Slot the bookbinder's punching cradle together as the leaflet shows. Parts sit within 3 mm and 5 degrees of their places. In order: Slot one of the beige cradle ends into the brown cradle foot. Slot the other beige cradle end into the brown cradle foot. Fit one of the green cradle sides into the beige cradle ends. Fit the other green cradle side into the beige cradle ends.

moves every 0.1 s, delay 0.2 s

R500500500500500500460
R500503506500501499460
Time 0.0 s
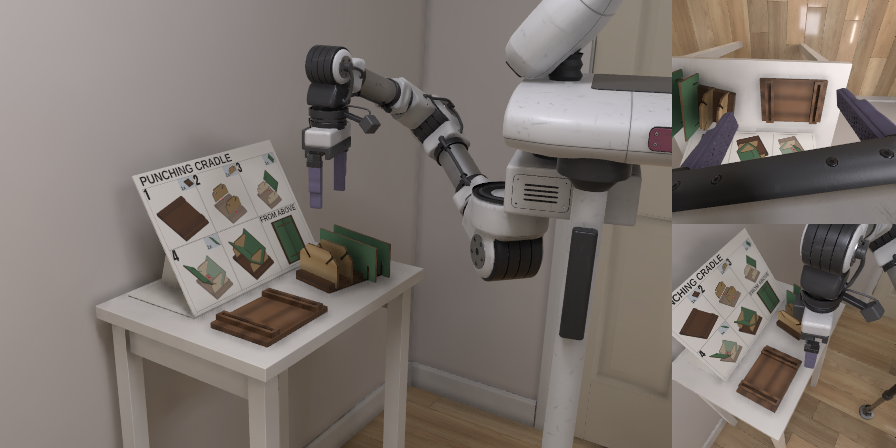C519 R499599574500600499466499406110e553576638

R500507515499504497460
R499514527497507494500
R498520538496510492460e517517513
R498525546495512491460e527508510
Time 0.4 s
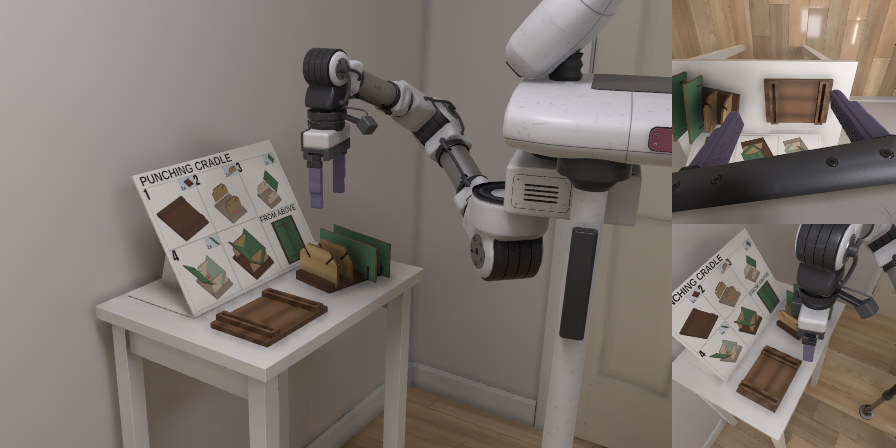C519 R499602581504600497461499408082e555580640

R498527549495512490460e526509509
R498528549494512490500e520511508
R497530548494513490500e518507506
R497531547494513491500e514510506
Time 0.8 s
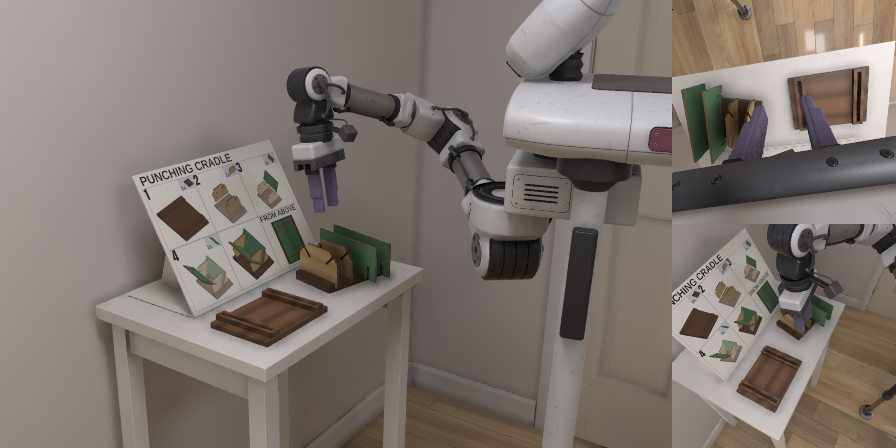C519 R498615603519597485443499418028e565585645

R497532546494512492500e510509504
R497534543494511493500e507507503
R498534537494510494500e503511504
R498530526496507496500e500511504
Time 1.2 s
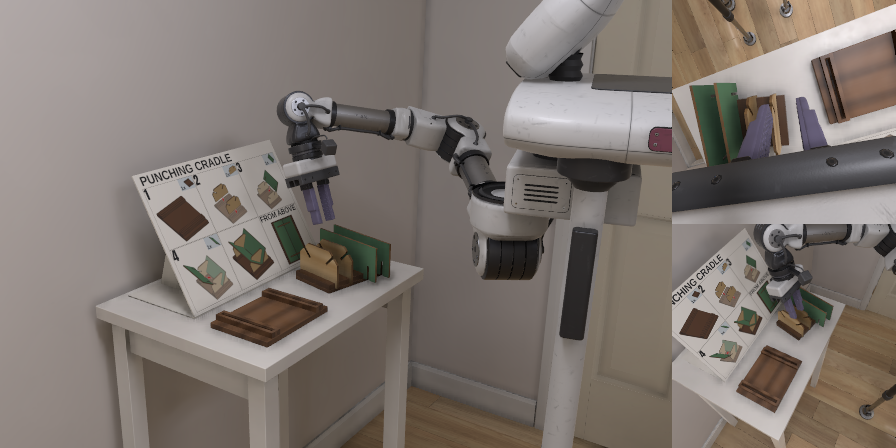C519 R497629622527592472430499429028e570589647

R498525514498503498500e500503501
R499516505e501494498
Re501495498
hold
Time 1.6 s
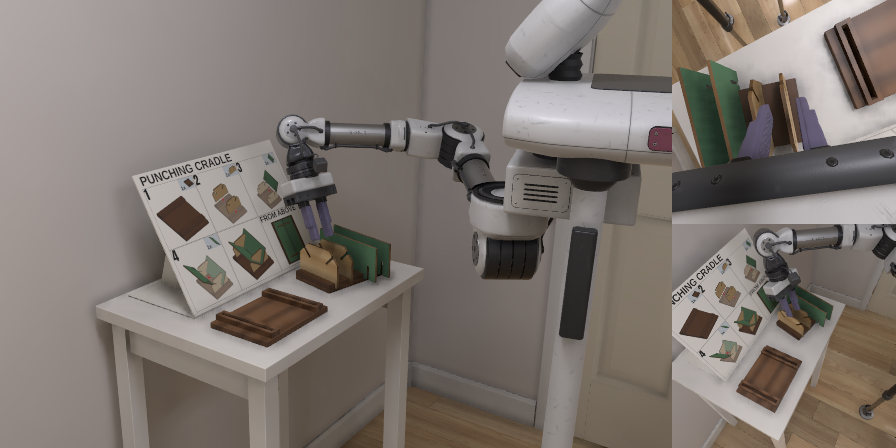C519 R496638628528590468426499432028e570590647

R500500500500501500500
hold
R500500500500500500500
R500505500
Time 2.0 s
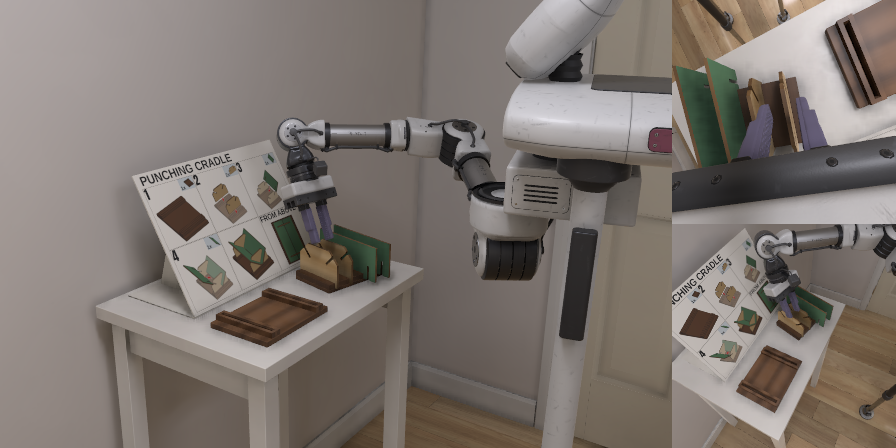C519 R496638628528590468426499433028e570590647

R500514499
R500522499
R500526500
R500525500
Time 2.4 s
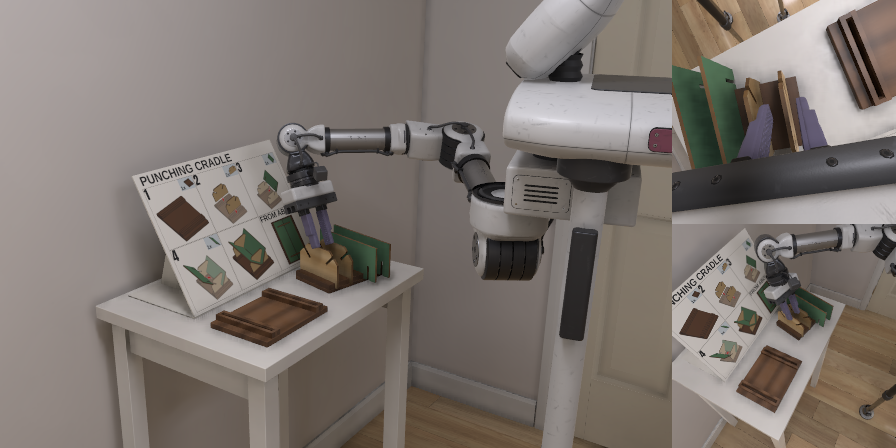C519 R496644628528590468426499433028e570593648

R500520500501501500472
R500511500
R500505500500500500500
R500501500
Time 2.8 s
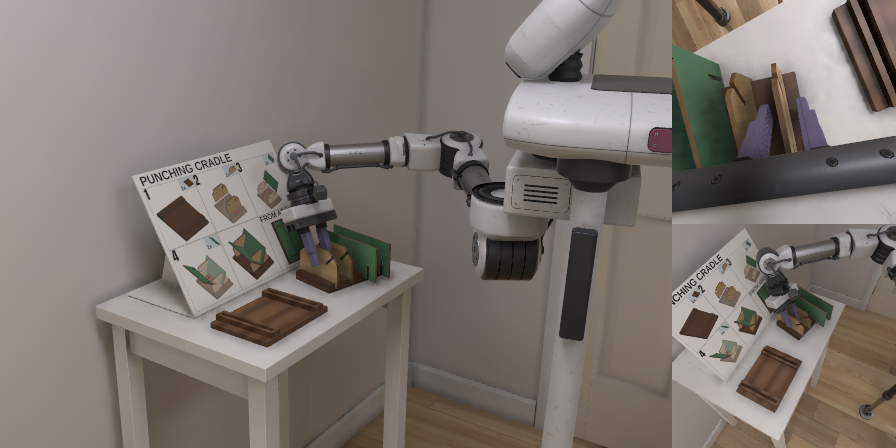C519 R496652628528591468426500433028e570597649

hold
hold
hold
hold
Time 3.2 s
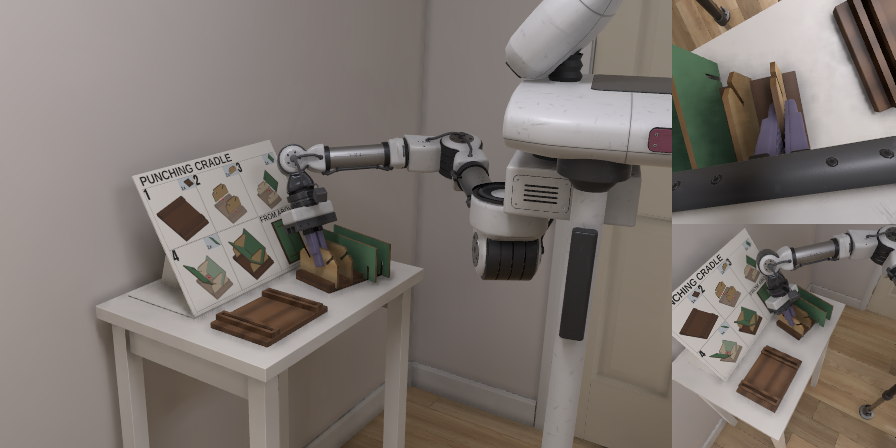C519 R496652628528591468426499433004e570597649

hold
R500493500
R500483500
R498471497e498482495
R495462491500499500500
R488463479500497500500
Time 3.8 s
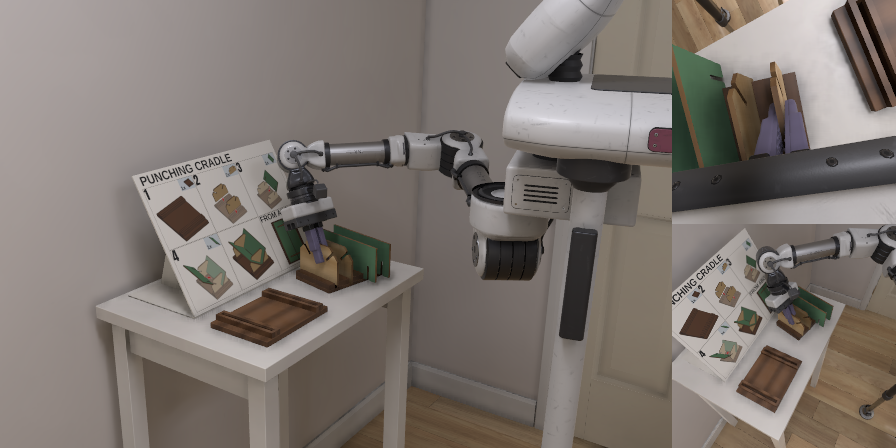C519 R496648628528591468426499433004e570594648

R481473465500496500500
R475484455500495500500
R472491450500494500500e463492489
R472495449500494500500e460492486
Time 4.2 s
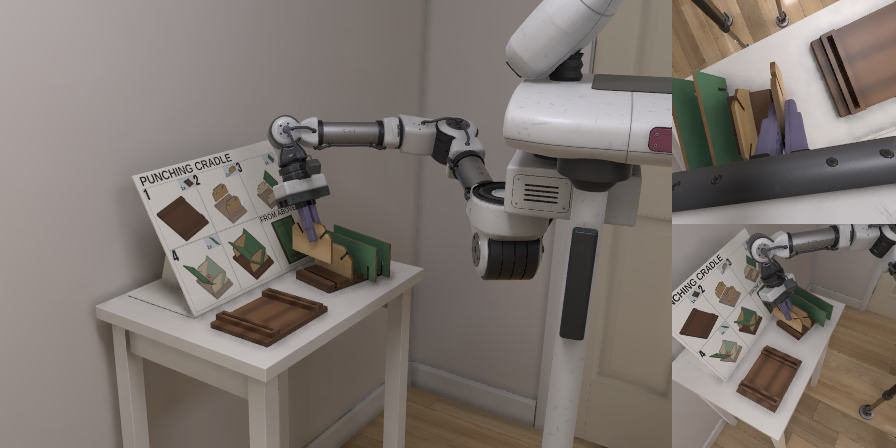C519 R490634617529591470429499430004e561587645

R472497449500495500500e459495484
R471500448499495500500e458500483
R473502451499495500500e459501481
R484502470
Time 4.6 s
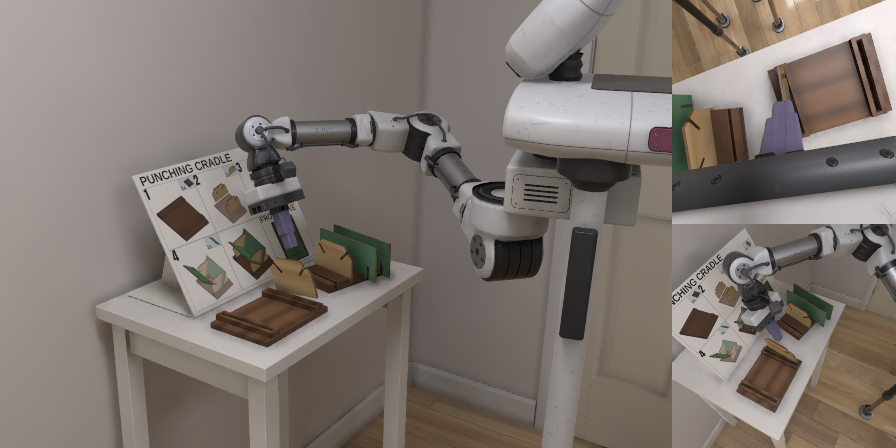C519 R478632595532591472435500424000e543585638

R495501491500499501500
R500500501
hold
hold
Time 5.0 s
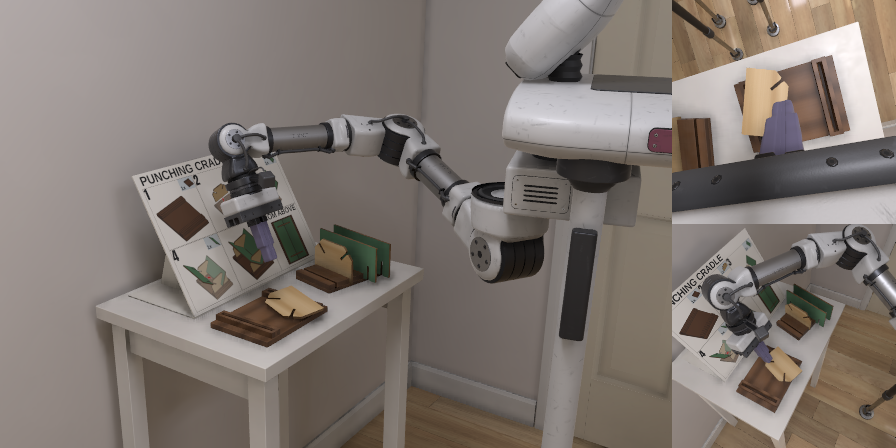C519 R472632584533591473438499421000e536585635

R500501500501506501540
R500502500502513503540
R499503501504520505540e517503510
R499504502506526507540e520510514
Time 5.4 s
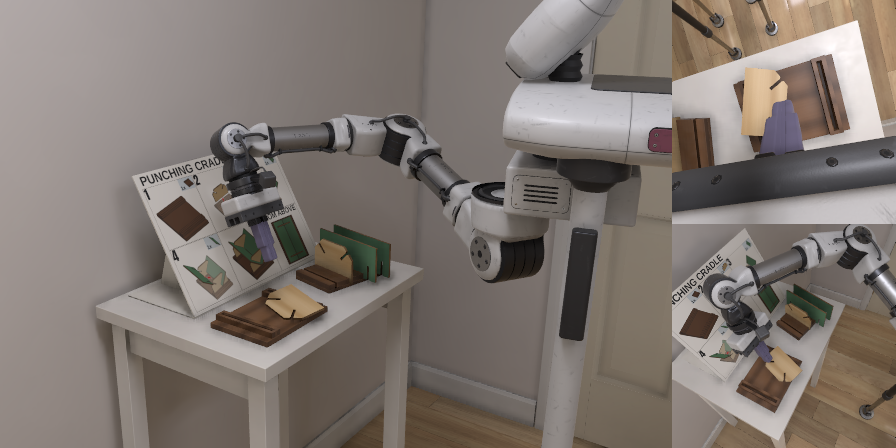C519 R472633584529592472431499427000e539585636

R498505503508529507540e522507513
R499504503508531506540e520503510
R499504503509531505540e516502507
R500505504509531504533e512504506
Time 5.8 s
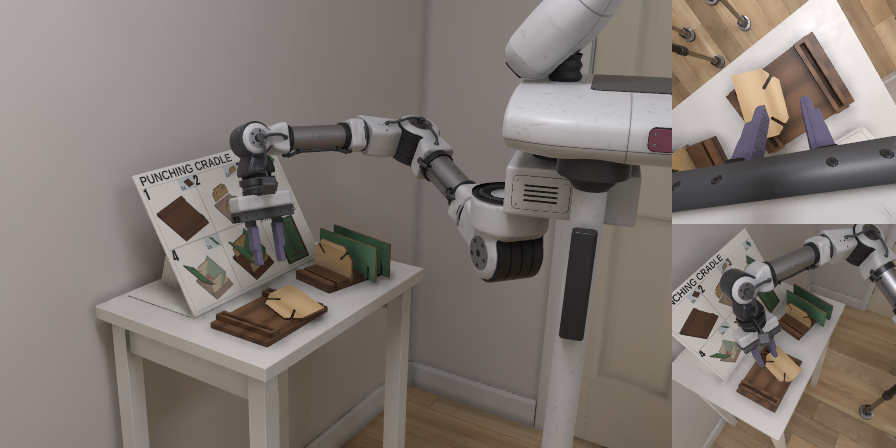C519 R472635585511596474410498455050e547587641

R500505504510531503500e507505504
R501505505510531502500e504500501
R502504505510531500500e500497499
R502504506510531499500e496494497
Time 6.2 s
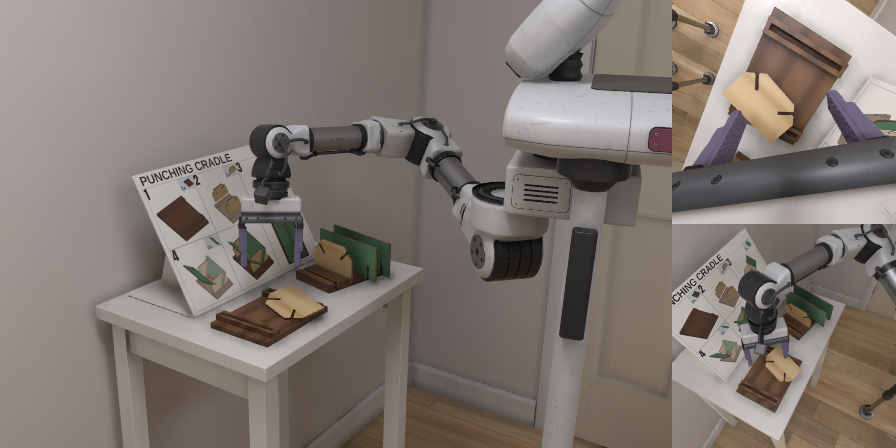C519 R472637587495599488400496505090e551588642

R503504505510531498500e491497496
R504505505510531497500e488497494
R504504505510532496500e488490491
R504504505509532495500e487486488
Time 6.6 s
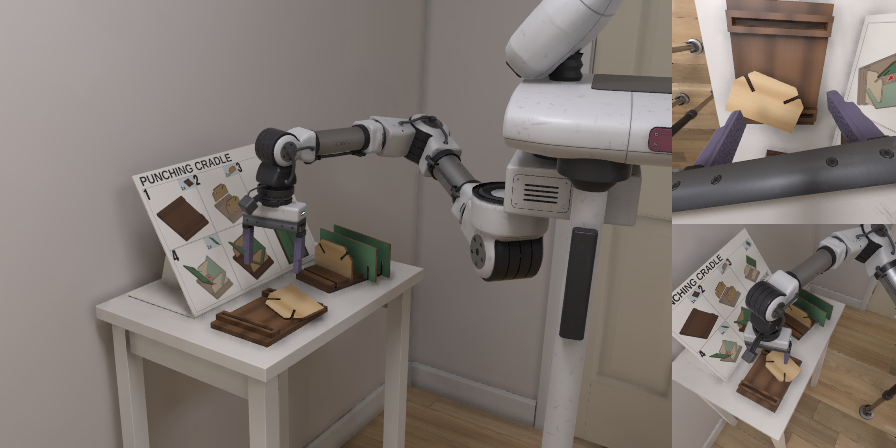C519 R473639589496600505413494548090e548587641

R505503504508531494500e483497491
R505504504508531493500e482501492
R506504503507531492500
R507503502506531492500
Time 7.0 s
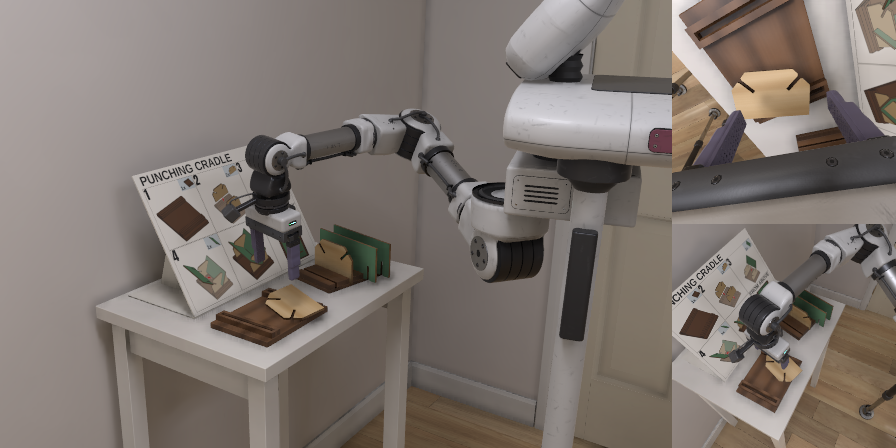C519 R475640591510598516443493582090e541584637

R506503501505531491500
R506503501504531490500
R506503500503531490500
R506503500501531490500
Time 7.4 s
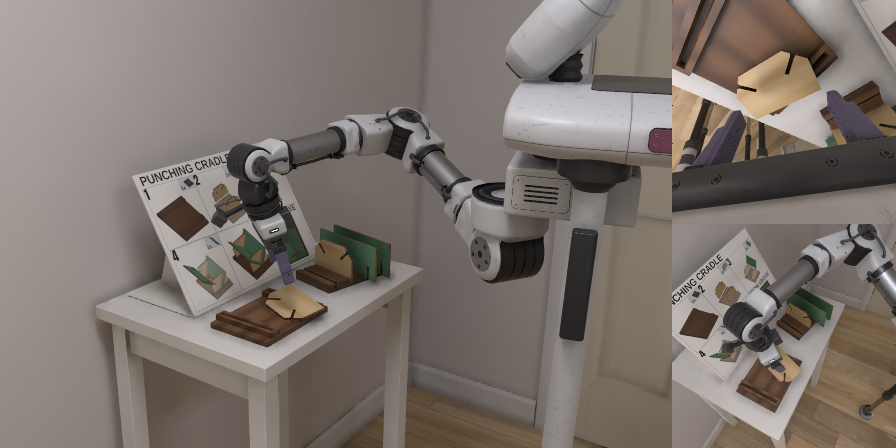C519 R477642592528595515479491597090e536581632

R506503499500531490500
R505503499499531490500
R504503498498531490500
R503503497497531490500
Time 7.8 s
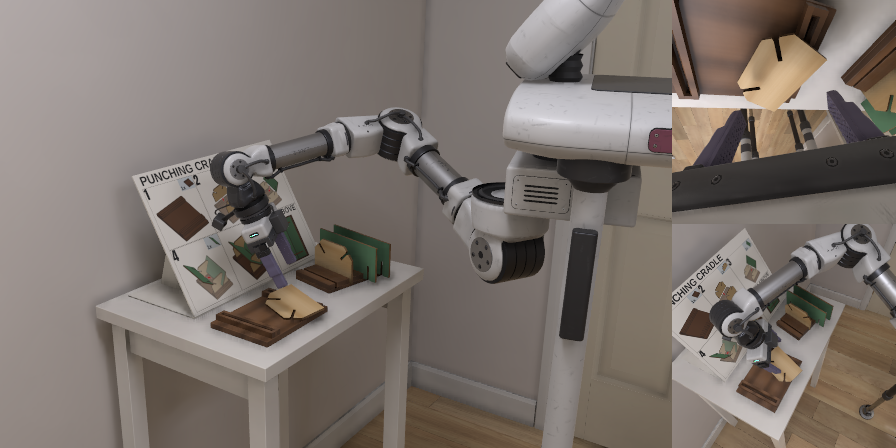C519 R480643591547588496528489595090e534583632

R503503497496530491500
R503503497495530491500
R502504497494527492500
R501507498495523494500
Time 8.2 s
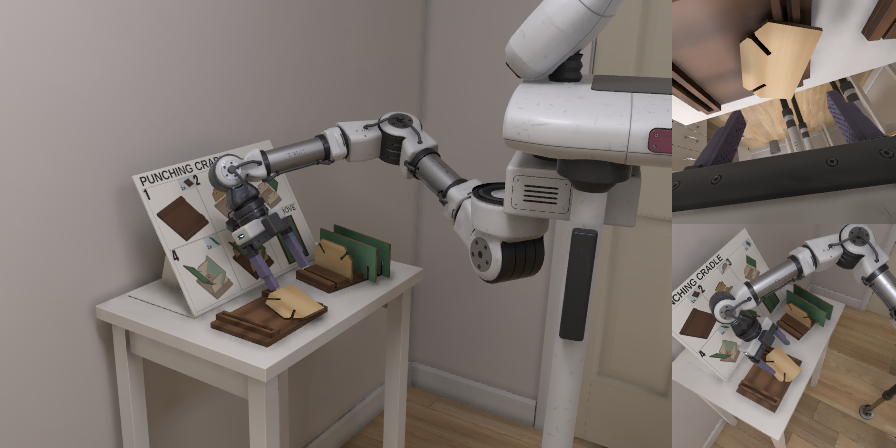C519 R482644590551580468566487574090e537586635

R500514498496515497500
R500518499498508499500
R500513500
hold
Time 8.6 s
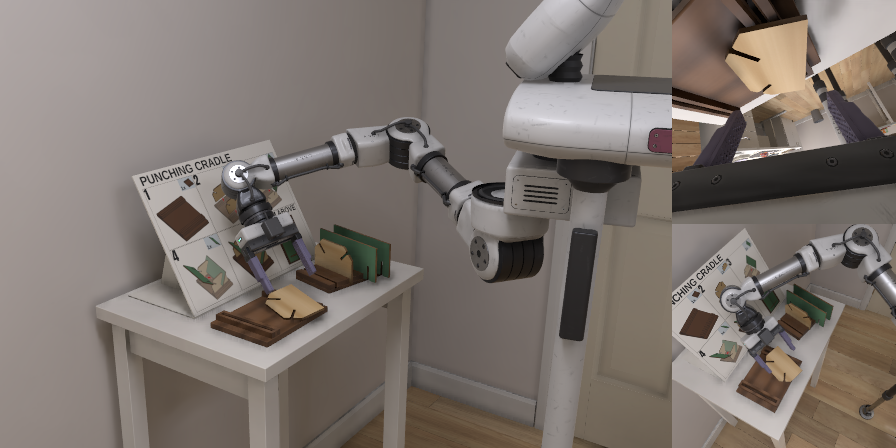C519 R482649589546575452581487557090e541590639

R500500499500500500500
hold
R500501500
R499507501500500499500
R499514501501500498500
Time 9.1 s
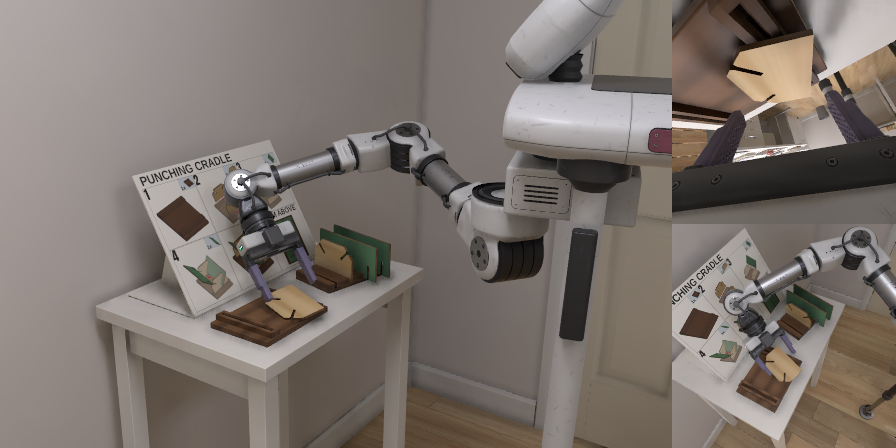C519 R482651589546574451582487556090e541590639

R499516501501500498500
R500513501
R500507500
hold
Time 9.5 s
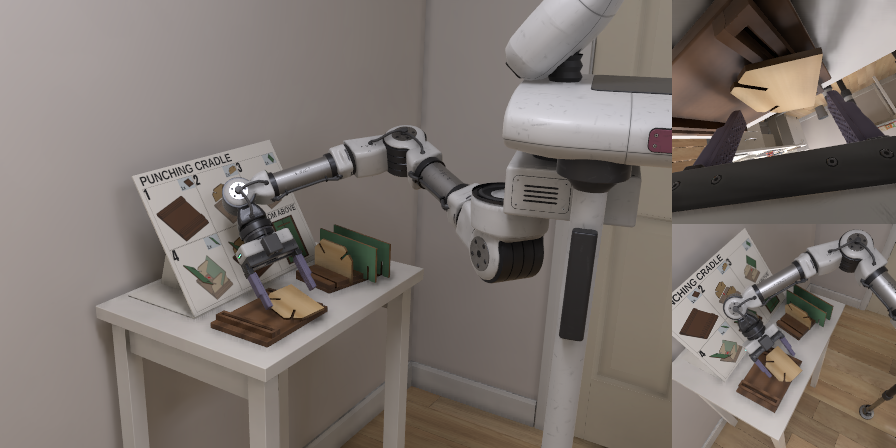C519 R481656590548574452581484556090e539593639

hold
R500500500500500500460
R500500500500500500460
R500500500500500500460
hold
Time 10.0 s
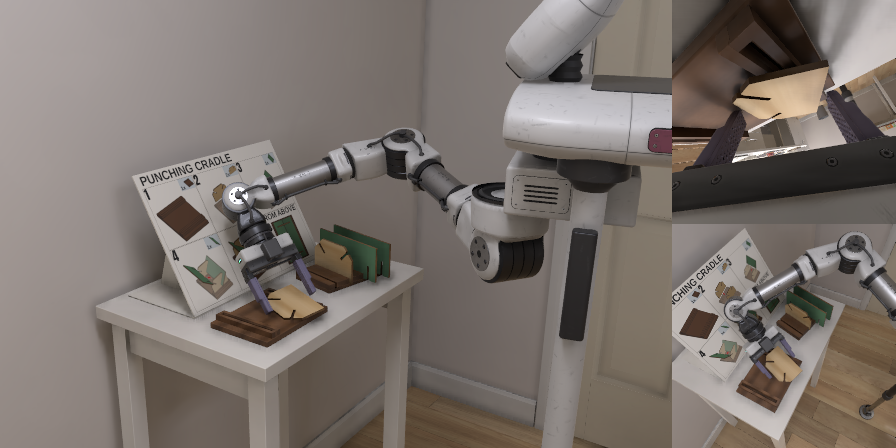C519 R481657590547574452581484556090e539594639

R500500500500500500460
R500500500500500500490
R500500500500500500490
R500500500500500500490
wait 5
R500488500
R500477500501499500500
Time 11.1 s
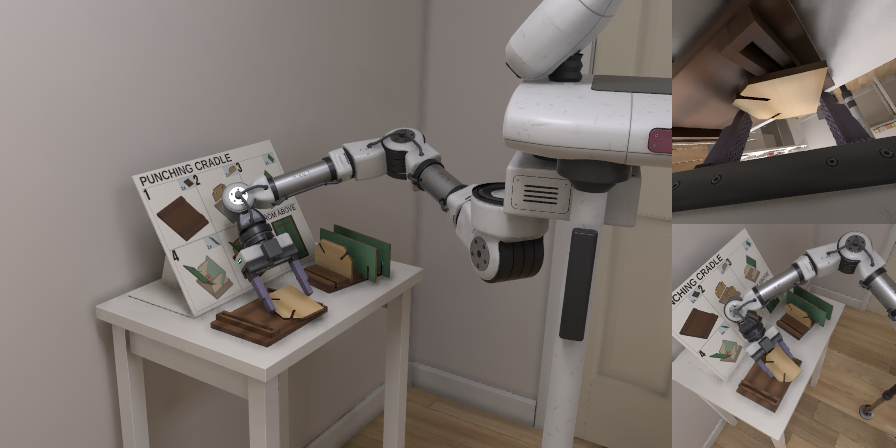C519 R481657590547574452581484556076e539594639

R499474500503494503500
R498480500506489506500
R496488499509482509500
R494494498511477512500e490489490
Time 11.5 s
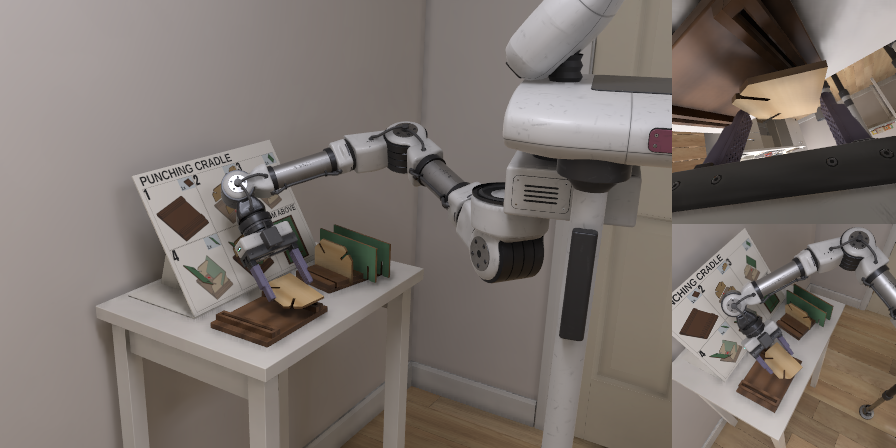C519 R481648590548578459577485562076e539587637

R493497497511474515500e493496495
R492498497510474517500e498494496
R491498497509474518500e501498499
R490496496507474518500e503505504
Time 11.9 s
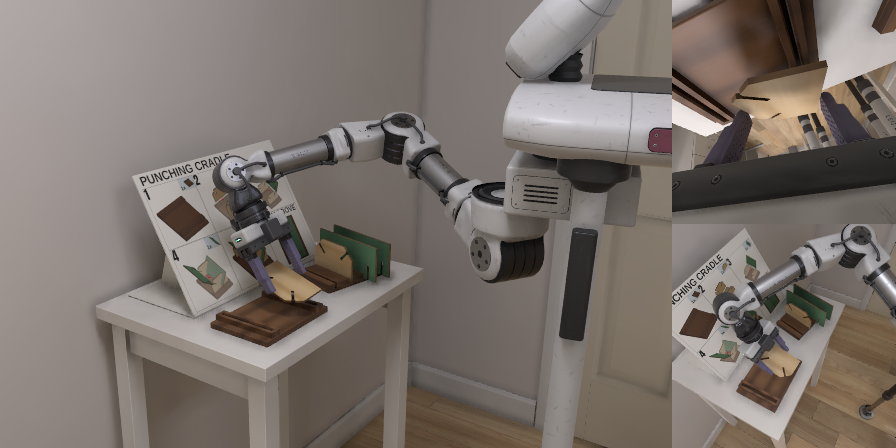C519 R479646589541590485557487581076e537584634

R489496495505474519500e507504506
R489496495503474520500
R489496494501473520500
R489495492500473519500e513521515
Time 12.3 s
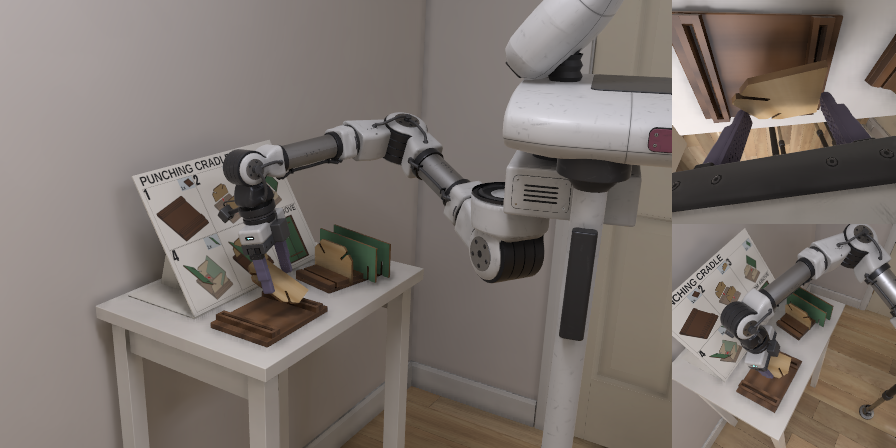C519 R474645587516599506525490596076e540584636

R489495491498474519500e513531518
R489495491496474519500
R489494490494474519500
R490494489492474518500e525523515
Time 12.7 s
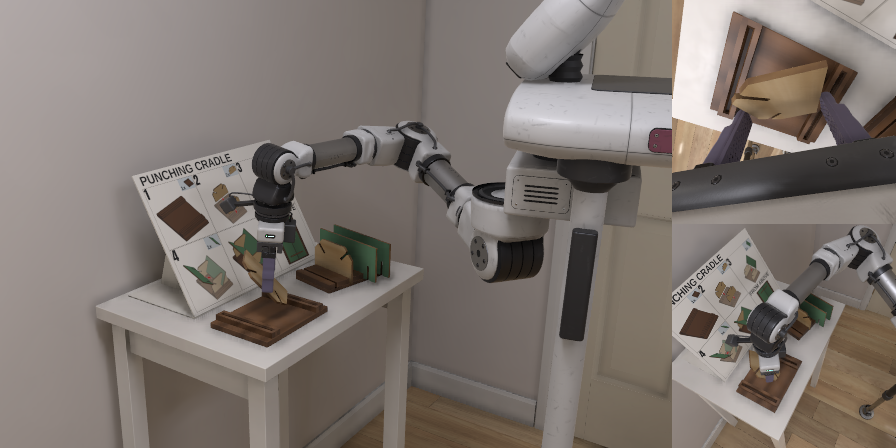C519 R469643584485599505489493599076e546594643

R491494488490474517500e524530514
R492493487489474516500e521539513
R492493487487474515500
R493493488486474514500
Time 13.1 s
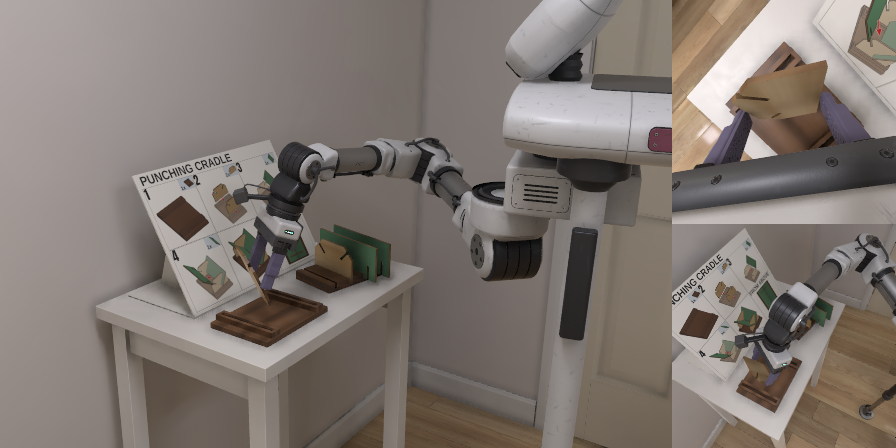C519 R465640579461591483453497588076e555607648

R494495488486475512500
R496499489488478510500
R497507492491485507500
R499513496495492503500
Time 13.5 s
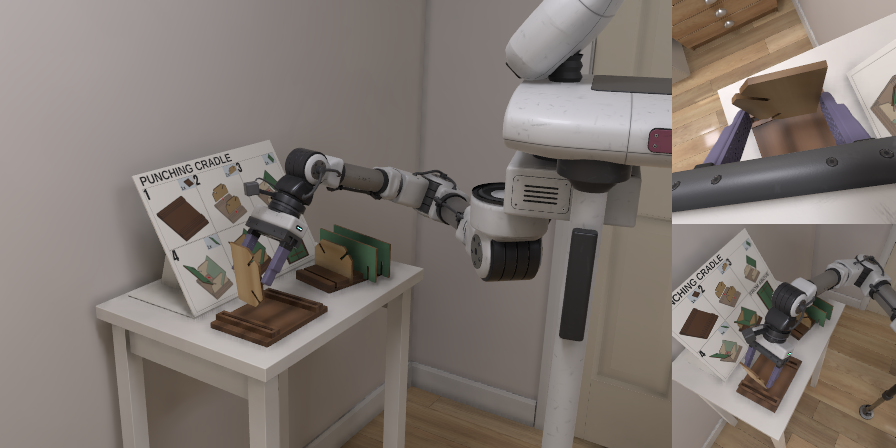C519 R462637573458574448422500563076e558627649

R500511498498497501500
hold
hold
hold
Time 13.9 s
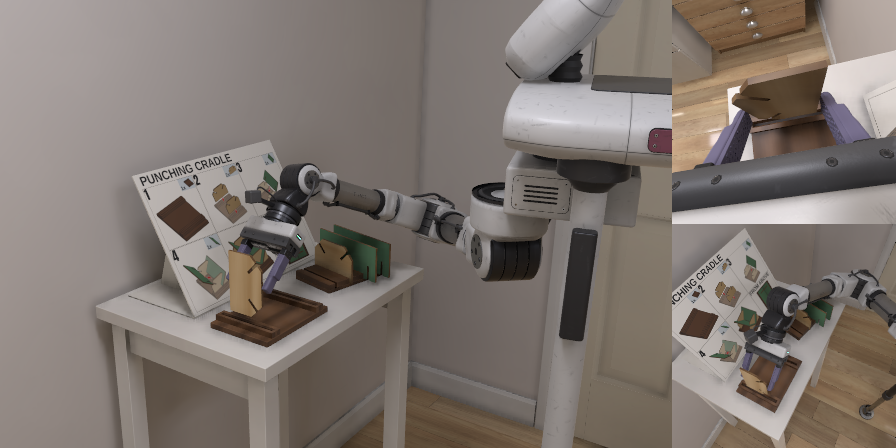C519 R462641572459570441418500557076e559634649

Re501493501
Re506481504
Re508469505
Re510465505
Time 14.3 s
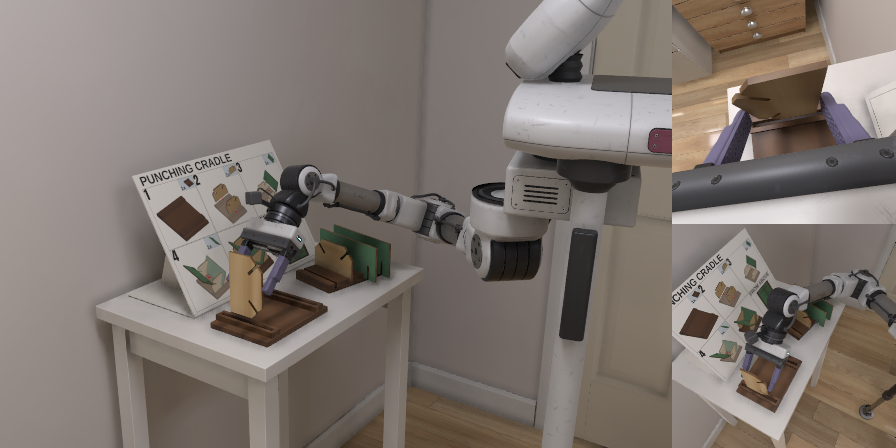C519 R462641572459570441418500557076e559631649

R500500501e509465504
Re507466501
R500500501e505476500
Re503490500
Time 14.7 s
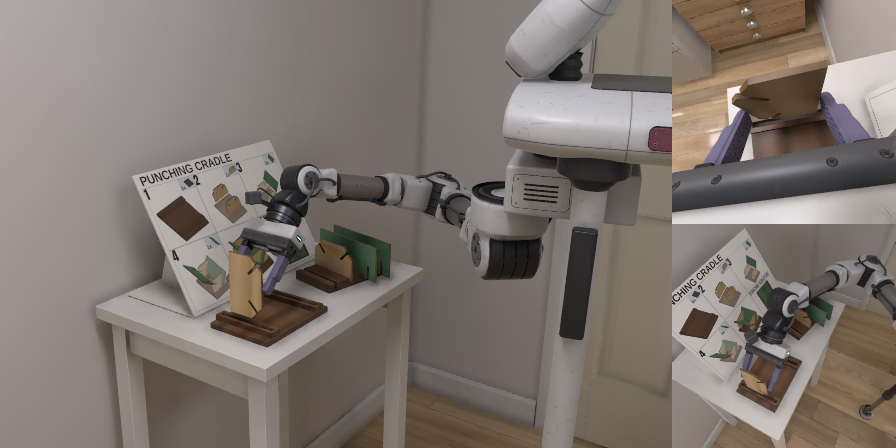C519 R462641572459570442418500557076e563616651

hold
hold
R500505499
R500509499500500499500
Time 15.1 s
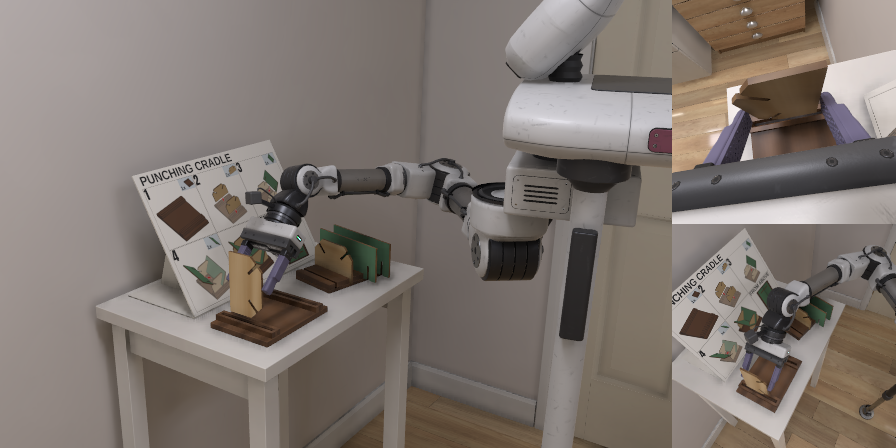C519 R462641572459570442418500557076e564613651

R500510500
R500509500
R500509500
R500508500
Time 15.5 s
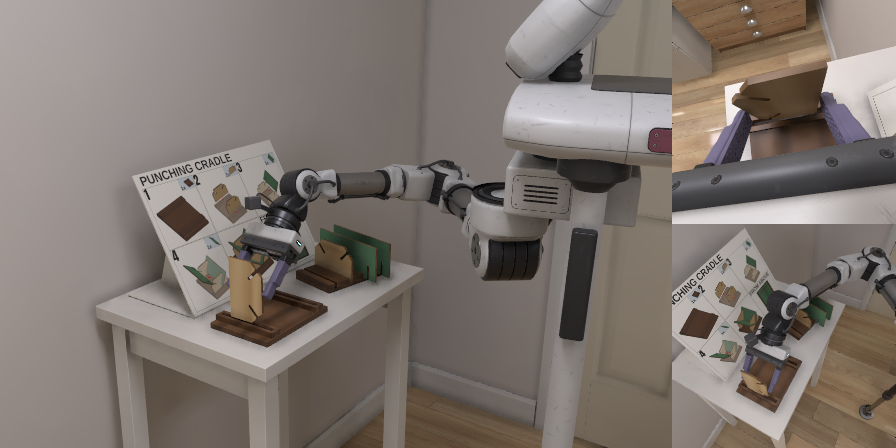C519 R462645572460571442418501557076e564615651

R500505500
hold
hold
R500502500500500499515
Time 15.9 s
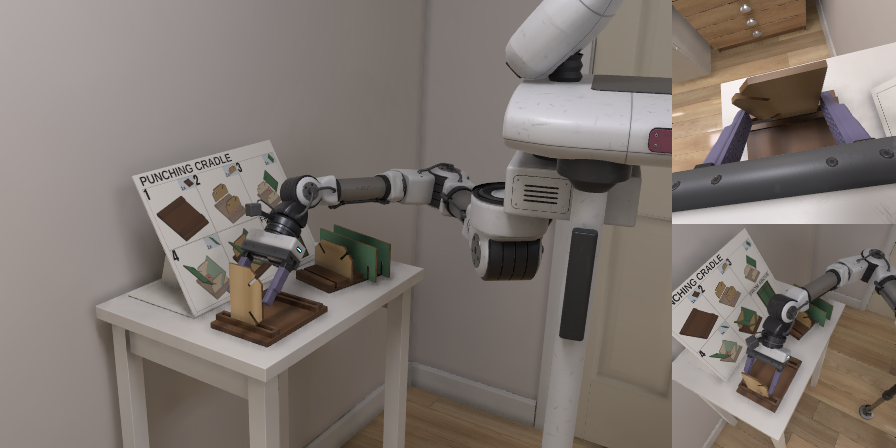C519 R462647572459570441418500557076e564616651

hold
hold
hold
R500498501
R502489503
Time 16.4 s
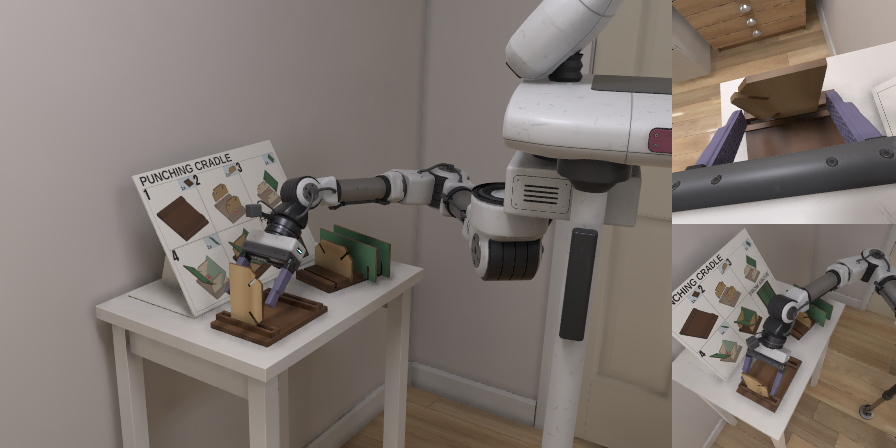C519 R462647572460570441418501557091e564616651

R504478506
R506469508
R506464509501500500460
R506462509501500500460
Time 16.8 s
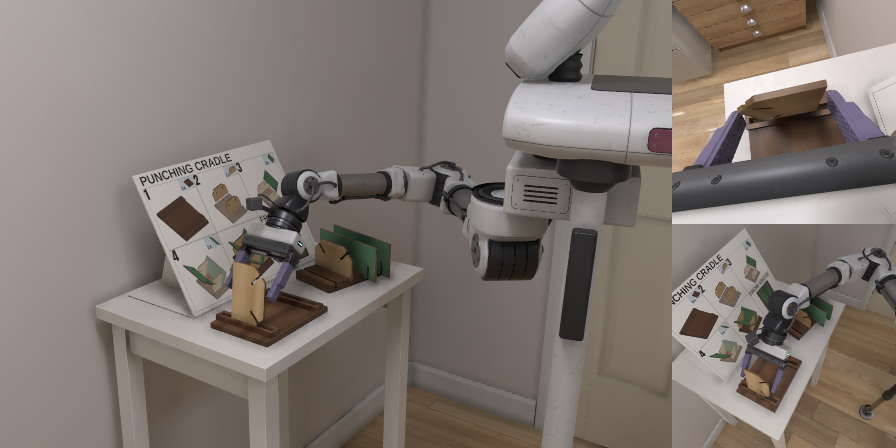C519 R463641574460570441418501557091e566613651

R507463508501499500460
R508472505503495498500
R509483500507490495500
R509494495513485493500
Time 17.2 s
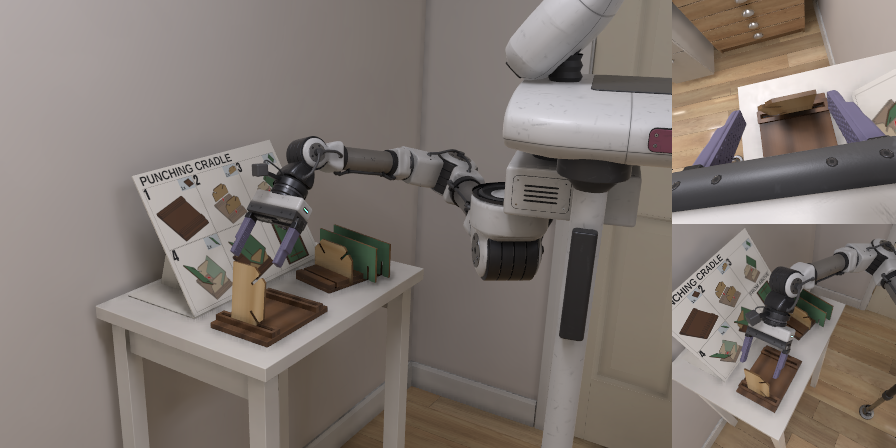C519 R466625577461572442417500556091e567606651

R510501492517482492500
R511505490519480492500
R511506491521478493460
R510506492522478495466
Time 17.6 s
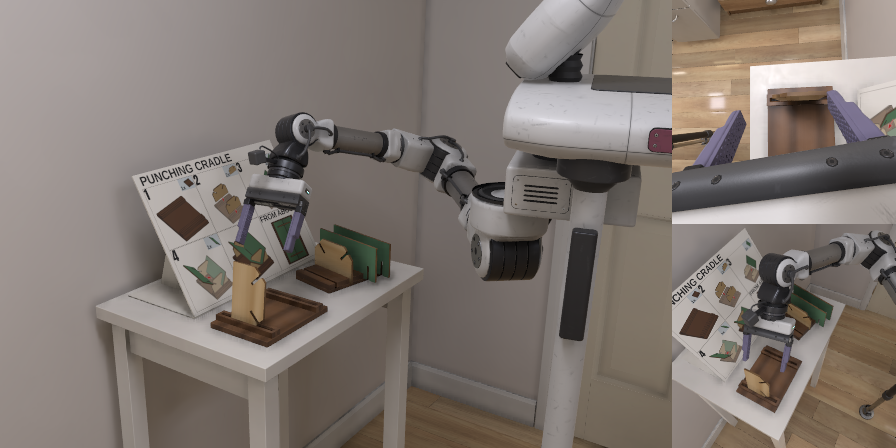C519 R471623575481585451407500536077e556596646

R509507492522478497500
R508507492522479498500e471487483
R508507492522479500500e472491484
R507508492521478502500e479486483
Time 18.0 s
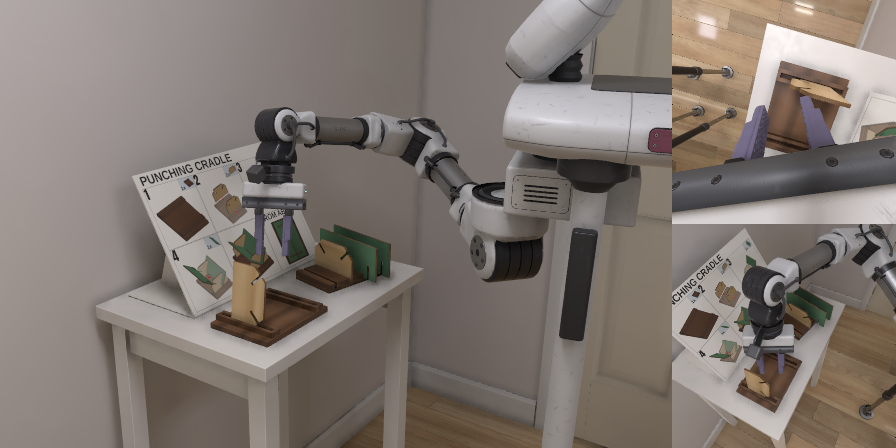C519 R475626571499598478400500504036e543586639

R506508493521478504500e484481482
R505509493521478506500e485485483
R504509492521478507500e481497487
R504509491520479509500e482499487
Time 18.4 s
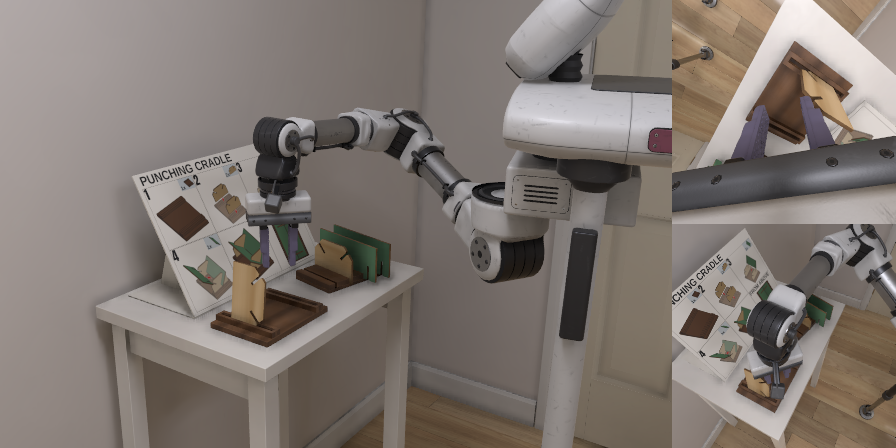C519 R478630568495599513405500468036e535580632

R503509490519479511500
R502510490518478512500
R502511489517478513500e489497490
R501513489515479514500e485509494
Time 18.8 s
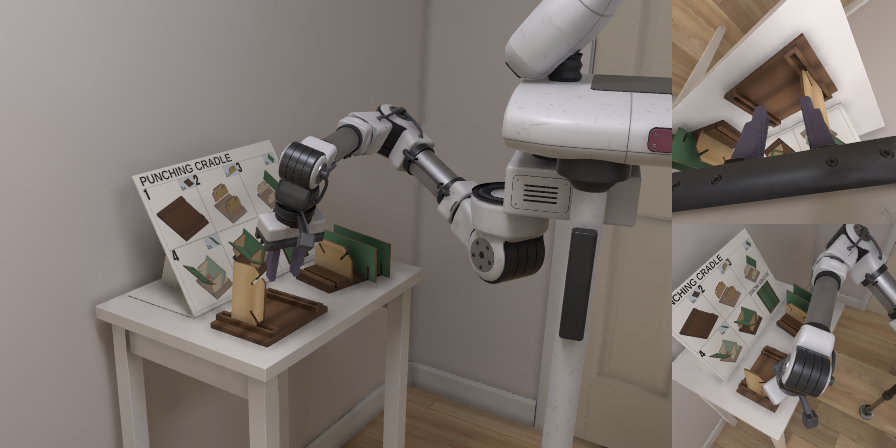C519 R479634564472589536420500439036e530577626

R499515490512482513500e488507494
R495523495509486511500e491505495
R492530500506490508500
R491530504
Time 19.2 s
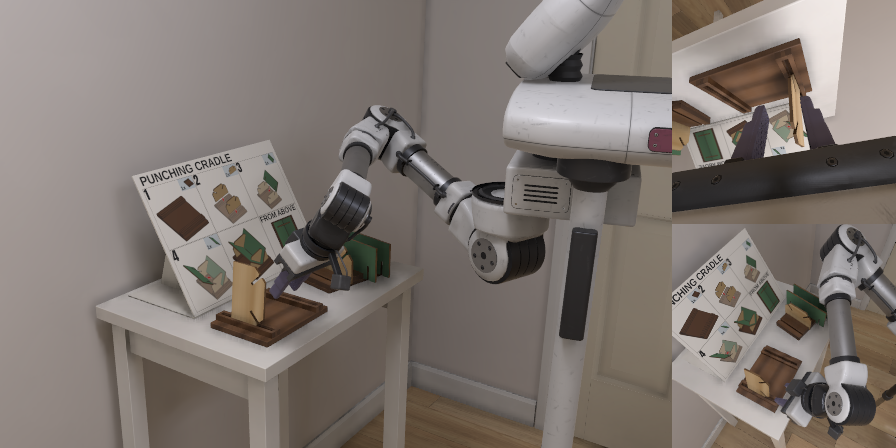C519 R478641560446574541439500420036e524580623

R492523505
R496512503500500500500
R499504501
hold
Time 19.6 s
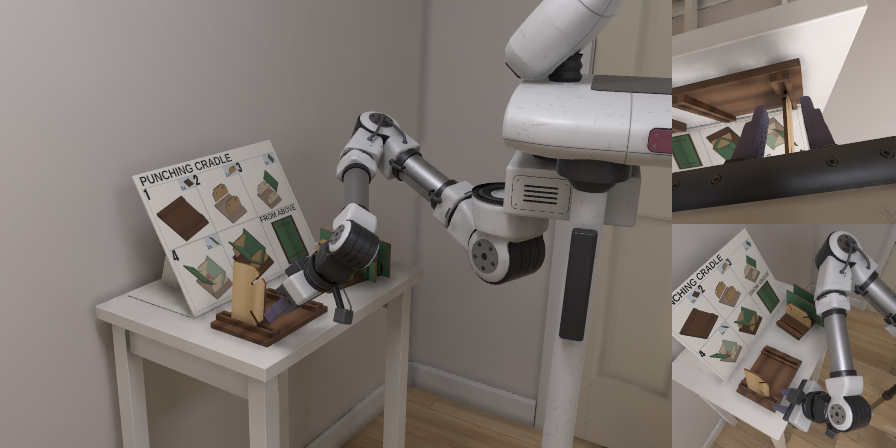C519 R475651561442571540443500418036e522583623

hold
R492500505
R484500511
R479501515e507510512
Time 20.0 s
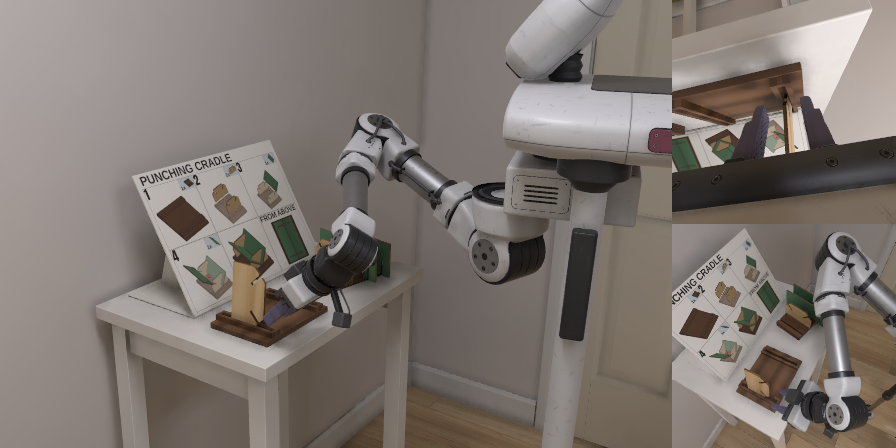C519 R473651563442571540443500418036e523583624

R478500515e504523515
R480500513e503520512
R485500510
R493500505
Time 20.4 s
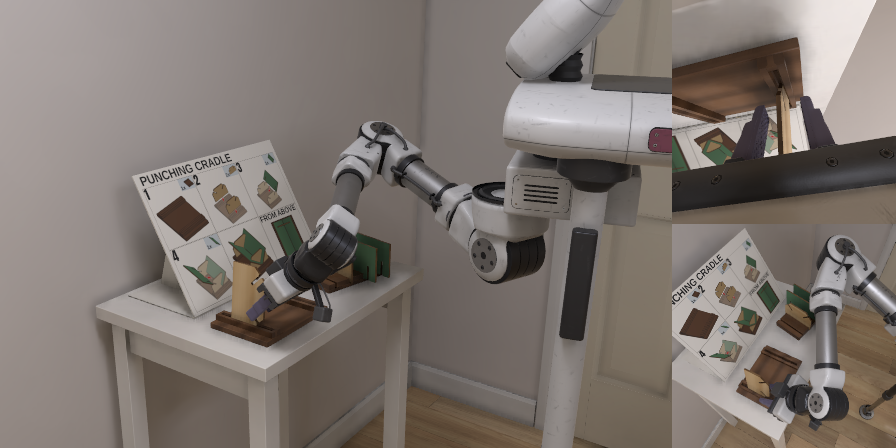C519 R464651569443571540443500418036e525590629

R498499502
hold
R500500500500500500464
hold
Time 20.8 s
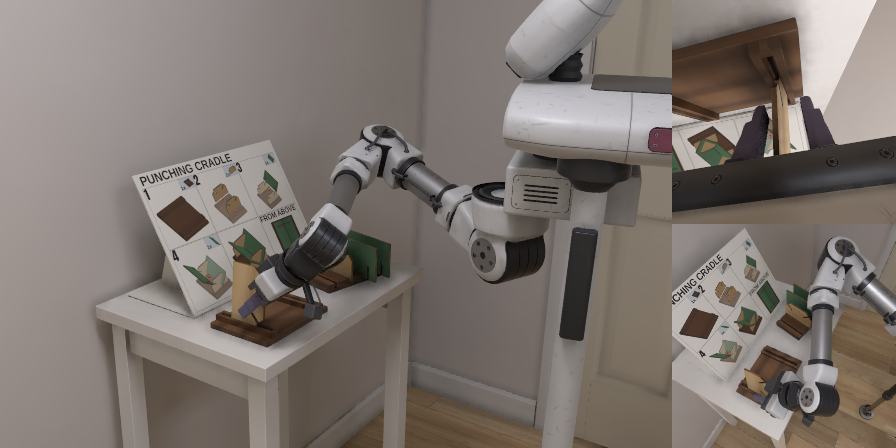C519 R463651570442571540443500418036e526590630

hold
hold
hold
hold
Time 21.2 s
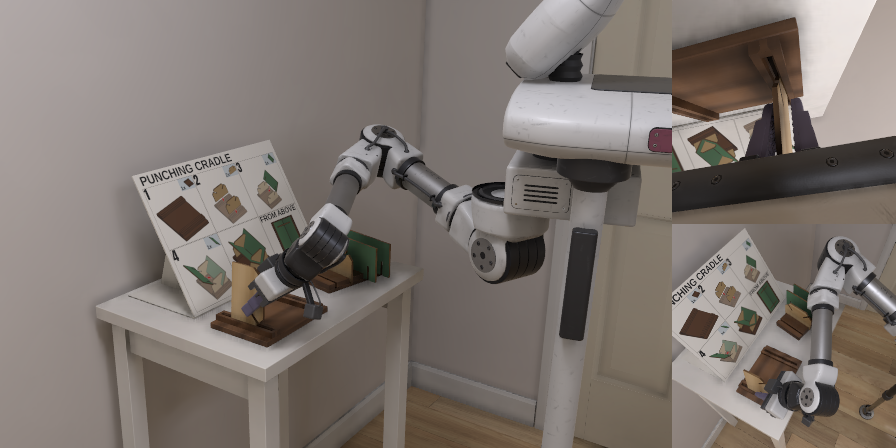C519 R463651570442571540443500418005e526590630

hold
hold
R500489500
R500478500
R500468500498500498500
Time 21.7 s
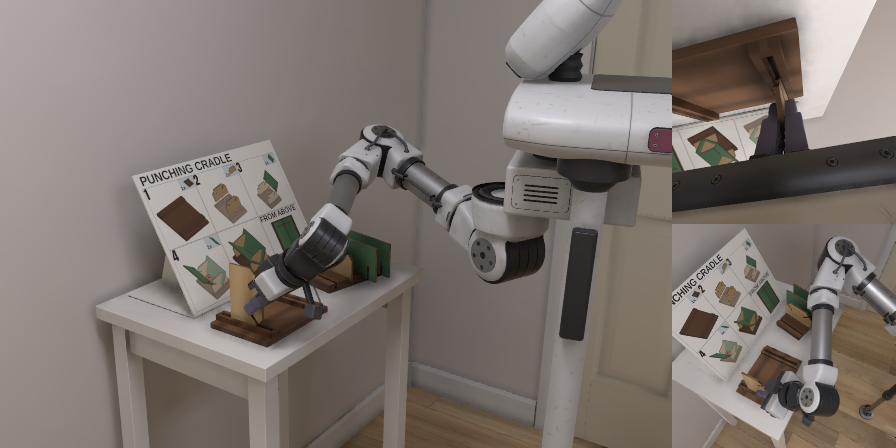C519 R463648570442571540443500418005e526589630

R500465500496500495500
R500473500492500489500e509499506
R501485500489500484500e504509507
R500495500486500479500
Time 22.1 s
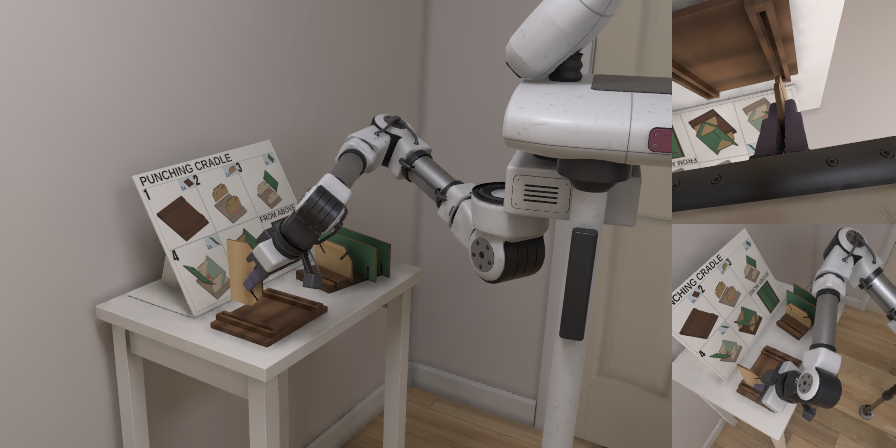C519 R464636569451581533443500418005e531585631

R501500499484500477500
R502501498483500476500
R502501498483500476500
R502500499484500475500e490511497
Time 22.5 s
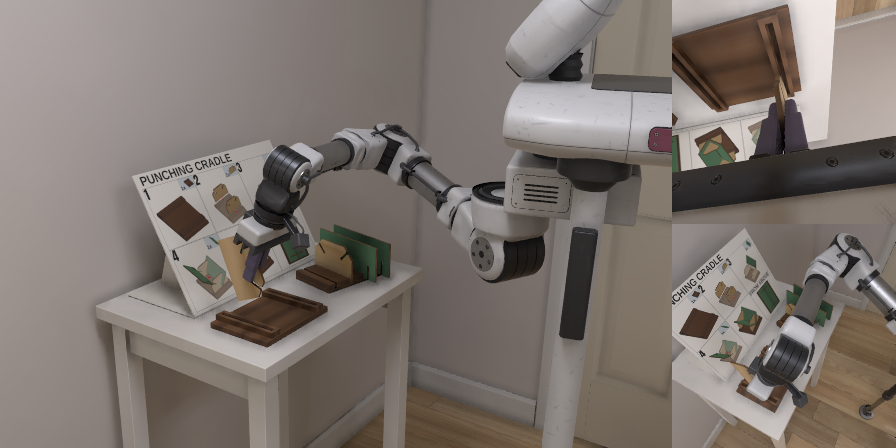C519 R464635569477596515443499418005e529592633

R502499499484500476500e491505495
R502498499484500476500e491499493
R502497499483500476500e489501492
R502497499483501476500e488502491
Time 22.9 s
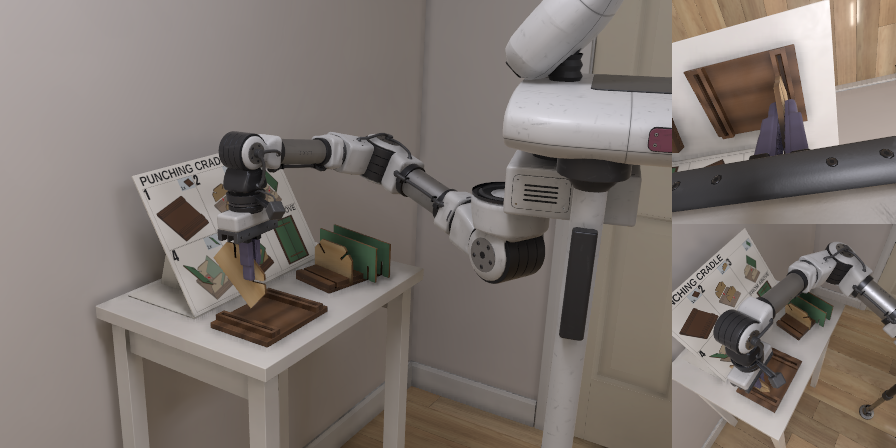C519 R465635569513599491443500418005e525595631

R502497499484500476500e486503489
R502496499485500477500e486501488
R501496499486500480500e485506489
R501500500489500485500e488511493
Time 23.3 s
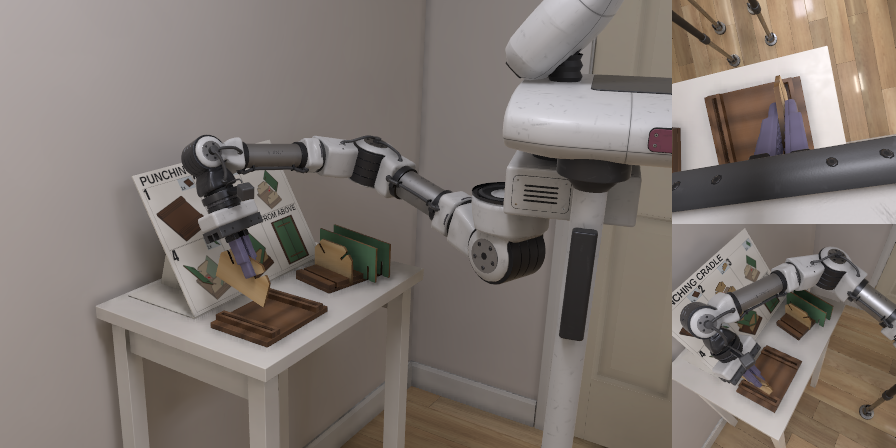C519 R466633568549580466443500418005e519596627

R500504500493500490500e493506495
R500503500497500495500
hold
hold
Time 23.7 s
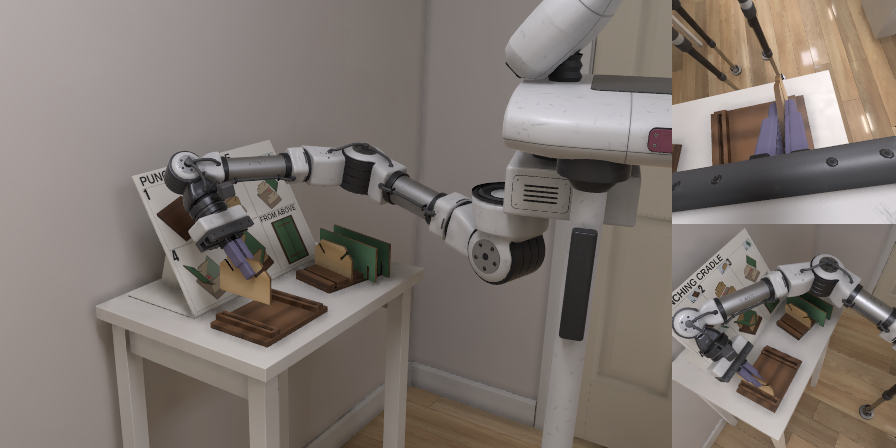C519 R466634568558570459443499418005e516598624

R501511499
R501521499
R501525499
R500522500500501500500
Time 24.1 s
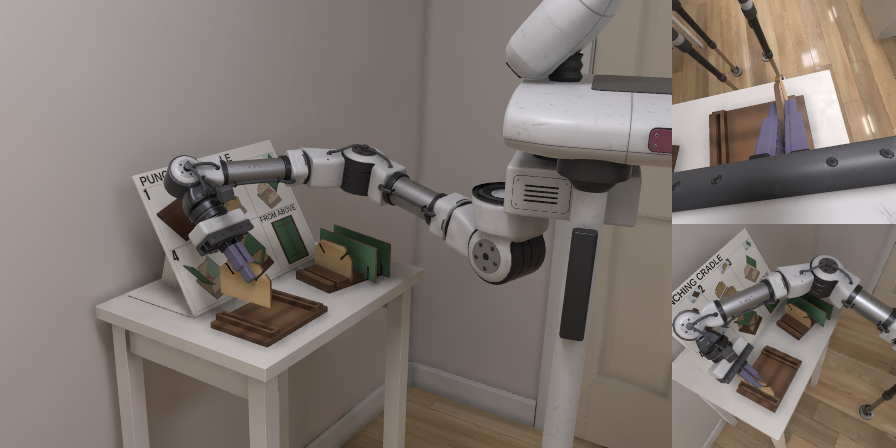C519 R466638568558570459443500418005e516601625

R500518500
R500515500
R500513500
R500511500
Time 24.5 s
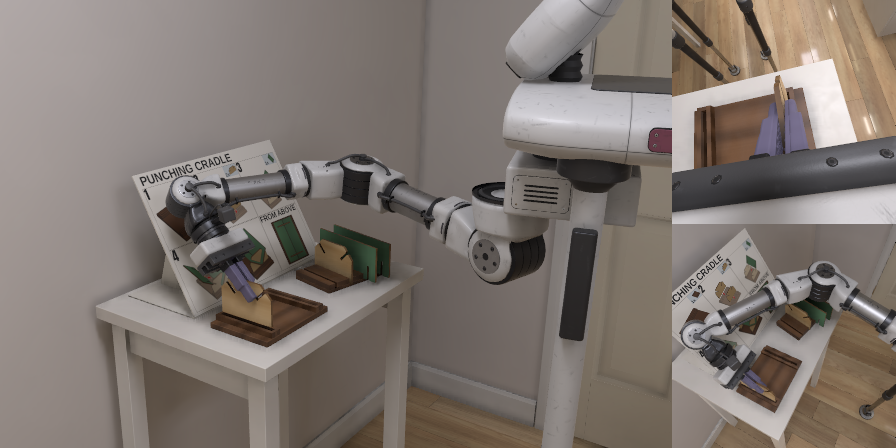C519 R466647568558570459443500418005e516605626

R500506500
R500502500
hold
hold
R500502500500500500523
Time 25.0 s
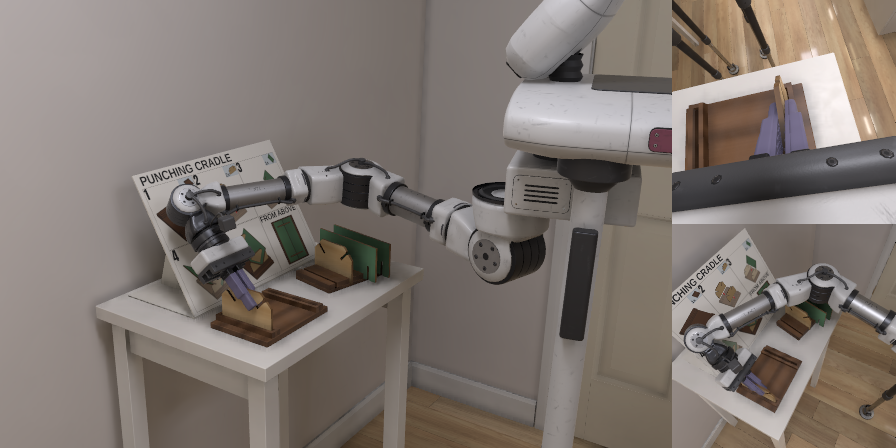C519 R466649568558570459443500418005e516607626

hold
hold
hold
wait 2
R500494501502500502500e502490500
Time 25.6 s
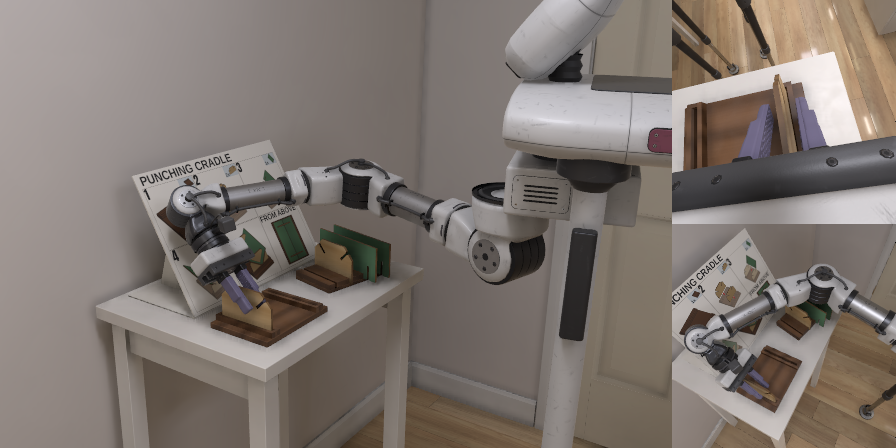C519 R466650568558570459443500418028e516607626

R499483501505500507500e506478501
R498470502508500512500e511468502
R497460503511500516500e515460501
R502461511511501516500e522459504
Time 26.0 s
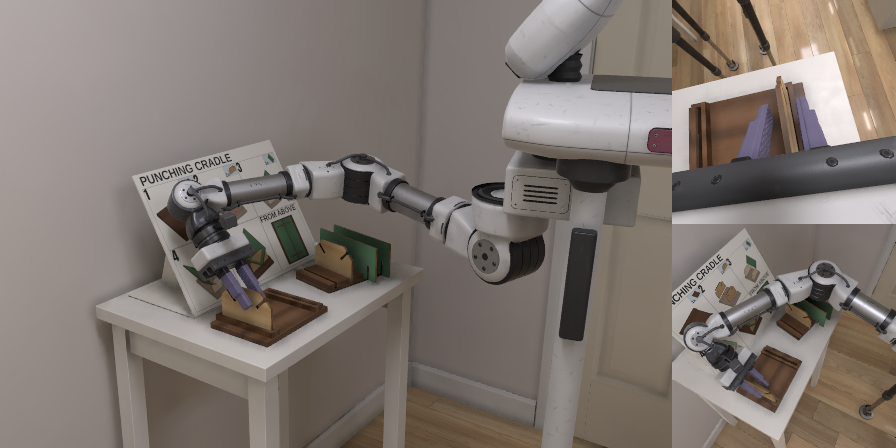C519 R466645568553576462443500418028e518599627

R510469522508502512500
R519480536505503507500
R527489547502504503500
R532495553500505500500e548497526
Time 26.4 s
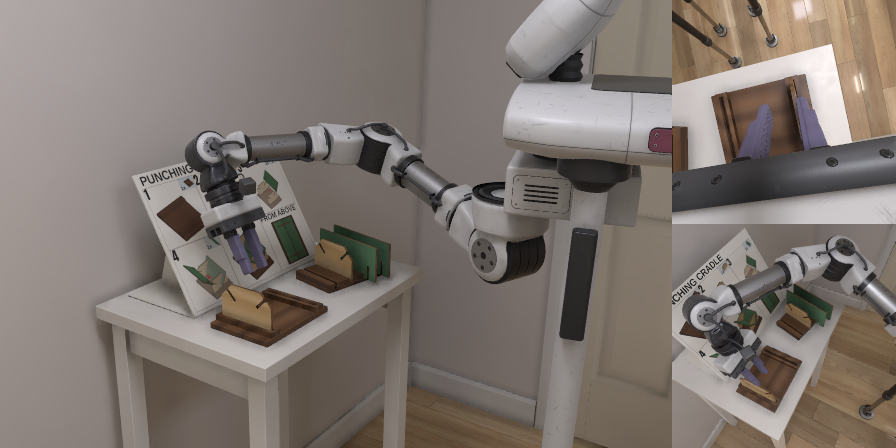C519 R468630575536589473441499419028e530586631

R533498554500505499500
R533499554500505500500
R533501554500505500500e547504517
R533504555501505500500e546503513
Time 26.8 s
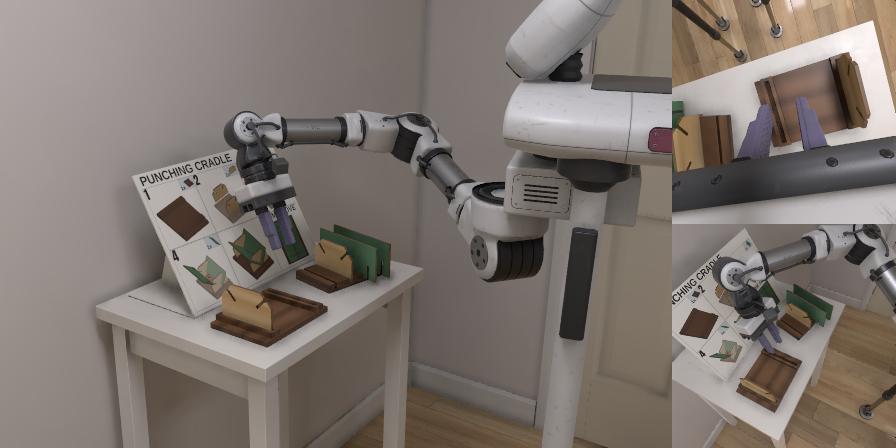C519 R483628600532590471435499424028e551586642

R533506555501505500500e543504510
R532509552500505500500
R530513549500505500500
R523516539501504500500
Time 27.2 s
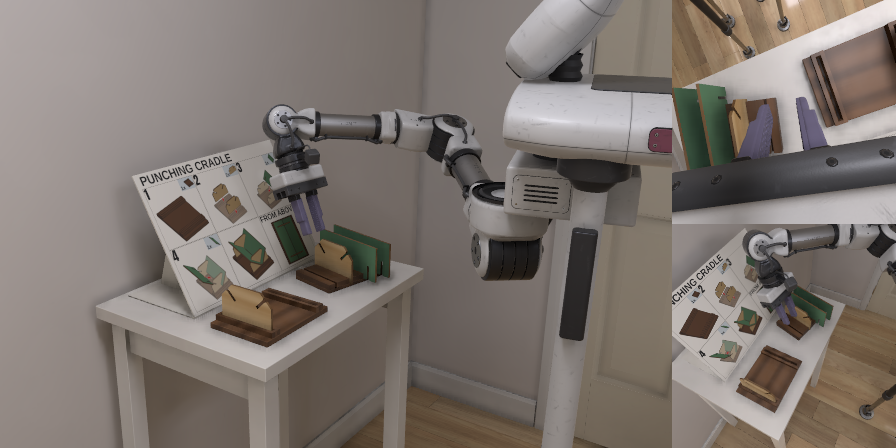C519 R497631623529591469429499430028e570588647

R514519523
R506516510
R501508503500500499500
hold
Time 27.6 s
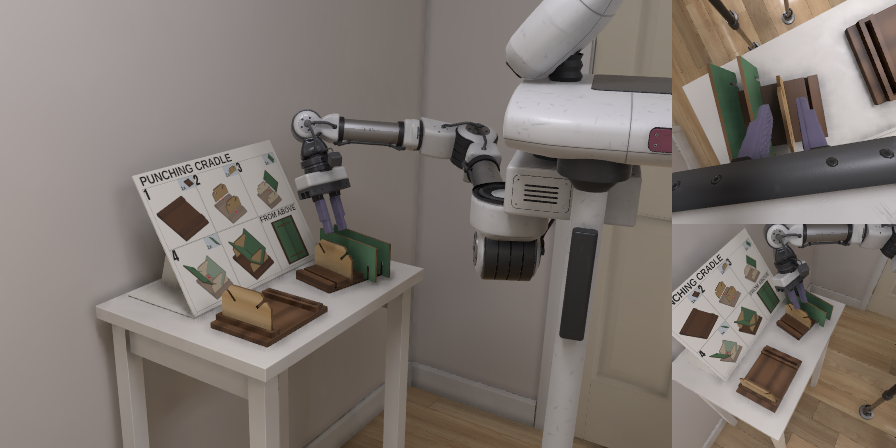C519 R504637634528591468426499433028e578594649

hold
R500500500
R500505500e502494498
R500514499e502491497
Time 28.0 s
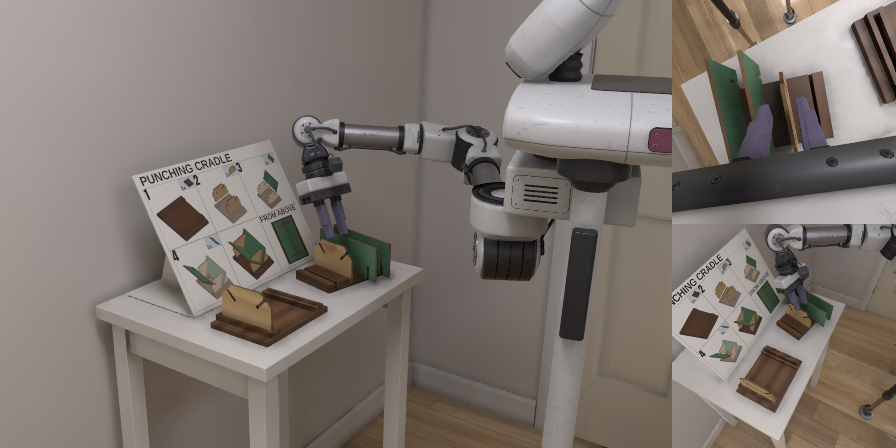C519 R504638635528591468426499433028e578594649

R500522499e502496499
R500526500e502506502
R500525500e501509503
R499521500
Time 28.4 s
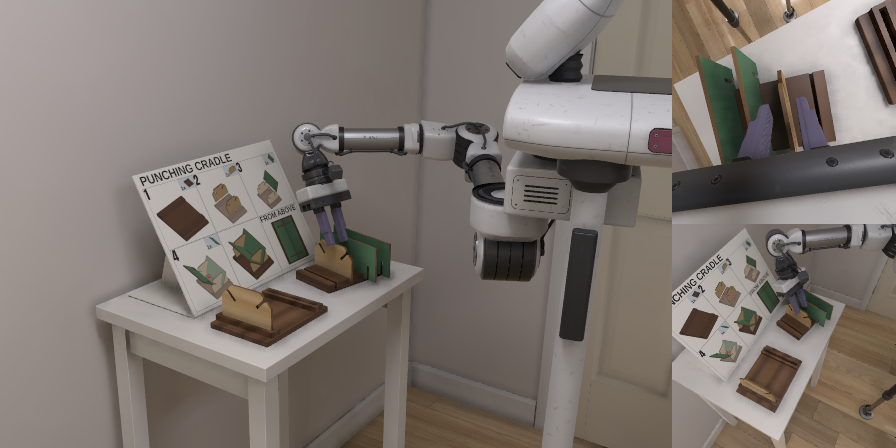C519 R504646635528591468426499433028e578593648

R499513500500501501472
R500505500
hold
R500500500
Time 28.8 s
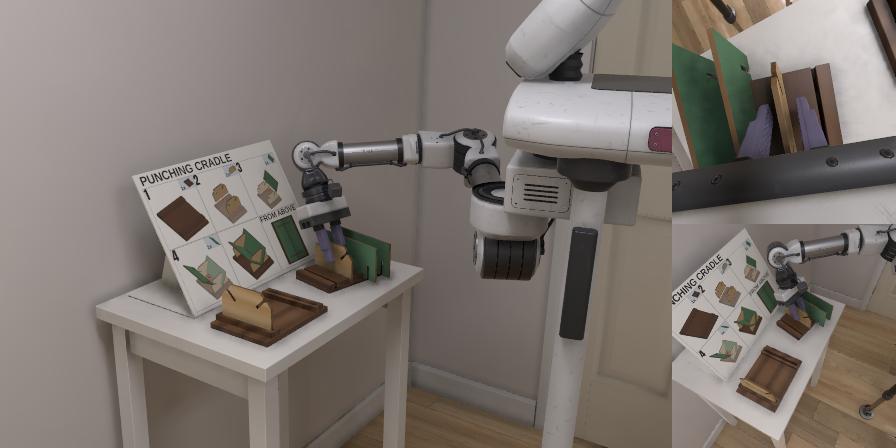C519 R504652635527591468426499433028e578596649

hold
hold
hold
hold
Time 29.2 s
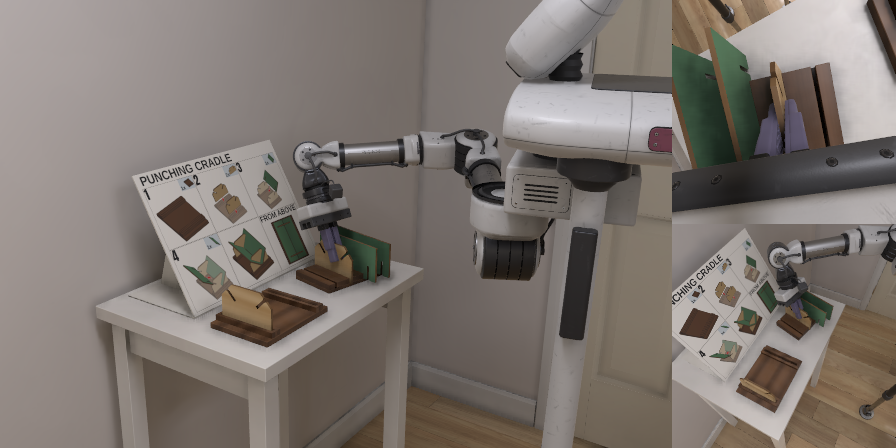C519 R504652635527591468426499433004e578596649

R500494500
R500484500
R498471496500499500500
R495461490500498500500
R489462479500496500500e486478492
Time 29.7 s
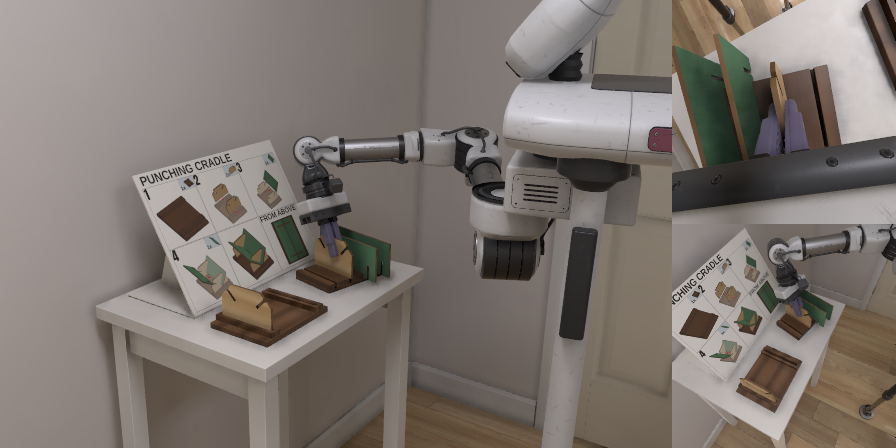C519 R504646634527591468426499433004e578593648

R481472465500494499500
R475484454500492499500
R472493449500491500500
R472499450500491500500e461494491
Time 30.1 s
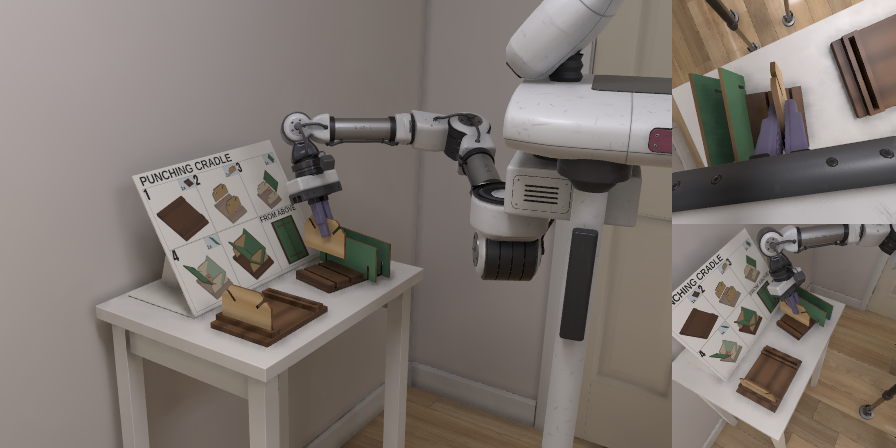C519 R497633621531591471432499427004e569586645

R474504452500492500500
R479507461500494500500
R485509473499496500500
R492507486499498501500
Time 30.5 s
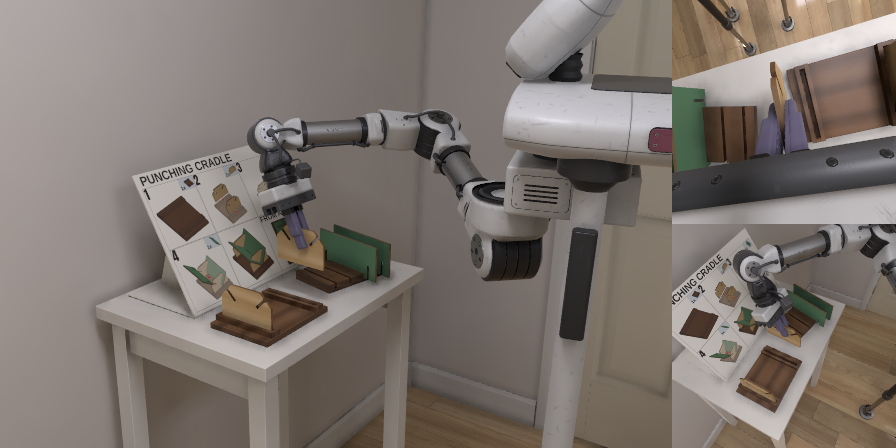C519 R485635599534591476442500419004e552585641

R497504495
hold
R500500500
hold
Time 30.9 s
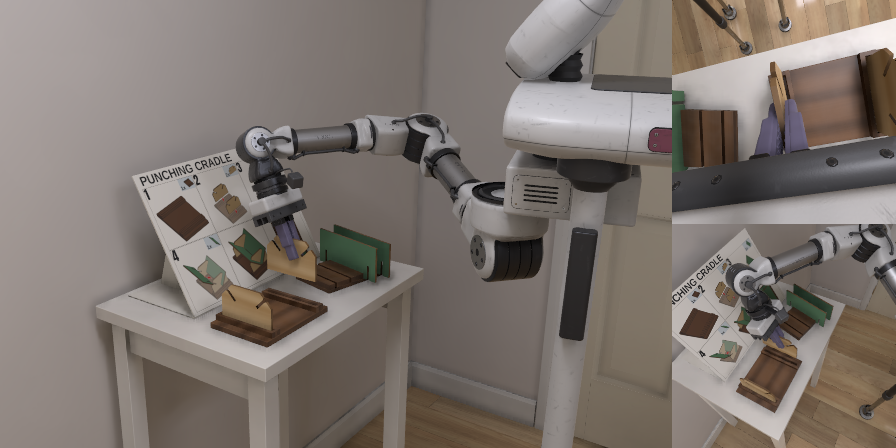C519 R484636597534591475443499418004e549586641

R500505500
R500515500500500499500
R500523500
R499524500e497508502
R500520500
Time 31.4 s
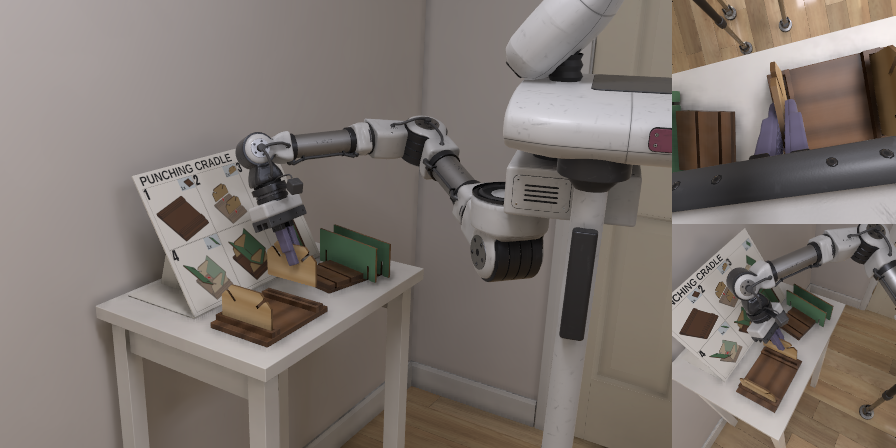C519 R484643597535590475443500418004e548589642

R500515500
R500513501
R500512501
R500509500
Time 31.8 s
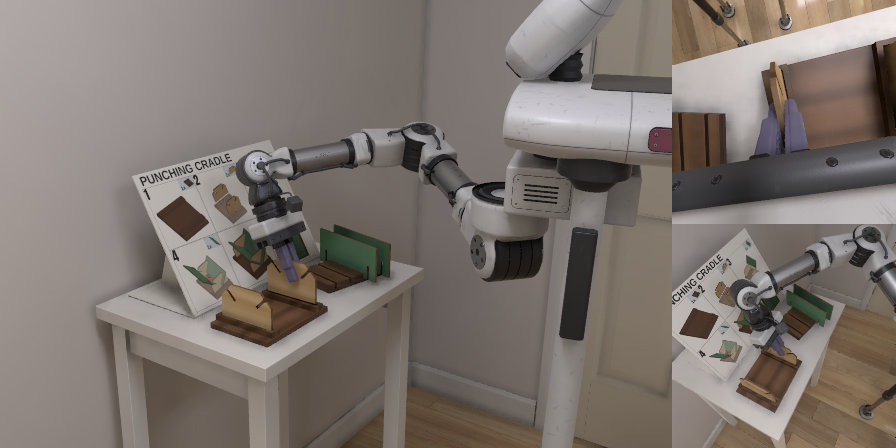C519 R483649597535590475443500418004e548592643

R500504500
hold
hold
R500502500500500500523
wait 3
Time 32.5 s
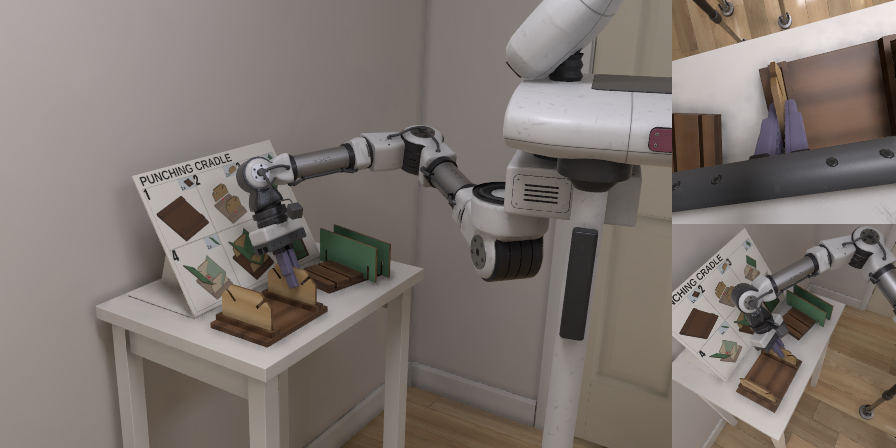C519 R484651597534591475443500418004e548593643

hold
hold
R500494500
R500484500
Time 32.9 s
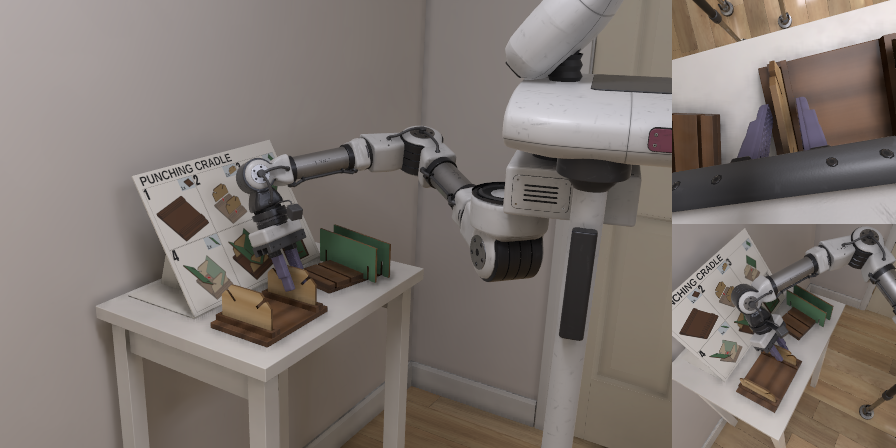C519 R483652597535591475443500418027e548593643

R500472500
R500462500
R503460505e506479494
R508464513500501499500
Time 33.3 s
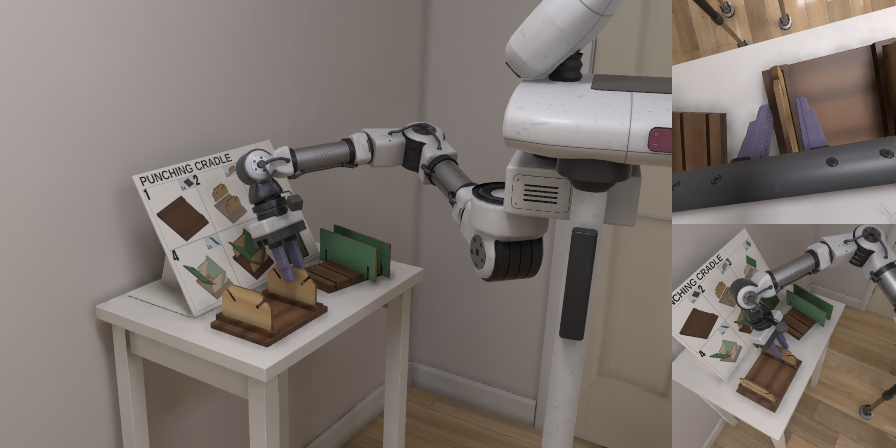C519 R484641597534591475443499418027e549588642

R515474525500504500500
R523486537500506500500
R529494545500506500500e540499509
R531498547500507500500e541500507
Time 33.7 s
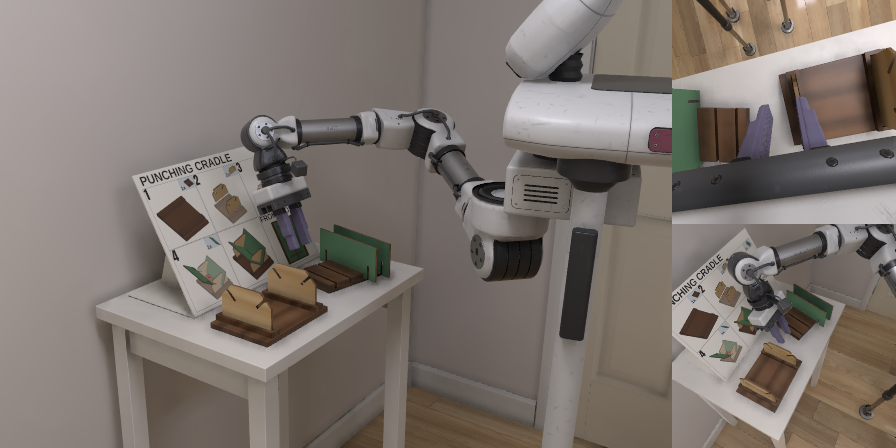C519 R488630605533591474440499420027e558583643

R531501548500507500500e539503506
R530504548500507500500e536506505
R529508546500507499500e532507504
R527512542501506499500
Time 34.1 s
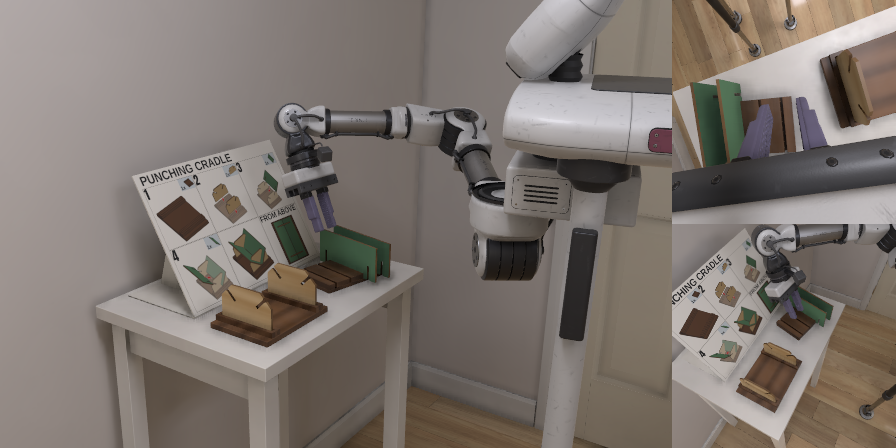C519 R501629625530591471432499427027e575585645

R520516532501504500500
R511518519
R505514508500501500500
R502507502
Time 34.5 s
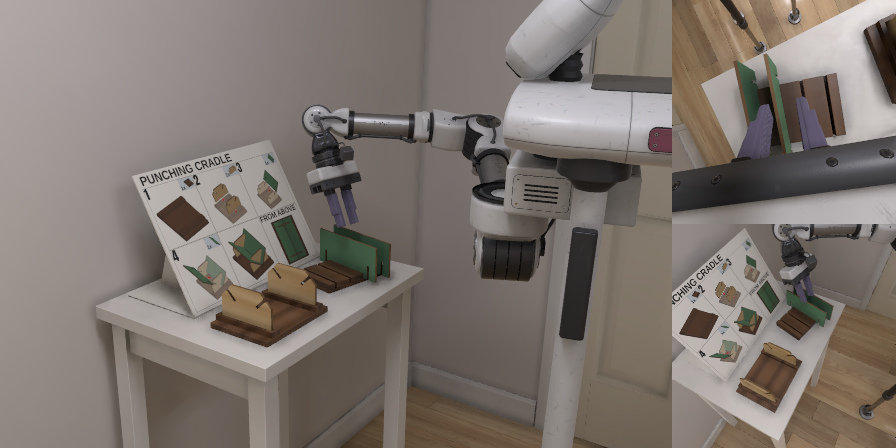C519 R511636641528591469426499432027e584589647

hold
R499500500
hold
R500505500
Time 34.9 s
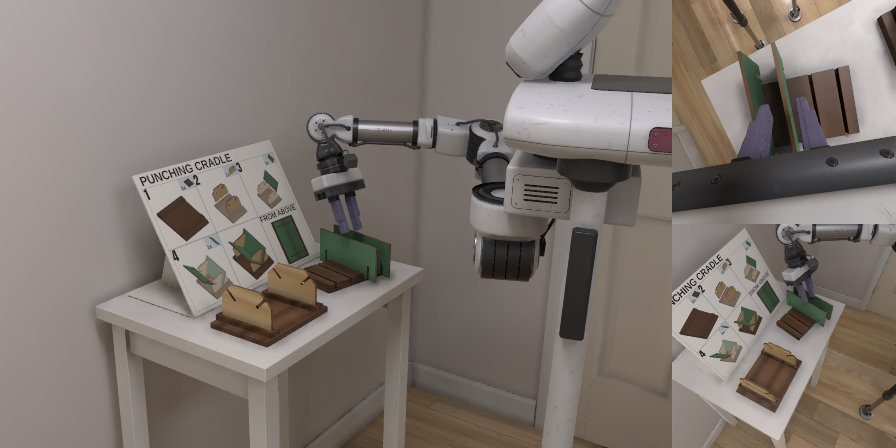C519 R512638642528591468426499433027e585590647

R500513500
R500522500
R500527500e500510503
R500526500
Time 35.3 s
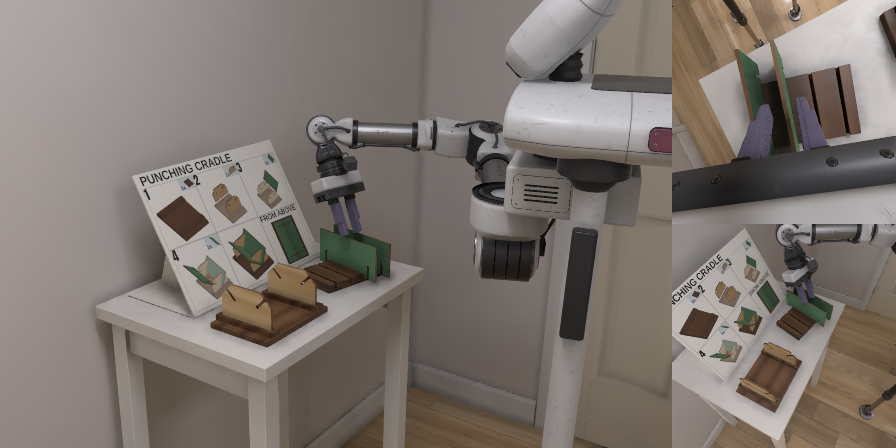C519 R512643642528591468426499433027e585593648

R500520500
R500513500500500500472
hold
hold
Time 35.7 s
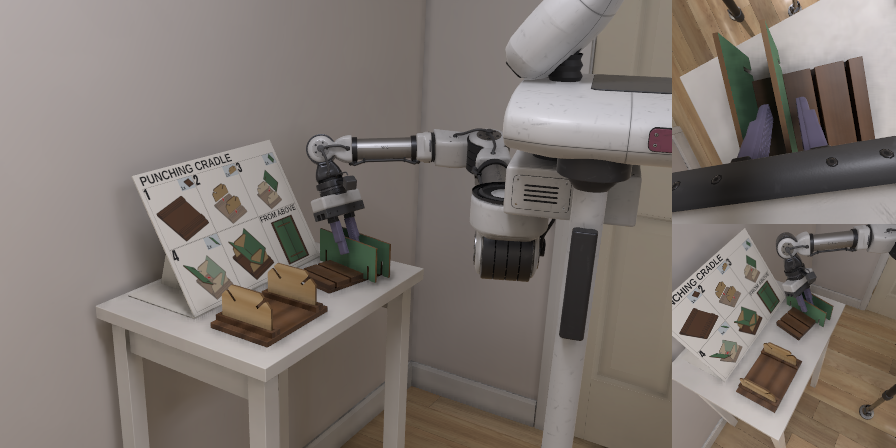C519 R512652642528591468426500433027e585596649

hold
hold
R500500500
R500494500
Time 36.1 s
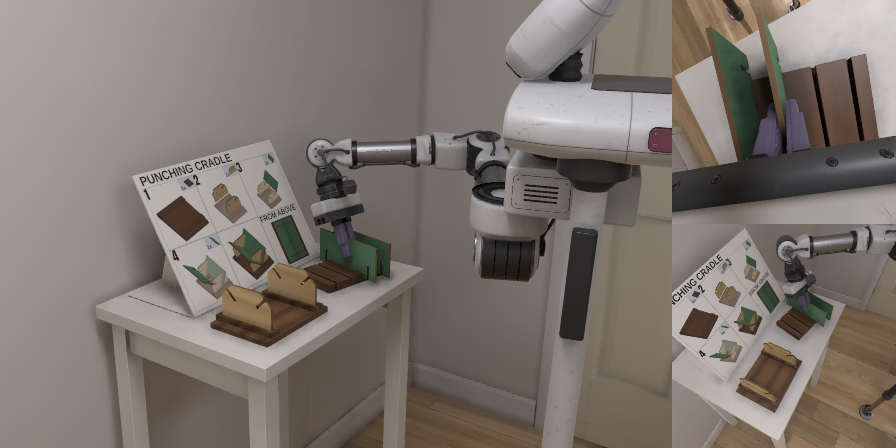C519 R512652642528591468426500433004e585597649

R500482500
R499467499
R499454499501501500500
R494451495502504498500e492472491
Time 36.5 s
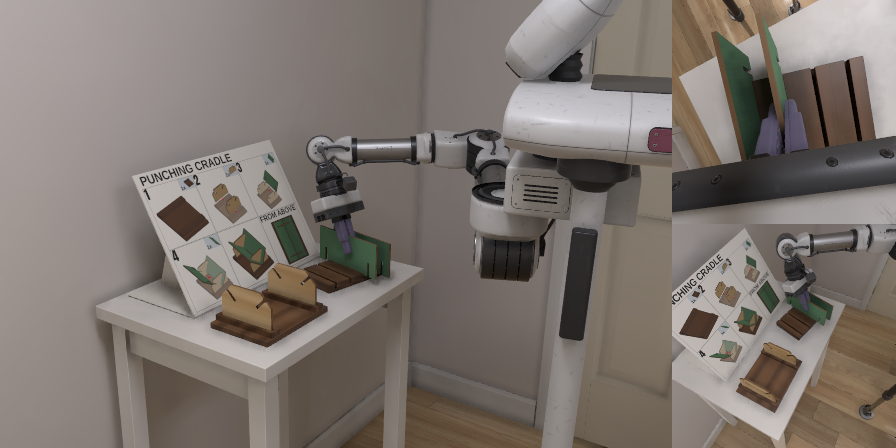C519 R512647642528591468426499433004e585593648

R485456487503510496500e483469489
R474466479505517494500
R466478473506523491500
R462487469506526490500
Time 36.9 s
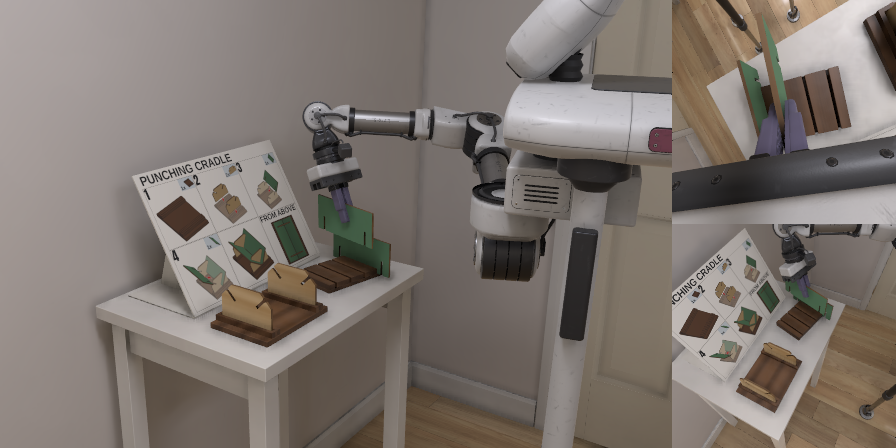C519 R506626637528591469417507444004e579581644

R460490467505527489500e460494493
R460492467504527489500e460499493
R461494467502527488500e460504494
R461494466501527488500e461507493
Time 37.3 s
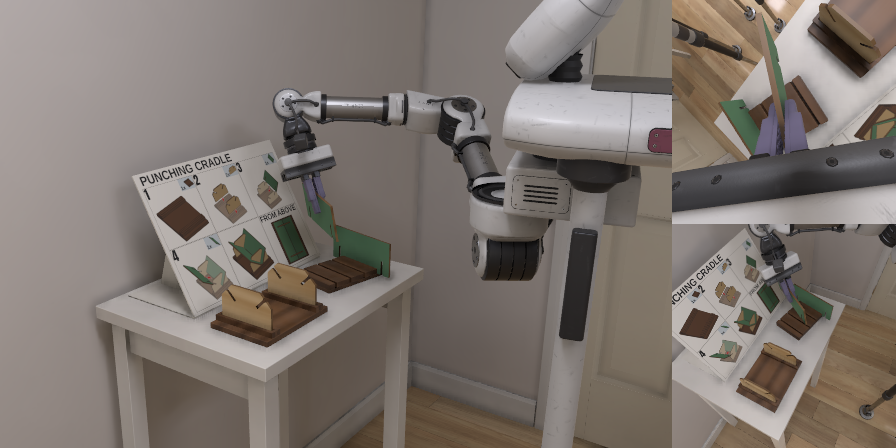C519 R491621625530589465406522476004e561577640

R461496466500527488500
R460498466498527488500
R459498466497527488500e466513491
R461500467496526489500e470516493
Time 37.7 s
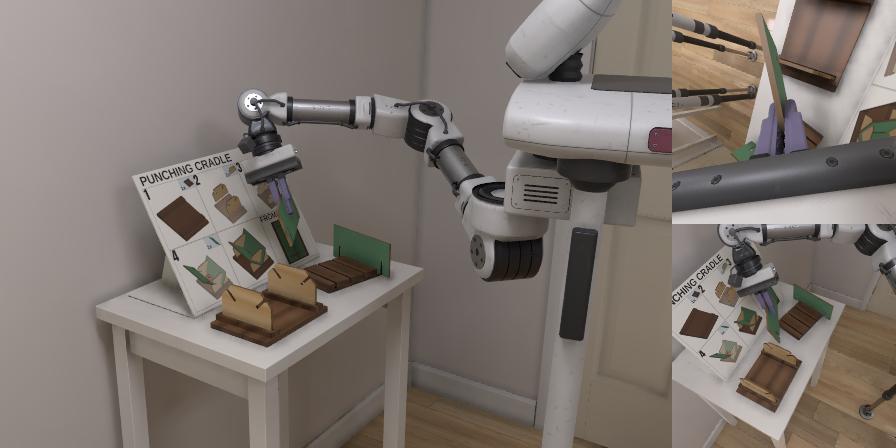C519 R472619608530582452411542517004e545579636

R462502468495525490500
R469505474495521492500
R480511484496514494500
R490511493497507497500
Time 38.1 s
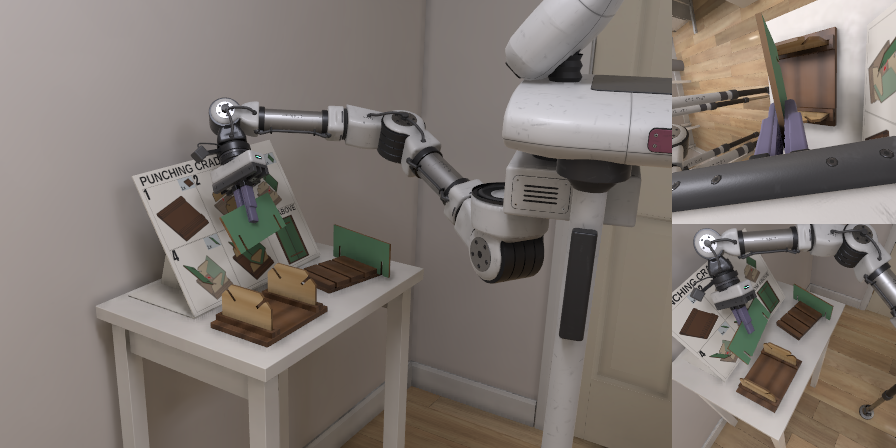C519 R458620596523575439427556541004e533585633

R496506498
R499502499500501500500
R500500500
hold
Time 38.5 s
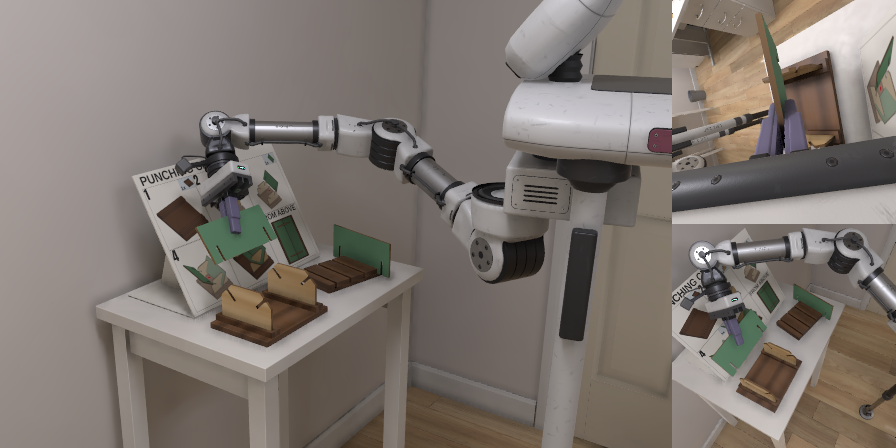C519 R454623593520572434434560545004e532587633

hold
R500510500499500499500
R500521500498500497500
R500528500497500496500
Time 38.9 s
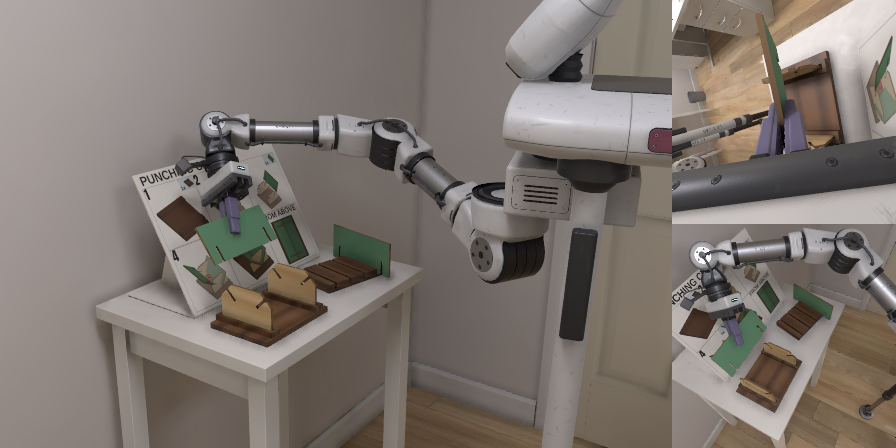C519 R454626593521572433435561545004e532588633

R501529500497500496500
R505525498497500496500e498513504
R508520495497500495500e501508503
R510516493498500496500
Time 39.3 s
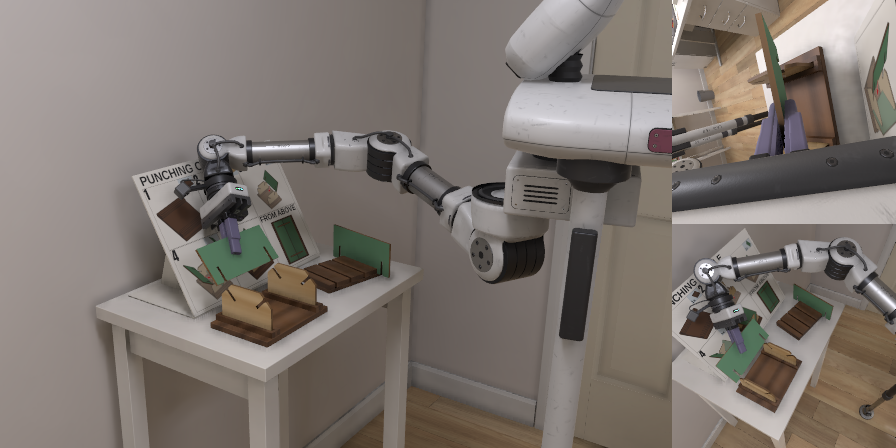C519 R455637593525567430439567542004e530595635

R510515493498500497500
R510512494
R509510494499500499500
R508509494
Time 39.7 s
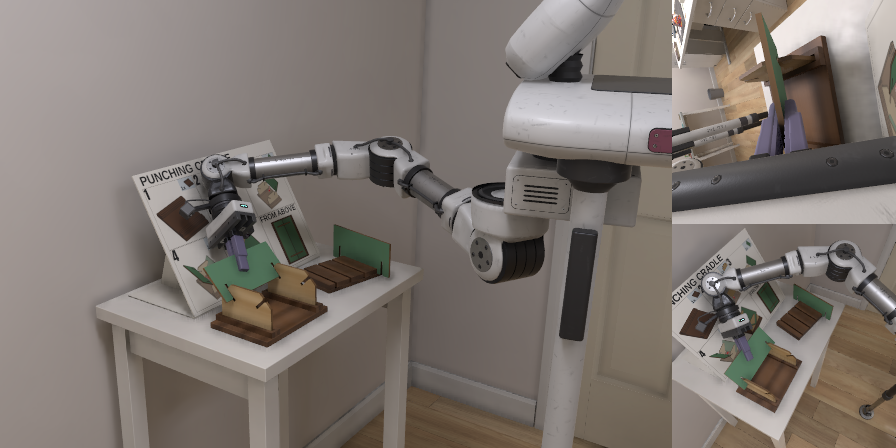C519 R459643590528564429441570540004e532598637

R508510494
R508510495
R508509495
hold
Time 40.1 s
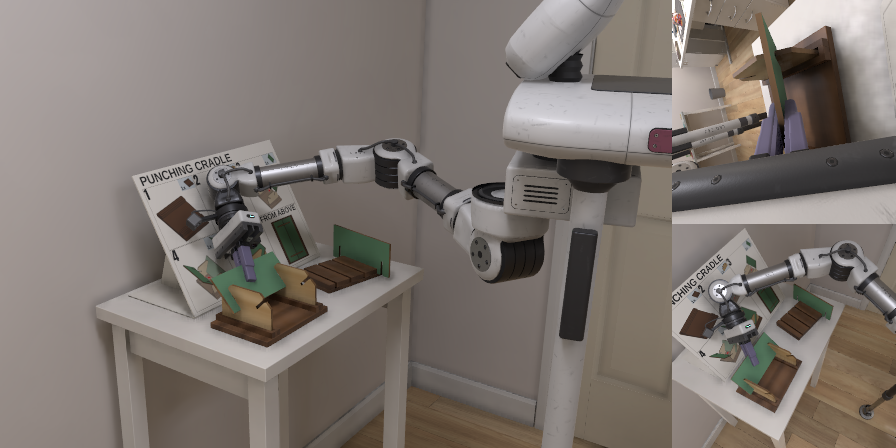C519 R462647588528564428442571540004e535599639

hold
R500501500
hold
R500501500500500500524
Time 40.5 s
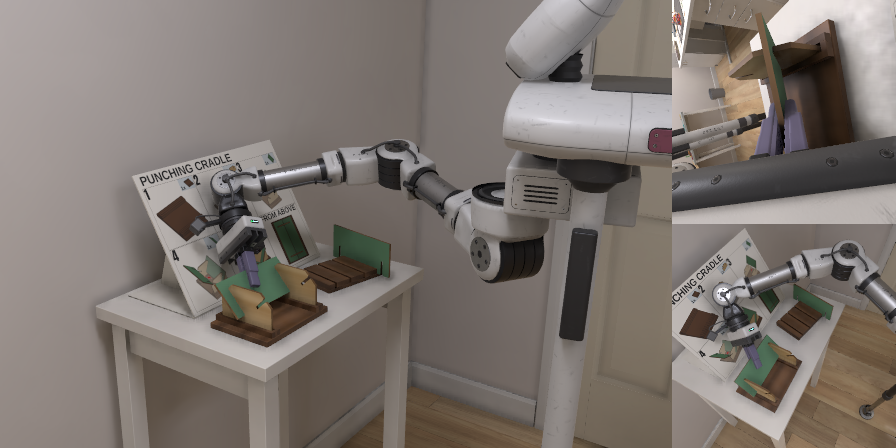C519 R463648587528564428442571540004e536600639

hold
hold
hold
hold
hold
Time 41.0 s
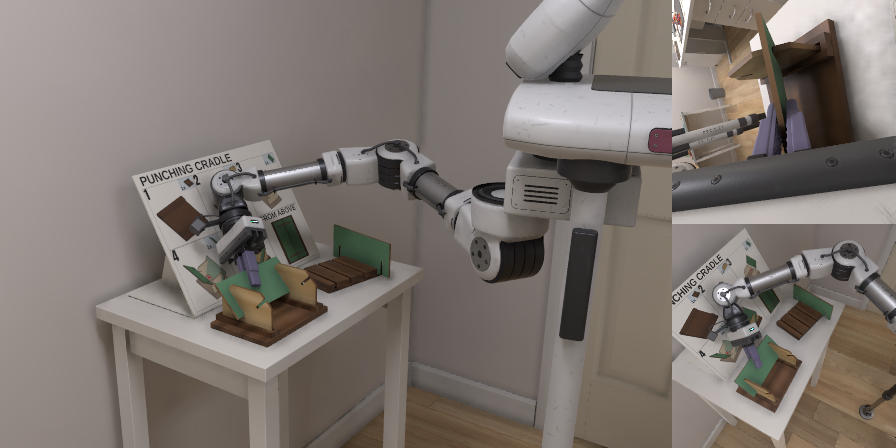C519 R463648587528564428442571540022e536600639

R499498501
R494492505501500502500
R487484509503500503500
R482477512504500505500
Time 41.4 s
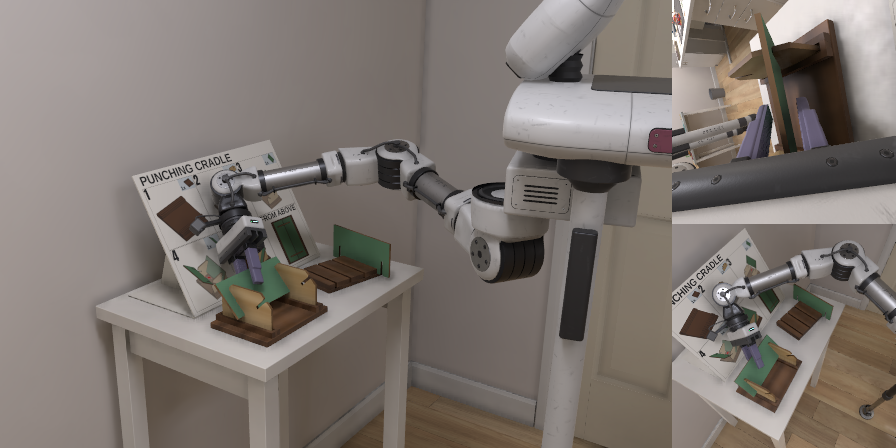C519 R462646588527565429441569541028e536599639

R481472513504499506500
R487466513505498507500
R497462512506496508500e504474493
R513470519506490509500e514476499
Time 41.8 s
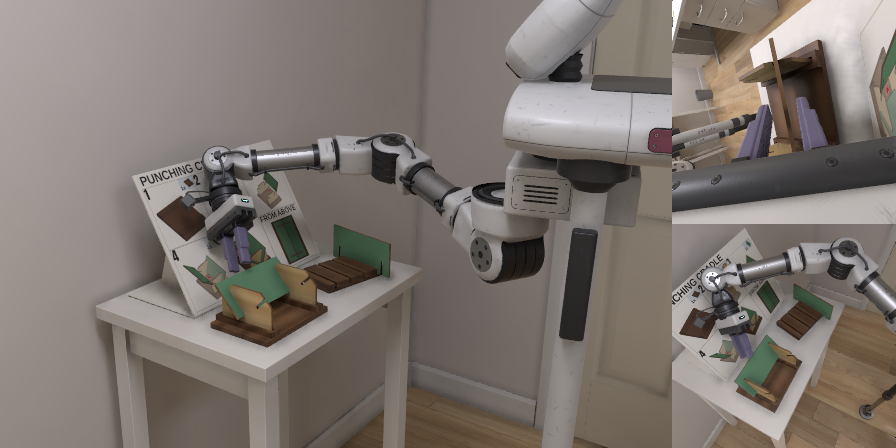C519 R455635593523571433435562544028e532593636

R528483527505483510500e521484506
R538493534505478510500
R544497537505475510500
R546498537504474511500
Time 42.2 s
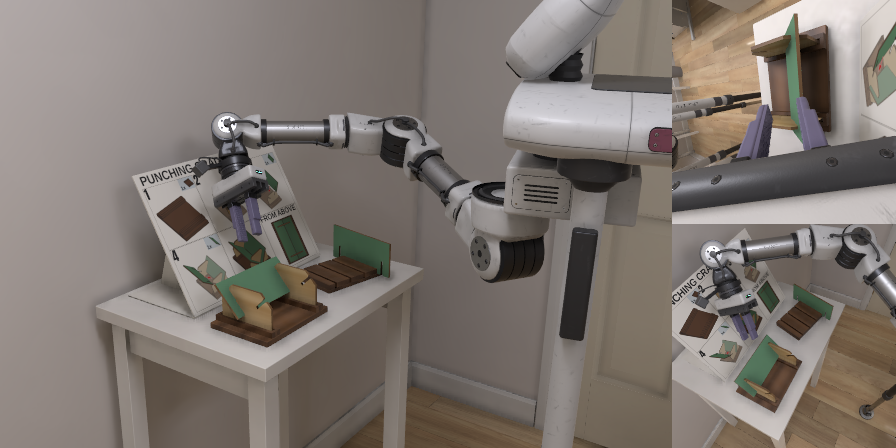C519 R465626604525580445418548532028e541586637

R545500537502473511500
R545502538501473511500e539503513
R544503538500473511500e541503511
R544504537498474511500
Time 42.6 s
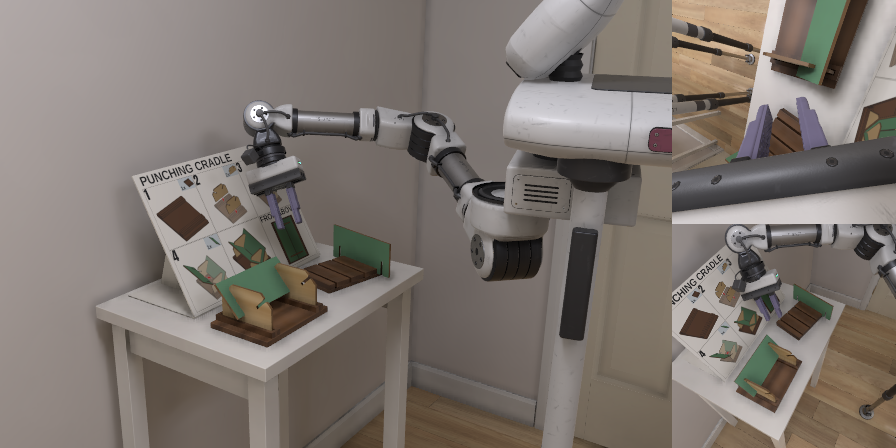C519 R485626620529586459405532499028e557586643

R544505537497474511500e543512510
R544507537496474511500e543505505
R544508535495474510500e543496499
R542511533494475509500e539498498
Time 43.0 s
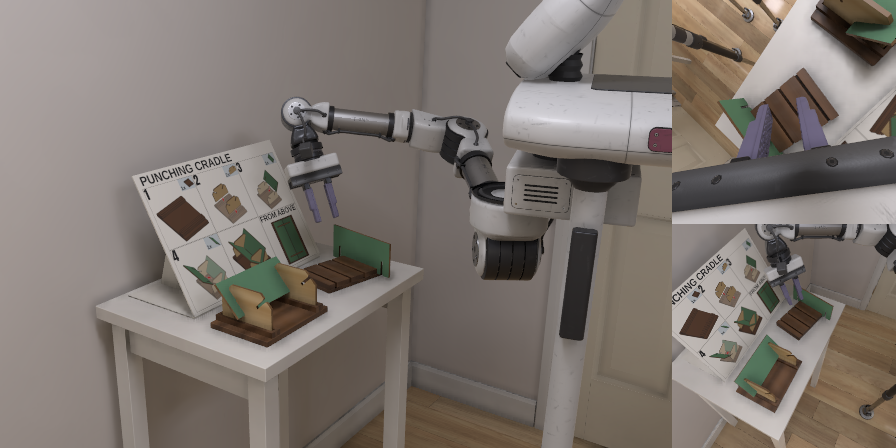C519 R506629638528590467410512458028e576589647

R537515530494477508500e532501498
R525519521495484505500e521501498
R513518511498492502500e510501499
R505511504499497500500e503502500
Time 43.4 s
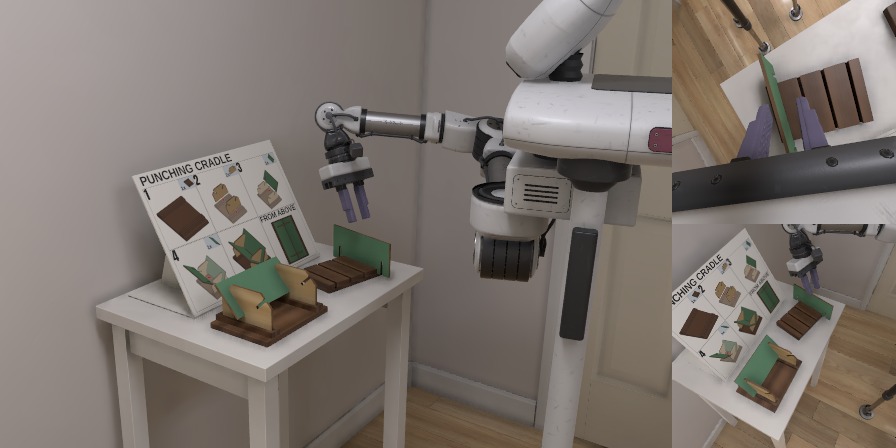C519 R519636648528591468425500434028e590589646

R501504501500499500500
hold
hold
R499509500
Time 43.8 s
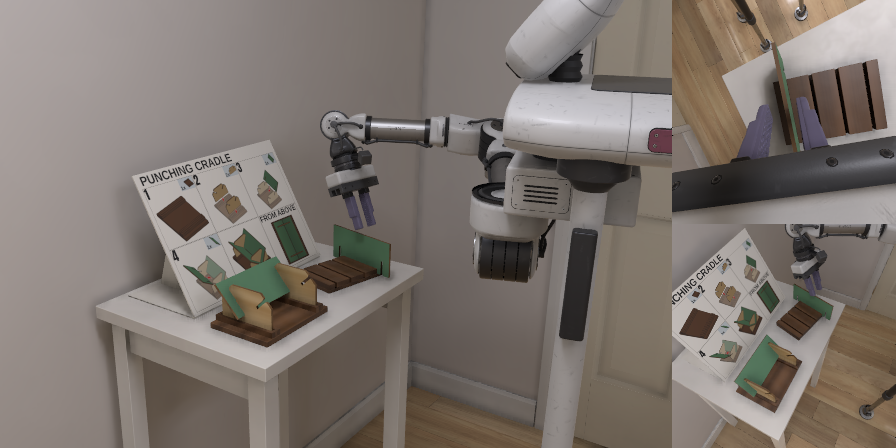C519 R520637649528591469426500433028e591589646

R499519500
R500526500
R500527500
R500524500
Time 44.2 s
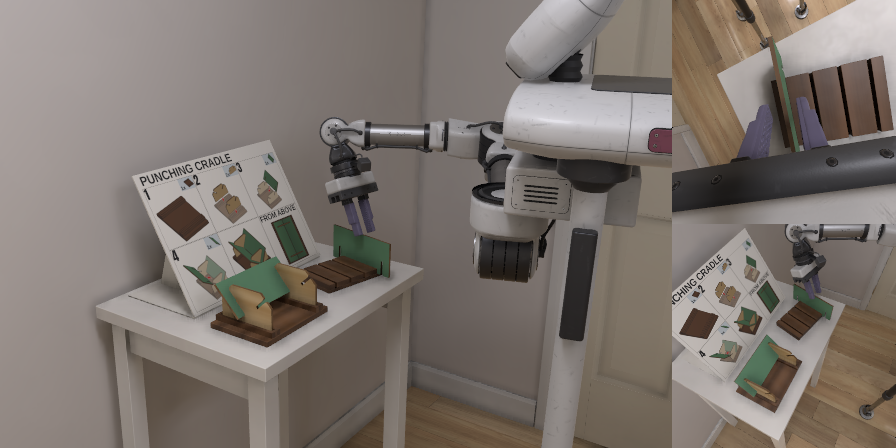C519 R520644649528591469426500433028e591593647

R500517500500500500472
R500509500
hold
hold
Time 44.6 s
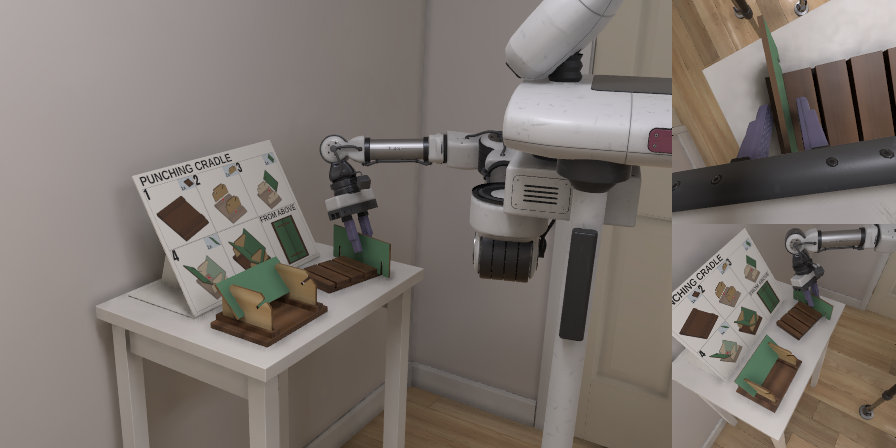C519 R520652649528591469426500433028e592597648

hold
hold
R500498500
R500489500
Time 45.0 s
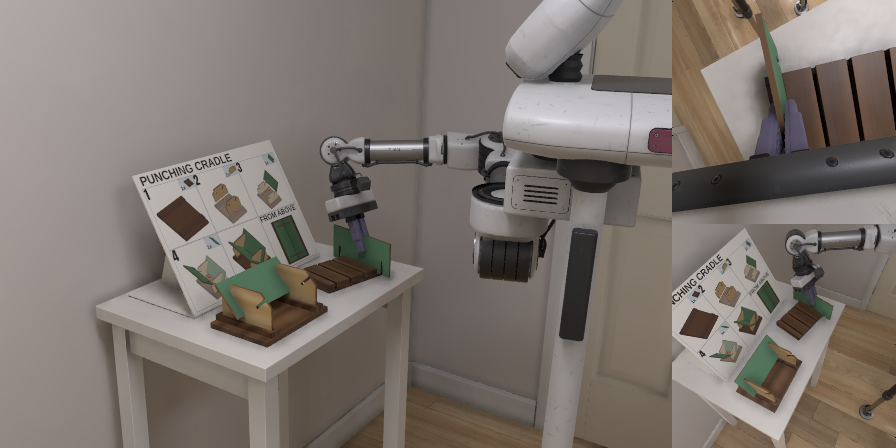C519 R520652649528591469426500433004e592597648

R500477500e500485496
R499464499500499500500
R498455496501496500500
R496458486503490498500
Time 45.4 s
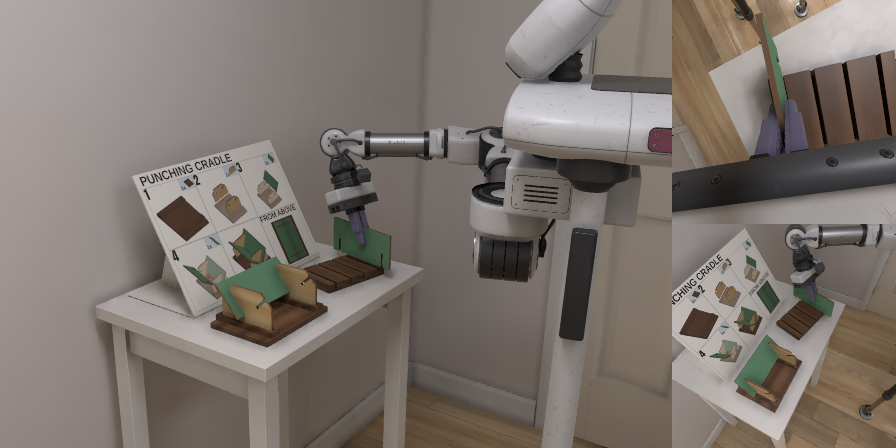C519 R519640649528591469427500432004e591592647

R493466475505483496500
R490477466507476494500e475477493
R487485461508471494500e471477492
R485490459509470496500e470478490
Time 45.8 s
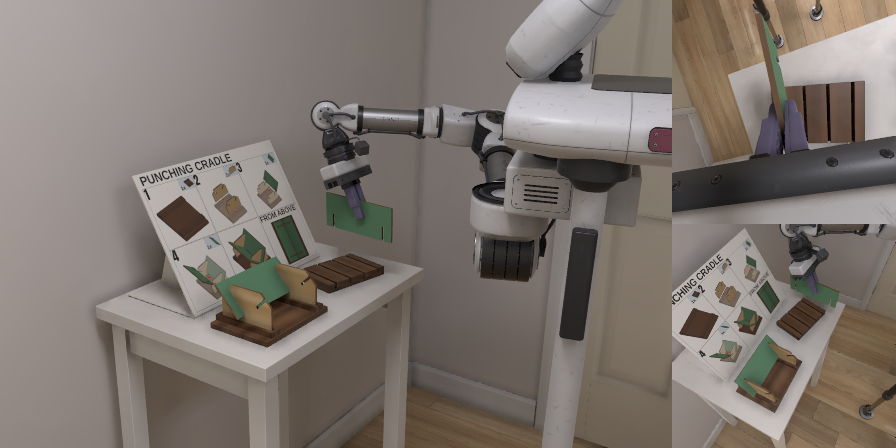C519 R517628639538591483444508418004e584582644

R484491459510470497500e469479489
R484492459510470498500e468481488
R483493459510470499500e467483487
R482495459510470500500e467486486
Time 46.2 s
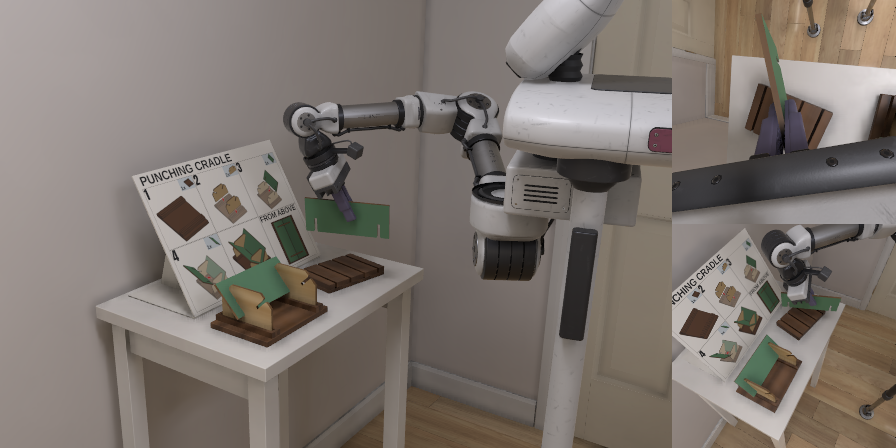C519 R509624619542588520492526404004e571573639

R481495459511470501500e466487484
R480496458510470502500
R480497458510470503500
R479498457509469504500e464497485
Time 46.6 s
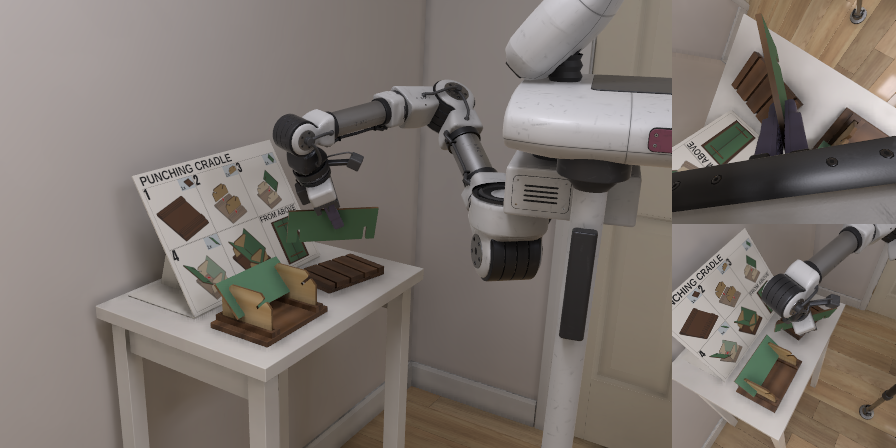C519 R502622604528584546528539412004e556567633

R479499457509470505500e463501485
R479500458508472506500e465502484
R481501461507474506500e470501484
R486504471505480505500
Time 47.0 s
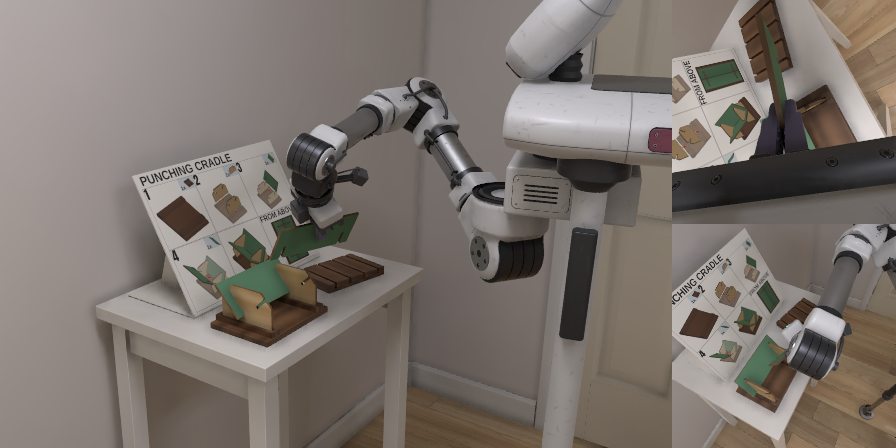C519 R493621585498577564558553438004e541566625

R491506482503488504500
R496504491501494503500
hold
R500500500
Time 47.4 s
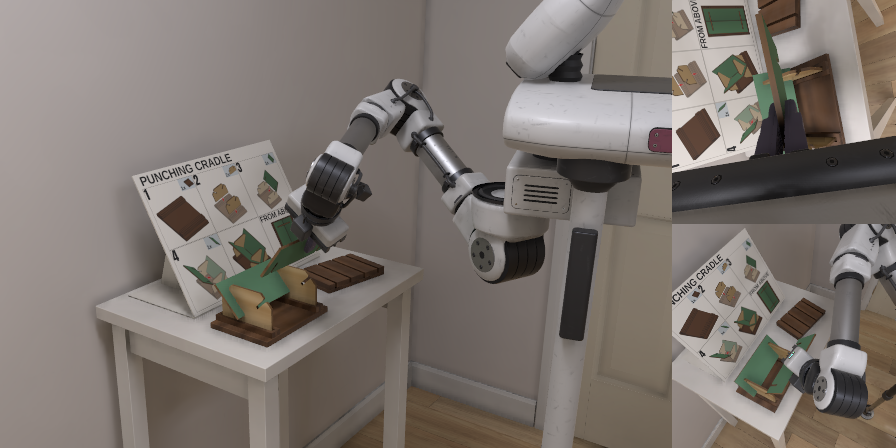C519 R489623576479573565566560454004e534566621

hold
hold
hold
R500510500501501501500
R500521500502501502500
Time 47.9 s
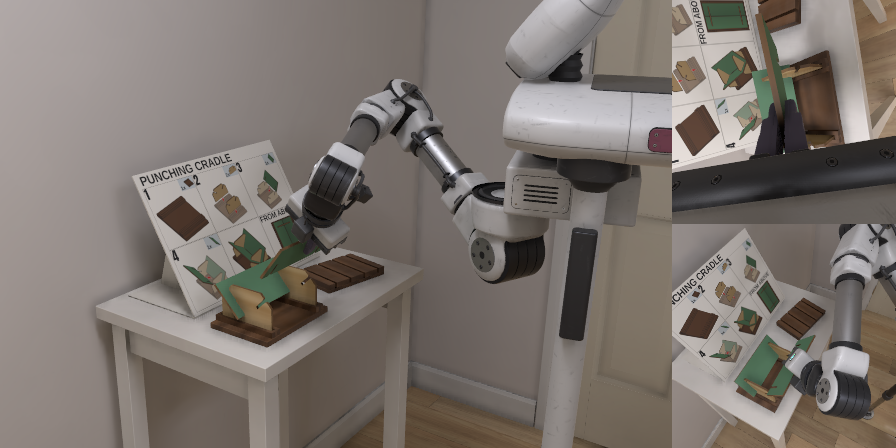C519 R489623576479573565566560454004e534566621

R500528500502500503500
R499529501502500504500
R496525504503500505500
R492520506503500505500
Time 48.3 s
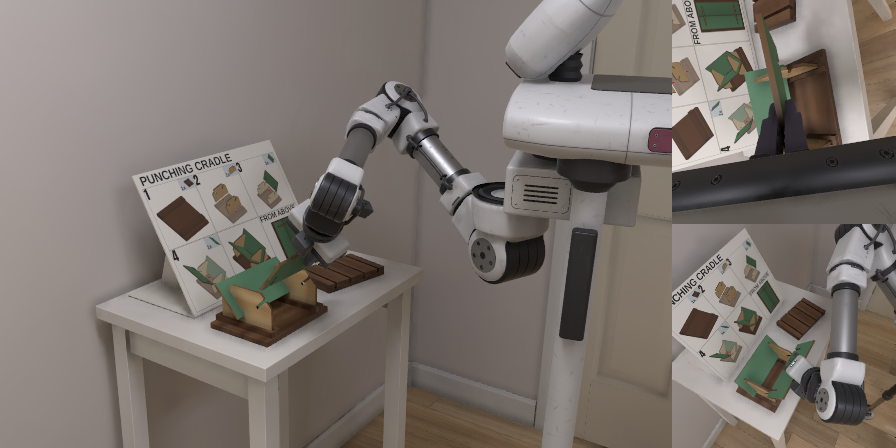C519 R489632576477570567563563455004e530568619

R490517506503500504500
R490514507502500503500
R491512506501500502500
R492511506
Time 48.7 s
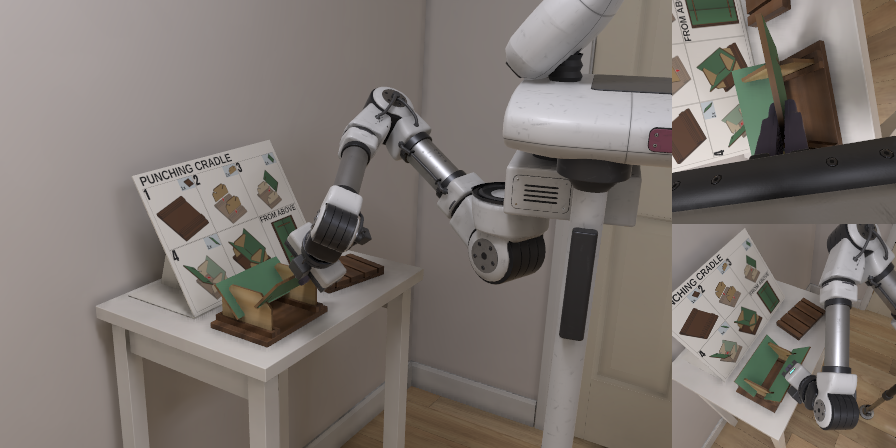C519 R485642579472565571558570459004e526571618

R492510506
R492510506
R492510506
R493509505
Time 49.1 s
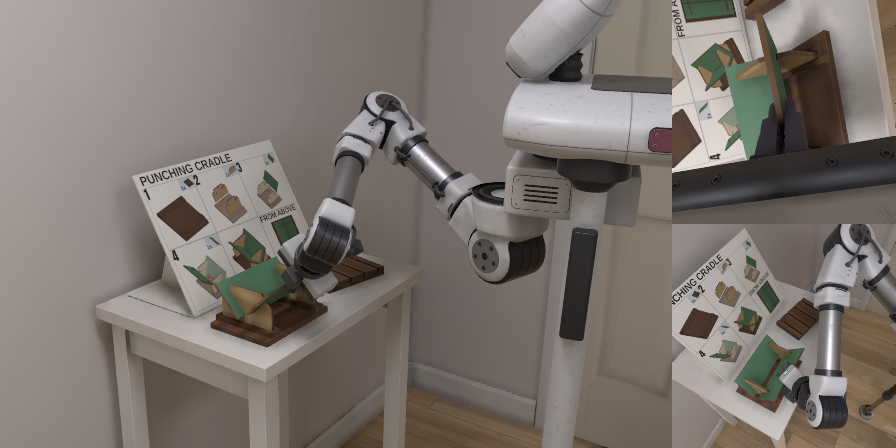C519 R481646582472564571558570459004e525573619

R495506503
hold
hold
hold
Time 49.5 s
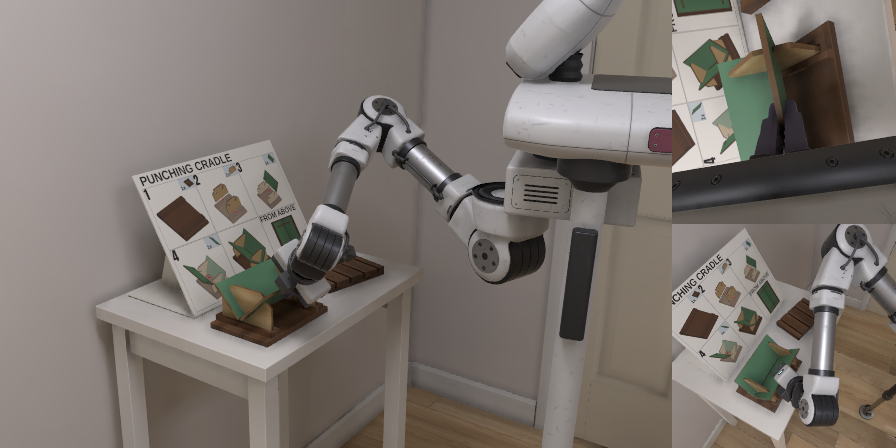C519 R479648583472564571558571459004e524574619

R499502501500500500524
hold
hold
hold
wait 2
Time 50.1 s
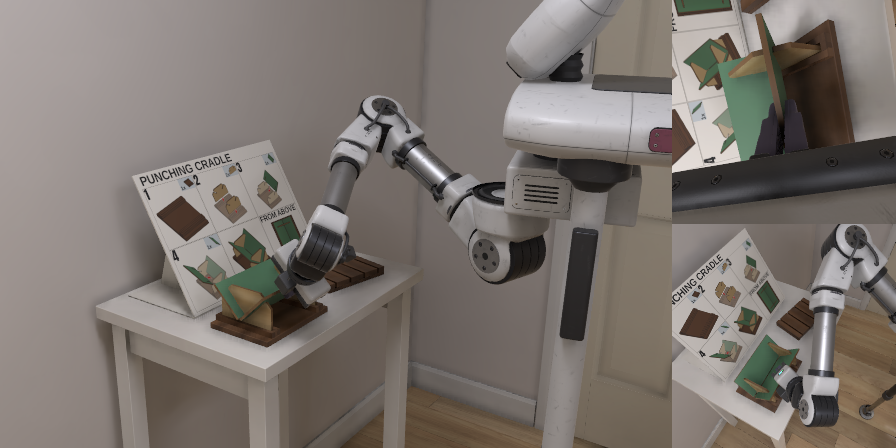C519 R479649583472564571558571459022e524574619

hold
hold
R504495497499500499500
R511487493498500497500e505496502
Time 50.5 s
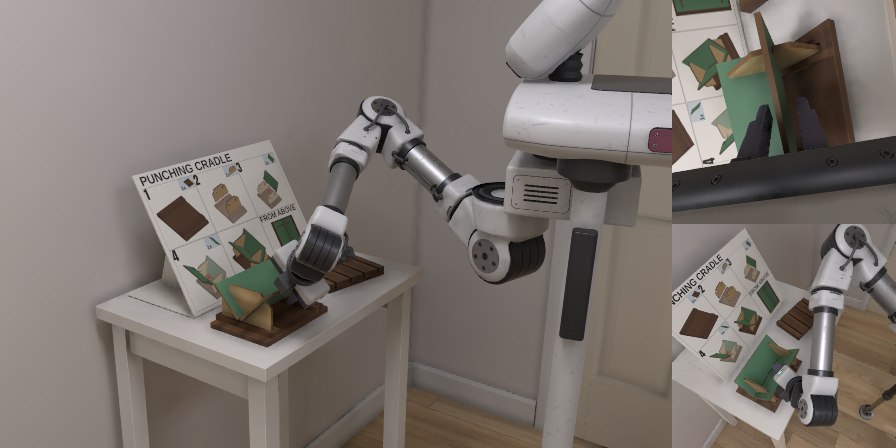C519 R479649583472564571558570459028e524574619

R517479489497500496500e509493502
R519473486496500495500e511490501
R517465488496500494500e515487502
R512456492496500494500e518486503
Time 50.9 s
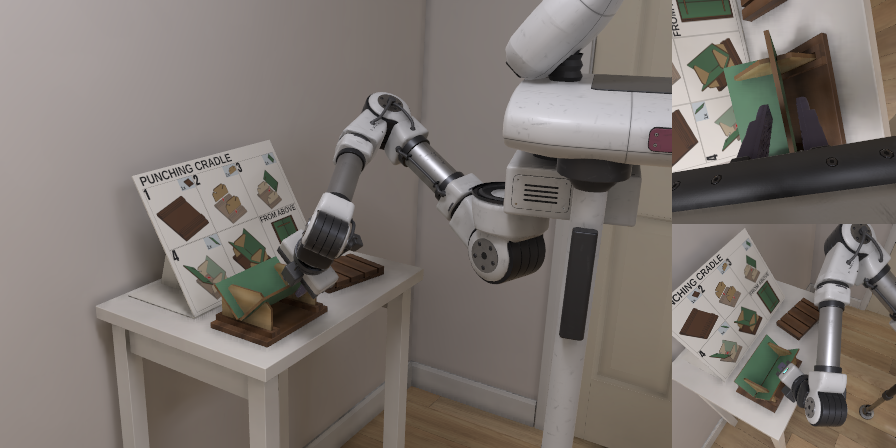C519 R486639578476570568562565456028e528571620

R507457496497500494500
R504466497497500495500
R502479499
R501491500
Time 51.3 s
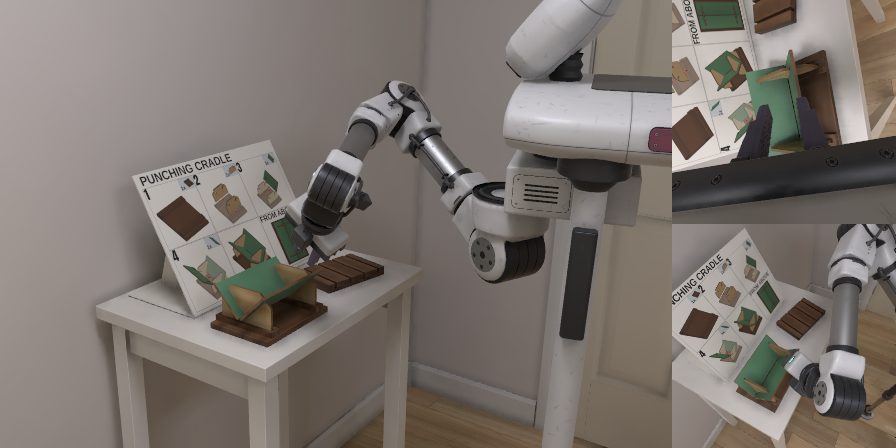C519 R489622576481575564567557453028e534567621

R500498500
hold
hold
hold
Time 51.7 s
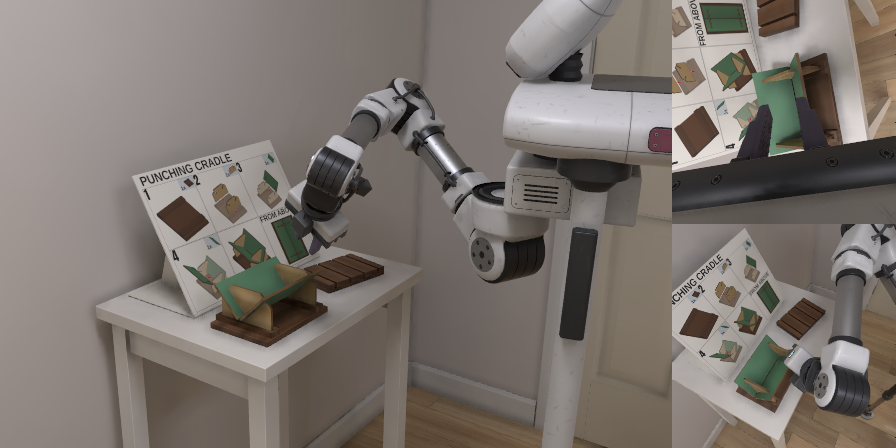C519 R489621576481575564567557453028e535566621

hold
hold
hold
hold
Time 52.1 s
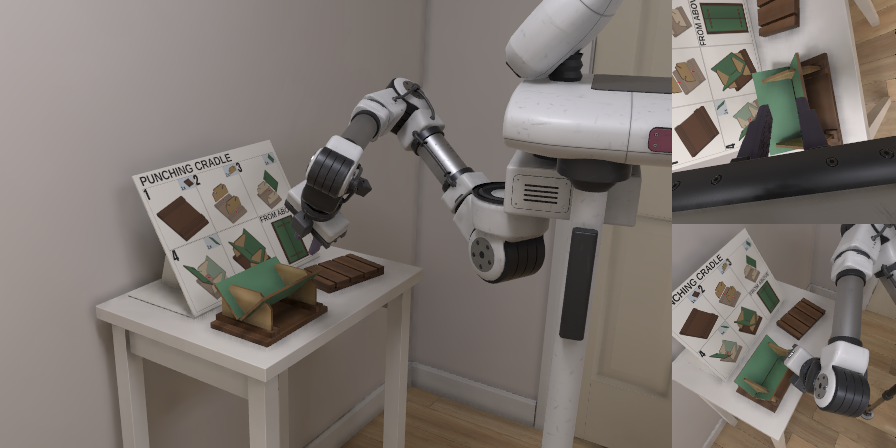C519 R489621576481574564567557453028e535566621

hold
hold
hold
hold
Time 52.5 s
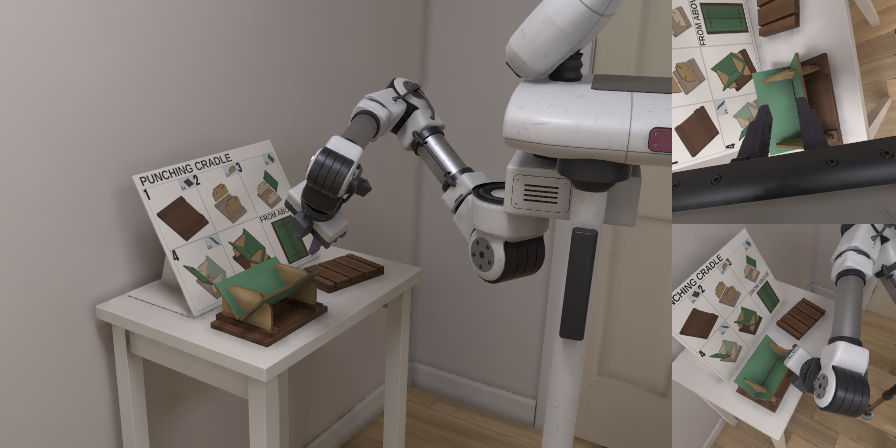C519 R489621576481574564567557453028e535566621

done
